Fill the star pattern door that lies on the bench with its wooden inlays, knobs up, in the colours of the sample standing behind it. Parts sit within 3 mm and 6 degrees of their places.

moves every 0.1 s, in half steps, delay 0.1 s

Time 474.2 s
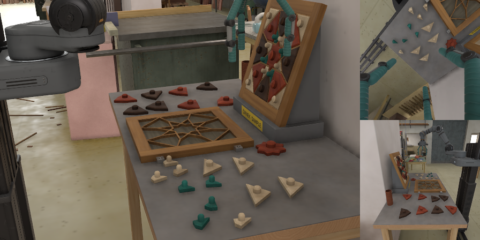C520 R541550495501600500477500597128e483465502

hold
R500504500
R500514500e500514500
R500526500e500528500
R500538500e500538500
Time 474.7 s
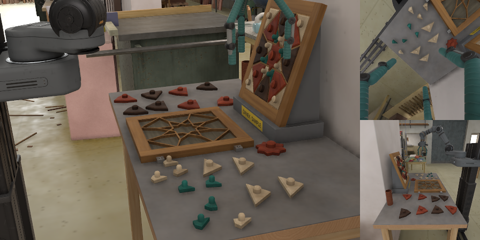C520 R541552495501600500477500597128e484466502

R502548501e500540500
R500548500e502542501
R500544500e500542500
R499542502e498542499
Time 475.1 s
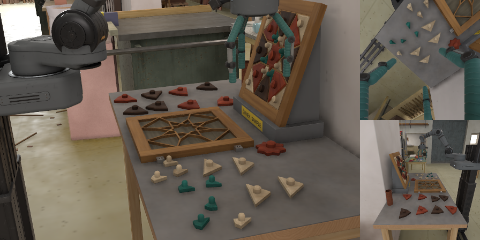C520 R541564495501600500477500597128e484477502

R500540500e500542500
R500540500e500540500
R500540500e500540500
R500542500e500540500
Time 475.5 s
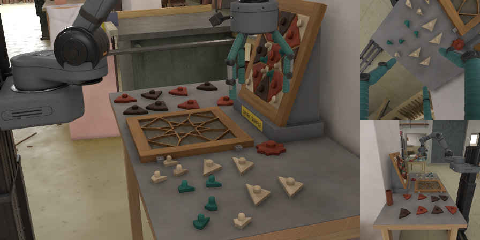C520 R541572495501600500477500597128e484484502

R500540500e500540500
R500538500e500540500
R500538500e500540500
R500538500e500540500
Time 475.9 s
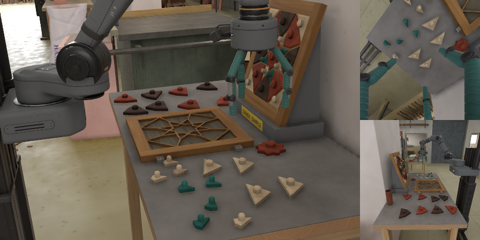C520 R541580495501600500477500597128e484493502

R500532500e497538501
R500520500e497532501
hold
hold
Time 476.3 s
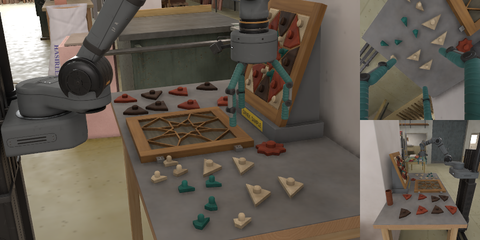C520 R541586495501600500477500597128e483501502

hold
hold
hold
R499502497500498500460
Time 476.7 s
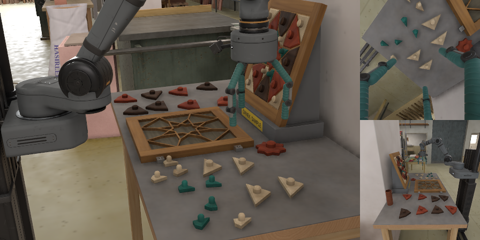C520 R541586495501600500477500597128e483501503

R500502496500494500460
R501500489500486500460
R501500483500478500460
R500500476500472500460
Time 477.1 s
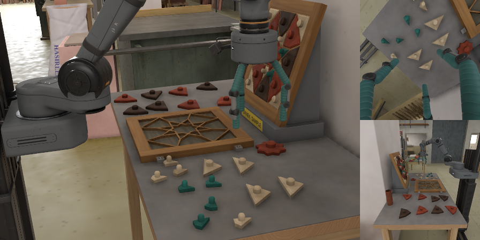C520 R541586493501600500470500595113e483502502

R502500472500468500460
R503500470500466500460
R502504472499466502460
R502512472499468502460
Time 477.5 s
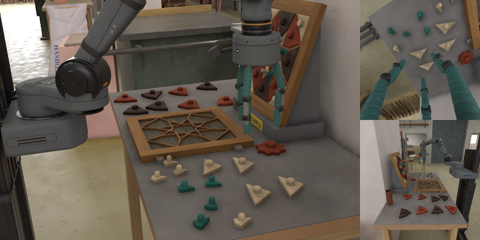C520 R541586487500600500447500585077e484503498

R502524477500472500460
R501546483500480500468
R500566491500488500500
R499576497
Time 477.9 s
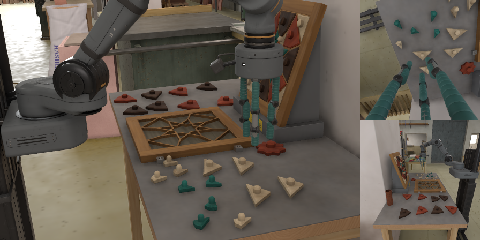C520 R541594483500600500432500574041e486505495

R500574500
R500560500
R500542500
R498520499
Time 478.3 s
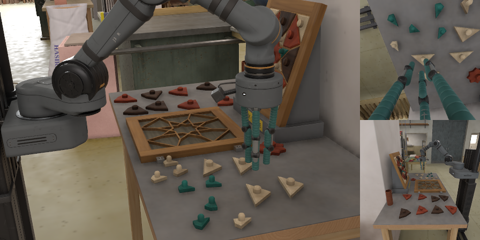C520 R541608482499600500432500573032e490509494

hold
hold
hold
R502500501500496500500
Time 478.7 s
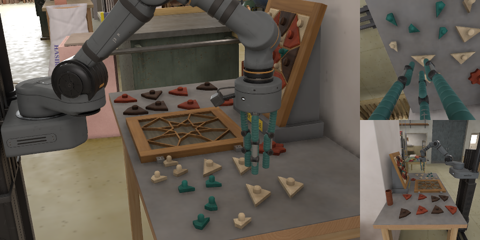C520 R541610482500600500432500573032e490510493

R503500503500494500500
R504500511500486500500
R507504514500480500500
R507514514500480500500
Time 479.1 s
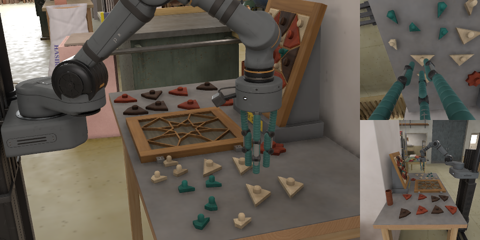C520 R542610484500600500426500567032e491510494

R504526511501484498500
R501538507501490498500
R499544502
R500536500
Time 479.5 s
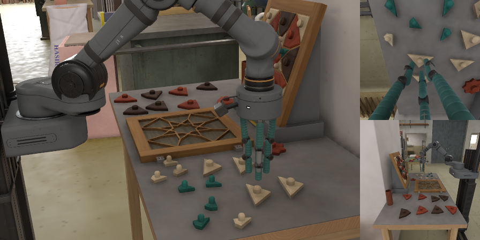C520 R543618486501600500420500560032e494513494

R500526500
R500514500
hold
hold
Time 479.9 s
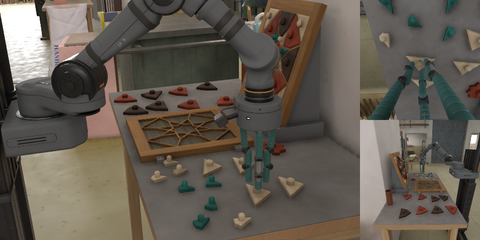C520 R543622486501600500420500560032e495514494

hold
R500504500
R499512502
R499518502
R500518500
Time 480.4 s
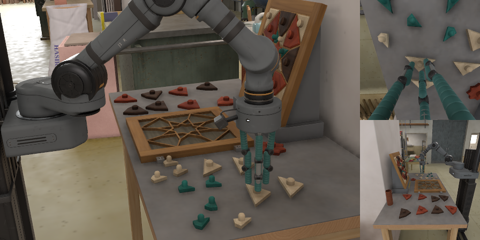C520 R543623486501600500420500560032e495515494

R500514500
R498512499500500500469
R500508500
R500504500
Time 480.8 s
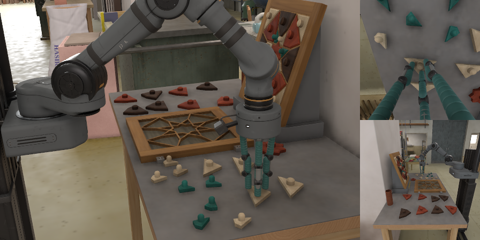C520 R542626486500600500420500560028e497516494

hold
hold
hold
R496488505500504500500
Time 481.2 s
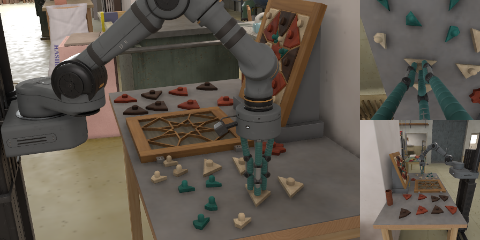C520 R542627486501600500420500560018e497517494

R490476513500512500500
R471464533500528500500
R455458554499546502500
R441466570499560502500
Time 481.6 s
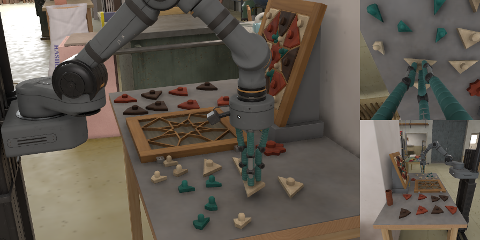C520 R538621491501600500430501572018e493512496

R431480578499568502500
R429492582501570503500
R430498580501570503500e462472540
R430500580502572501500
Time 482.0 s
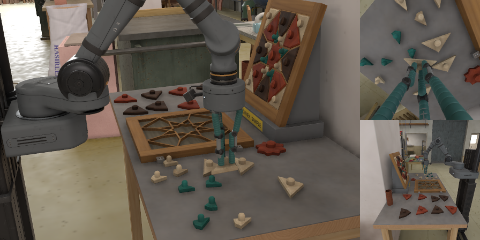C520 R524617508501600499474501597018e484502506

R427498581502574501500
R428498584502574501500
R431500583501572503500
R430500580501572503500e468486545
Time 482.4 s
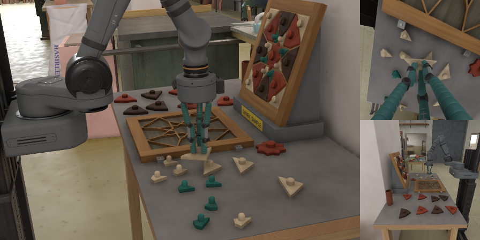C520 R508617526501600500528500596018e475496517

R429500582500574500500e464492539
R429500582500574500500e465494532
R430500580502572501500e469498530
R434500575504568502500e472500527
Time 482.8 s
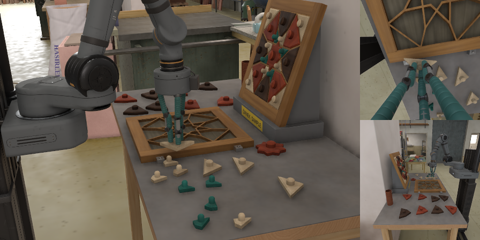C520 R493617544501600499574500567018e467494526

R439500569502562501500e473500525
R457502550502544501500e484502521
R475504530502526501500e492506512
R489508515503514503500e502508505
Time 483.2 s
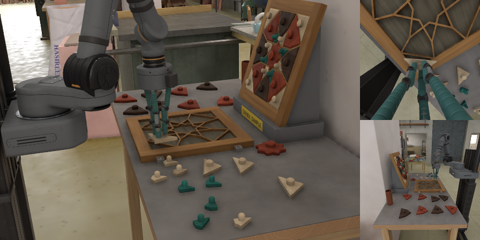C520 R481617557502600499594499534018e462494532

R497512503e507512503
R502512501e504506500
R502508501e504508502
R500504500
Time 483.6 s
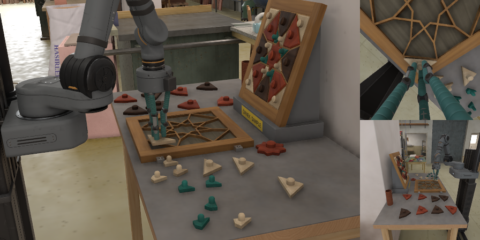C520 R481619558500600500595500530018e463496534

hold
hold
R498502499501502498500
R497504497501504498500
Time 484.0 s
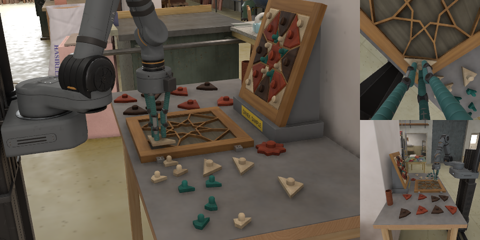C520 R481620558500600500595500530018e463496534

R497504497e496502494
R497502497500502500500e495506491
hold
R500500500500502500500
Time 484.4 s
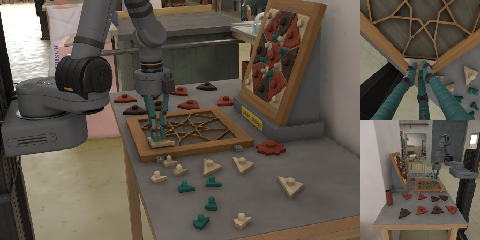C520 R480621557501600500596499528018e462497533

hold
hold
R500502500
R499506502
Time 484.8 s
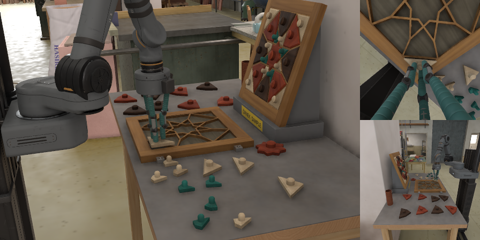C520 R480621558501600500596499527018e462497533

R499510502e502508501
R500510500e502508501
R501510498
R500510500
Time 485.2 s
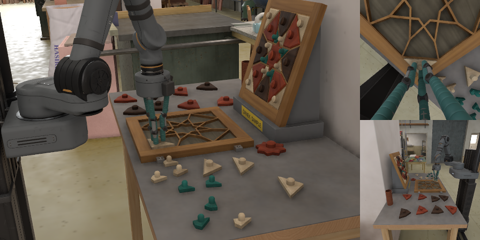C520 R480623558501600500596499527018e462498533

R500508500
R500504500500500500511
R498502499
hold
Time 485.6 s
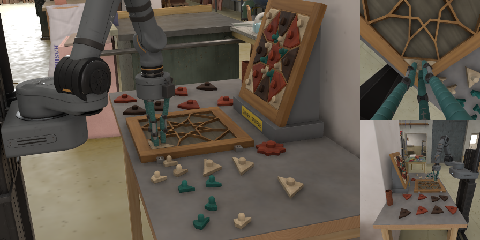C520 R480624558501600500596499527018e463499534

hold
R500502500
hold
hold
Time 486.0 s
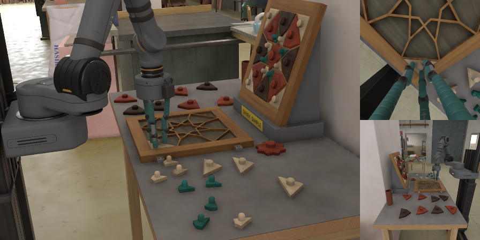C520 R480624558501600500596499527029e463499535

hold
R500492500
R500482500
R501474498
R504472491
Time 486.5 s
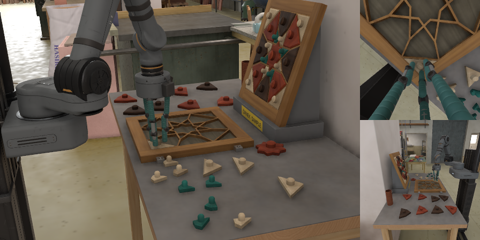C520 R480622558501600500596499527029e462498533

R513480473
R521490450500502500497
R531498428e503500451
R538500414e501502441
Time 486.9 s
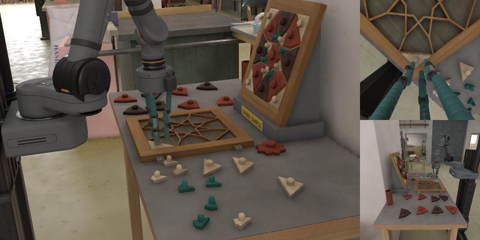C520 R482618552501600501596499527028e460496526

R539500406e505504443
R542500405500502500500e508502444
R544500406e511502448
R542500405498502499500e510506450
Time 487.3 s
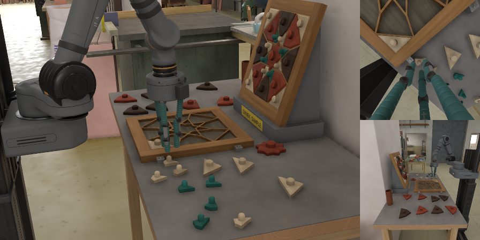C520 R491618532501600501597499526026e461496514

R542500405
R542498405498502499500
R542500405
R541500407498502499500
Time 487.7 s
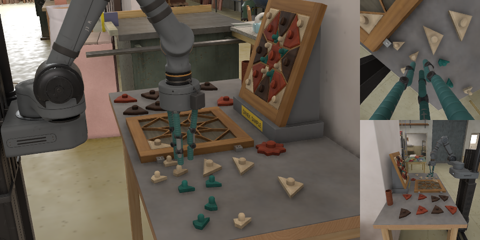C520 R500618511501600501597499525026e464498502

R542500405
R542500405
R539500410498502499500
R536500422
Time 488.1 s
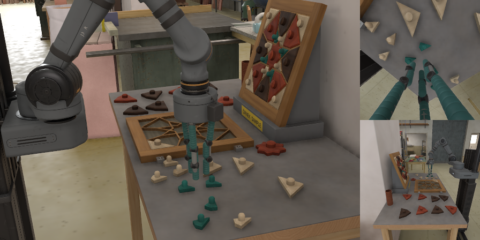C520 R509618490501600501597499524026e468501491

R526502444
R515504467
R507510485
R502516496
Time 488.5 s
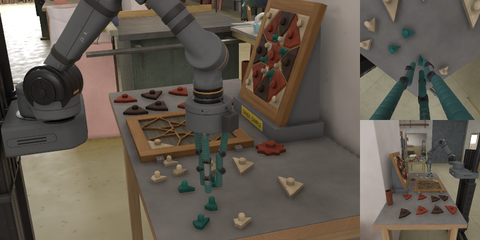C520 R514618477500600501597499523026e472505485

R499516502
R501512503
hold
R500502500
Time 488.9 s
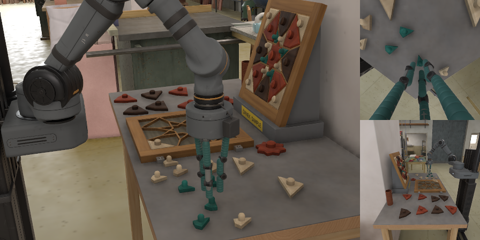C520 R515621476501600500597499523026e474506484

hold
hold
R501506498
R499512497
R499518497
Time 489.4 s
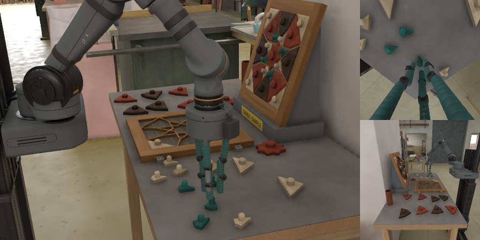C520 R515622476501600500597499523026e474506484

R500518500
R500516500
R500514500500500500474
R500508500
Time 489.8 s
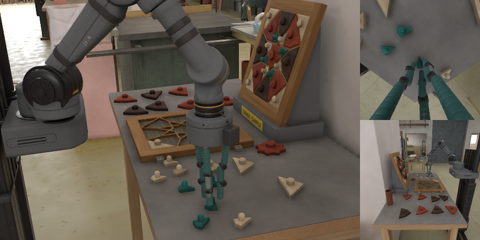C520 R515626476501600500597499523026e476508484

R500504500
hold
hold
hold
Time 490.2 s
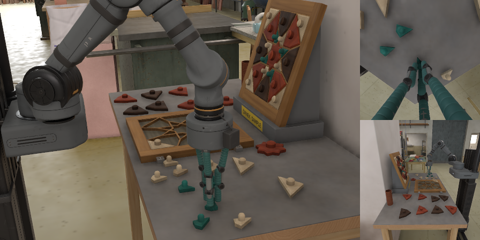C520 R515627476501600500597499523014e477509483

hold
hold
R499488506
R497476516500496500500
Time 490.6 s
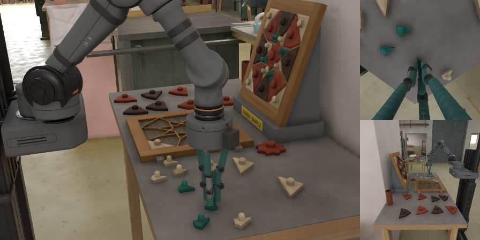C520 R515627476501600500597499523013e477509483

R491464542500490500500
R489460567500486500500e470474537
R483468589499482502500
R481480599502480501500
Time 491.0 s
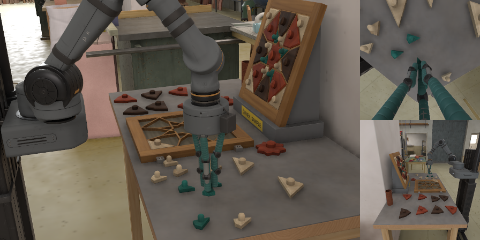C520 R513620485501600500596499529013e472504489

R481492603502480501500
R480498605501478503500
R480500605501478503500
R481502603502480501500
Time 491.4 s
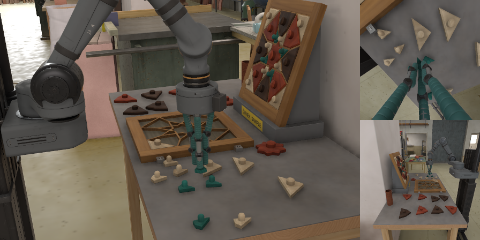C520 R509617507501600500590499544013e469500501

R481502603502480501500
R479500603500478500500
R480500605500478500500
R480500605502478501500
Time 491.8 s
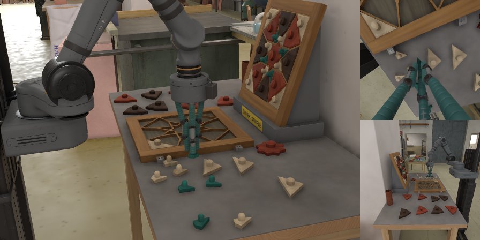C520 R505617530501600500582499558013e470499514

R481500603502478501500
R481500603502480501500e498510556
R480500605502480501500
R481500603502478501500
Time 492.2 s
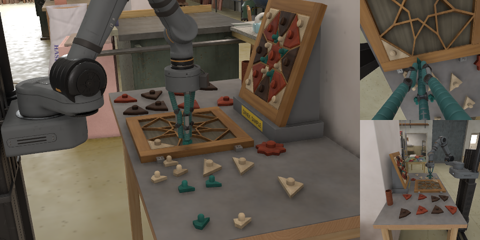C520 R501617553501600500571500570013e470500528

R481502603501478498500
R482502604501478498500
R481500603502478501500
R481500603502480501500
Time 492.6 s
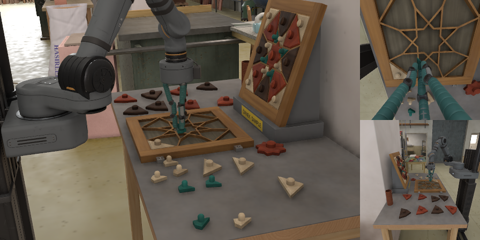C520 R497618576501600500558500581013e471503543

R481500597500482500500
R484500587501482498500
R488502563503486499500
R494504537502492501500
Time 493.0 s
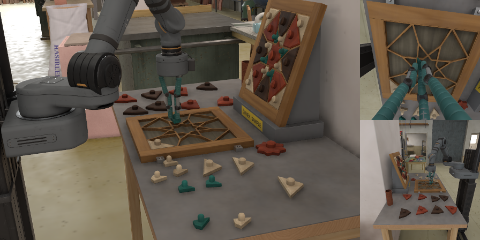C520 R492618599501600500544500590013e471508560

R498506514
R500512504
R500512500
R500508500
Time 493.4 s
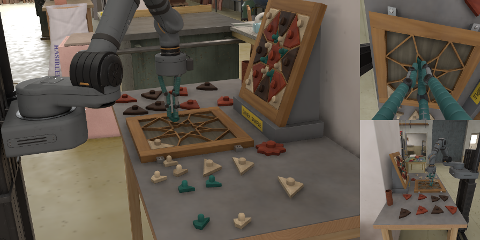C520 R492619603500600500543500590013e471509562

R501504498
hold
hold
hold
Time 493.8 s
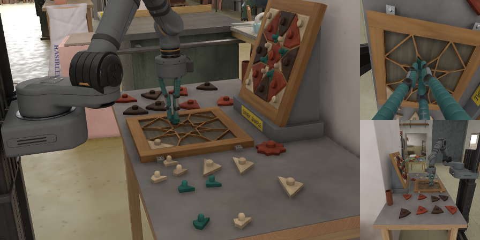C520 R492620602500600500543500590013e471509562

R497502501500508500500
R497502501501516498500
R498504499501514498500
R500504500500510500500
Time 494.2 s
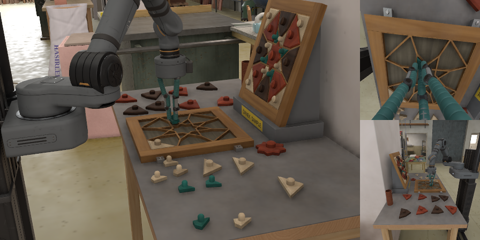C520 R492621603501600501549499587013e471509562

R500508500
R500512500500502500500
R500512500
R500508500
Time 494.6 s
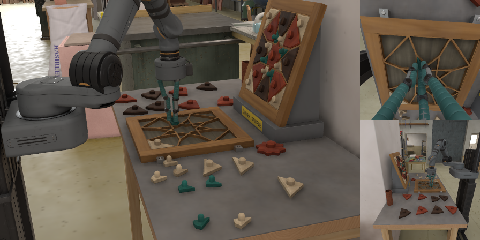C520 R492623603501600500552499585013e471510563

R500506500
R500504500500500500513
R500502500
R500502500
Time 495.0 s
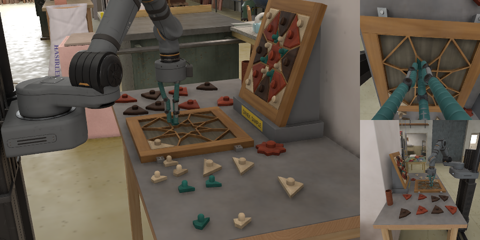C520 R492624603501600501552499585016e472511563

hold
hold
hold
R500492500
R499482497
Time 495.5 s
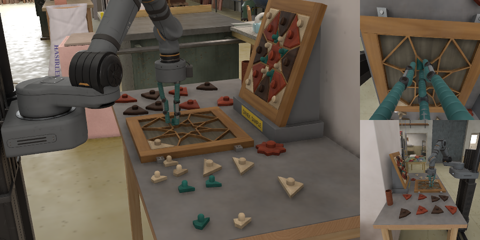C520 R492624603501600501552499585026e472511564

R501474494
R501470483
R503480460
R506490434500498500500
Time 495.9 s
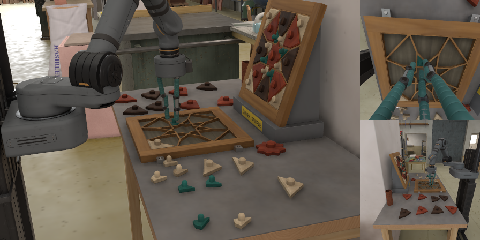C520 R492619601501600501552499585026e471508560

R507496413
R509498400499498502500
R508500398e493486424
R509500396499498502500e494488427
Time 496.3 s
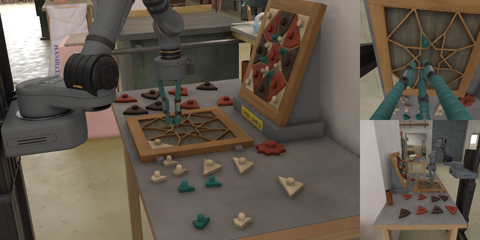C520 R493618583501600501551499586026e470503547

R509500396
R508500398498498499500
R508500398498496499500
R509500396
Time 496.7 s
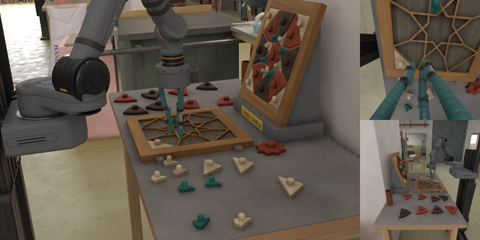C520 R495618560501600501550499587026e467500532

R509500396499498502500
R510500399
R508500398497498501500
R508500398498498499500
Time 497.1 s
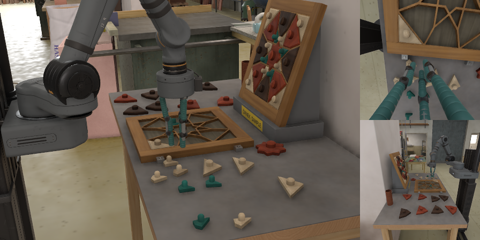C520 R496618537501600501548499588026e466498517

R508500398498498499500
R510500399
R509500400499498502500
R508500407500496500500
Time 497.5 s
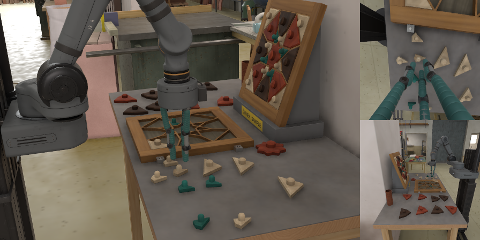C520 R498618515501600501547499588026e464497505

R506502426
R504506449
R503510475
R503514493
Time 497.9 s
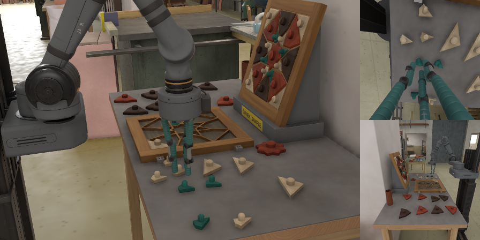C520 R499618498501600502545498589026e463498495

R500516500
R499512502
R500506500
hold
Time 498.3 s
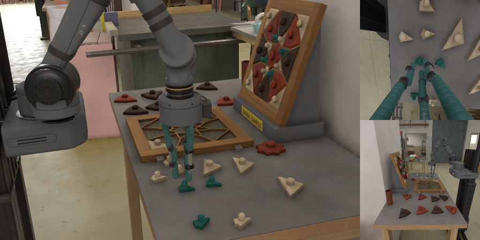C520 R499621497501600501545499589026e465500495

R500500500
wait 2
R500506500
R500512500
R500518500e505510498
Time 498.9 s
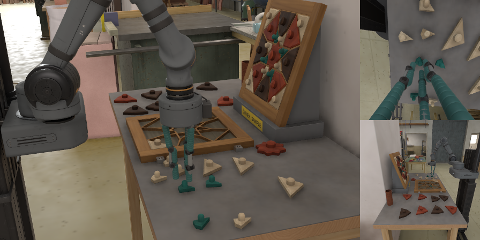C520 R499622497501600501545499589026e466500495

R500518500
R500516500
R502512501500500500474
R502508501
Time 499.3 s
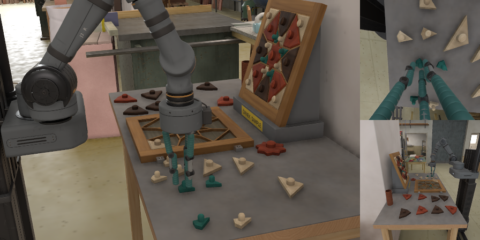C520 R499626497501600501545499589026e468502495

R502504501
hold
hold
hold
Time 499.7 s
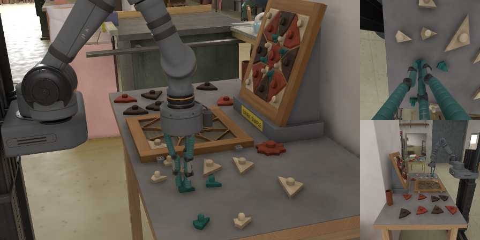C520 R500627497501600501545499589013e469503495

hold
R499488506
R501476518500504500500
R505464542500512500500
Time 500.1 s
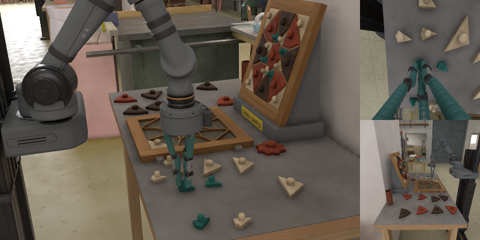C520 R500626498501600501545499589013e468502495

R508460568500518500500
R509468590499522502500
R510482602499526502500
R512492607500526500500
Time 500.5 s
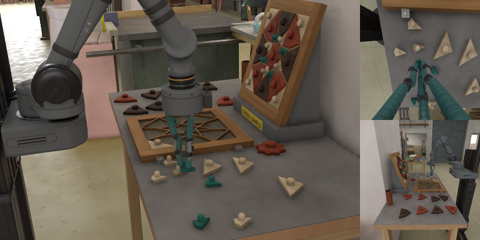C520 R501618511501600500556499583012e465498503

R512498607501528498500
R510500606503528499500
R511500604503526499500
R511502604502526501500e517514559
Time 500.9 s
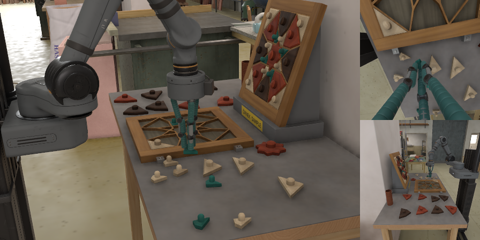C520 R504617535501600500572499569012e470499517

R510502606500528500500e515518562
R510500606501528498500
R510500606503528499500
R511500600503526499500
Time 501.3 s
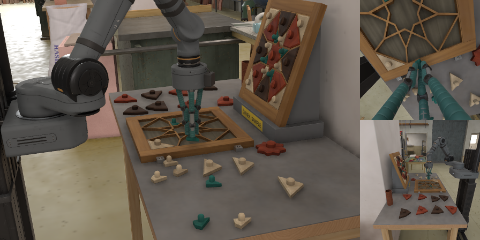C520 R506617558501600500585499553012e474503531

R510500588501522498500
R508500563501516498500
R505504537501510498500
R502508514
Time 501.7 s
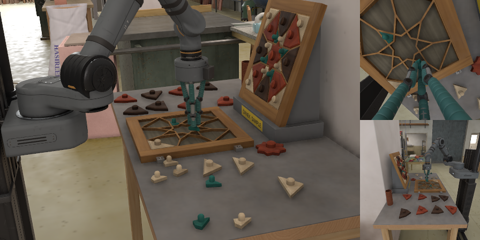C520 R508617577501600500592499538012e477506544

R501512503
R500512500502500501500
R500508500
R500504500
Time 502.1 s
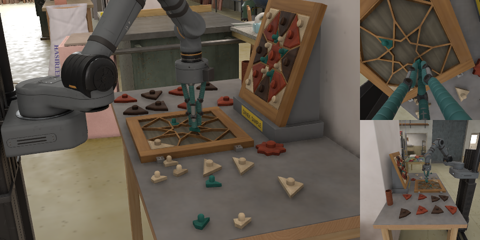C520 R509620579501600501593498536012e478507546

hold
hold
R500504500
R500506500
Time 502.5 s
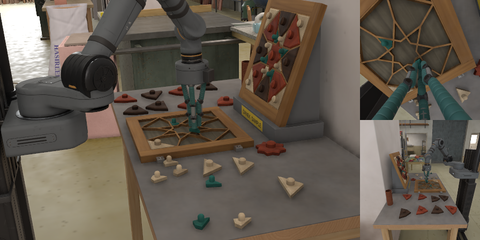C520 R509620579501600501593498536012e478508546

R500510500
R500512500
R501512498
R501510498
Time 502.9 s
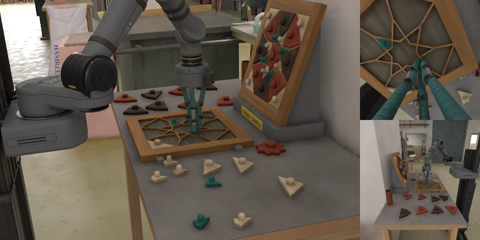C520 R509622579501600501593499536012e479509547

R500508500
R500504500500500500513
R500502500
hold
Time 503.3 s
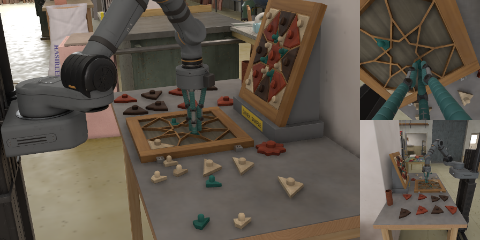C520 R509624579501600501593499536017e480510547

hold
hold
hold
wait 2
R500492500
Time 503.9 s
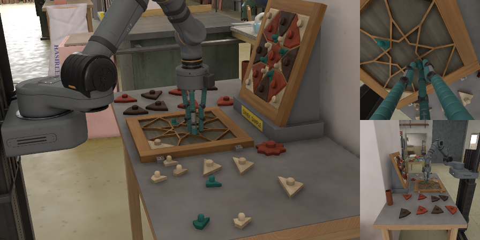C520 R509624579501600501593499536026e480510547

R500482500
R499474497
R502472492
R505480471
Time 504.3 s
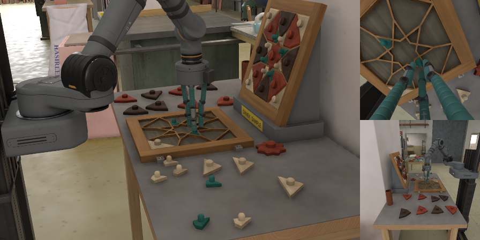C520 R509620579501600501593498536026e478508546

R509490447
R514498423
R518500405
R518500398500498500500
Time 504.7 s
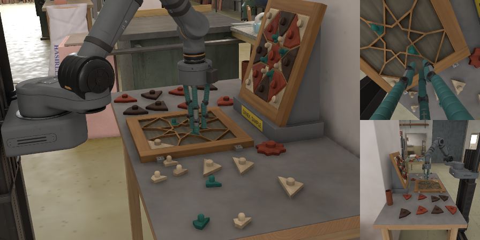C520 R511618565501600501593498536026e477505538

R519498397
R518498398
R518500398
R518500400497500501500
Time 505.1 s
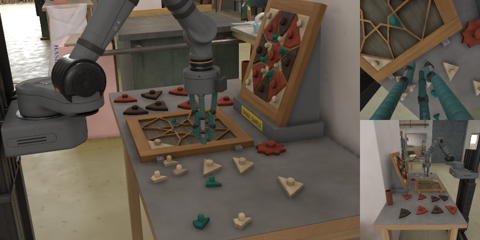C520 R516618540502600501593498537026e477503521

R517500398
R518500398
R518500398500498500500e500510438
R519500397
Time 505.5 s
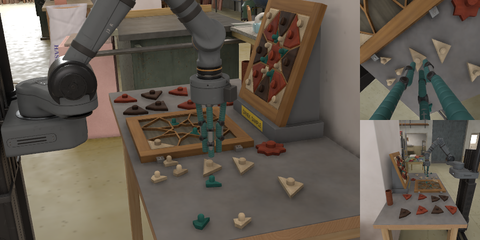C520 R519618520501600501593499537026e478503511

R518500396
R518502398
R519502401
R518500398
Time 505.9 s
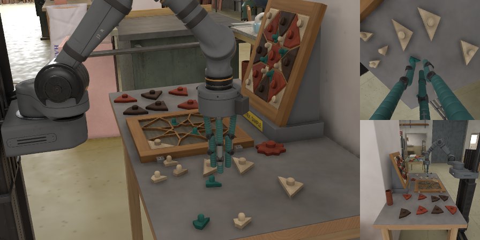C520 R522618497501600501592499538026e478505498

R519500397
R519500397498498499500
R519500401
R518500405
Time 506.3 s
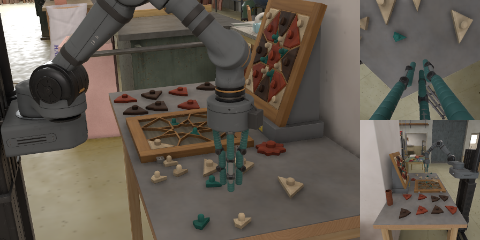C520 R526618475501600501592499539026e480509486

R515502415
R512502437
R506504463
R502510486
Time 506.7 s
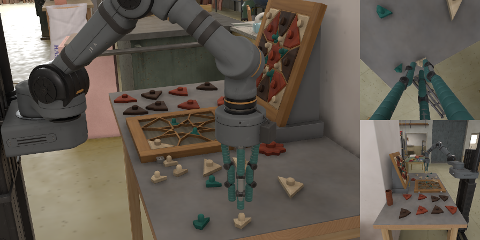C520 R529618458501600501592499539026e482513476

R502516496
R502516501
R500512500
hold
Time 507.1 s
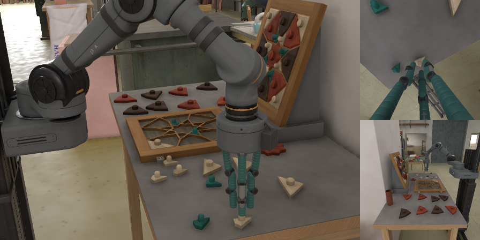C520 R529621457501600500592499539026e483515475

hold
hold
hold
R502506501
R501512503
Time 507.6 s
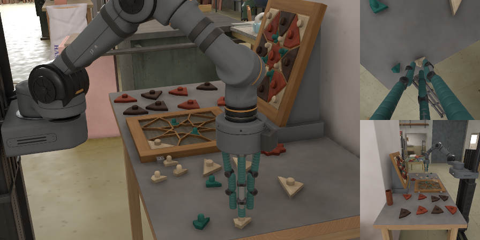C520 R529621457501600500592499539026e483515475

R501518503
R500520500
R500516500
R500510500500500500475
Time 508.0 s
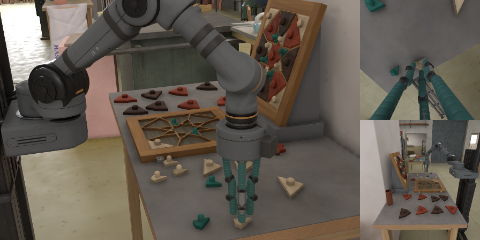C520 R529625457501600500592499539026e484517474

R500508500
hold
R500502500
hold
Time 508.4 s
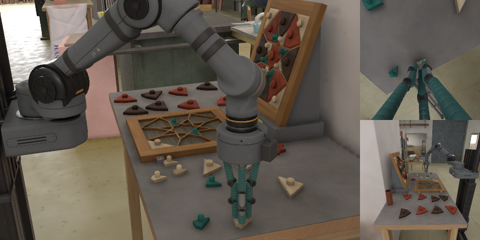C520 R530627457501600500592499539014e485518474

hold
hold
hold
R497488505500496500500e490496502
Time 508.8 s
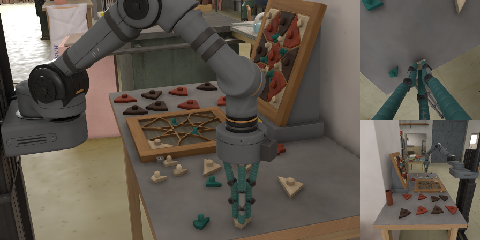C520 R529627457501600500592499539013e485518474

R495476515500490500500e485488508
R486464540500478500500
R478460567499464502500
R472466589499454502500
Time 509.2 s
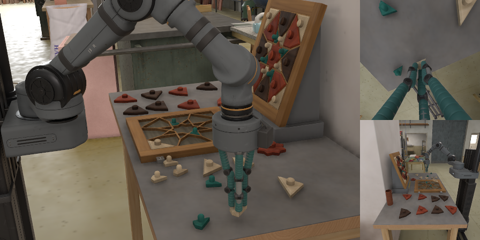C520 R527621463502600500587499550013e482515477

R467480599501448503500
R466492601501446503500
R466498601501446503500
R465500603502446501500
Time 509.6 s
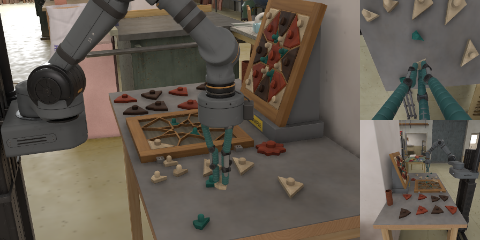C520 R521617485501600499561500579013e476506489

R465500603502444501500
R465500603502444501500
R466500601501446503500e484496548
R466500601501446503500e486498549
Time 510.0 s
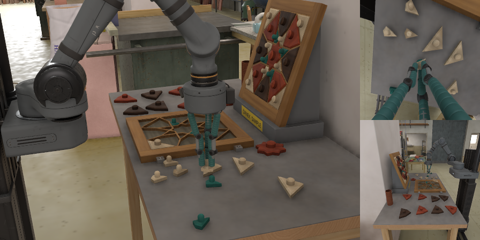C520 R513617508501600499522500597013e472502500

R464500600502446501500
R466500601502446501500
R467500604501446503500
R467500604501446503500
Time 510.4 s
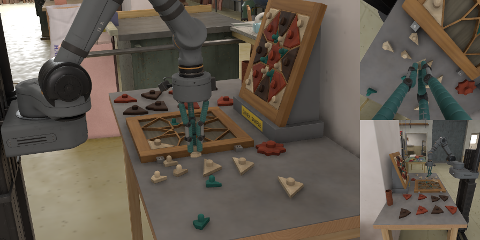C520 R506617530501600500481501598013e470501512

R466502601502446501500
R466500601502446501500
R466500601502446501500
R466500601500446500500
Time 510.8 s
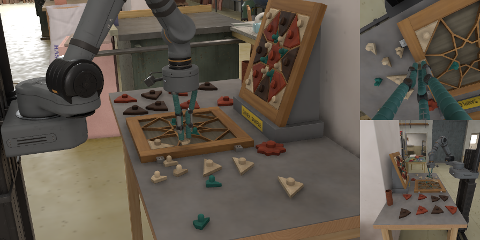C520 R499617553501600500442501582013e469500525

R465500603500446500500
R467500604502446501500
R466502601502446501500
R469502596502448501500
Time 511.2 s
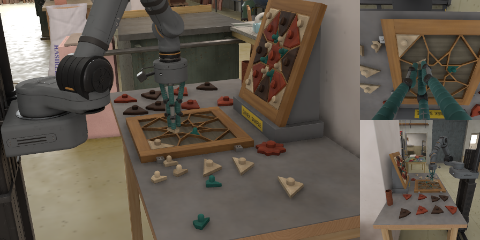C520 R492617576501600500414501551013e468502540

R472500584502454501500
R480500561502468501500
R488504534501482498500
R495508515503490499500
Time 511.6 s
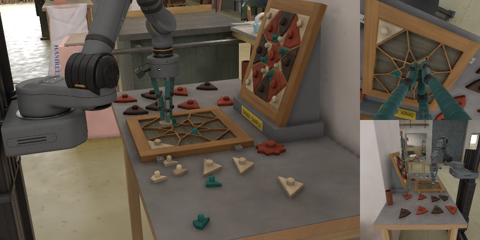C520 R486618592500600500403500524013e467504553

R498510504
R500512500
R502510501
hold
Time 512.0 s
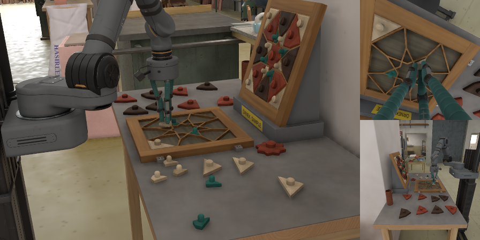C520 R486620593501600501402500521013e467505555

R501500498
hold
hold
R500504500500506500500
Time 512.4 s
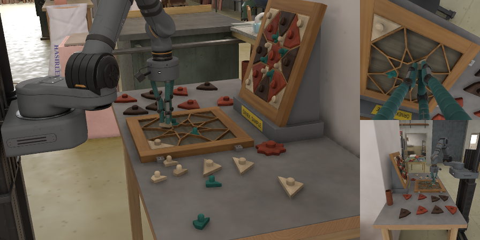C520 R486620593501600501402500521013e467506555

R500508500500510500500
R500510500e502512501
R500510500500502500500
R500510500
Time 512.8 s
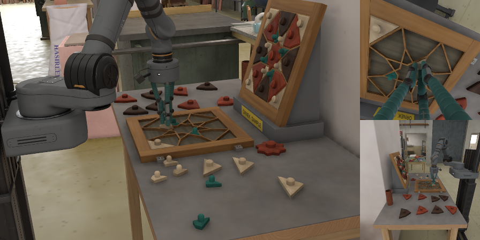C520 R486622593501600501403500525013e467507555

R499512502
hold
R500504500500500500513
hold
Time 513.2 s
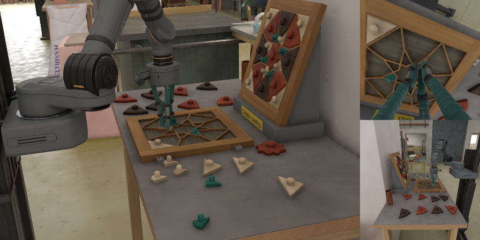C520 R486624593501600501403500525013e468508556

R500502500
hold
hold
hold
R500490500
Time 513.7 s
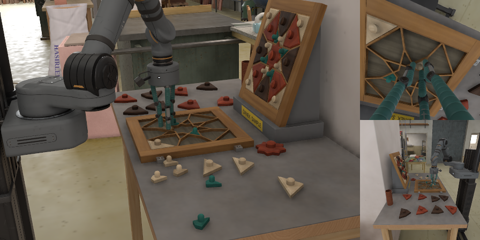C520 R486624593501600501403500525026e468508556

R501480498
R501474494
R500474485500496500500
R502480461499490502500
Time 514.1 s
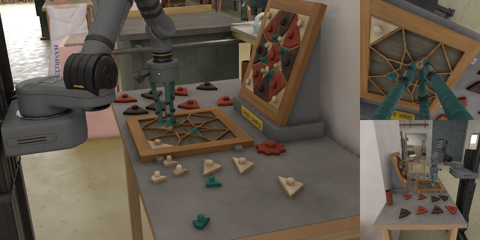C520 R486620593501600501403500525026e467506554

R503490437497486501500
R505498418500482500500
R505500408500478500500
R505498403499476502500
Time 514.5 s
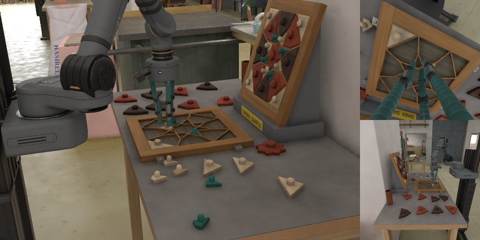C520 R487618580501600501401500515026e466502544

R505500403497476501500
R507500404497478501500
R507500404497478501500
R505500403500478500500
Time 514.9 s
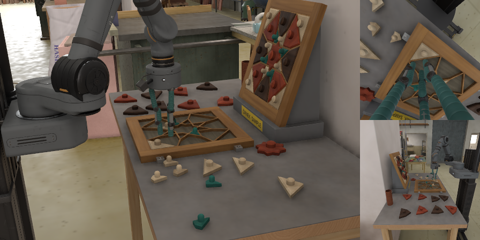C520 R488618559500600500400500497026e464498531

R505500408500478500500
R504502420497482501500
R504504440497486501500
R503510466498492499500
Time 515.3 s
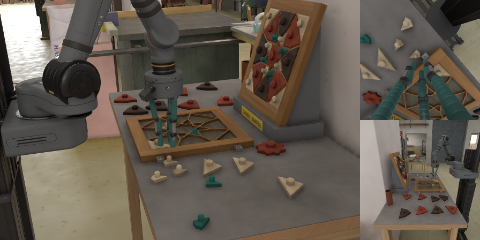C520 R489618539500600501402500482026e462496518

R500516485498496499500
R501516498
R502512501
hold
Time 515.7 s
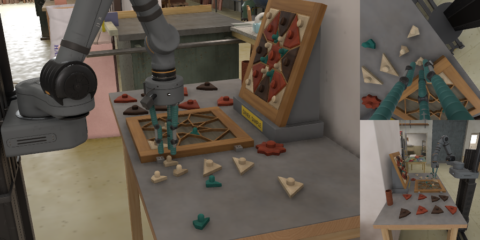C520 R489621534500600500403500477026e463497517

hold
hold
R499506502
R499512502
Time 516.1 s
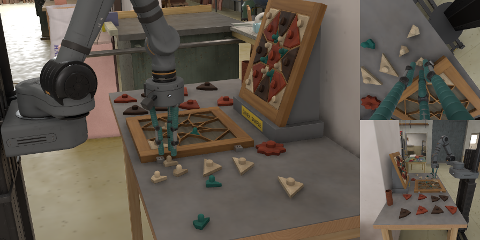C520 R489622534500600500403500477026e464498517

R499518502
R500520500e507514503
R500516500
R498510499500500500474
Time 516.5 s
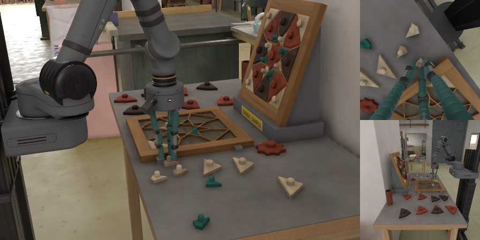C520 R489625535500600500403500477026e466500519

R500508500
hold
R500502500
hold
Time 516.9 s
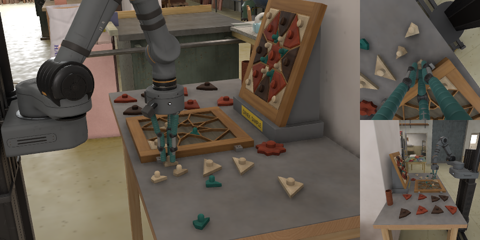C520 R489627535500600499403500477014e467501520

hold
R501486503
R505472509
R514458526500502500500
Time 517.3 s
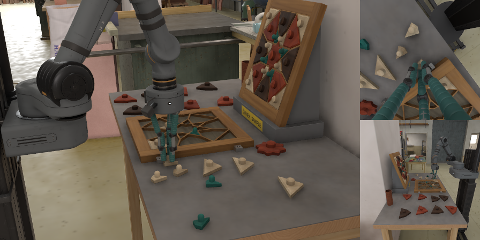C520 R489626535500600500403500477013e466500519

R524452549
R533460572500502500500
R539474587500504500500
R543488593
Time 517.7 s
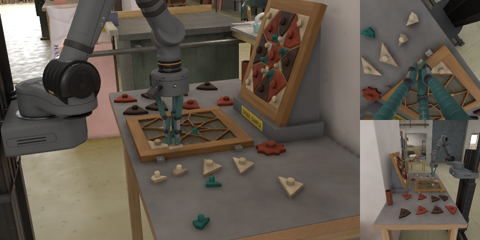C520 R494616544500600500402500479013e464498521

R545496594500502500500
R544500595500504500500
R544500595
R543500593501502498500
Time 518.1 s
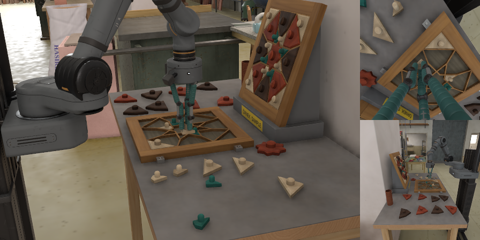C520 R503615565499600499402499481013e473502535

R542502590
R535504576502502496500
R526508558
R515516534503502499500
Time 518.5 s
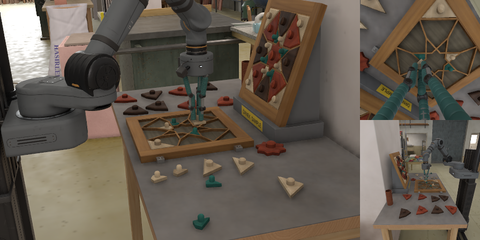C520 R512615584499600499401499483013e480508549

R508522512
R504520502
R500516500
hold
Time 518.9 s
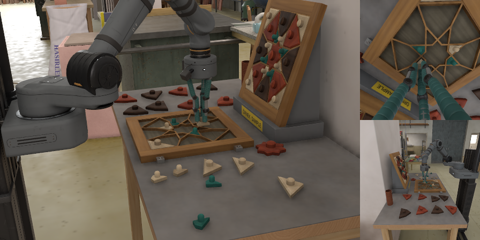C520 R515619589500600500401500484013e483511554

hold
hold
R501504498
R501506498500498500500
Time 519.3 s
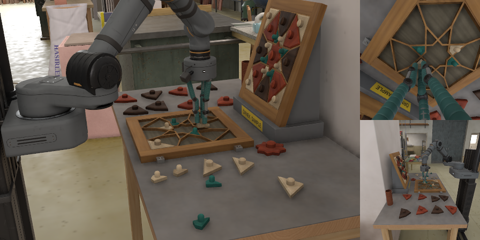C520 R515620589500600500401500484013e483512554

R500510500
R498512499
R498512499
R500510500
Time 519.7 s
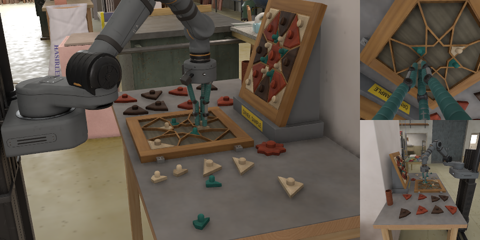C520 R515622588500600500401500483013e484513554

R500508500
R500504500500500500513
R500502500
hold
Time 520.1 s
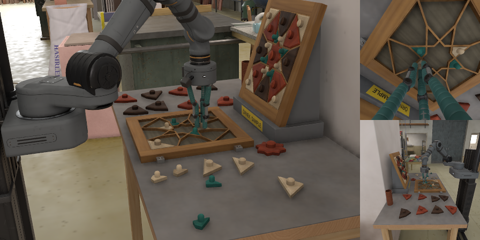C520 R515624588500600500401500483020e484514555

hold
hold
hold
R500492500
R500482500
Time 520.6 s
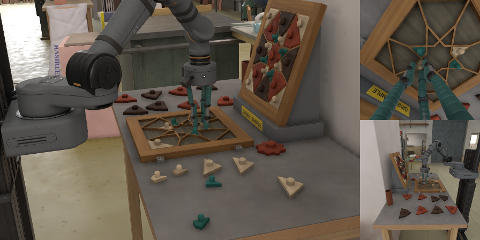C520 R515624588500600500401500483026e484513555

R502474496
R501472489
R501480470
R501490445500502500500
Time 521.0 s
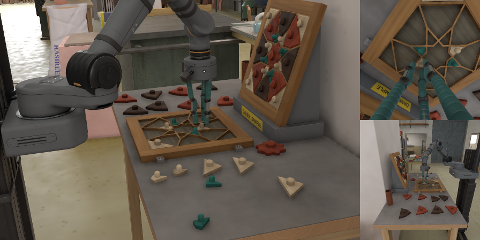C520 R515619587500600500401500483026e483511553

R502496419500504500500
R504498401500504500500
R505500394500504500500e493490429
R503500393499504502500
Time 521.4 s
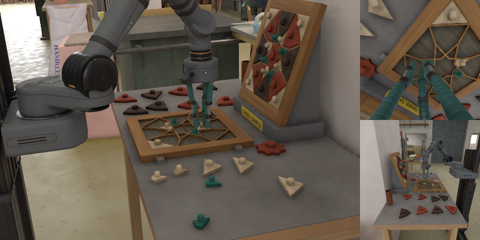C520 R515617571500600500401500485026e481507541

R502500391499504502500
R504500392500506500500
R504500392
R504500392498504499500
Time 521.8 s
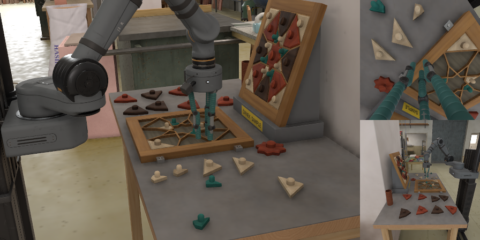C520 R516618547500600501401500489026e479504525

R504500392498504499500
R503500393499506502500
R505500394
R503500398498504499500
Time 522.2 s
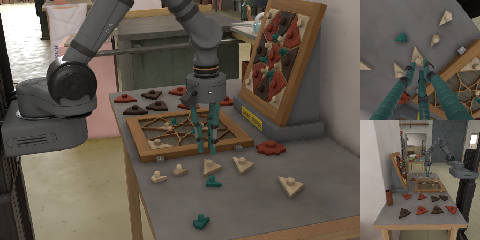C520 R516618520500600501400500492026e476503508

R503502413498504499500
R502504435
R502512461
R501516483498502499500
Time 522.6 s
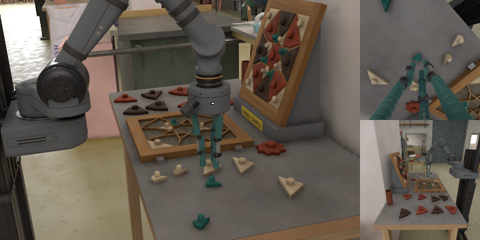C520 R516618504500600501400500494026e475503500

R500514496
R500512500
hold
hold
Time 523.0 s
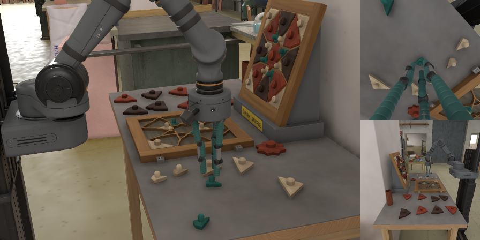C520 R517621502501600500400501495026e477504499

hold
R499506502
R499512502
R499518502
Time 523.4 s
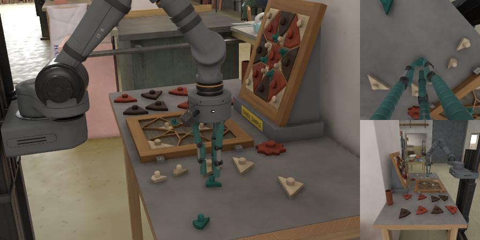C520 R517622502501600500400501495026e477505499

R498518499
R500516500
R500512500500500500474
R500508500
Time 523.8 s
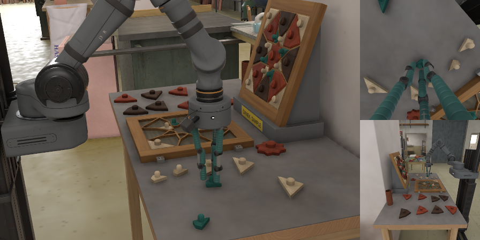C520 R516626502500600500400500495026e479506500

R500504500
R500502500
hold
hold
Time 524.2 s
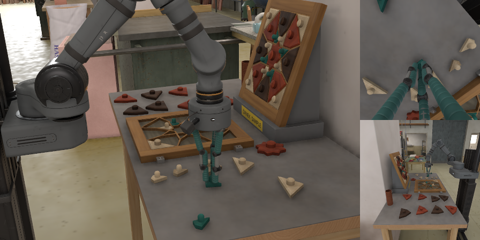C520 R516627502500600500400500495014e480507500

R499490506500504500500
R495476515500512500500e482492505
R488464536500526500500
R478460556500544500500
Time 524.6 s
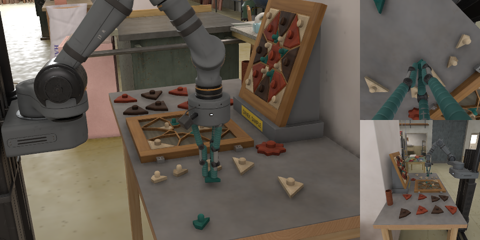C520 R516623505501600500400501502013e478506500

R473468578499558502500
R468482589499566502500
R467492590502570501500
R468498589502570501500
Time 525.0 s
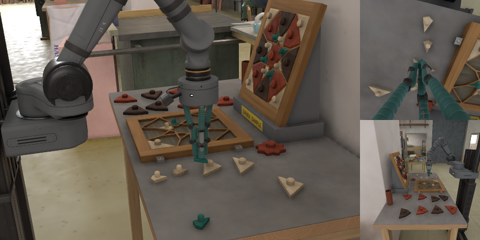C520 R510617522501600499411501545013e473501509

R468500589502570501500
R469500591500570500500
R469500591500570500500
R465500590502570501500
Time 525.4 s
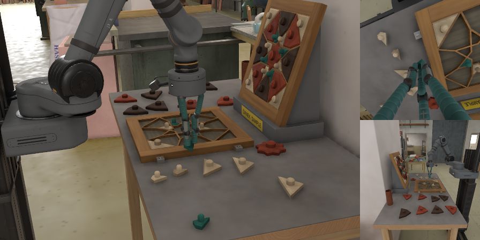C520 R503617542500600499446501584013e471499520

R466500588503572499500
R468500589503572499500e491510549
R469500591502570501500
R468500589502570501500
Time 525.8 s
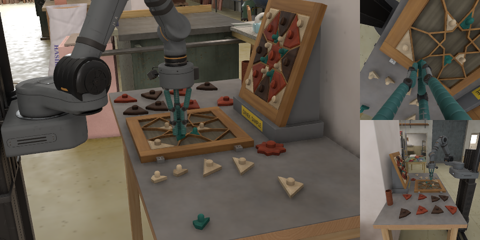C520 R496617562500600500496500600012e469500532

R469500585501566498500
R474502576501558498500
R481502555503544499500
R489502533502526501500
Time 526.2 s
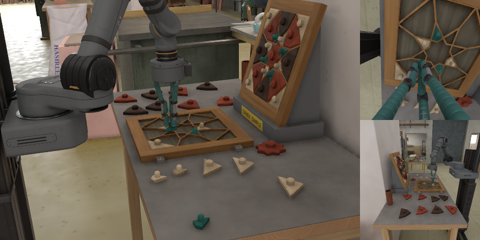C520 R490617580501600500542500591012e468502544

R494508513502512501500
R498512504
R500512500
R500508500
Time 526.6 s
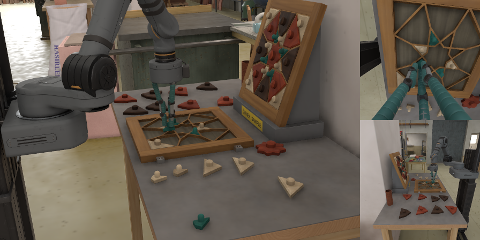C520 R488619582500600501549499587013e468503547

R501506498
R501502498
hold
hold
R500502500500504500500
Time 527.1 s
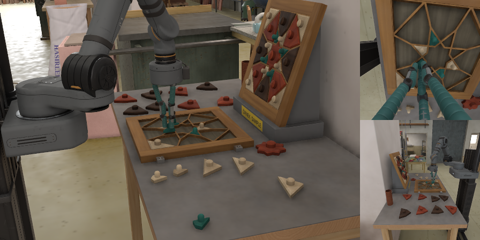C520 R489620582500600501549499587013e468503548

R502506501500506500500
R502510501
R500512500
R500512500
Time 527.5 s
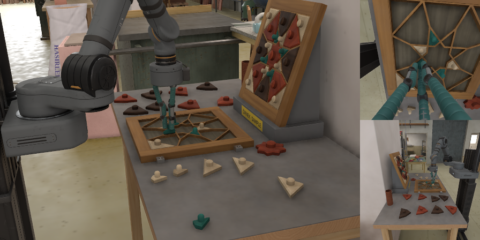C520 R489622582500600501551499586013e469504548

R500510500
R500506500
R500504500500500500513
hold
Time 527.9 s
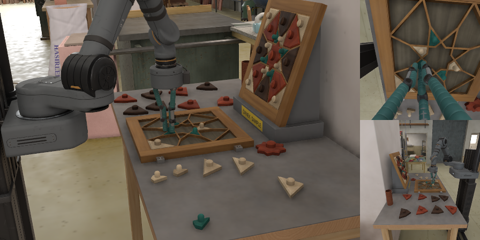C520 R489624582500600501551499586013e469505549

hold
R500500500
hold
hold
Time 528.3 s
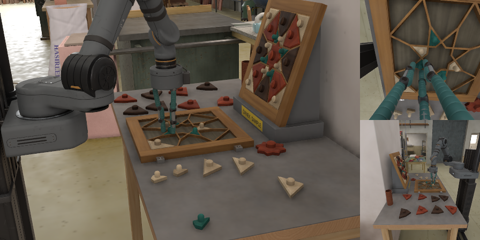C520 R489624582500600501551499586026e469505550

R500492500
R500482500
R501474498
R502472490
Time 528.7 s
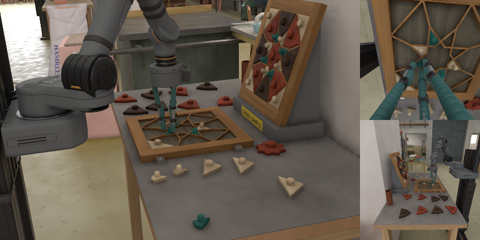C520 R489621582500600501551499586026e469504549

R505480469
R507492446
R512498422
R516498404500498500500
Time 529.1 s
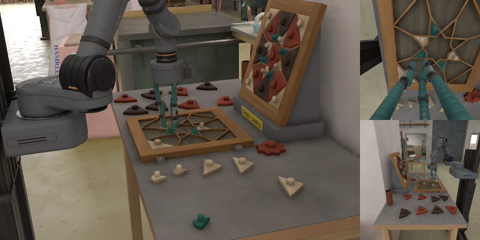C520 R490618574500600501551499586026e467501542

R517500398
R517500398498498499500
R518500396497498501500
R516500395
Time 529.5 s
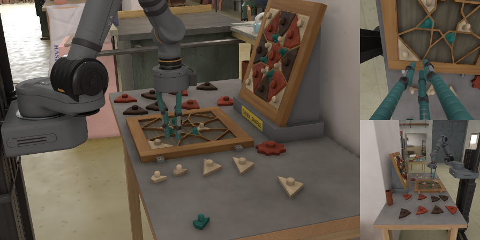C520 R494618548500600501550499587026e466498524

R518500396500498500500
R518500396
R516500395
R518500396498498499500e493504439
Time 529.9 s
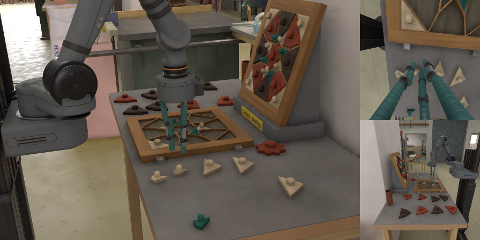C520 R497618528500600501549499587026e465497514

R518500396e496504443
R516500395497498501500e497508444
R519500397e498506446
R518500396498498499500e500508447
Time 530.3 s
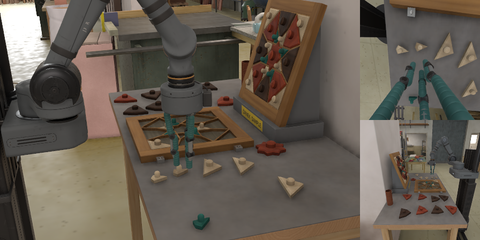C520 R500618505500600501548499588026e464498500

R517500398
R518500396498498499500
R518500396
R518500398498498499500
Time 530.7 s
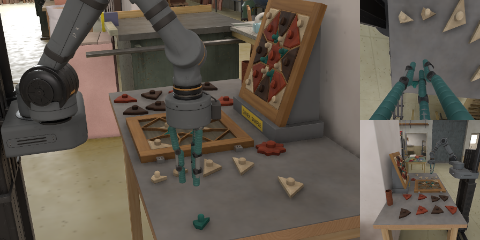C520 R504618482500600501546499589026e465500488

R517502402
R514502412
R512502437
R506504463
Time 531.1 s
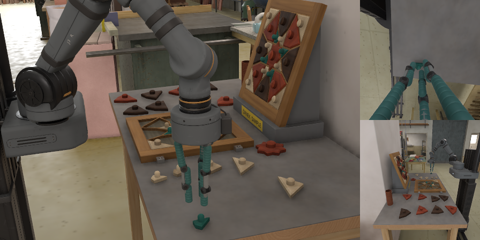C520 R507618461500600501546499589026e466504477

R503510484
R502514496
R500514500
R499512502
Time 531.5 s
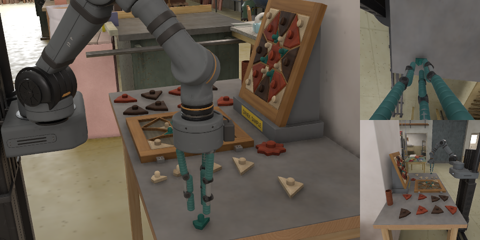C520 R508620458501600500546499589026e468507474

hold
R502502501
hold
hold
R500506500
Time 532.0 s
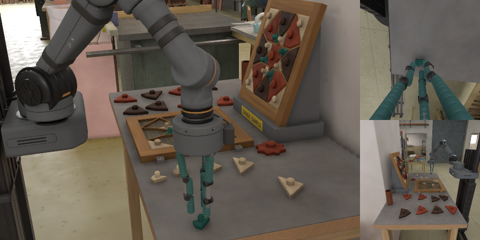C520 R508622458501600500546500589026e468507474

R500512500
R500516500
R500518500500498500500
R498516499
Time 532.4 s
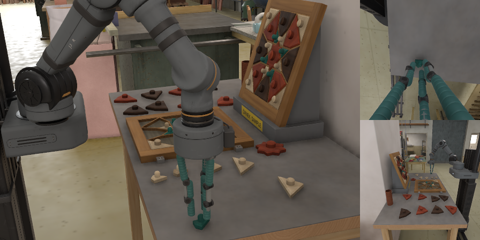C520 R508624458501600500546500589026e469508473

R498512499500500500474
R500508500
R500506500
hold
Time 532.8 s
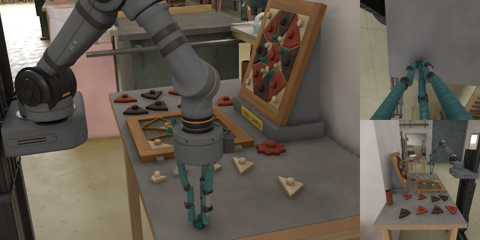C520 R508627458500600500545500589020e471510473

hold
hold
hold
R501488507
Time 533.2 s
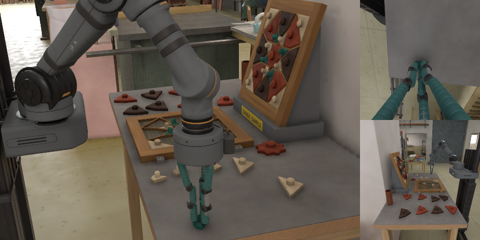C520 R508627458500600500545500589013e471510473

R501472518
R500456542
R501450569
R502458591500502500500
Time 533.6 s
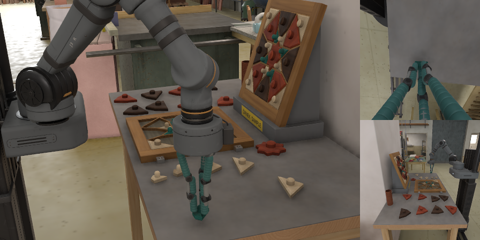C520 R508621462501600500545499589013e468506476

R503472603e488480554
R504488605
R502498605502502501500
R503502607
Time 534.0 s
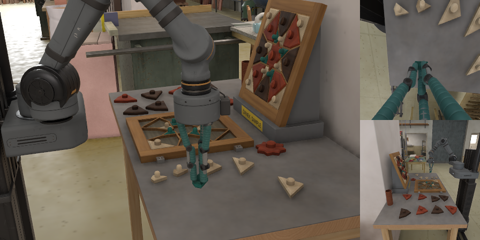C520 R508615484501600499546500589013e466500489

R503500607
R501500606
R501500606502502501500
R503500607
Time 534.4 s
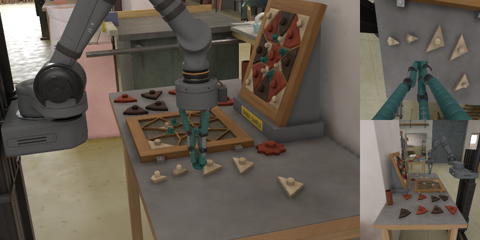C520 R509615507501600500547500588013e468499501

R503500607
R501500606500502500500
R501500606
R501500606e511512558
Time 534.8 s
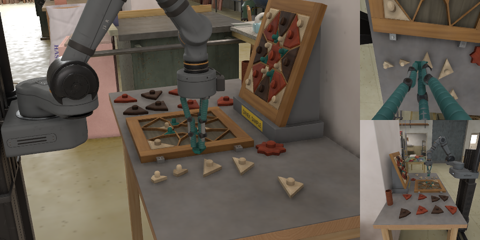C520 R510615531501600500548500588013e472499515

R503500607
R501500606503502499500
R503500607
R503500607
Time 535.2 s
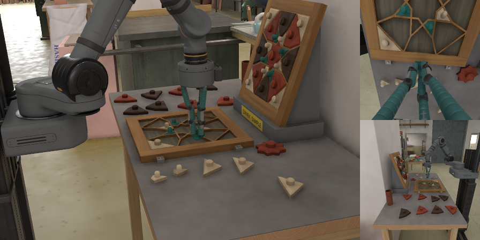C520 R511615558501600500549500587013e476503533

R502500605502502501500
R502500605
R502500605
R502500600501502498500
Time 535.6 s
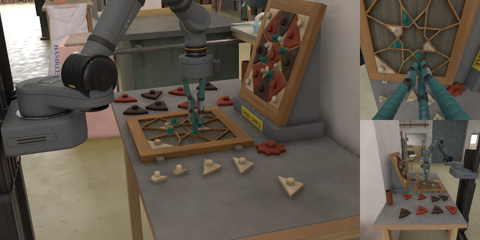C520 R511615578500600500550500586013e479506545

R503502589
R502504563
R501508536
R501516516
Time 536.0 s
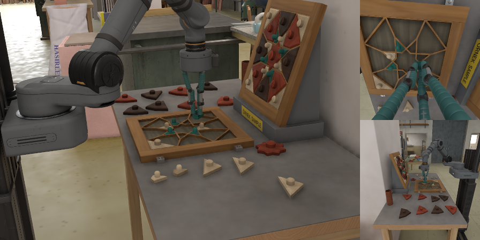C520 R512615597500600500551500586013e481510558

R500522504
R500520500
R499516497
hold
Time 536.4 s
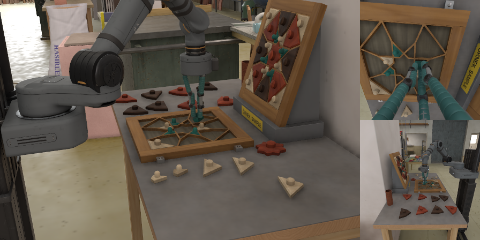C520 R512619599500600500551499586013e482513561

R500502500
hold
hold
R501502503500504500500
R501506503500506500500
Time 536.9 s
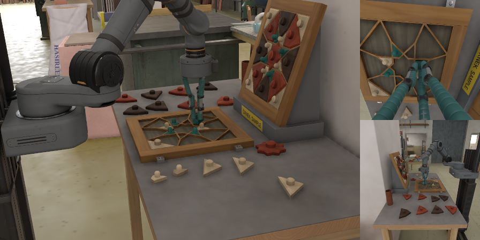C520 R512620599500600501551499586013e482513561

R500510500
R500510500
R500512500
R500512500
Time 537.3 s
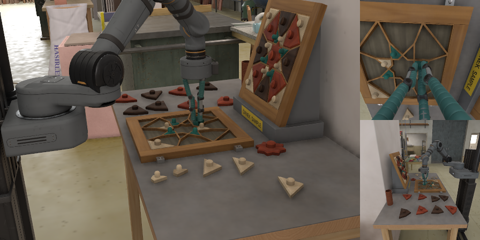C520 R512622599500600501553499585013e483514562

hold
R500502500500500500511
R500502500
hold
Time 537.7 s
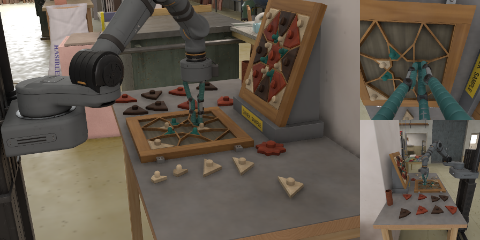C520 R512624599500600501553499585014e483515562

hold
hold
hold
R500492500
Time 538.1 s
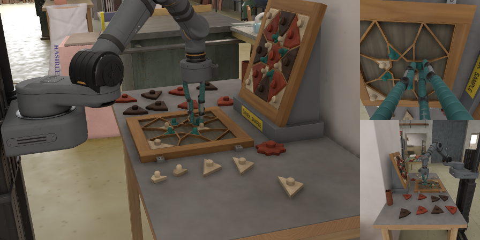C520 R512624599500600501553499585024e483515562

R501482498
R500474496
R500472491
R503480470500502500500
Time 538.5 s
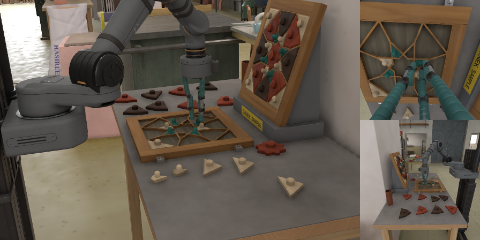C520 R512620599501600501553499585024e482513561

R506490445500502500507
R505496418500502500500e495484440
R507498400500504500500e494486427
R508500391
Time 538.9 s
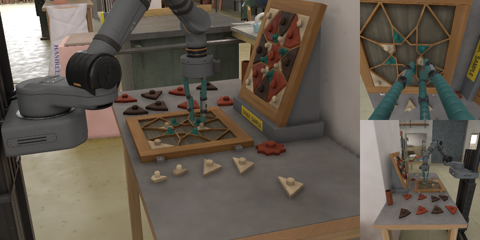C520 R513618585501600501555499584031e481509552

R508500393499502502500
R508500393499504502500
R508500393
R507500391499504502500
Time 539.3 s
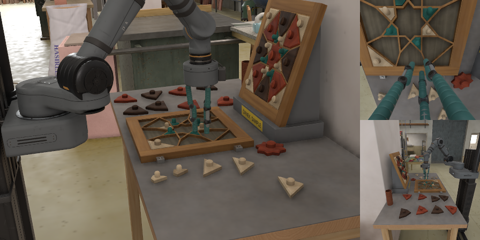C520 R514618561501600501557499582031e479506536

R507500391
R508500393498504499500
R508500398498504499500
R505502412
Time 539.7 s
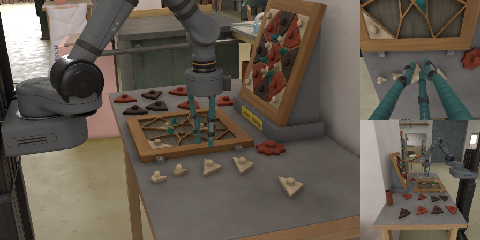C520 R516618537501600501559499581031e478503521

R504504434
R502510461498502499500
R501516483
R502516496
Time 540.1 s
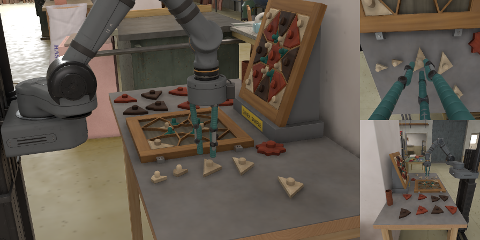C520 R516619525501600501560499580031e477503512

R502512501499500502500
hold
hold
hold
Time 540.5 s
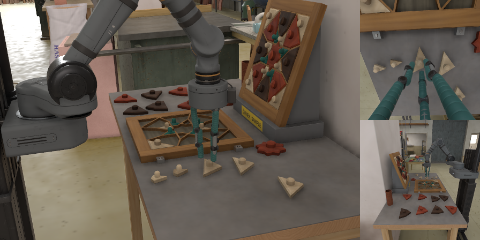C520 R517621525500600500560500580031e479504513

R498506499
R498514499
R500518500
R499518502
R499516502
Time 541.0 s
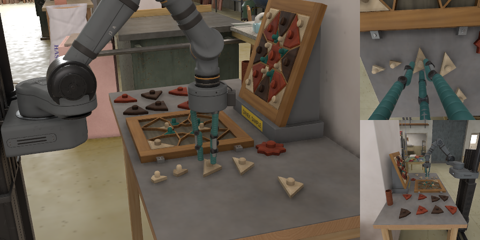C520 R516624524500600500560500580031e480505513

R500512500500500500469
R500508500
R500504500
R500502500
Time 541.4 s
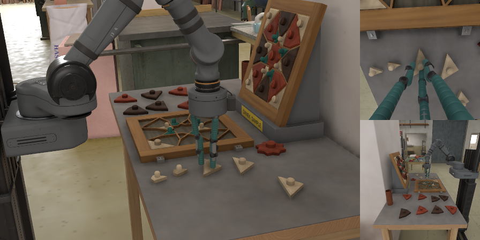C520 R516627525500600500560500580023e482507514

hold
hold
R502490505500502500500
R506476516500504500500
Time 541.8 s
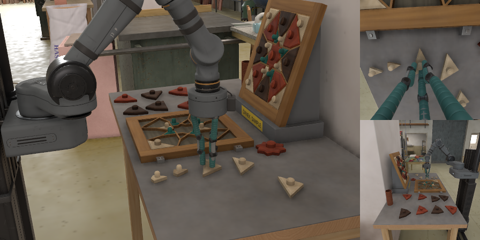C520 R516627525500600500560500580019e482507514

R515464540500512500500
R523460564500518500500
R530470582500522500500
R534482593500528500500
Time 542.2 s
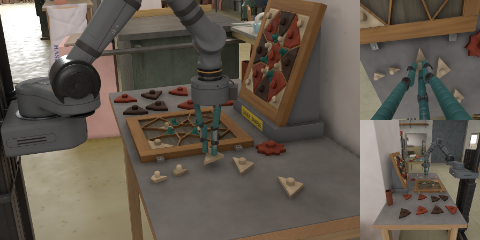C520 R520620533500600501566499575018e481505518

R536492598500530500500e525522560
R536498598500528500500
R532500597501526498500
R531500589501526498500
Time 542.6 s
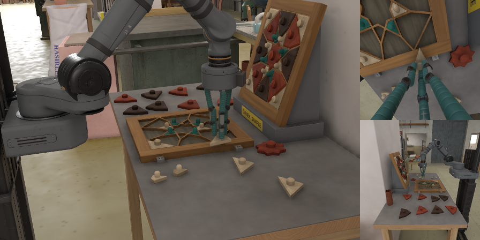C520 R527617554499600500581500559018e487509531

R525502569501520498500
R518504548501514498500
R509508524
R504512506
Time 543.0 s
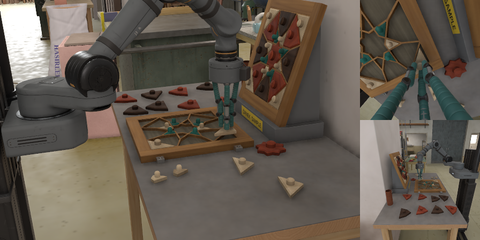C520 R533617570500600500589500545018e491513542

R502510501
R500508500
R498506499
hold
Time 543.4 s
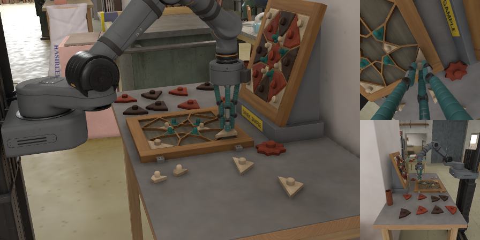C520 R534620571500600501589499545018e492514543

hold
hold
R500502500
R500506500
R500510500
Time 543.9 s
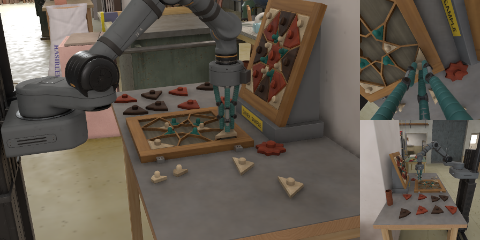C520 R533620570500600501589499545018e492514543

R500512500
R500510500
R500510500
R500508500
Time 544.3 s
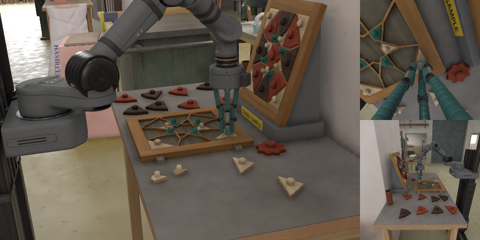C520 R533622570500600501589499545018e493516543

R500504500500500500513
R500502500
hold
hold
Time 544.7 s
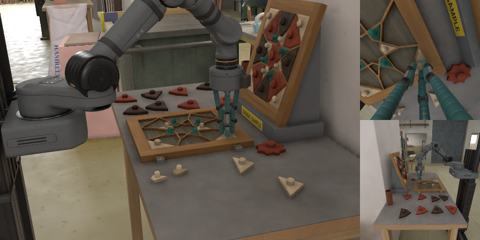C520 R533624570500600501589499545024e493516544

hold
hold
R500492500
R501482498
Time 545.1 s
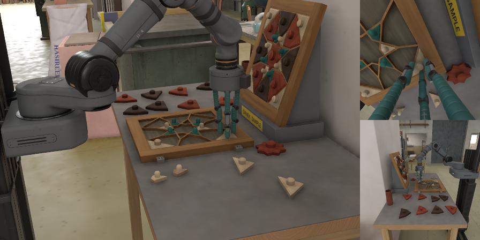C520 R533623571500600501589499545032e493516544

R502474496
R504472491
R513480473
R521490450
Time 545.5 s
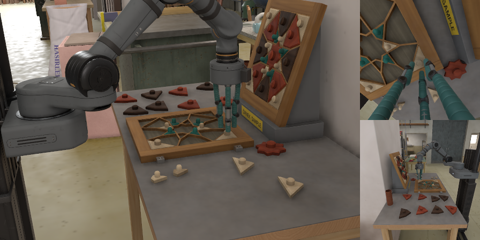C520 R534618569501600501589499545032e492514542

R530498426500502500500
R538500409
R541500402500502500500
R542500400500504500500
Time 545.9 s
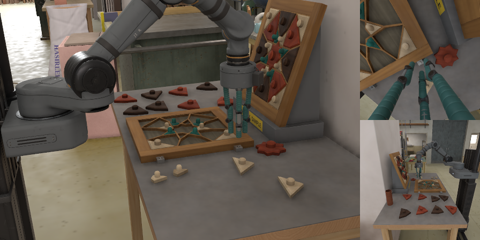C520 R541617552501600501590499544032e494513533

R542500400
R539500401e518516442
R541500402498502499500e517520444
R542500400498504499500
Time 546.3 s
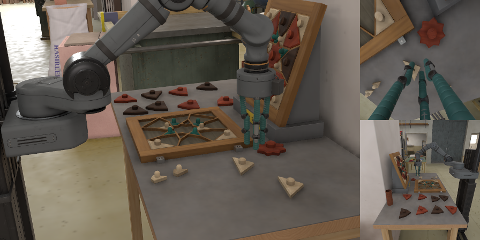C520 R550617530500600501590499543032e498516520

R541502402500504500500
R541502402
R539500406
R537500411498502499500
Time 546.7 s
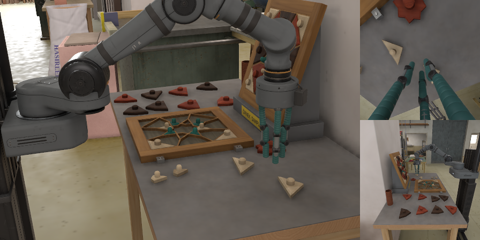C520 R559617508500600501591500541032e503521508

R530502430
R522504453499502497500
R511510476
R502514490
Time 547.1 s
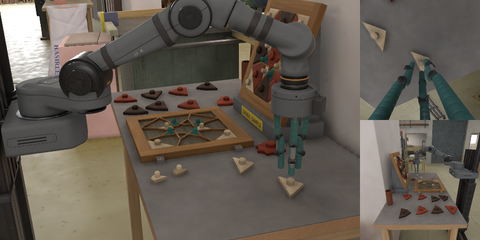C520 R564618494501600501592499539032e508528501

R501514498
R502512501
hold
R500502500
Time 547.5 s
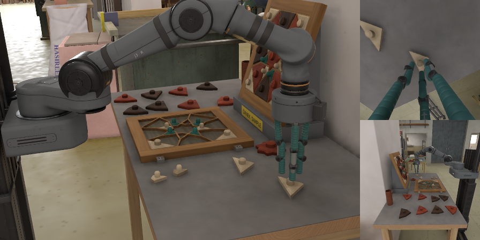C520 R564621494501600500592499539032e508529500

hold
hold
R499506502
R499512502
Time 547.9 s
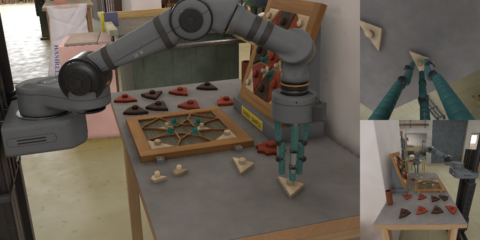C520 R564621494501600500592499539032e508529500

R499518502
R500518500
R500516500
R500512500500500500469
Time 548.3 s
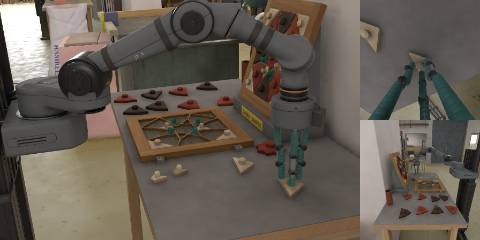C520 R564625494501600500592499539032e509531500

R500508500
R500504500
R500502500
hold
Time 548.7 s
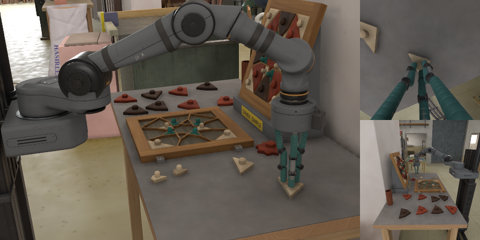C520 R564626494501600500592499539019e509532500

hold
hold
hold
R495488506500498500500
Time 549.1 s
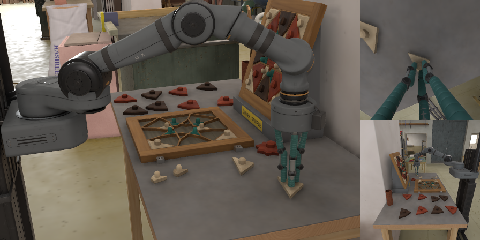C520 R564626494501600500592499539018e509532500

R489472515500492500500
R474456532500480500500
R457450550499468502500
R442458568499458502500e452444528
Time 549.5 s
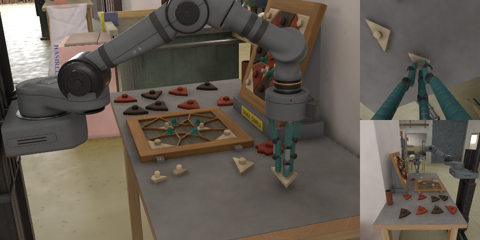C520 R560619499502600500587499549018e506526502

R433472577501452503500
R430486580501450503500
R431496583501450503500
R431500583501450503500
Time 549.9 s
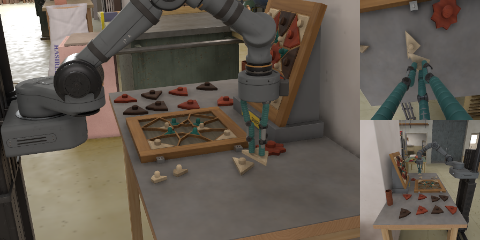C520 R546614516501600500564499577018e495514509

R432500581501450503500
R432500581501450503500
R432500581501450503500
R431500583501450503500
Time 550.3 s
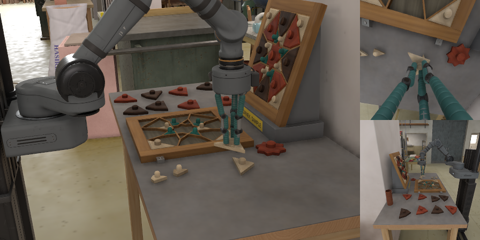C520 R531614534501600500530500595018e486507518

R432500581502452501500
R433500579502452501500
R432500581501450503500
R432500581499450502500
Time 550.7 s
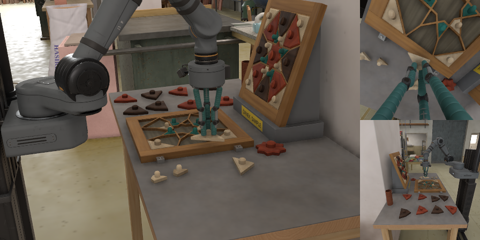C520 R516614552501600501493500600018e479503527

R433500582500450500500e468498540
R432500581502450501500
R430500580501452503500
R432500581501452503500
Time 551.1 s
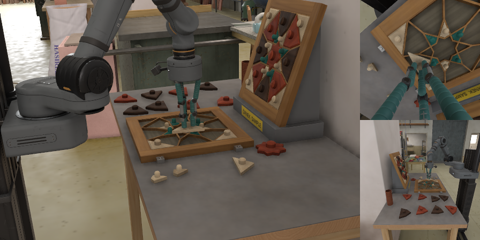C520 R501614570501600500456500590018e472502536

R433502582499450502500
R432500581500450500500
R432500581502450501500
R432500581502450501500
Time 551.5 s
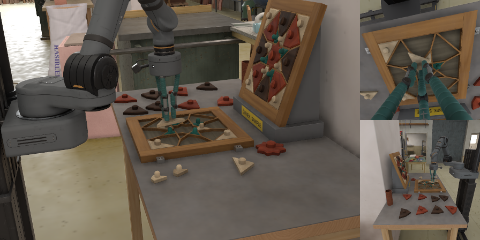C520 R486615588501600500425501566018e466502548

R434502580502452501500
R436500576500454500500
R444500569500458500500
R459504550502470501500
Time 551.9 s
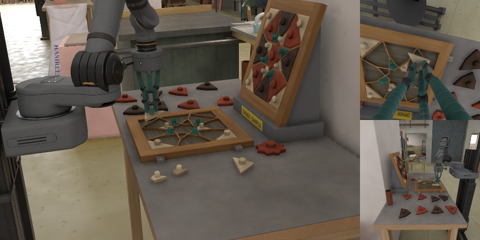C520 R472615606501600500406501535018e461504560

R476510528501484503500
R490516511501492503500
R499522502
R500520500
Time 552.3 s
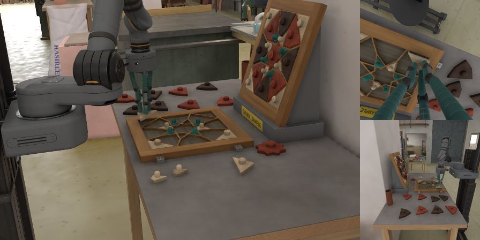C520 R467618611500600500403500523018e459506567

R500514500
R500508500
hold
hold
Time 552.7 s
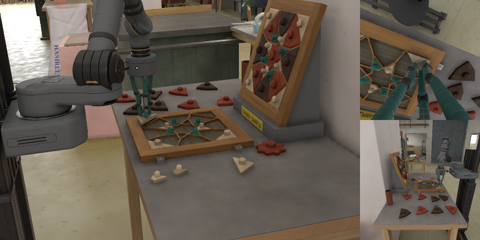C520 R467620611499600500403499524018e459507569

hold
R501502498
R501504498
R501508498
R500510500
R500512500
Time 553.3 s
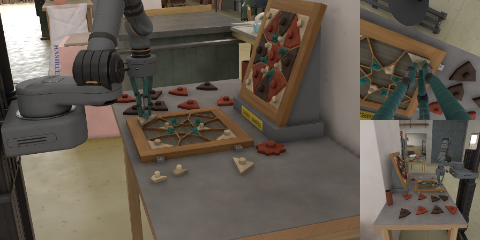C520 R467621611500600500403500524018e459508569

R500510500
R500506500
R500504500501500498511
hold
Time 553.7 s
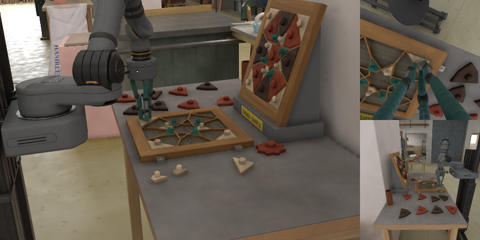C520 R467623611500600500403500524018e459509570

R500500500500500500500
R500500500
hold
hold
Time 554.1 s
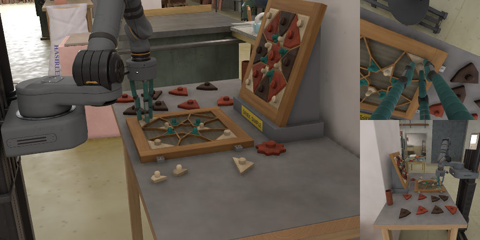C520 R467624611500600500403500524029e459509570

R500492500
R500482500
R501474494
R503472484
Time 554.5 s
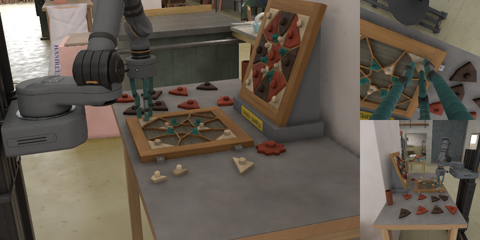C520 R467621611500600501403500524029e459508569

R506480459
R510492436500502500497
R515498416
R516498404e501482428
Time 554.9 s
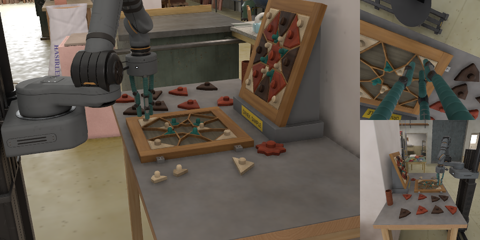C520 R469618600500600501403500525027e459503561

R516498399e500482425
R513500400497502501500e497486430
R515500401e498482433
R515500401
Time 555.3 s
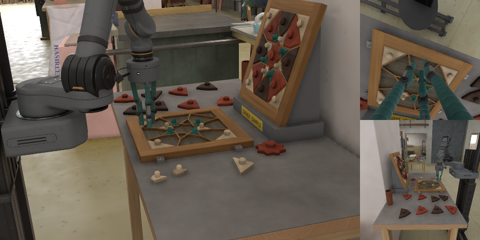C520 R472618578500600501403500525026e458499545

R515500401500502500500
R516500399
R516500399497502501500e491494434
R516500399e484502431
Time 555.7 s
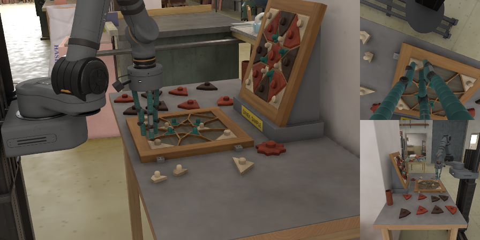C520 R475618556500600501403500526026e457496530

R515500401498502499500e478502433
R515500401e477500434
R515500401498502499500e481500441
R515500401e488498446
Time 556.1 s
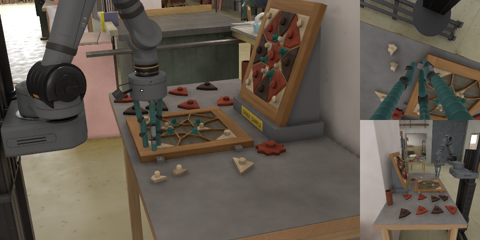C520 R478618534501600501404500527026e453496514

R515500406497502501500e491500452
R515502416e491506458
R508504440498502499500
R505506465
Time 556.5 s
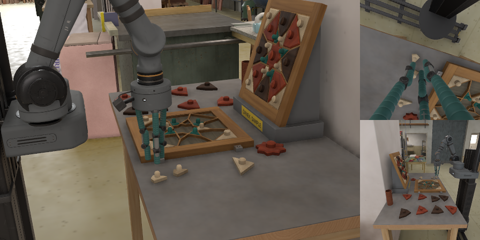C520 R481618514500600501404500529026e450496502

R505510485
R502514496
R500514500
R500512500500500500500
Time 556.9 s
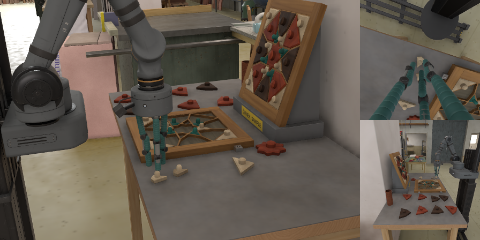C520 R482620512501600500404501529026e451497501

R500508500
hold
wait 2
R500504500
R500512500
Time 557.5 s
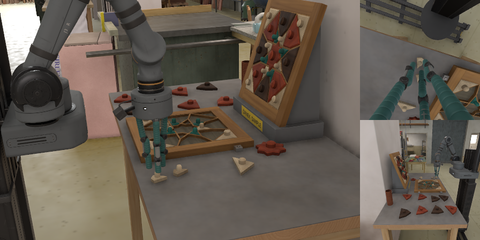C520 R482622512500600500404500529026e452498502

R500518500
R500518500
R500514500
R500510500500500500474
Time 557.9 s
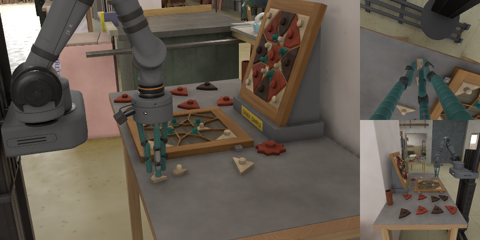C520 R482625512500600500404500529026e455500502

R500508500
hold
R500502500
hold
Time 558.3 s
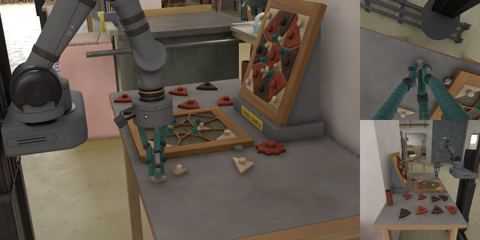C520 R482627512500600500404500529014e456501503

hold
R499490506500504500500
R502476514500512500500
R508464535500528500500
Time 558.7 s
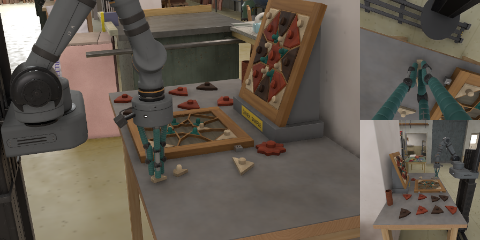C520 R482625512500600500405500532013e455499503

R514460555500544500500
R518470570500558500500
R520482580500566500500
R520492584500570500500
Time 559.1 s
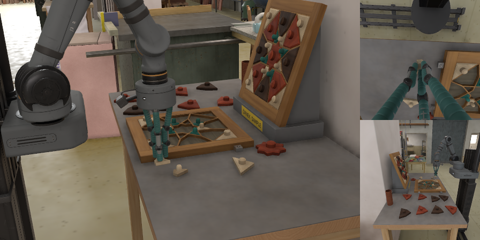C520 R484618523501600500419501558013e453498507

R522498585502572501500e520516542
R520502584502572501500e521524545
R520502584503570499500
R520500584501570498500
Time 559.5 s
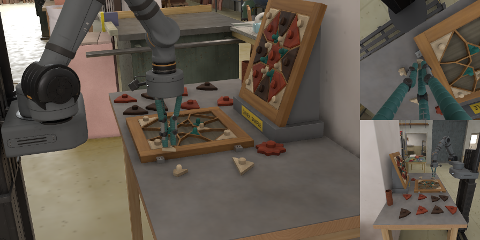C520 R489617541499600499460500592013e458501517

R520500584501570498500
R523500583501570498500
R521500583501572498500
R518500579501568498500
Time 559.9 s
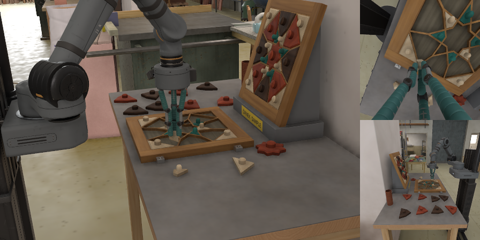C520 R494617560500600499512501599013e463505528

R518502570502558496500
R514502551503542497500
R506502529503526499500
R503506512
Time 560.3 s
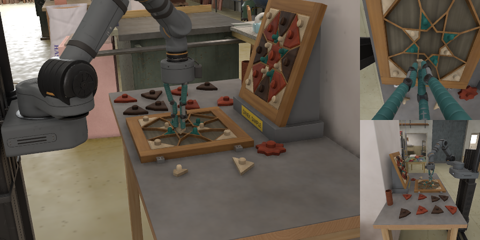C520 R498617575500600500553500585013e468510538

R500512504500504500500
R500514500
R500510500
hold
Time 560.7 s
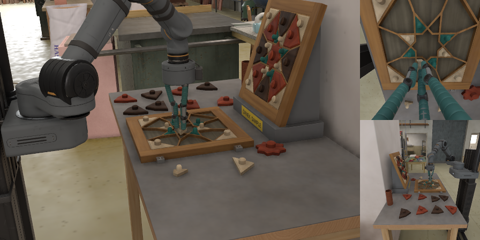C520 R498620577500600500558500582013e469511539

hold
hold
R498504499
R498508499500502500500
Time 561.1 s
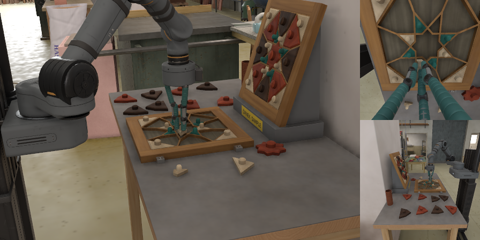C520 R498620577500600500558499582013e469512540

R500510500
R500510500
R500510500
R500510500
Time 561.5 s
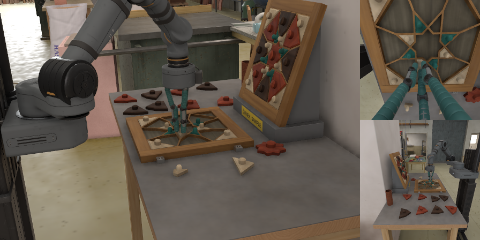C520 R498622577500600500558500581013e469513540

R500508500
R500504500500500500512
hold
R500504500
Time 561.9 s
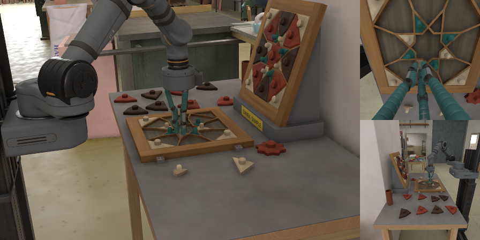C520 R498624577500600500558499581014e469513541

hold
hold
hold
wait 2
R500490500
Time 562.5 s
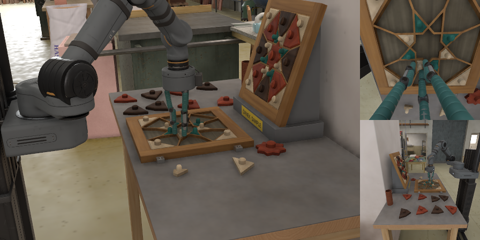C520 R498624577500600500558500581025e470514541

R501480498
R501474494
R499474484
R500480462
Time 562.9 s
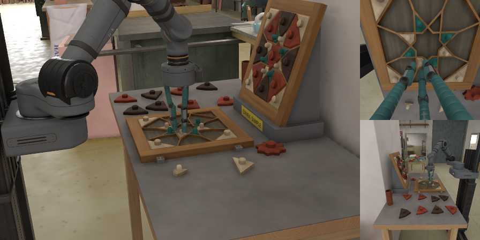C520 R498619575500600501558499581025e468510538

R497490439500502500500
R497496421e482488448
R497500411
R497500406
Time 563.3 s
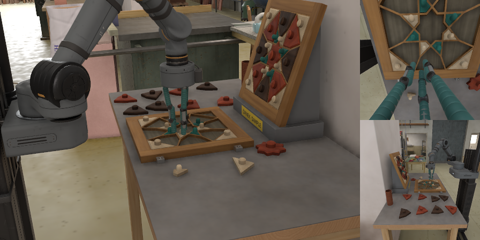C520 R497618561501600501559499581025e465508530

R497500406
R497500406
R497500406
R497500406500502500500
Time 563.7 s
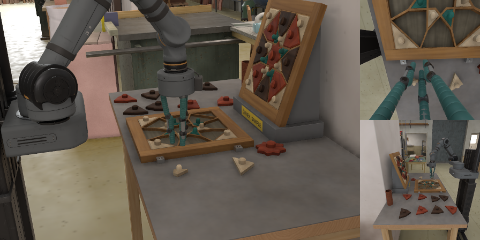C520 R497618541501600501559499581025e461504518

R497500411
R500502425
R498506442
R498512466
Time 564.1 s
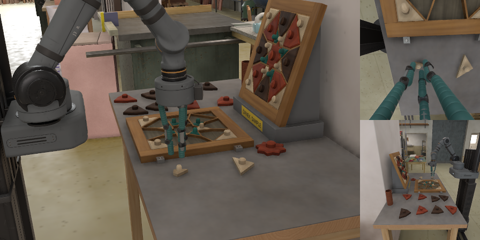C520 R496618523501600502560498580025e458502507

R500514487
R502514496497502501500
R500512500
hold
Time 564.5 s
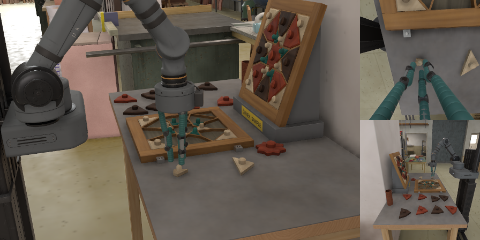C520 R496621519500600500560499580025e459503505

R500502500
hold
hold
R500506500
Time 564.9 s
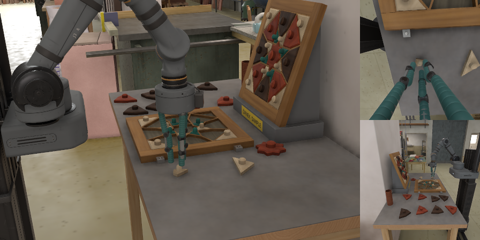C520 R496622519501600500560499580025e460503506

R500512500
R500518500
R500518500
R500516500e504510502
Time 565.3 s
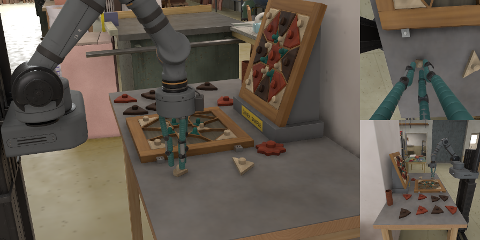C520 R496624519500600500560500580025e461505506

R500512500500500500475e497512501
R499506502e497506501
R498504499
R502504501
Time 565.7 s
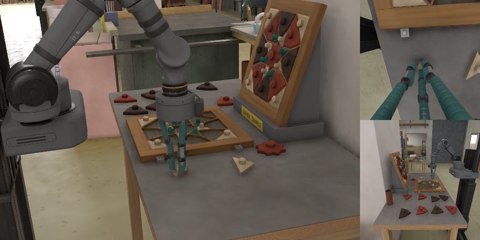C520 R496627520500600500560500580015e462507507

hold
hold
hold
hold
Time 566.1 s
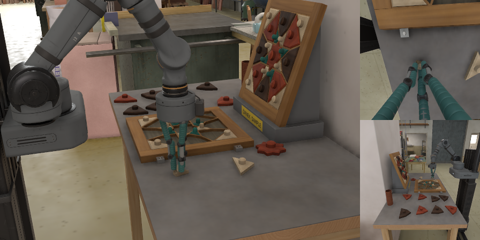C520 R496627520500600500560500580013e462507507

hold
R499486506500496500500
R501472518500492500500
R502458543500486500500
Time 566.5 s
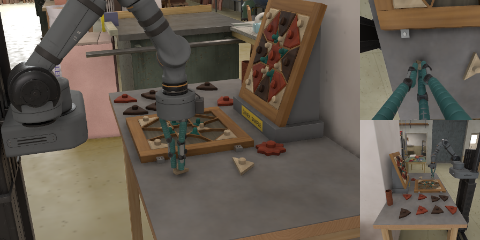C520 R496624521501600500558499581013e461505507

R506452569500478500500
R508458592500468500500
R507474603500464500500
R508488607500462500500
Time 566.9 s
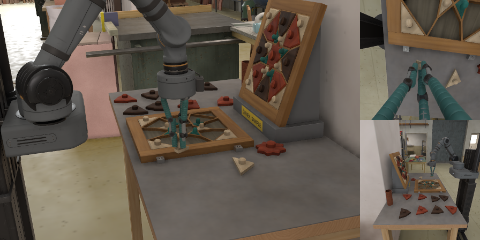C520 R497616537501600500542499591013e460502512

R508496607502462501500
R508500607502464501500
R508502607500464500500
R508500607500462500500
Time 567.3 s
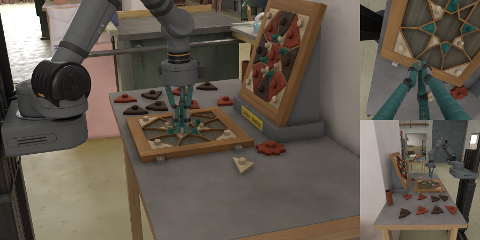C520 R499615560500600500515500599013e465505526

R508500607503462499500e520528567
R506500606503464499500
R507500604501464498500
R508500605501464498500
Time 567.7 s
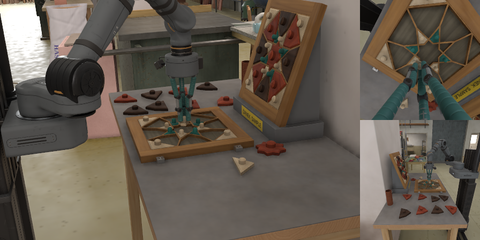C520 R501614584500600500486500599013e470510542

R507502598502466501500
R505504575502474501500
R503508550501482498500
R503516526501490498500
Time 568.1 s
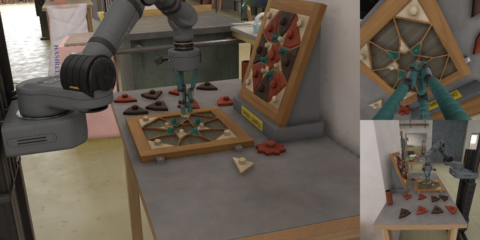C520 R502615603499600500464500593013e475516557

R502522510
R499520502
R498516499
hold
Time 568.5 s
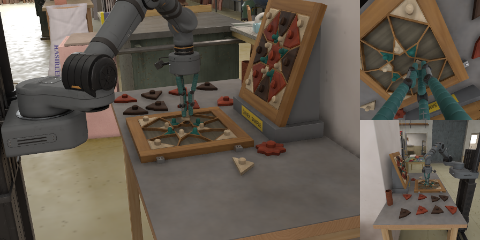C520 R503619605500600500462500592013e476518561

hold
R501500498
hold
hold
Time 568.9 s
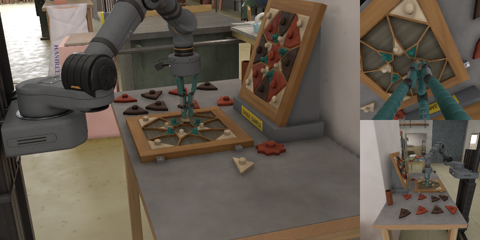C520 R503620605500600500462500592013e476519561

hold
R500498500500498500500
R500496500500494500500
R500494500502486501500
R500496500502480501500
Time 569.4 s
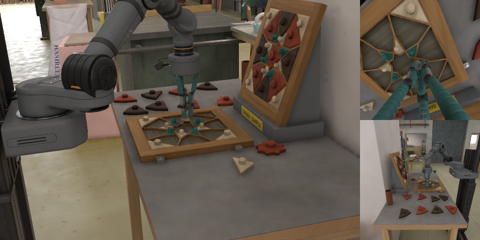C520 R503619605500600500458500591013e476519561

R500498500500476500500
R499500502500474500500
R499500502500480500500
R500500500500488500500
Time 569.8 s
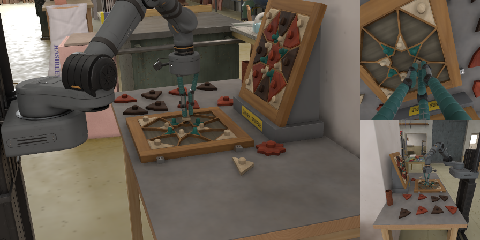C520 R503619605500600501443499582013e476518560

R500502500500494500500
R500504500
R500506500
hold
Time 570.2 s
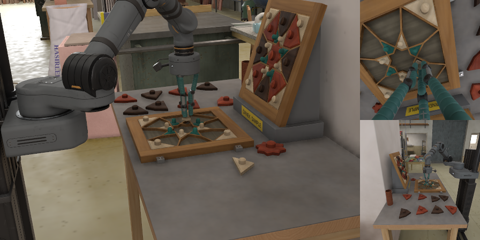C520 R503619605500600501440499580013e476518560

R500502500
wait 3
R498502499
R498506499
R500510500
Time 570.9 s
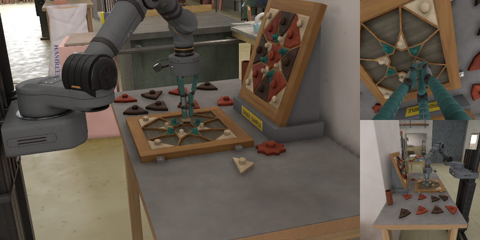C520 R503620605500600501440499580013e476519561

R500512500
R500512500
R500512500
R500508500
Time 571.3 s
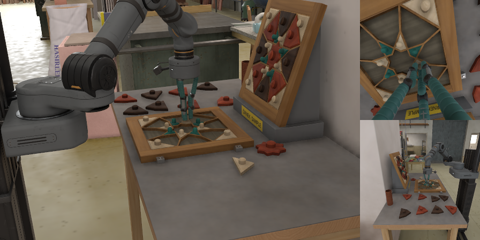C520 R502623605500600501440499580013e476520561

R500504500500500500511
hold
hold
hold
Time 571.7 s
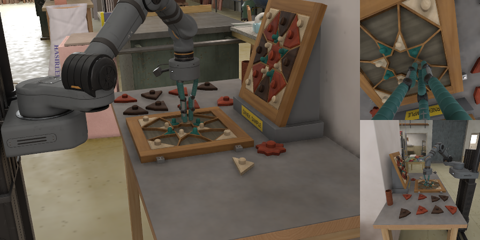C520 R502624605500600501440499580017e477520561

hold
hold
R500492500
R501482498
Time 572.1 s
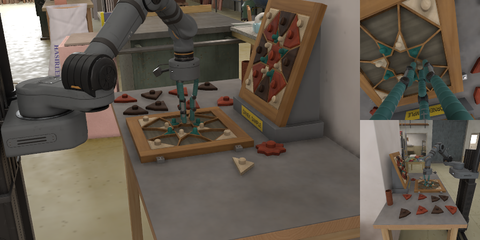C520 R502624605500600501440499580024e477520561

R503474497
R507472494
R524480482500498500500e506496478
R543490465500498500517
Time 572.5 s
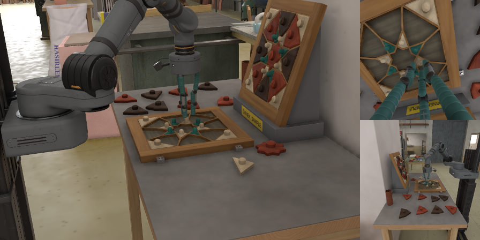C520 R504618604500600501439499579024e476517560

R561496445500498500500
R577500434500496500500
R581500430500496500500
R581500430500496500500
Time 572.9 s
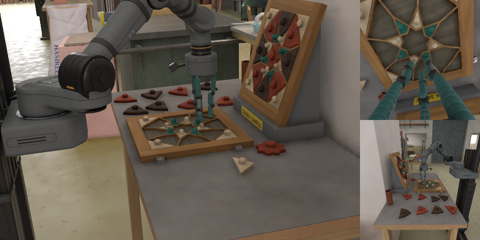C520 R518617592500600501437499578039e482518553

R582500428498496499500
R584500429498496499500
R583500430500496500500
R583500430500496500500
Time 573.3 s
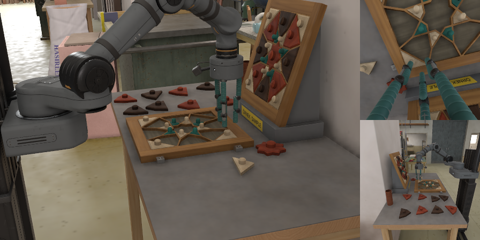C520 R536617576500600501435499576041e492520544

R581500430
R581500430499496497500
R577500434
R569500442498498499500
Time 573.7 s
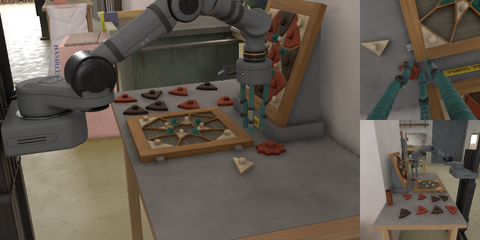C520 R554617560500600501433499574041e502525537

R551502457498498499500
R531506477
R514510489e505516494
R503514497e498514495
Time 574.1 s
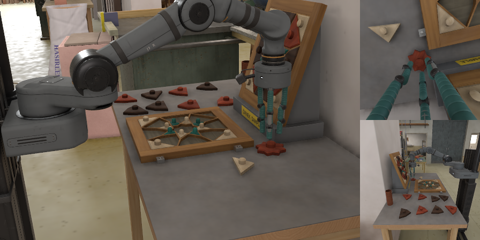C520 R563618552499600500432499573041e509530534

R500514500
R500512500
hold
hold
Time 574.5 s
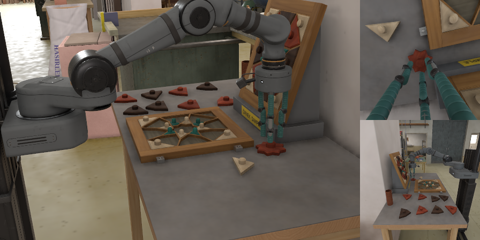C520 R564621551500600500432500573041e510533533

hold
R499506502
R499514502
R499518502
R500520500
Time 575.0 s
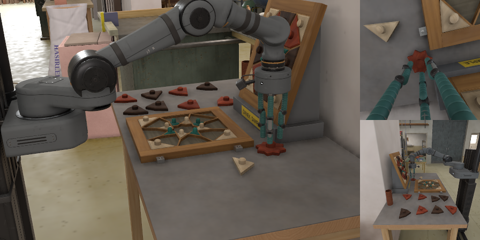C520 R563622552500600500432500573041e510533534

R500518500
R500512500500498500460
R500508500
hold
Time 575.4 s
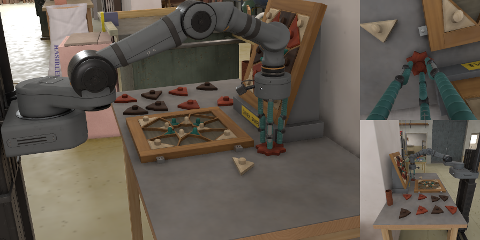C520 R563626552500600500432500573040e510535534

hold
hold
hold
hold
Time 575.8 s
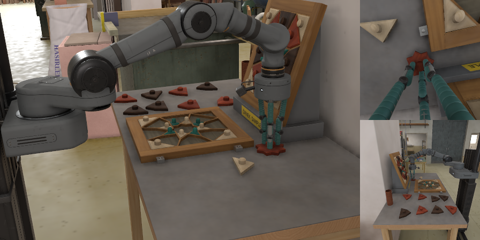C520 R563626552500600500431500573027e510535534

R500486500
R500470500
R500452500
R500444500
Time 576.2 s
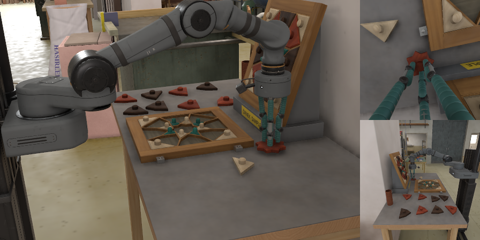C520 R563623552500600500431500573027e510533534

R494452504500502500500
R485466508
R463482523500502500500
R441494537500504500500
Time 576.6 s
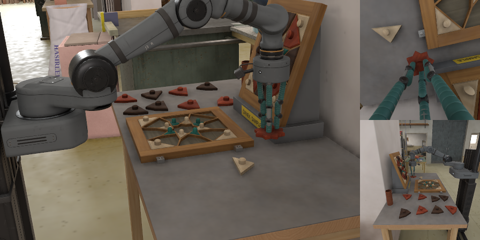C520 R562613552500600500432500573027e507527534

R423500548499504502500
R412500552499504502500
R409500555501506503500
R408498556501506503500e445476514
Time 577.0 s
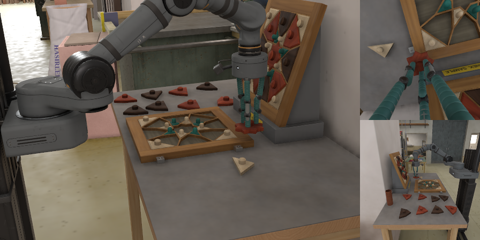C520 R546613562501600500434501575027e497520537

R408498556502506501500
R409500555500506500500
R409500555499506502500
R408500556501506503500
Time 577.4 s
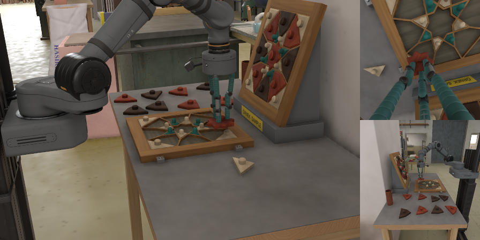C520 R526612575501600500438500579027e485514541

R410500555501506503500
R417500550
R435506540499504502500
R454514527
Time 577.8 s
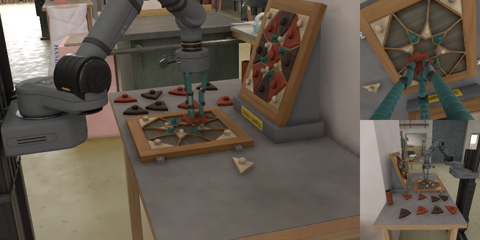C520 R507612587500600500441500581027e475511546

R476524513
R491528505502500501500
R500526500
R501520498
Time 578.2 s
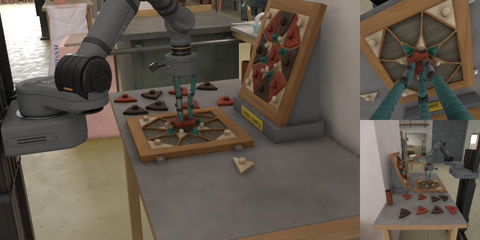C520 R500617591500600500442500582027e473512550

R500510500
hold
hold
R502500501500498500500
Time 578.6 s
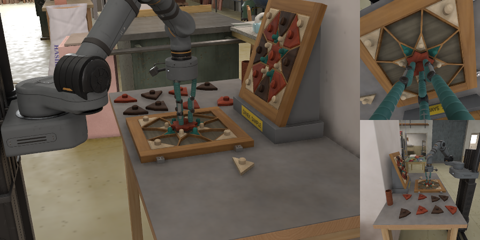C520 R500620591500600500442499582027e473513550

R502500501500496500500
R500502500500494500500
R500506500
R500510500
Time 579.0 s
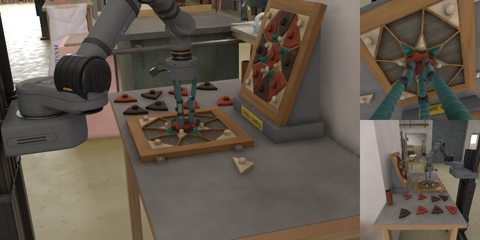C520 R500620591500600500440499580027e473513551

R500510500
R500510500
R500510500
R500508500
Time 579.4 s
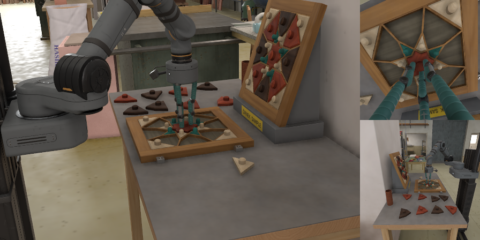C520 R500623591500600500440499580027e474515551

R500504500500500500511
R500502500
hold
hold
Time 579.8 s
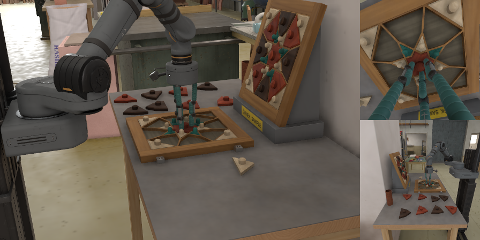C520 R500623591500600500440499580036e474515552

hold
hold
R500492500
R501482498
R502474496
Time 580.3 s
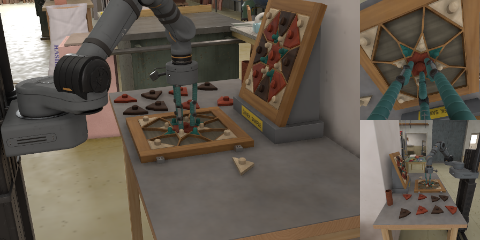C520 R500623591500600500440499580038e474515551

R503474493500498500500
R515482476
R527490455500498500493
R539496434500498500500e512498455
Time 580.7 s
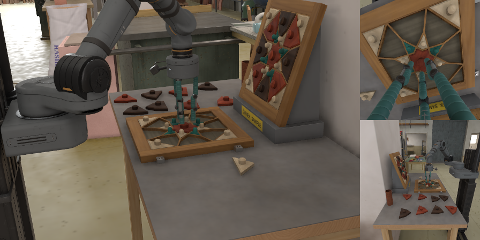C520 R502618588500600501439500579038e474512548

R548500421500498500500e515502448
R551500413500496500500
R554500413500496500500
R553500414500496500500
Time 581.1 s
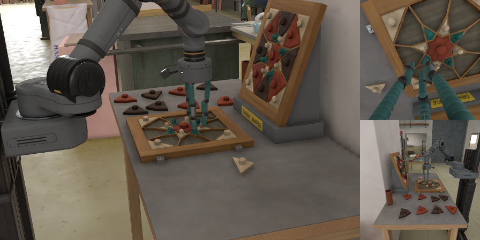C520 R512617572500600501437499578031e477511537

R551500413498496499500
R552500412498496499500
R553500414498496499500
R553500414500496500500
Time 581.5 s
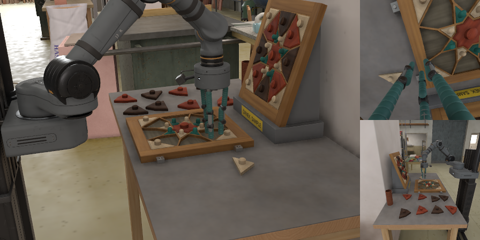C520 R523617552500600501435499576031e482511527

R553500414500496500500
R549500419
R544502428498498499500
R533502449
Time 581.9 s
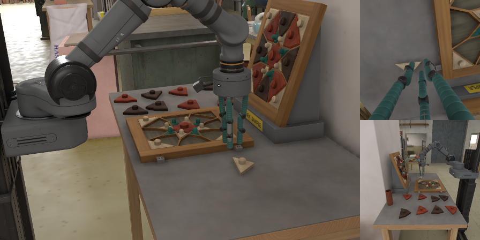C520 R534617534499600501433499574031e487513517

R519504469498498499500
R509510486
R502516496e499510497
R500516500e498510499
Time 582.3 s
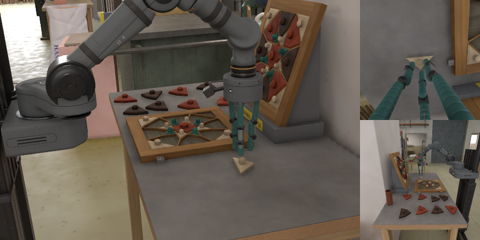C520 R539618525500600500432499573031e490515513

R499512502e500510500
R499506502e500504500
hold
hold
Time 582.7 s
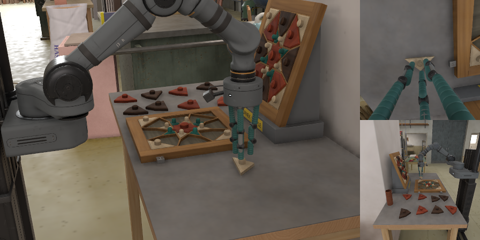C520 R539621526500600500432500573031e491517513

hold
R500506500
R500512500
R500518500
R501518498
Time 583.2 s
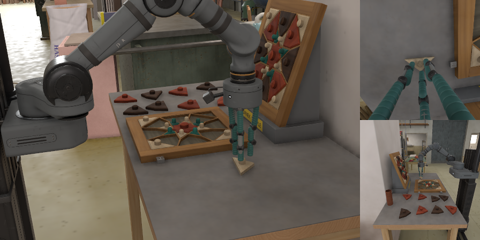C520 R539622526500600500432500573031e491518513

R500516500
R500512500501500498469
R500508500
R500504500
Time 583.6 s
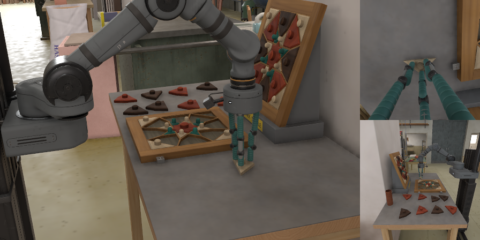C520 R539626525500600500432500573031e492520513

hold
hold
hold
hold
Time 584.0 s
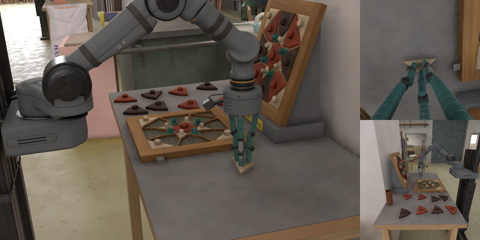C520 R539626526501600500432500573020e492520513

hold
hold
R499488506500498500500
R496472518500496500500
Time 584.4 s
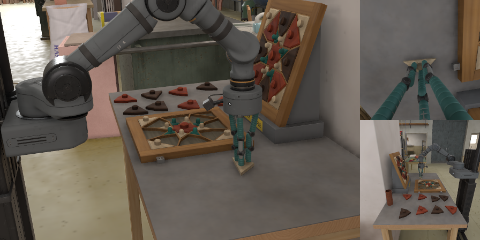C520 R539626526501600500432500573018e492520513

R491456542500490500500
R487450567499482502500
R483460589499476502500
R482474602499474502500
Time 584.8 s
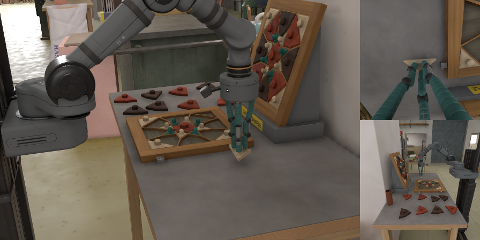C520 R537618534501600501426500567018e489515517

R481486603500472500500
R480496605500472500500
R478500604500472500500
R478502604500472500500e496516562
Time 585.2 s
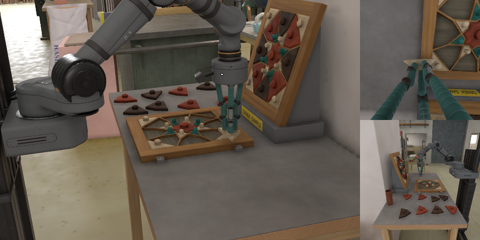C520 R533614557500600500414500550018e488514531

R480500605502472501500
R481500603503472499500
R481500603503472499500
R478500604500472500500
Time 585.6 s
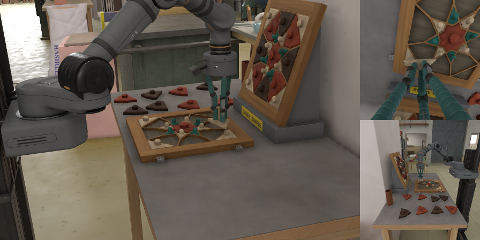C520 R529614580500600500405500531018e488517545

R479500603500474500500
R480500605501472498500
R481500603501472498500
R481500599500474500500
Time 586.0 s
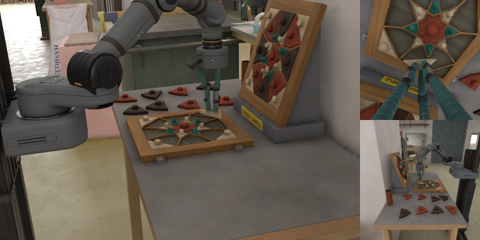C520 R524614603500600500400500510018e488521562

R483504585502478501500
R488510565503484499500
R494516537503490499500
R498522514
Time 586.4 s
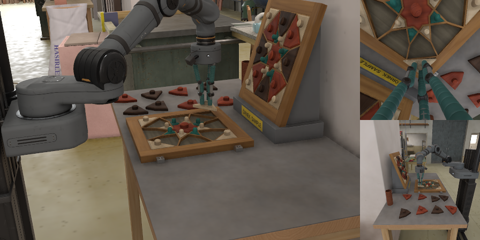C520 R521615622500600500400500493018e488526576

R501520503
R500516500500500500500e504518502
Re502512501
hold
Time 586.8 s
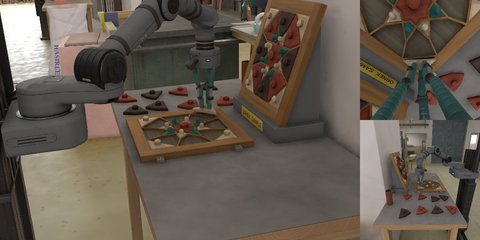C520 R521619624500600500400500491018e488529578

hold
hold
R500500500500496500500
R500502500500494500500
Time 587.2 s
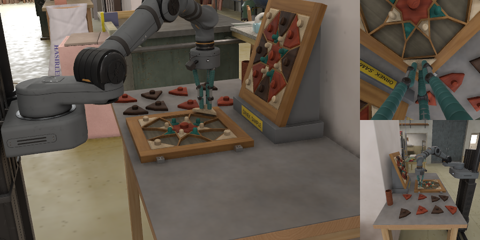C520 R521620624500600500400500491018e488530578

R500504500500494500500
R500506500500494500500
R500508500
R500512500
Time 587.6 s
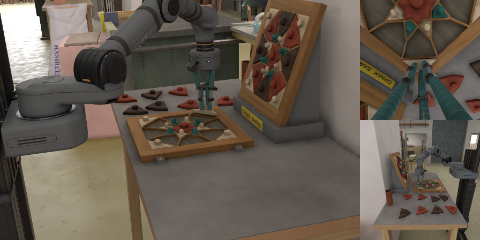C520 R521621624500600500401500486018e488530578

R500512500
R500510500
R500508500
R500506500500500500511
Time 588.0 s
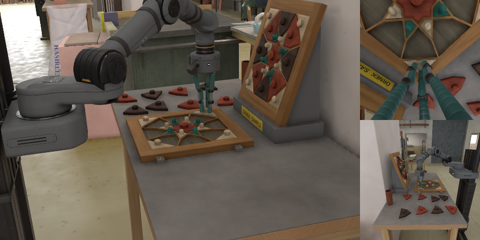C520 R521623624500600500401500486018e488531578

hold
hold
hold
hold
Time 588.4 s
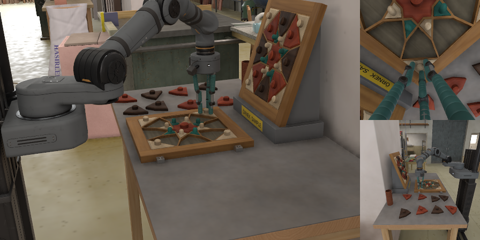C520 R521624624500600500401500486029e488532579

hold
R500486500
R500470500
R500456500
R500448500
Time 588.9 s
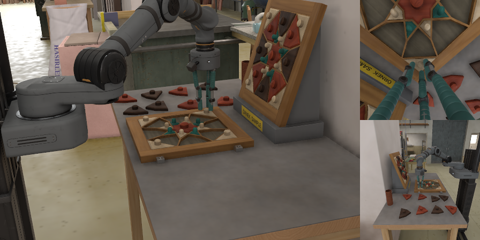C520 R521619624500600500401500486029e488530578

R500452500
R500464500
R500482500
R500496500
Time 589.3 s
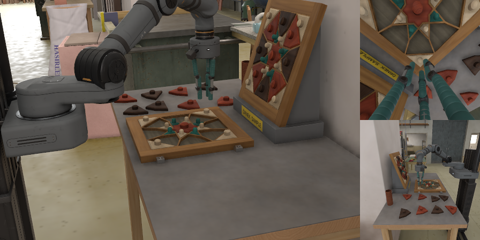C520 R521610624500600501401500486029e487525577

hold
hold
B500503500
B500511500
B500524500
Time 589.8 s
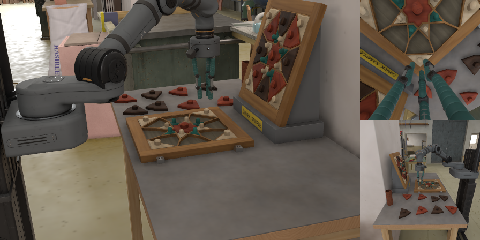C520 R521610624500600501401500486029e487525578

B500536500
B500547500
B500555500
B500560500
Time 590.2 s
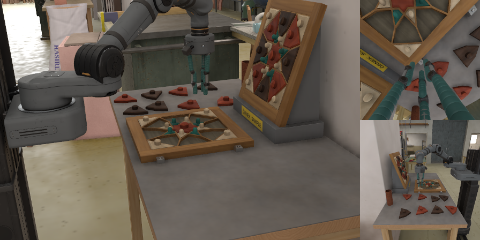C520 R516610644500600501401500486029e482525598

B500562501
B500563501
B500561500
B500556500
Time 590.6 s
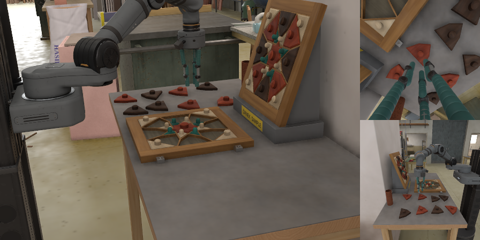C520 R510610668500600500401500486029e477525618

B500548500
B500539500
B500528500
B500516500
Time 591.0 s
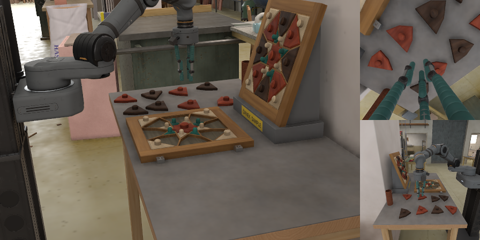C520 R505610688500600500401500486029e472525640

hold
hold
hold
hold
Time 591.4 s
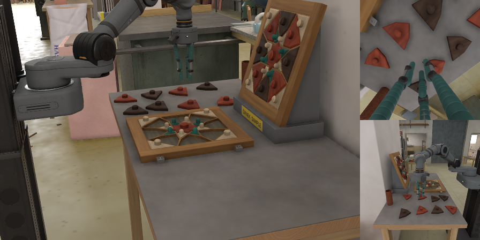C520 R505610690500600500401500486029e471525644

hold
hold
hold
R497500505
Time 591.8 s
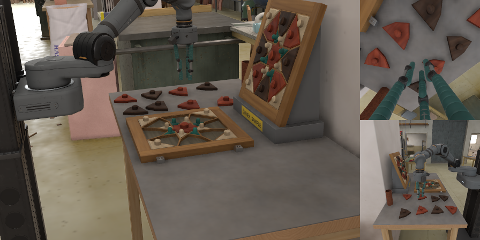C520 R505610690500600500401500486029e471525644

R493500515500498500506
R487500533500494500500
R480500552500492500500
R475502563500492500500
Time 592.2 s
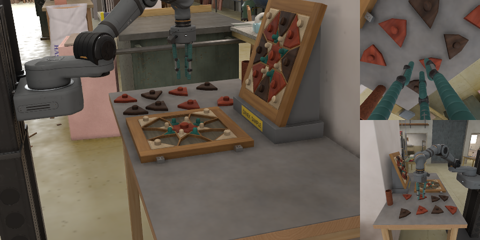C520 R503610695499600501401500483035e470525646

R472504564500492500500
R480512548501494498500
R488524530501496498500
R497536512
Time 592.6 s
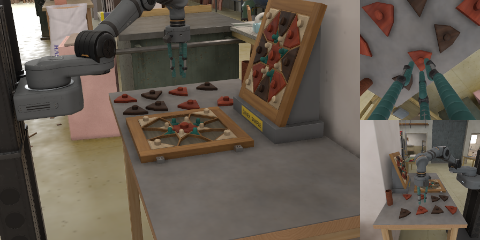C520 R498612707500600500402500478035e468529657

R498540504
R500536500
R500526500
R500514500
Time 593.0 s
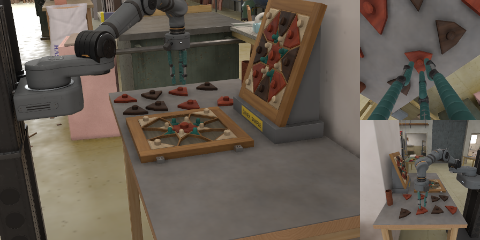C520 R498620708500600500403500478035e468534659

hold
hold
R500504500
R501512498
R501518498
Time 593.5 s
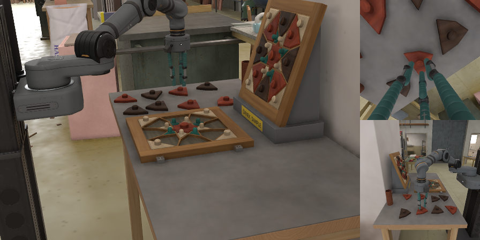C520 R498621708500600501403500478035e468535659

R500520500
R500516500
R500512500500500500465
R500508500
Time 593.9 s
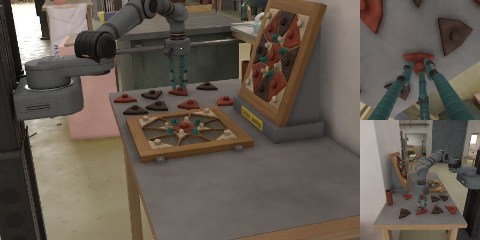C520 R498625708500600500403500478035e469537659

R500504500
hold
hold
hold
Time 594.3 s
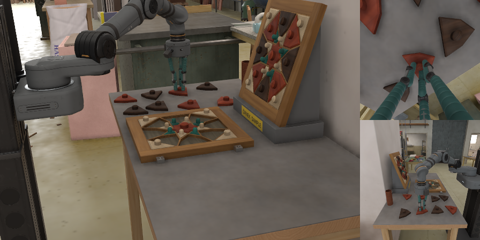C520 R498626708500600500403500478022e469537659

hold
R501486494500502500500
R499472482500508500500
R498456457500518500500e498468457
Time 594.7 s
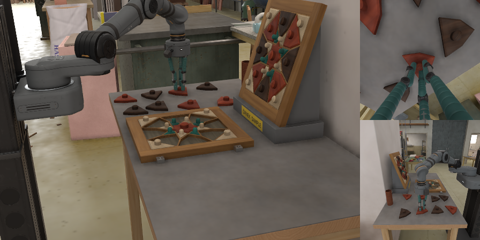C520 R498625708500600500402500478022e469536659

R494450431500530500500e495452436
R494458409499540502500e493444420
R493472397499544502500e492452413
R493486396499546502500e491458414
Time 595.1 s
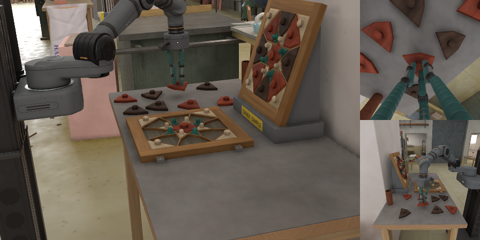C520 R497616694501600501400501499021e467526645

R492496395499546502500e490466418
R492500395499546502500e487466419
R494500394499548502500e488468422
R494500394499548502500e487474423
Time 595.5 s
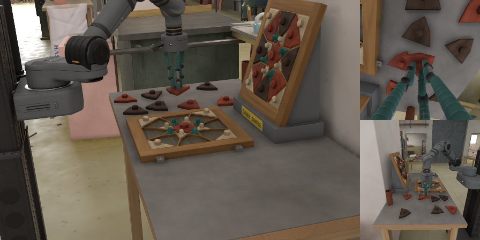C520 R495614671501600501406500534021e464518626

R494500394499546502500
R492498395499546502500
R492498395499546502500
R493500396497546501500
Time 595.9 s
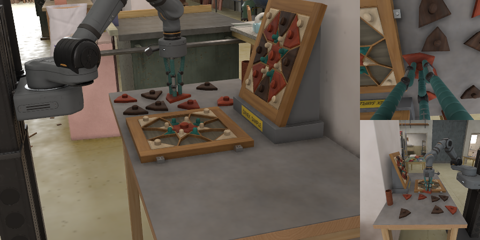C520 R493614648500600502424499565021e459511608

R493500396497546501500
R494500394499546502500
R494500394499546502500
R494500394500546500500
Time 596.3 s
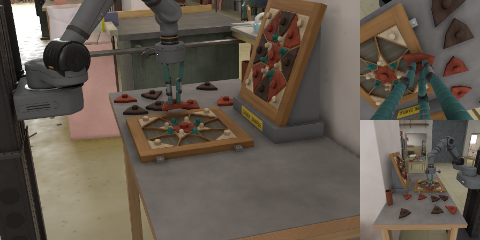C520 R491614624500600501452499587021e455506593

R492500395498548499500
R492498395497548501500e473490439
R493498396499546502500e475496440
R494500394500546500500
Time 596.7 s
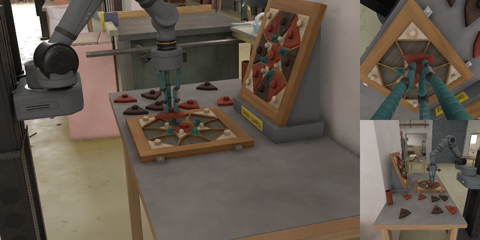C520 R490614601501600501486499599021e449503579

R493500396498546499500
R493500402498542499500
R495500412499538502500
R496504437499528502500
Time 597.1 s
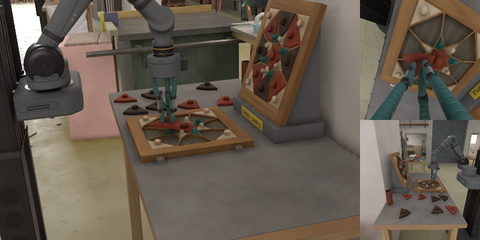C520 R488614578501600501520499598021e444502567

R498510462498518499500
R499516484
R499520497
R501520503
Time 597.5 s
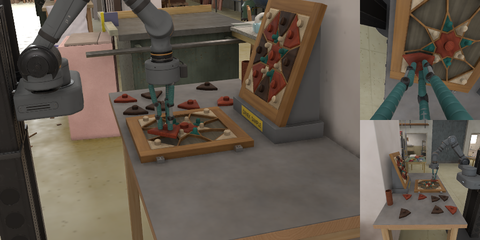C520 R487616568501600501535499594021e444503562

R502516501
R500508500
hold
hold
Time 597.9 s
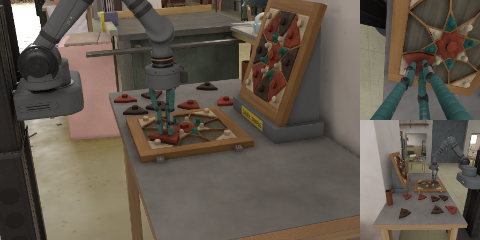C520 R487620569501600500535499594021e446504562

hold
R500504500
R500506500
R499510502
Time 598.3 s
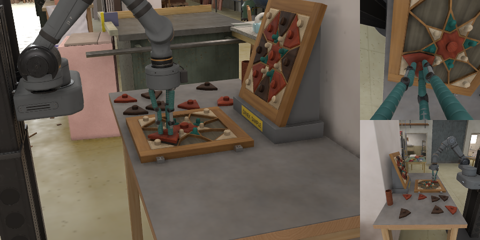C520 R487620569501600501535499594021e446504562

R501512503
R500512500
R500512500
R500508500
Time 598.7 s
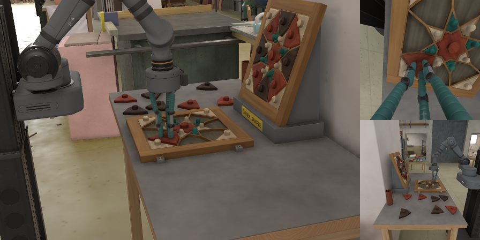C520 R487622569501600500535499594021e447506563

R500504500500500500513
hold
R500502500
hold
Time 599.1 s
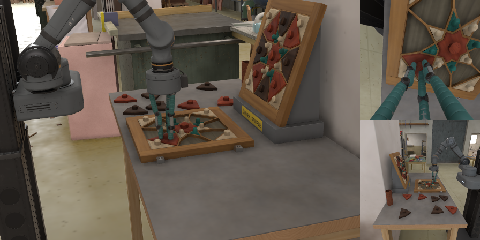C520 R487624569501600500535499594021e448506563

hold
hold
hold
hold
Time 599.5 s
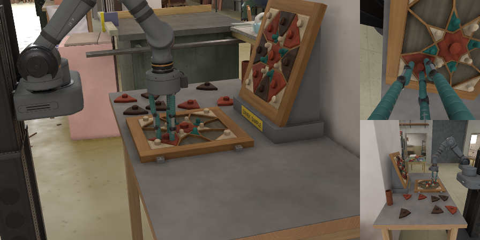C520 R487624569501600500535499594035e448506563

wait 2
R500492500
R500482500
R499474502
R498472510
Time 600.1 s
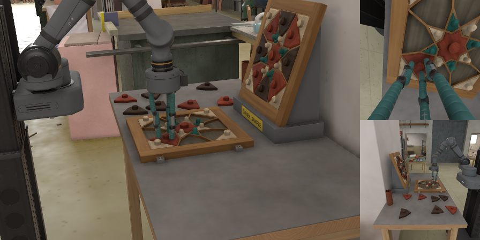C520 R487622569501600500535499594035e447505563

R489482528
R480492552
R472496575500498500500
R463498593e479496545
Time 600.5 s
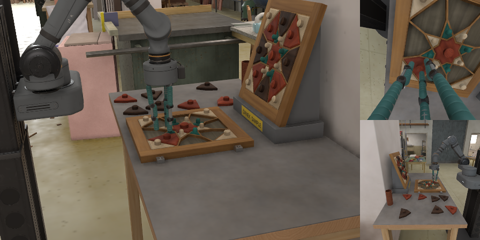C520 R485618575501600500535499594035e444502566

R461500599
R458500600502498501500
R460502600
R462500601
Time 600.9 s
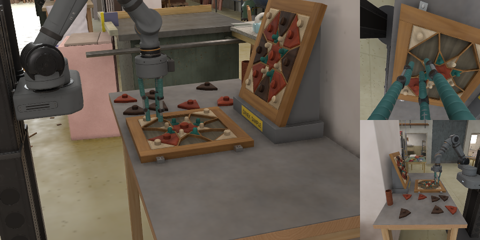C520 R477617596501600500533499594035e440502576

R460500600
R459500602502498501500
R462500601
R462500601
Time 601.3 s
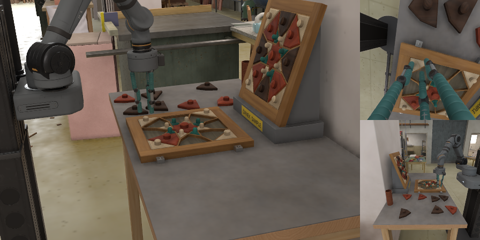C520 R468618619501600501532499595035e439502589

R460500600502498501500e492518556
R460500600
R460500600
R460500600502498501500
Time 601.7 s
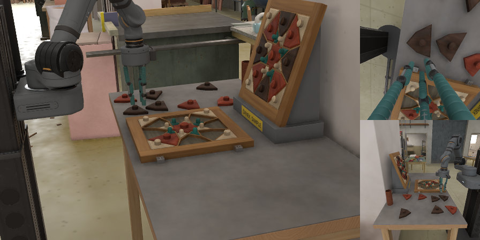C520 R460617641501600501532499595035e438506602

R460500600
R460500600
R462500601502498501500
R462500601
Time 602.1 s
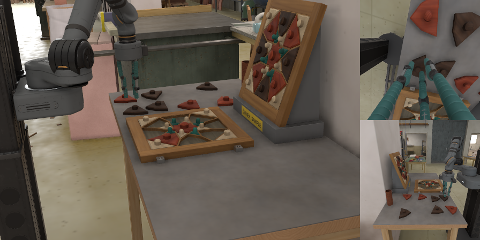C520 R451617663500600501531499595034e437510617

R463502598e493534567
R464502591503498499500e490536564
R471502572
R482504549
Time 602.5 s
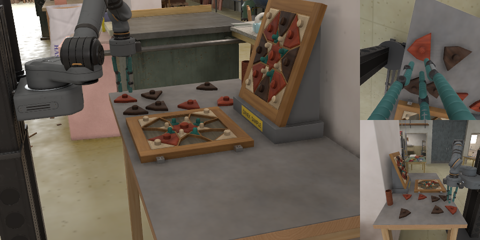C520 R443618685500600501530499596035e436518632

R491510524
R497514507
R500514500
R500510500
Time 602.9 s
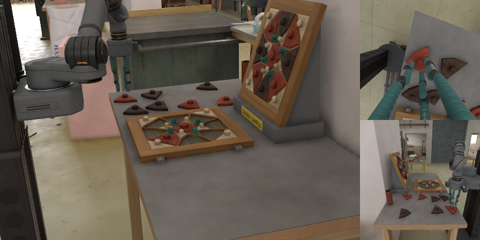C520 R440620692500600501529499596034e436521638

R500506500
hold
hold
hold
R500506500
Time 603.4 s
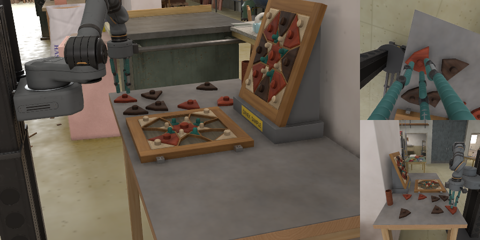C520 R440621692500600502529498596034e436522638

R498514499
R498518499
R500518500
R502516501
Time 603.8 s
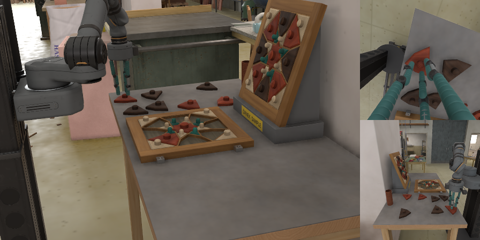C520 R440623692500600501529498596035e436523639

R500512500500500500466
R500508500
R500504500
R500502500
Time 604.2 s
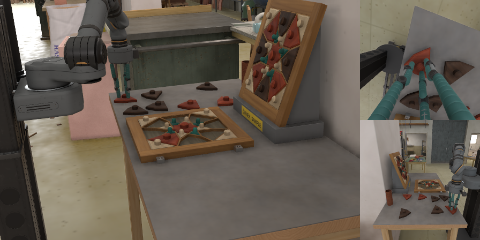C520 R440626692500600501529499596030e436524640

hold
hold
hold
hold
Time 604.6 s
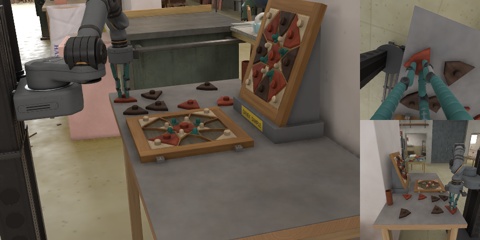C520 R440626692500600501529499596022e436525640

R503488493500496500500
R508472484500488500500
R519456460500474500500
R529450436498458499500
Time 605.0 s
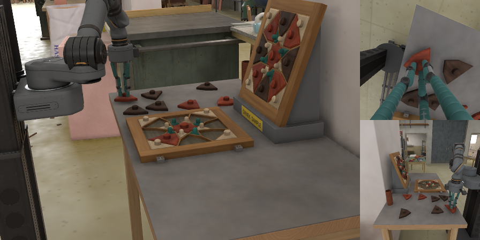C520 R441624690500600502525498597021e436522637

R538458418497444501500
R541472407497438501500
R544486401497434501500
R544496399497434501500
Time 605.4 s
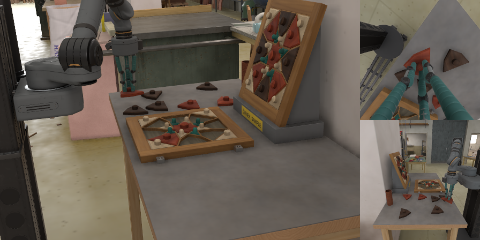C520 R449615670500600502480498598021e438509619

R545500402497434501500
R545500402497432501500
R544500401497434501500e509482438
R545500402498434499500e506486439
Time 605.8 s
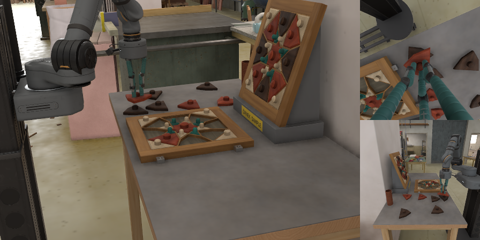C520 R458615651499600501440498580021e441504608

R544500401498432499500
R545500402498432499500
R545500404498434499500
R543500403497434501500
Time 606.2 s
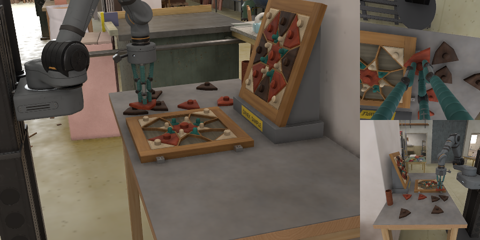C520 R468615629500600501409499541021e442501595

R540500408500438500500
R539500417500442500500
R528504440498458499500
R516508466498476499500
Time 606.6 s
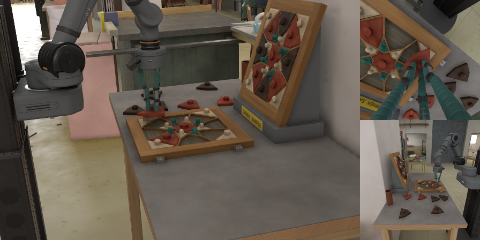C520 R476615609499600501400499495021e445499583

R509516486498488499500
R503520497
R500520500
R499516502
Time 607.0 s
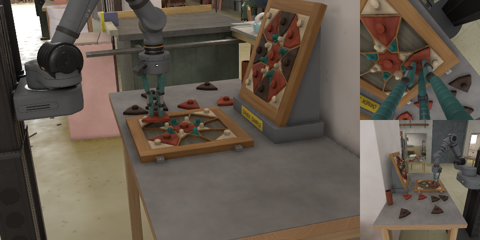C520 R479618604499600500401499483021e447500583

hold
hold
R500500500
hold
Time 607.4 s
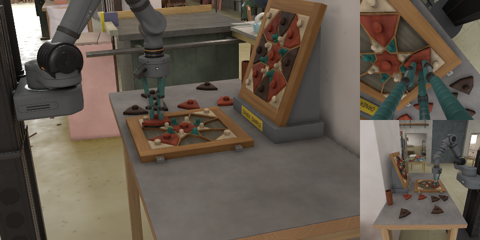C520 R479620604499600500401499483021e448501583

hold
R500502500
R500506500
R500510500
R500512500
R498512499
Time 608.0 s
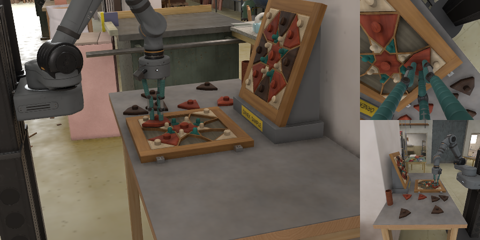C520 R479622604499600500401499484021e449502584

R500510500
R500506500
R500504500500500500513
hold
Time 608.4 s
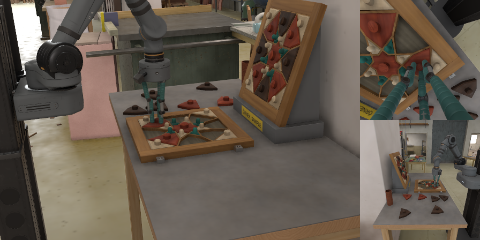C520 R478624604499600500401499483021e450503585

R500502500
hold
hold
hold
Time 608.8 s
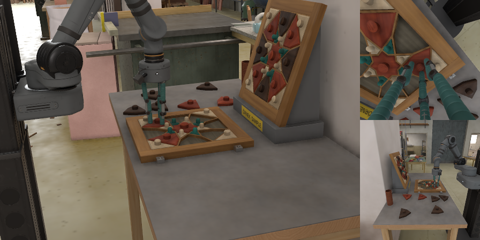C520 R478624604499600500401499483034e450503585

R500490500
R500482500
R501474503
R500472509
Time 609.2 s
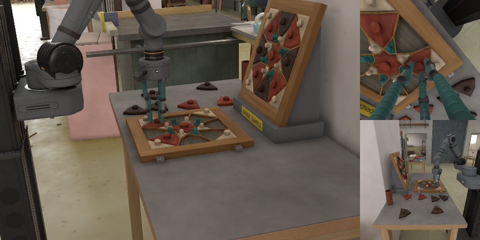C520 R478621604499600500401499483035e449502584

R496480531
R493492554e495506526
R492498580500498500500
R487500595
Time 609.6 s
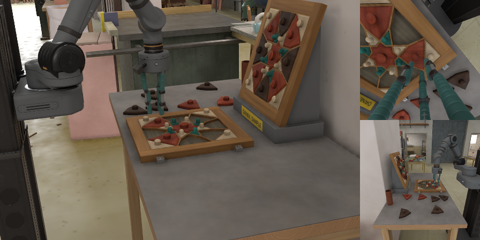C520 R478618613499600500401499483035e447501586

R487500604500498500500
R488500607
R488500607501498498500
R488500607
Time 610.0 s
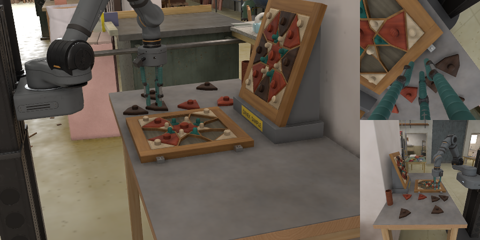C520 R475618636499600500402499482035e449504600

R488500607502496501500
R489500605
R489500605
R487500604501498498500e500530571
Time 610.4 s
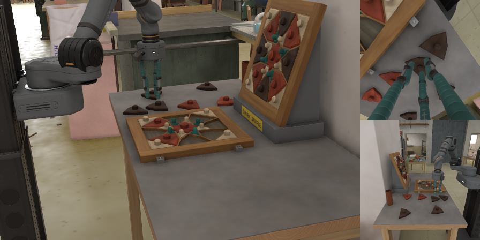C520 R473617659499600500402499480035e451508616

R486500606e498534570
R487500604503498499500
R489500605503498499500
R489502601
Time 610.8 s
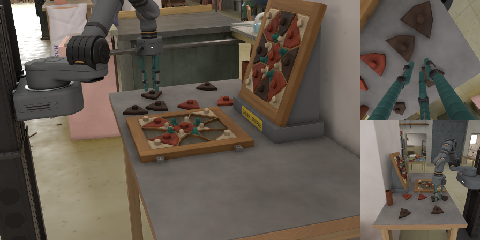C520 R470617683499600500402499479035e452515633

R489504585501498498500
R492504565
R496510538503498499500
R500514515
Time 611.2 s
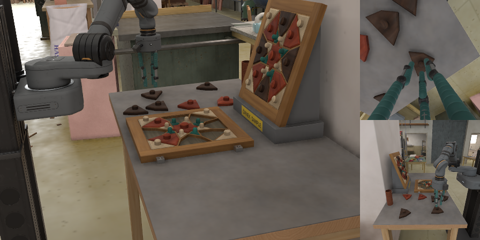C520 R468618700500600499403500478035e452521648

R501514503
R500510500
R500506500
hold
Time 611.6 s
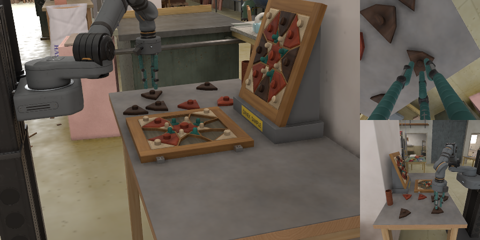C520 R468621701500600500403500477035e452523650

hold
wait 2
R500506500
R500514500
R500518500
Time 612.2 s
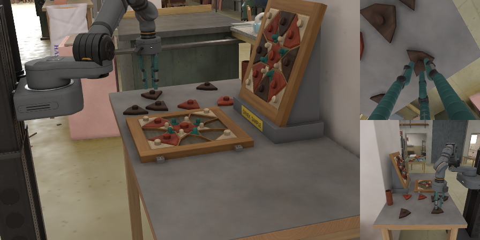C520 R468621701500600500403500477035e452524650

R500520500
R500516500
R500512500500500500466
R500508500
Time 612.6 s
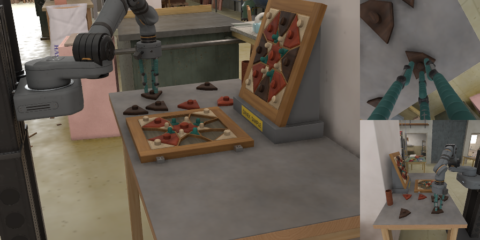C520 R468625701500600500403500477034e453526651

R500506500
hold
R500500500
hold
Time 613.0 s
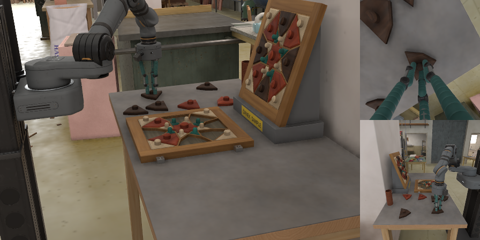C520 R468627701500600500403500477023e453526651

hold
hold
hold
R501486494500504500500
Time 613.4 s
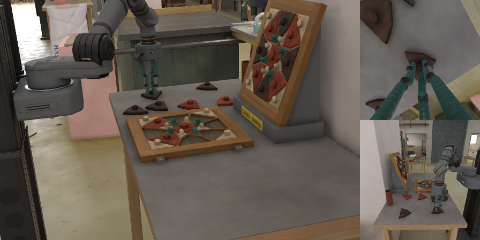C520 R468627701500600500403500477022e453526651

R501472483500512500500
R504456458500528500500
R505450432500544500500
R506458410499558502500
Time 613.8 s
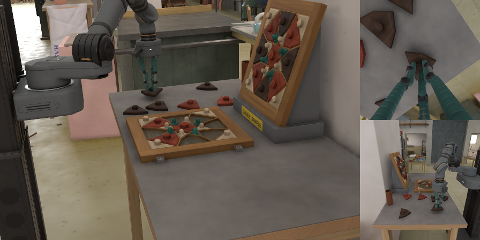C520 R468621696500600501401501488022e452522646

R507472400499566502500
R507486395497570501500
R507496395497570501500e490478418
R507500395499570502500
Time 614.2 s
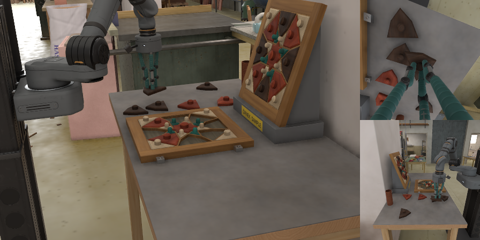C520 R470614675500600501406500535022e451512628

R508500393499572502500
R508500393499570502500
R507500395497570501500
R508500393497570501500
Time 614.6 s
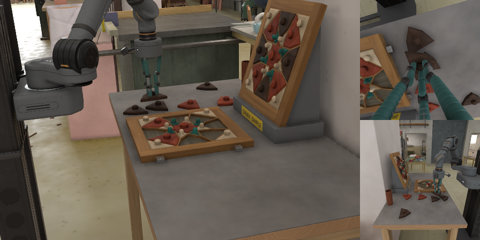C520 R471615652500600501438499578022e448507610

R508500393498570499500
R507500395500570500500
R506498397499570502500
R509500396499570502500
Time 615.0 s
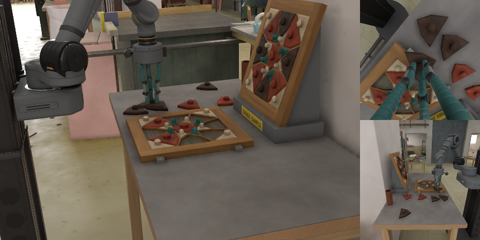C520 R473615629501600501487499599022e444503594

R509500396498570499500e479494440
R509500396498570499500e477496441
R507500395498568499500
R508500402498564499500
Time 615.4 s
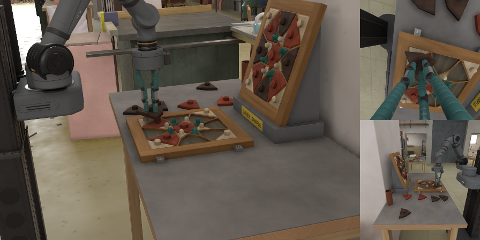C520 R474615606501600501540499591022e439501580

R507500413500558500500
R505504436500542500500
R502508461497524501500
R501516483497510501500
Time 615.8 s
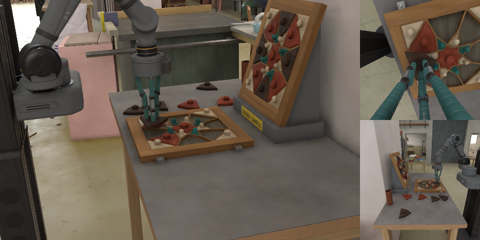C520 R475615587501600502575498567022e437500570

R502522496
R500520500
R499514502
R499508502
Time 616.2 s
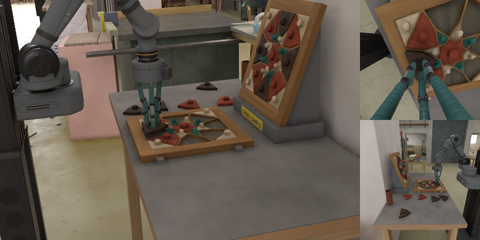C520 R475619585500600500578499563022e439502570

hold
hold
hold
R500502500500502500500
R502506501
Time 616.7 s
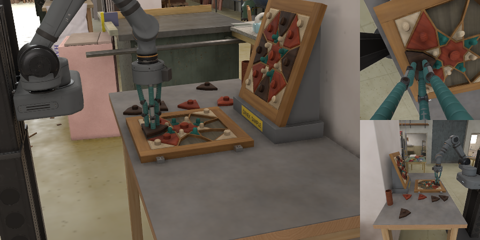C520 R475620585501600501577499563022e439502571

R502508501
R500510500
R498512499
R500510500
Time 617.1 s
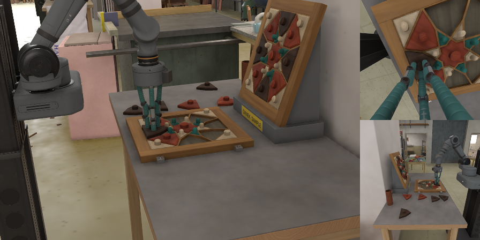C520 R475622585501600500578499563022e441503571

R500506500
R500504500500502500513
hold
hold
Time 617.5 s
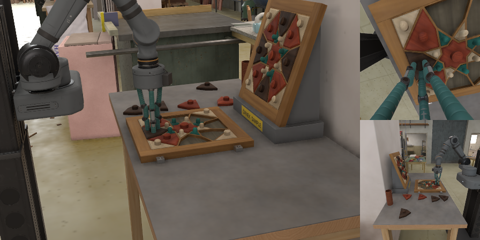C520 R475624585501600501578499562022e442504571

R500500500
hold
hold
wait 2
R500492500
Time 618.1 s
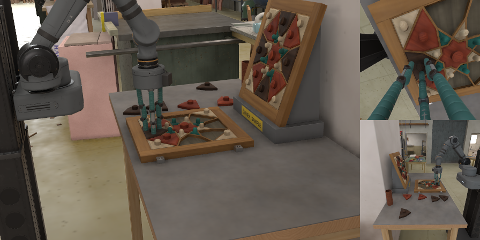C520 R475624585501600501579499562035e442504572

R500482500
R499474502
R498472510500498500500
R491480529500496500500
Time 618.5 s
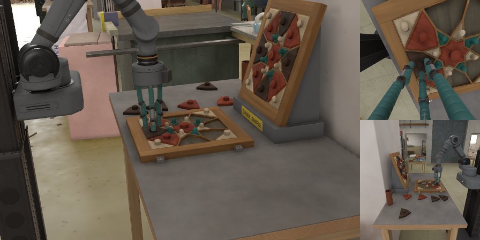C520 R475620585501600501579499562035e439501571

R485492552500494500500
R475498577500492500500
R470500594500490500500e489506548
R468500602500488500500
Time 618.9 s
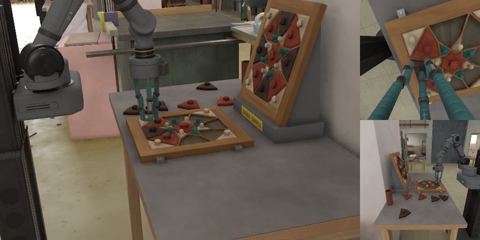C520 R472618596501600501576499565035e438500576

R466500601500488500500
R468500602502490501500
R468500602502490501500
R466500601502488501500
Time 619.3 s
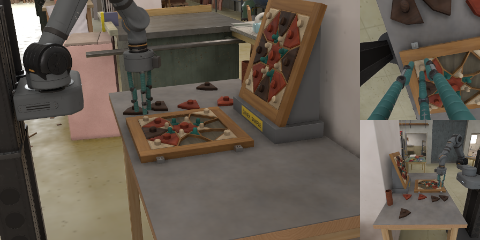C520 R465618618501600500570499571035e436502588

R466500601502488501500
R467502599502490501500
R470502592502490501500
R477502573502492501500
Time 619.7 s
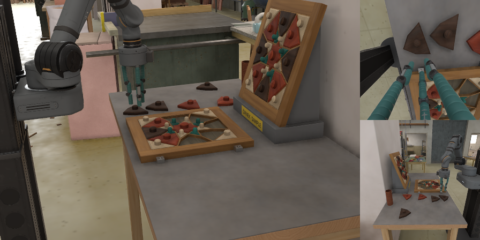C520 R458618640501600500564499577035e437505601

R485504551502494501500
R493510525
R497514507
R500514500
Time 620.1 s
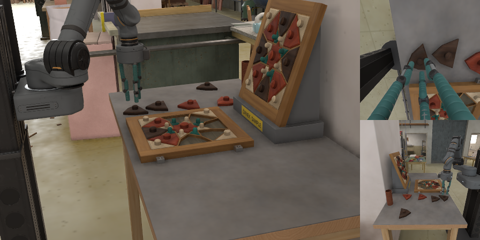C520 R454619652500600500560500580035e438508610

R501512498
hold
hold
hold
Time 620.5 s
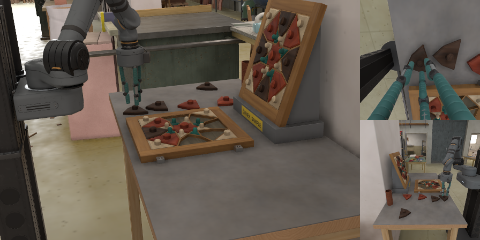C520 R454621652500600501560499580035e438510611

R500506500
R500512500
R500518500
R500518500
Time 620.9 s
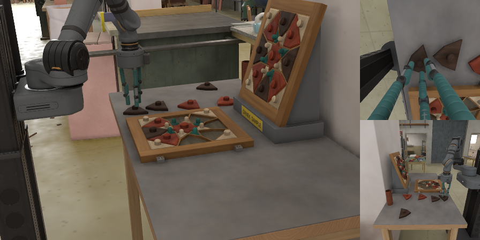C520 R454623652500600501560499580035e438510611

R500516500
R500512500500500500465
R500508500
R500504500
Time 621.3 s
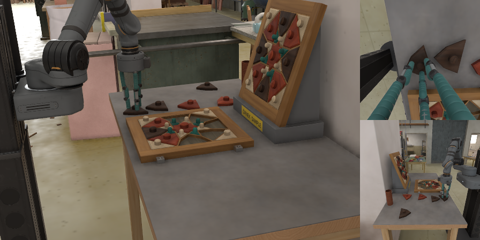C520 R454626652500600501560499580030e439512613

hold
hold
hold
hold
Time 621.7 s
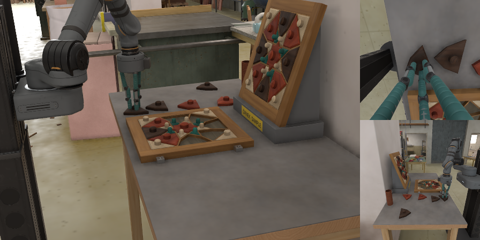C520 R454627652500600501560499580022e439512613

hold
R504488495500496500500
R511476490500488500500
R530464474500474500500
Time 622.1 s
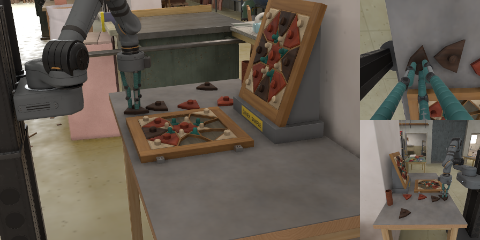C520 R455625652500600501558499581021e439512612

R548460458500458500500
R563468445500446500500
R571480438498438499500
R572492434498434499500
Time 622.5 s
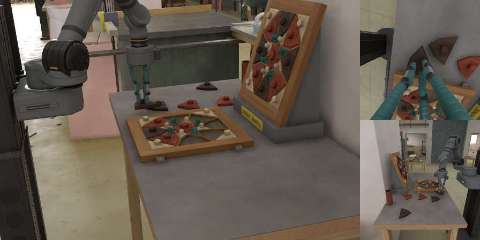C520 R468617640500600502522499598021e444505602

R573498437498432499500
R574500435498432499500
R574500435498434499500
R568500439498438499500
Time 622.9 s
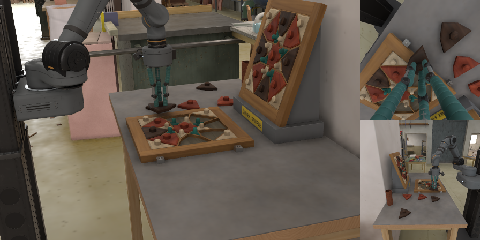C520 R482617627500600501477499597021e450505596

R562500447499442497500
R544502461499458497500
R526504477500474500500
R511506490
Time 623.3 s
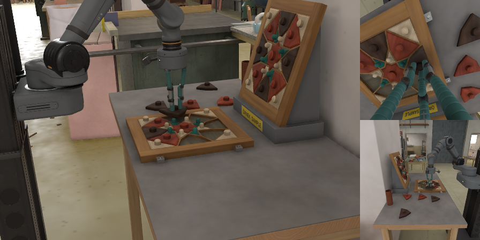C520 R494617617500600501444499583021e457506591

R503510499
R500512500499500497500
R500510500
hold
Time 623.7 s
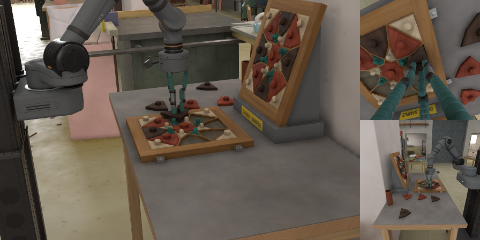C520 R495620616501600500441500581021e458507591

hold
hold
R499500502500502500500
R499502502500506500500
R499504502500508500500
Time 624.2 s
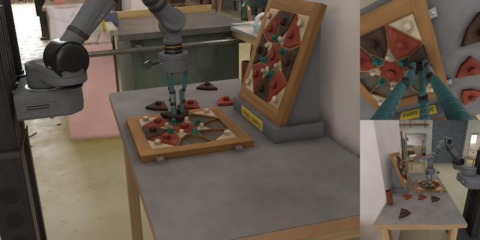C520 R495620616501600501443500582021e458507591

R500506500
R500508500500502500500
R500512500
R500512500
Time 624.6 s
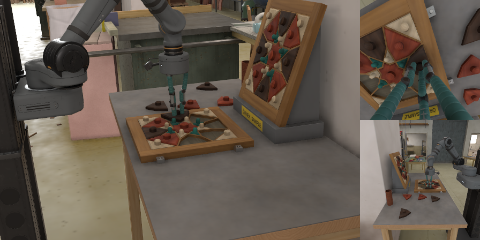C520 R495622616501600501445500584021e459508591

R500510500
R500508500
R500504500500500500513
R500502500
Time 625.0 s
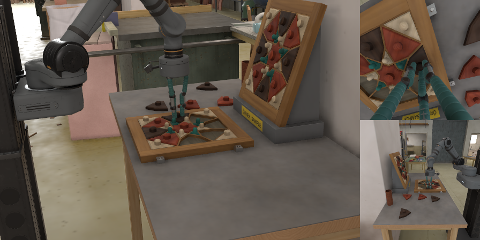C520 R495624616501600501445500584021e460509592

hold
hold
hold
hold
hold
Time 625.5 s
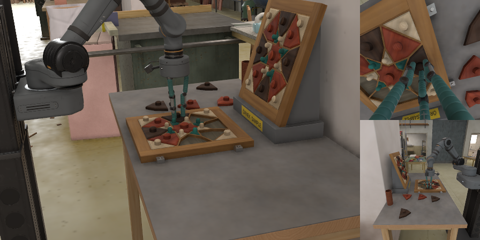C520 R495624616500600500445500584030e460509592

hold
hold
hold
R500492500
R500482500
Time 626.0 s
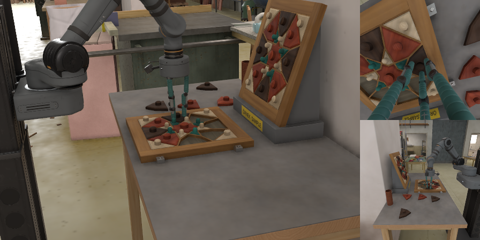C520 R495623616500600500445500584035e460509592

R498474504
R496472509
R489480528500496500500
R479490550500494500500
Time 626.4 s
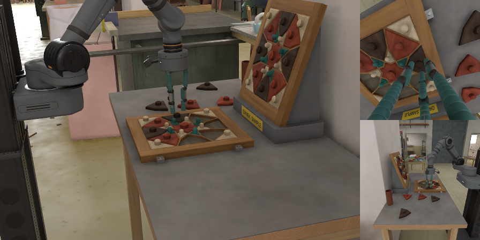C520 R494618618501600501445500584035e458507591

R470498574499492502500
R463500589500490500500
R460500596500490500500
R459500598500490500500
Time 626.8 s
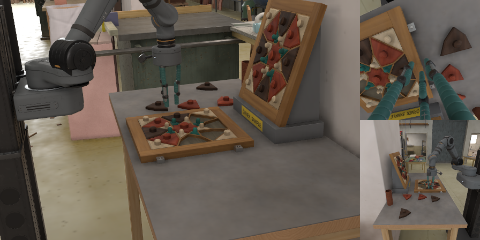C520 R487618635500600500439500580035e456507600

R460500596500490500500
R463500595502490501500e487520556
R468502578502490501500e489522543
R475504559502492501500
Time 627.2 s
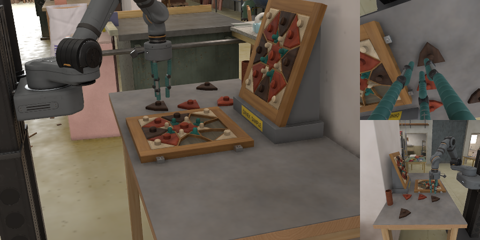C520 R479618656500600500434500575035e454509614

R486510535
R495516515
R498514504
R498510499
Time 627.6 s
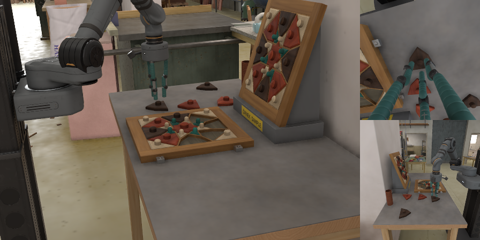C520 R476620662500600500432500573035e453512620

hold
hold
R502502501
hold
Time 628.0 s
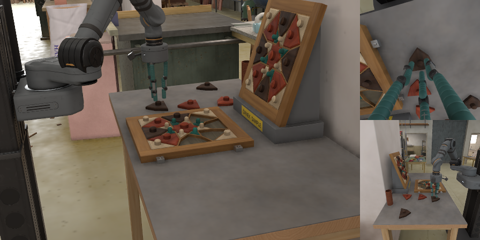C520 R476621662500600501432499573035e454513620

hold
R501506498
R501512498
R501516498
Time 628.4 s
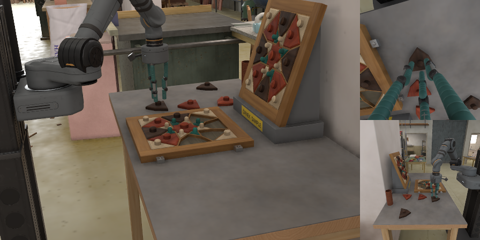C520 R476622662500600501432499573035e454513620

R500518500
R500518500
R500514500500500500466
R500508500
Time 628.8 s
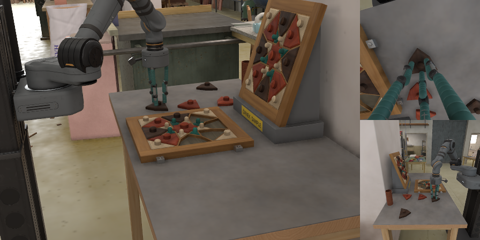C520 R476626662500600501432499573035e454515621

R499504502
R500502500
hold
hold
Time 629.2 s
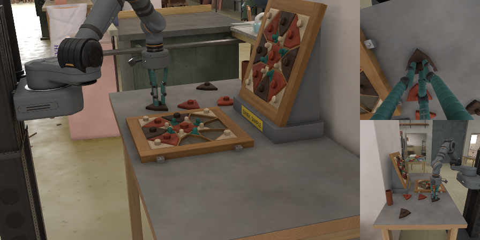C520 R476627662500600501432499573023e455516622

hold
hold
R504488495
R510472487
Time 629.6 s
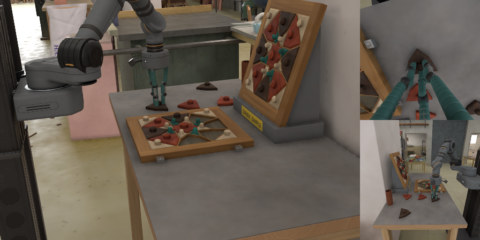C520 R476627662500600501432499573022e455516622

R527456466500498500500
R542450447
R555458429
R561472420
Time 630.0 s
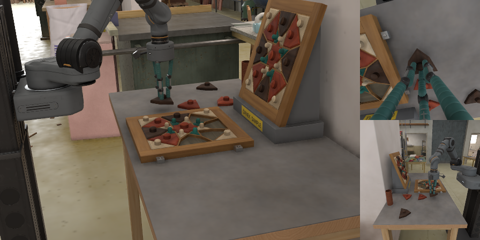C520 R483617653500600501431499572022e455511614

R565488418
R567496418498498499500
R565500418
R566500416498498499500
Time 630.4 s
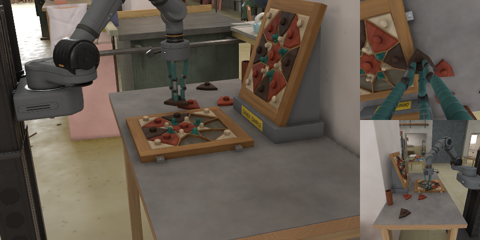C520 R497614635500600501430499572022e460508603

R566500416500498500500
R567500418e530514454
R565500418e528520454
R565500418498498499500e530516459
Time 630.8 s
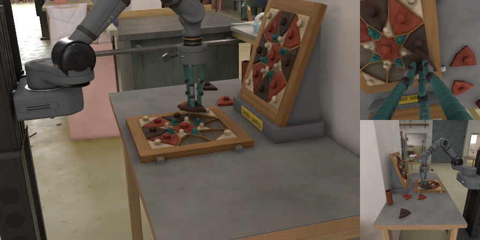C520 R512615616499600501430499571022e467510593

R560500422
R553502432
R541504450
R524506472
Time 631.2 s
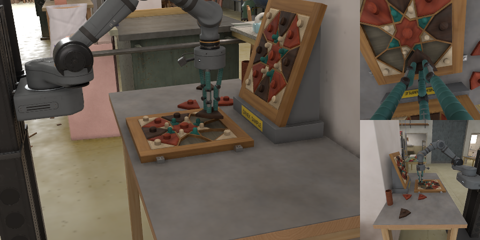C520 R524615600499600501429499571022e474514584

R510514489
R502522496
R500522500
R500516500
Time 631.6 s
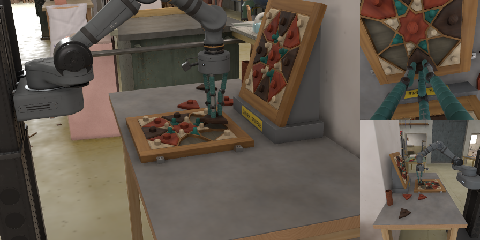C520 R526618597499600500429500571022e477516583

hold
hold
hold
R500504500500498500500
R498508499
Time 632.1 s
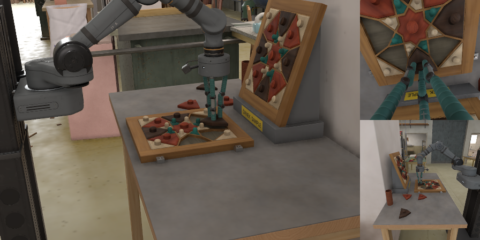C520 R526620597500600500429500571022e477517583

R497510501500498500500
R499510502
R500512500
R500512500
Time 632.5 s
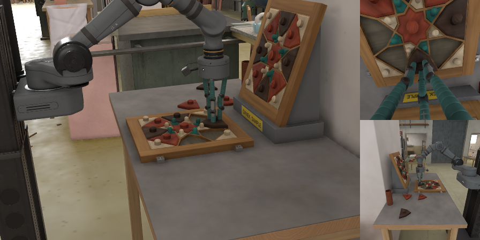C520 R526622597500600500428500570022e478518583

R500508500
R500504500500500500513
hold
hold
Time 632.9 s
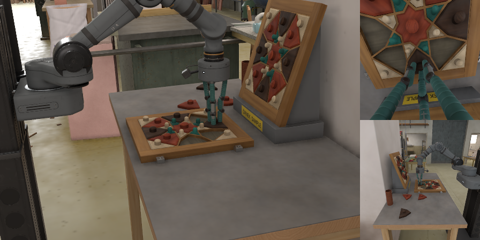C520 R526624597500600500428500570022e479519583

hold
hold
hold
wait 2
R500490500
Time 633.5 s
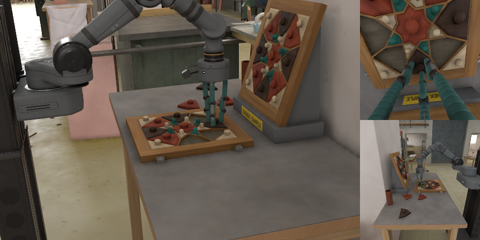C520 R526624597500600500428500570035e479519583

R501478503
R503468512
R505466527500498500500
R512474554500496500500
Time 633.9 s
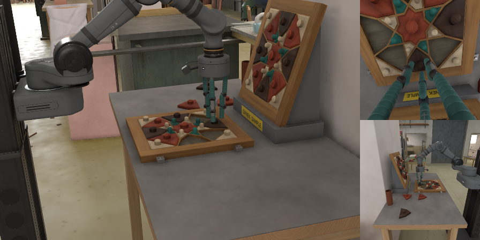C520 R526619598500600500428500570035e478517583

R519486577500496500500
R522496594500496500500
R524500601500496500500
R524500601500494500500
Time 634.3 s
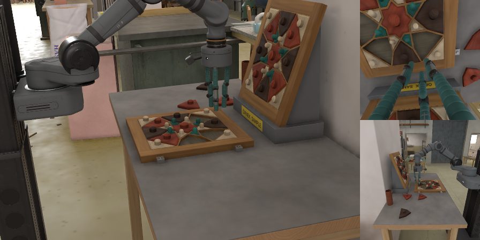C520 R530615613500600501426499567035e480518593

R524500601501494498500e522534567
R524500601501494498500
R523500603501494498500
R524500601501496498500
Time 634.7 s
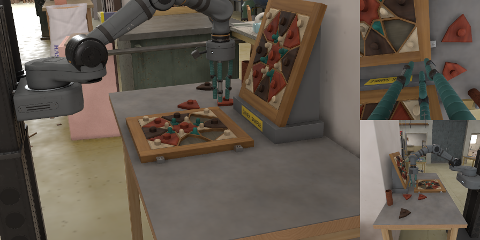C520 R535615636499600501423499564035e486525609

R524502601500496500500
R522500594501494498500
R520502586501494498500
R513504561
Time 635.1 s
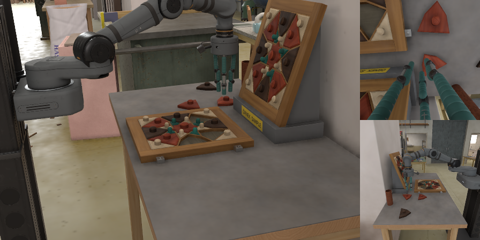C520 R541615658499600501421499561035e491534627

R509508537
R506516516
R505522504
R502520501
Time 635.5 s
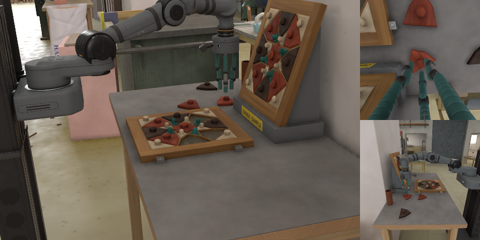C520 R543617667499600501420499560035e493541636

R500516500
hold
hold
R500500500
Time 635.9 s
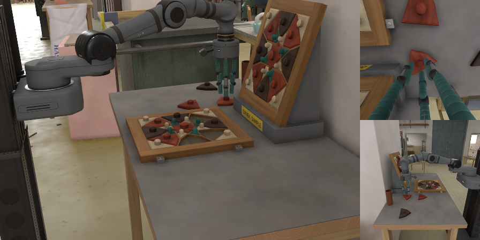C520 R543621667500600501420499560035e493543636

hold
hold
R500506500
R502512501
R502518501
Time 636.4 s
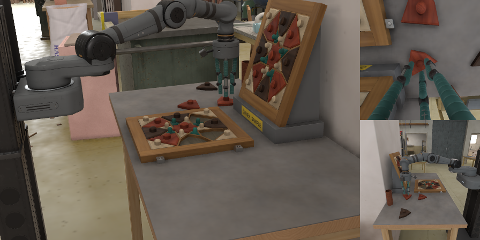C520 R543622667500600501420499560035e493543636

R500520500
R499516497
R500512500500498500465
R502508501
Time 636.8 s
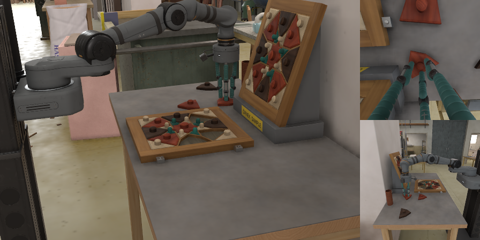C520 R543625667500600501420499560035e494545636

R500506500
R500502500
hold
hold
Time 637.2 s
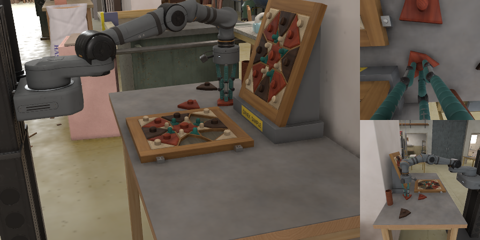C520 R543626667500600501420499560022e494545636

hold
hold
R500486500
R497468497
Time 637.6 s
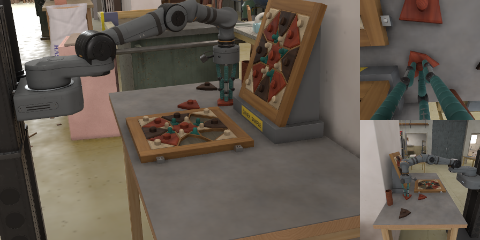C520 R543626667500600501420499560022e494545636

R487452485500498500500
R474444470500496500500e480444462
R460450448500494500500e470436440
R447464429499490502500
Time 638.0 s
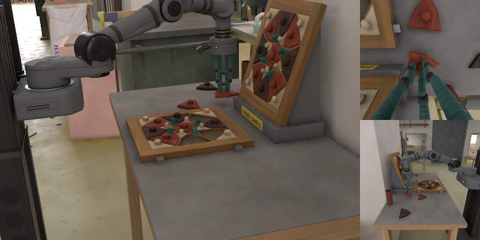C520 R539616663501600501418500558021e491537631

R446482417499488502500
R448494412499488502500
R453500407500488504500
R458500405500488504500
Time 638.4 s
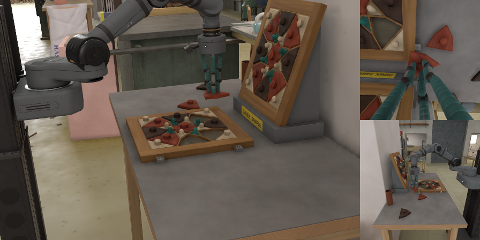C520 R527612645501600501414501550021e482523615

R463500404499488502500
R464500406499490502500
R466500412499490502500
R468502421499490502500
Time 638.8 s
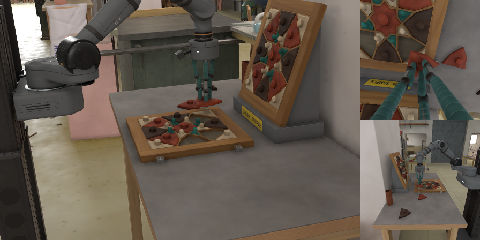C520 R519613624500600501410500543021e474515599

R476506443499492502500
R485512466
R492522488497498501500
R499530497
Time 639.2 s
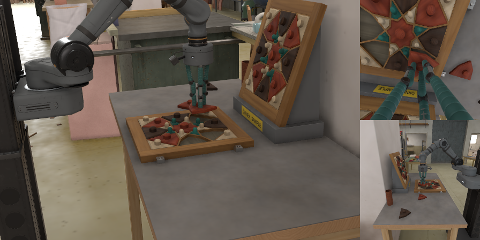C520 R514615613500600501408500538021e469511590

R500526500
R500518500
R498510499
hold
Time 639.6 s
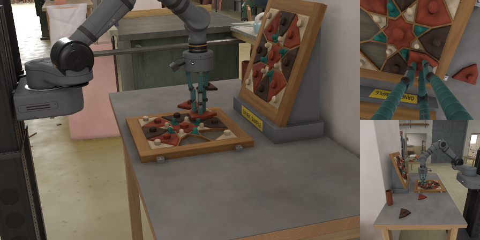C520 R514620613500600500408500538021e471514591

R500500500
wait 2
R502502501
R502506501500498500500
R501510498e503510499
R501512498e501512498
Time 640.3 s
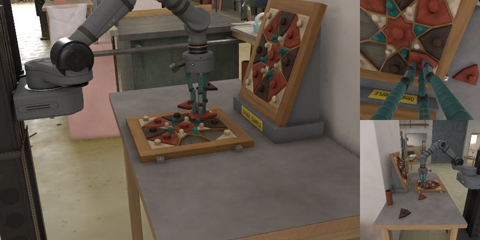C520 R514621613500600500407500538021e471514591

R500512500
R500510500
R500508500
R500504500500500500513
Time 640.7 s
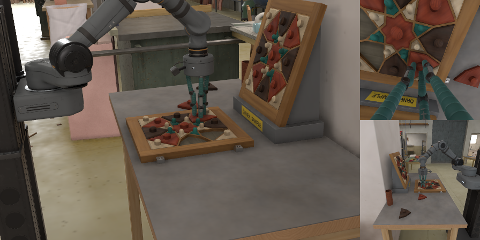C520 R514623613500600500407500537021e472516591

R500502500
hold
hold
hold
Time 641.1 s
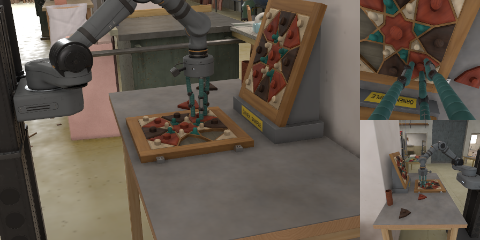C520 R514624613500600500407500537035e472517591

hold
R500492500
R500482500
R499474502
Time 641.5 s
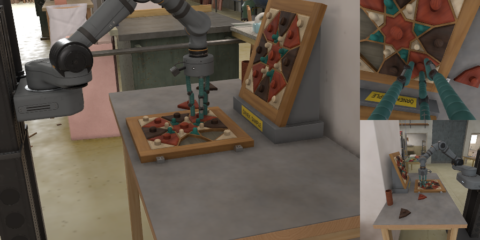C520 R514622613500600500407500537035e471516591

R498472510
R496480531500498500500
R493490554500496500500
R489496576500496500500
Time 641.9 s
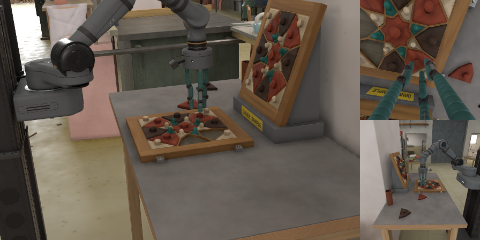C520 R514618618500600500407500536035e470514592

R486500593500496500500
R484502601500494500500
R485500603500494500500
R484500601500496500500
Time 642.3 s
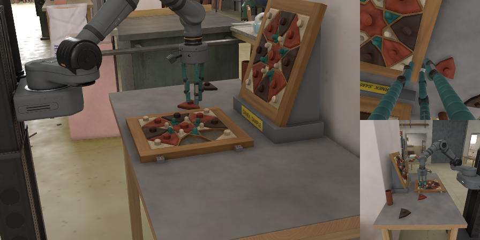C520 R511617638500600500405500533035e471515605

R483500598501496498500e496524560
R486504582501496498500e498522552
R489506561503496499500
R496510538
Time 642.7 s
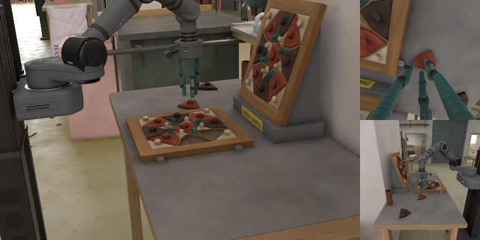C520 R508618658500600500405500530035e471519618

R500514515
R501514503
R500512500
hold
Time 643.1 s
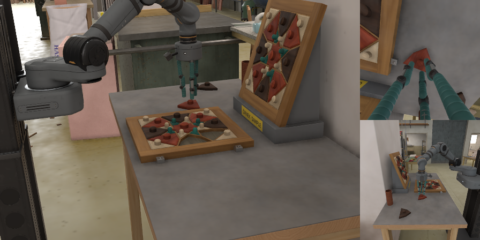C520 R508621661500600501404500529035e472522622

hold
hold
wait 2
R498506499
R498512499
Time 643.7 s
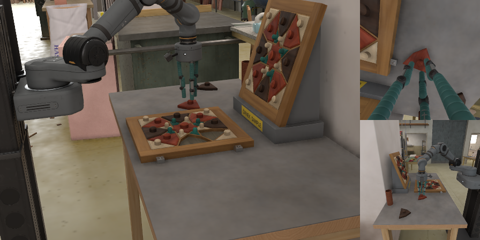C520 R508621661500600501404500529035e472522622

R500518500
R500520500
R500516500
R500512500500500500466
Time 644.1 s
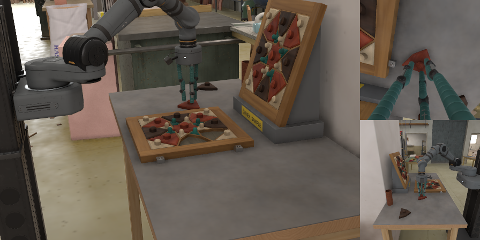C520 R507625661500600501404500529035e472524623

R500508500
R500504500
hold
hold
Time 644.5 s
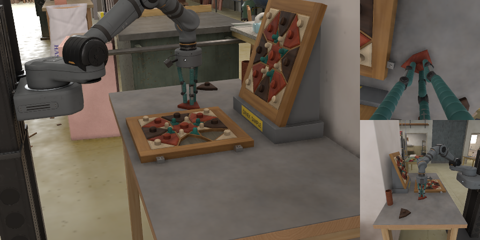C520 R507626661500600501404500529023e472525623

hold
hold
R501488494
R503472484500504500500
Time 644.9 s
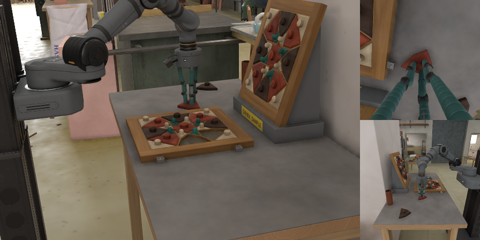C520 R507626661500600501404500529022e472525623

R509456462500510500500
R513450440499514502500
R516458419499518502500
R518472409500520500500
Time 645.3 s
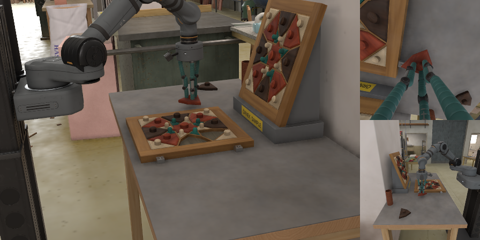C520 R509618653500600501406500535022e471519616

R518486405500522500500
R520496405497522501500
R520500405497522501500e499500440
R519502407500522500500e501500441
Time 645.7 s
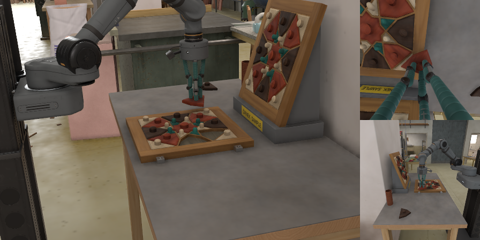C520 R513614633500600501413500550022e470514602

R517500406500522500500e498496442
R520500405500522500500e502496444
R520500405500520500500
R520500405498520499500
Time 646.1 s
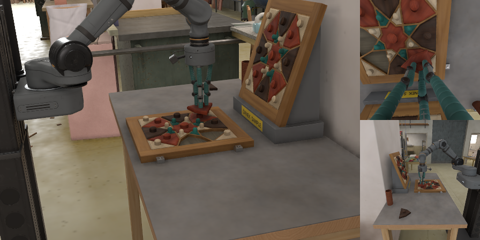C520 R517614612500600501423500564022e470513589

R517500406498522499500
R517500406500522500500
R517500411500520500500
R516500422497518501500
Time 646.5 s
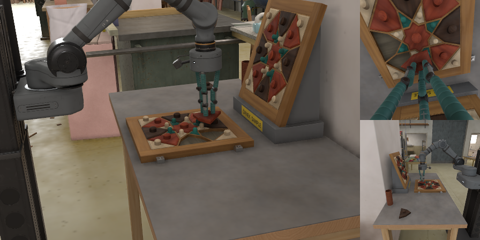C520 R520614591501600501434500575022e470513577

R513504444497514501500
R508508468498508499500
R502514486
R500520496
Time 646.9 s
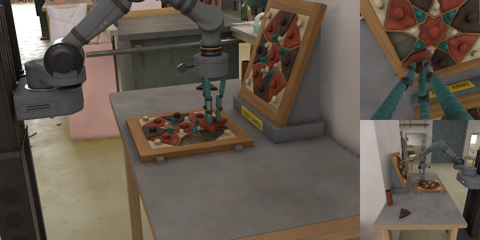C520 R523615578500600500443500582022e472514570

R499520502
R501516503
R500508500
hold
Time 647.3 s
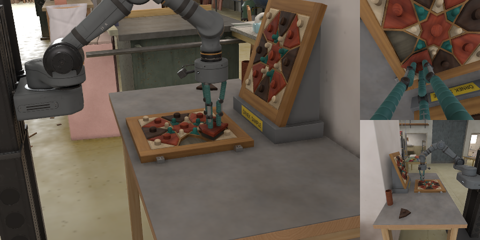C520 R523619577500600500443500582022e473516571

hold
R500500500502500501500
hold
hold
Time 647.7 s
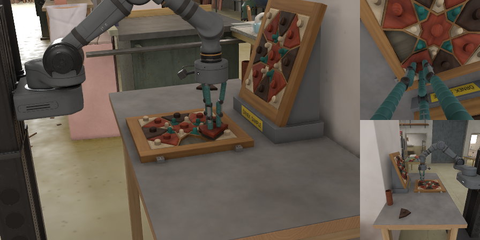C520 R523620577500600500443500582022e473516570

R500504500500502500500
R500506500
R500510500500502500500
R498512499
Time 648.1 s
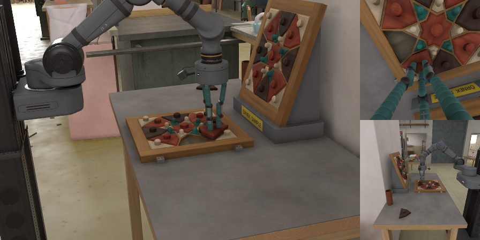C520 R523621577500600501444499583022e474516570

R498512499
R500510500
R500506500
R500504500500500500513
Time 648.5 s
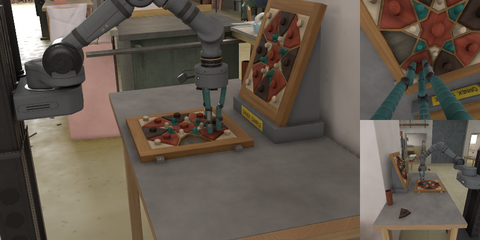C520 R523623577500600501444499583022e474517570

hold
R499502502
hold
hold
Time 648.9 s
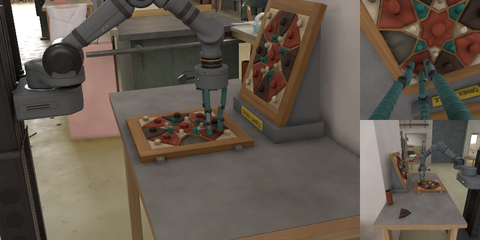C520 R523624577500600501444499583035e475518570

hold
R501490498
R500480500
R501472507
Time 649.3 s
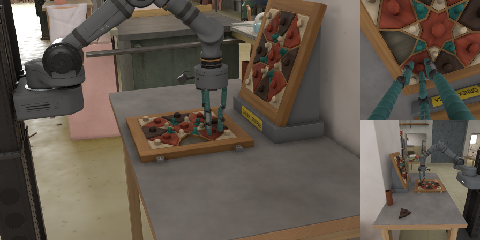C520 R523623577500600501444499583035e474517570

R501470518499498497500
R500480542499494497500
R501490569499490497496e494500537
R502498591500488496500
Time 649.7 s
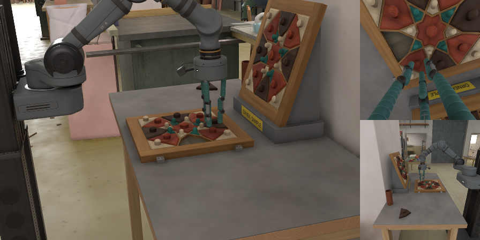C520 R523617582502600501442500582035e472514573

R501500602502486496500
R501500606503484495500
R501500606503486495500
R500500608503486495500
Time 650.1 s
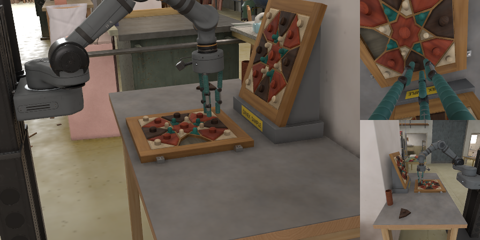C520 R524617603505600501434502575031e472515584

R501498606503486495500
R501500606503484495500
R501500606503486495500
R501500606503486495500e504520562
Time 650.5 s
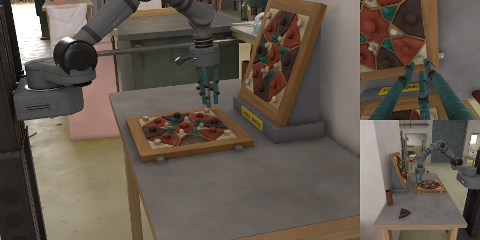C520 R524617627508600503426504568031e473516598

R501500606503486495500e503522561
R500500606503484495500e504522563
R501500606503484495500
R501500606504486495500
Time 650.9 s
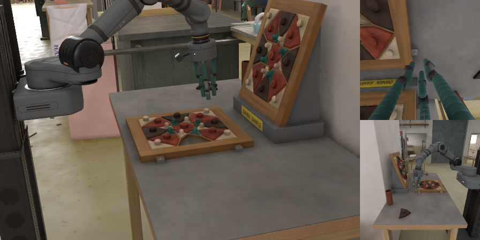C520 R524617650511599505420506559031e475521612

R501502606504486495500
R502500605503486493500
R501500606503486493500
R501500606504486495500
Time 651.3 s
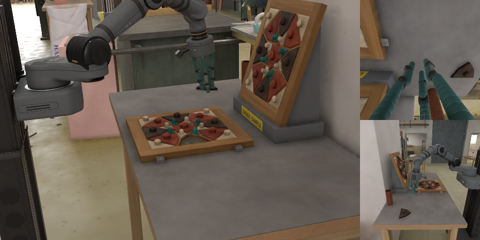C520 R525617674514599509414508550031e476526627

R503500607504484495500
R501500606505484494500
R500500606505486494500
R500498604504486495500
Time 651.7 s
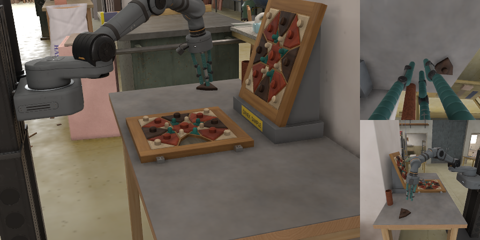C520 R525617697516598513409509540031e477533644

R503500598504486495500
R503502579504490495500
R500504553503494495500
R502506525502496496500
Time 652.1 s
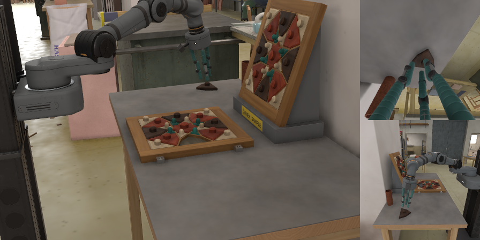C520 R526617718516597517406511531031e476541660

R503512508
R504512502
R502510501
hold
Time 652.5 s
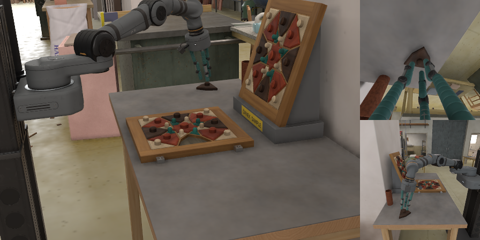C520 R526619721518597517405512530031e476544663

hold
hold
R499508502
R501514503
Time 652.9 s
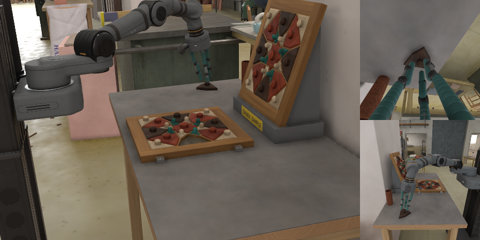C520 R526620721518597518405512530031e476544663

R503518503
R505520504
R503520503
R504516502500500500495
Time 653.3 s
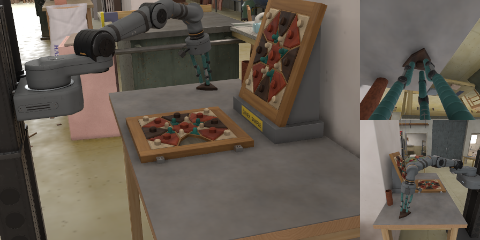C520 R527624722518597518405512530031e477548664

R500508500
R494502495499502502500
R486502487495502506500
R479502479491500509500
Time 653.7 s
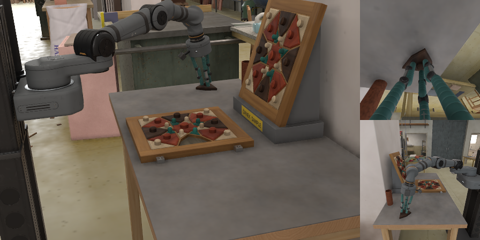C520 R526626722517597517405511530026e477548664

R474502475490498511500
R471500471489500510500
R470500469488500512500
R470502470488500512500
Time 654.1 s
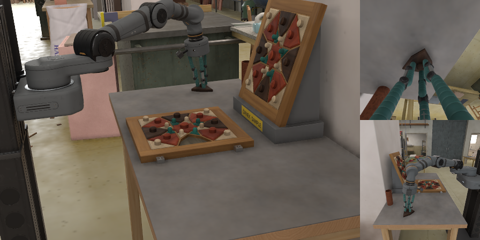C520 R520626716509599509405506529026e476545664

R473502472489500510500
R476500476491500509500
R482500483492500507500
R491502491
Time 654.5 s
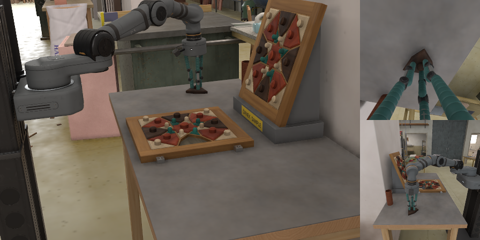C520 R515626711502600503404501529026e476544664

R496502498
hold
hold
R500500500
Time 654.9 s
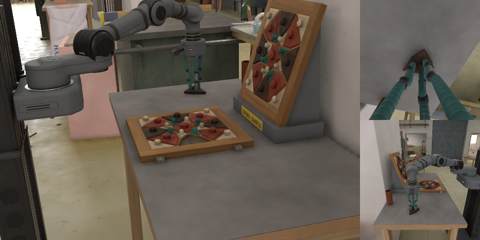C520 R514626710500600501404500529026e476544665

hold
R499490502
R500480504499500502509
R500476504
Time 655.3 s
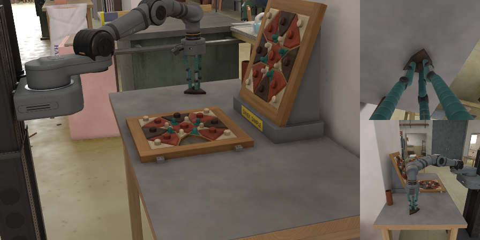C520 R514624710500600501404500529028e476544665

R499478502
R500484500
hold
hold
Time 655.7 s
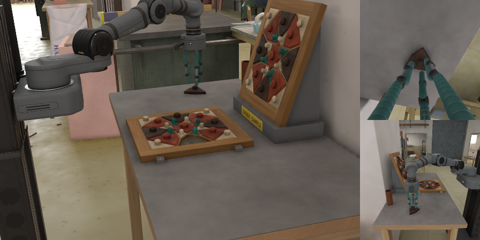C520 R514621710500600501404500529035e476543666

hold
R499506497
R498512495e502506490
R499518497
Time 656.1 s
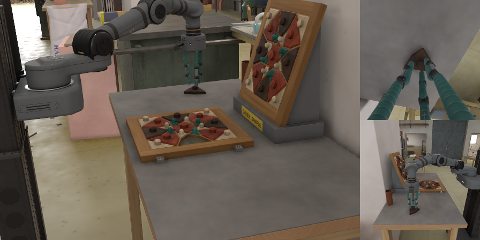C520 R514622710500600500404499529035e476543666

R500518500
R500516500
R500512500500500500465
R503508499
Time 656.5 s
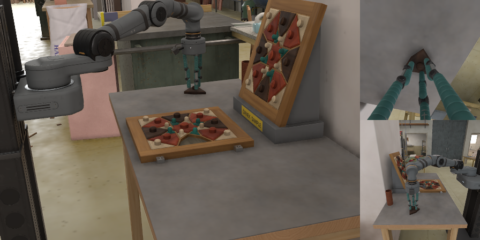C520 R513625710500600500404499529035e476545665

R502504501
R500502500
hold
hold
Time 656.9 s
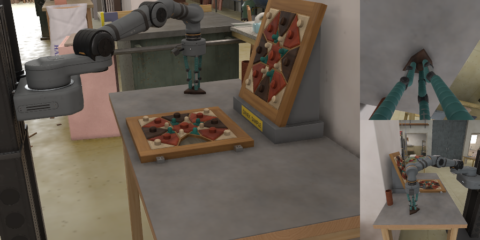C520 R514626710500600501404499529024e476546665

hold
hold
hold
R501488494500502500500
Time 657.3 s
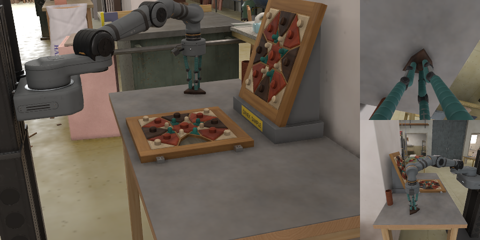C520 R514626710500600501404499529023e476545665

R499472482500506500500
R498456457500514500500
R497450430500522500500
R498456409500530500500
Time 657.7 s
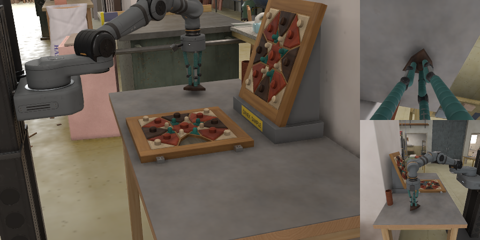C520 R513619703500600501407500536022e476539660

R497470397499534502500
R494486394499536502500
R494496394499536502500
R494500394499536502500
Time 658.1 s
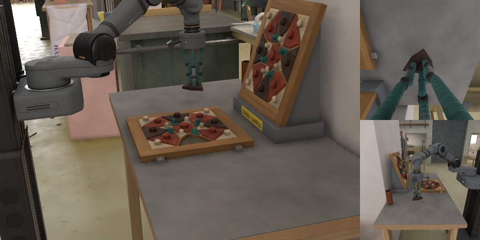C520 R512614681501600501419500559022e475524641

R497500393499534502500e494470418
R497500393499534502500e493474420
R495500392499536502500e491474423
R494500394499536502500e491476425
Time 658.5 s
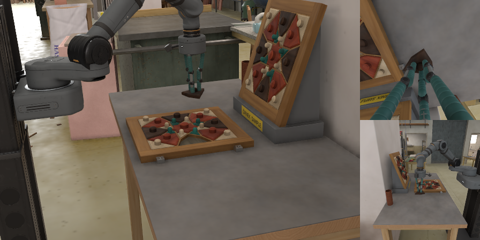C520 R511614657501600501438500579022e473516622

R496500395499536502500
R496500395499536502500
R497500393499534502500
R497498393500534500500
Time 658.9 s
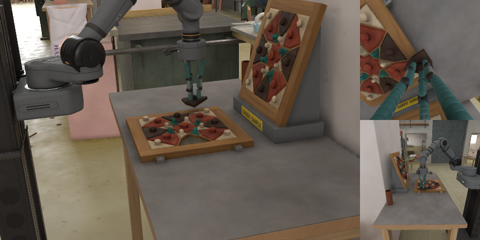C520 R510615634500600501462499593022e470511606

R496498395500536500500
R496500395497536501500
R497500393497536501500
R499500394500536500500
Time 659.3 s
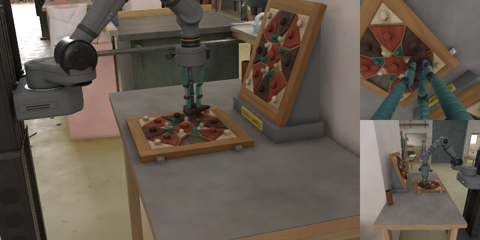C520 R509614610501600501488499599022e467507591

R494500394500536500500
R496500395499534502500
R496500395497534501500
R497500397497534501500
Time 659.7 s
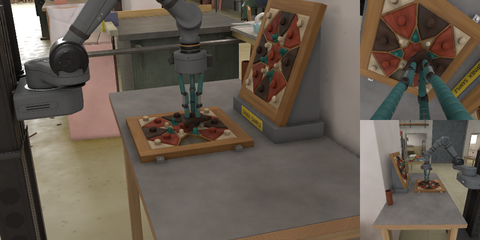C520 R508614587500600501515499599022e463504577

R496500403498532499500e486506445
R498504424500526500500e490506456
R498508448500518500500
R500516476
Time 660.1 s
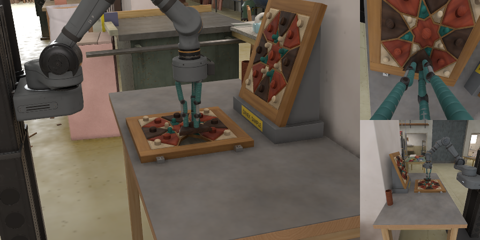C520 R507615568501600501537499593022e461505565

R500522491498502499500
R499520497
R500514500
R499508502
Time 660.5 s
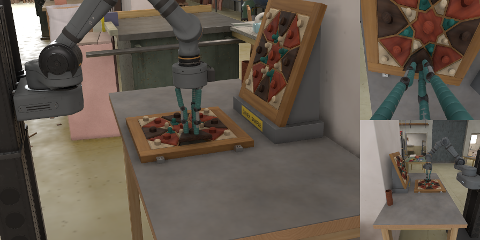C520 R507620565501600500539499592022e463507563

hold
R500500500
hold
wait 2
R501502498504502506500
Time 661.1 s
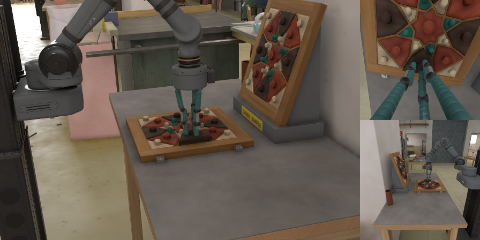C520 R507620566501600500539499592022e463507563

R501506498509504509500
R501510498508502506500
R498510499
R498510499
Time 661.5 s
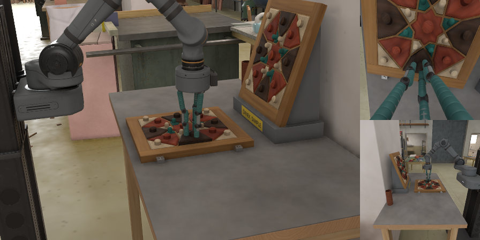C520 R507621565497600505540497592022e465509562

R500510500
R500508500
R500504500500500500510
hold
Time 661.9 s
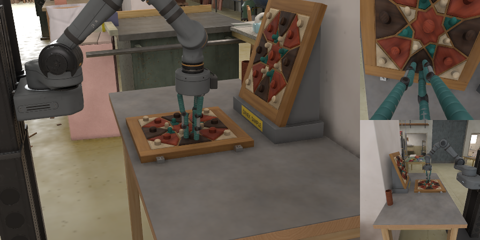C520 R507623565497600505540497592022e466510562

R500502500
hold
hold
hold
R500490500
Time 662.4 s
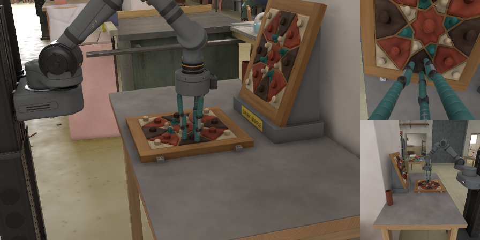C520 R507624565497600505540497592033e466510561

R500478500
R500460500
R498446499500500500538
R492436498
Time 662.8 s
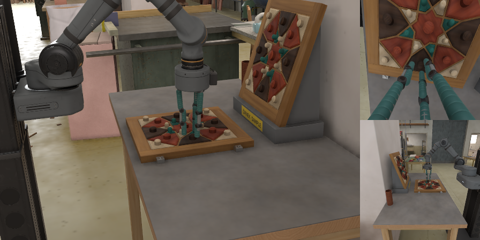C520 R507619565497600505540497592033e464508562

R485428495499500502500
R478424494
R478426494
R478432494
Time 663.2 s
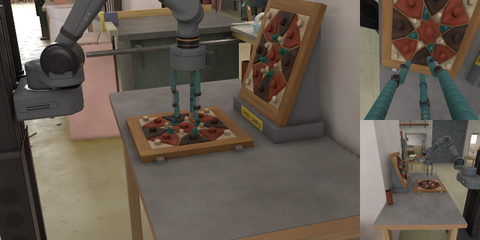C520 R504603564497600505540497592057e455500562

R478442494
R482458496
R488472497
R496486500
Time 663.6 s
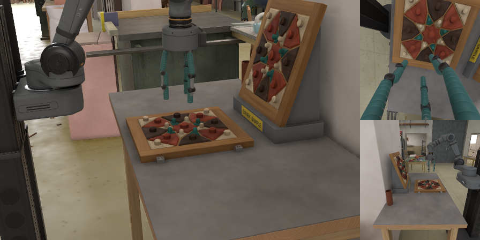C520 R499590563497600505540497592071e447496562

hold
hold
hold
hold
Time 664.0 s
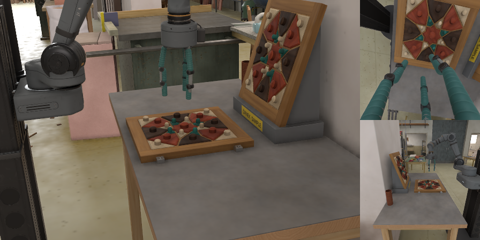C520 R498588563496600505540497592071e446495562

hold
hold
hold
hold
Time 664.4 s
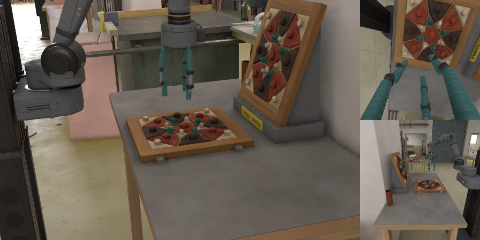C520 R498588563496600505540497592071e446495562

hold
hold
hold
hold
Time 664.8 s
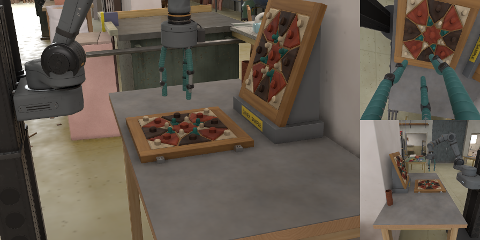C520 R498588563496600505540497592071e446495562

done
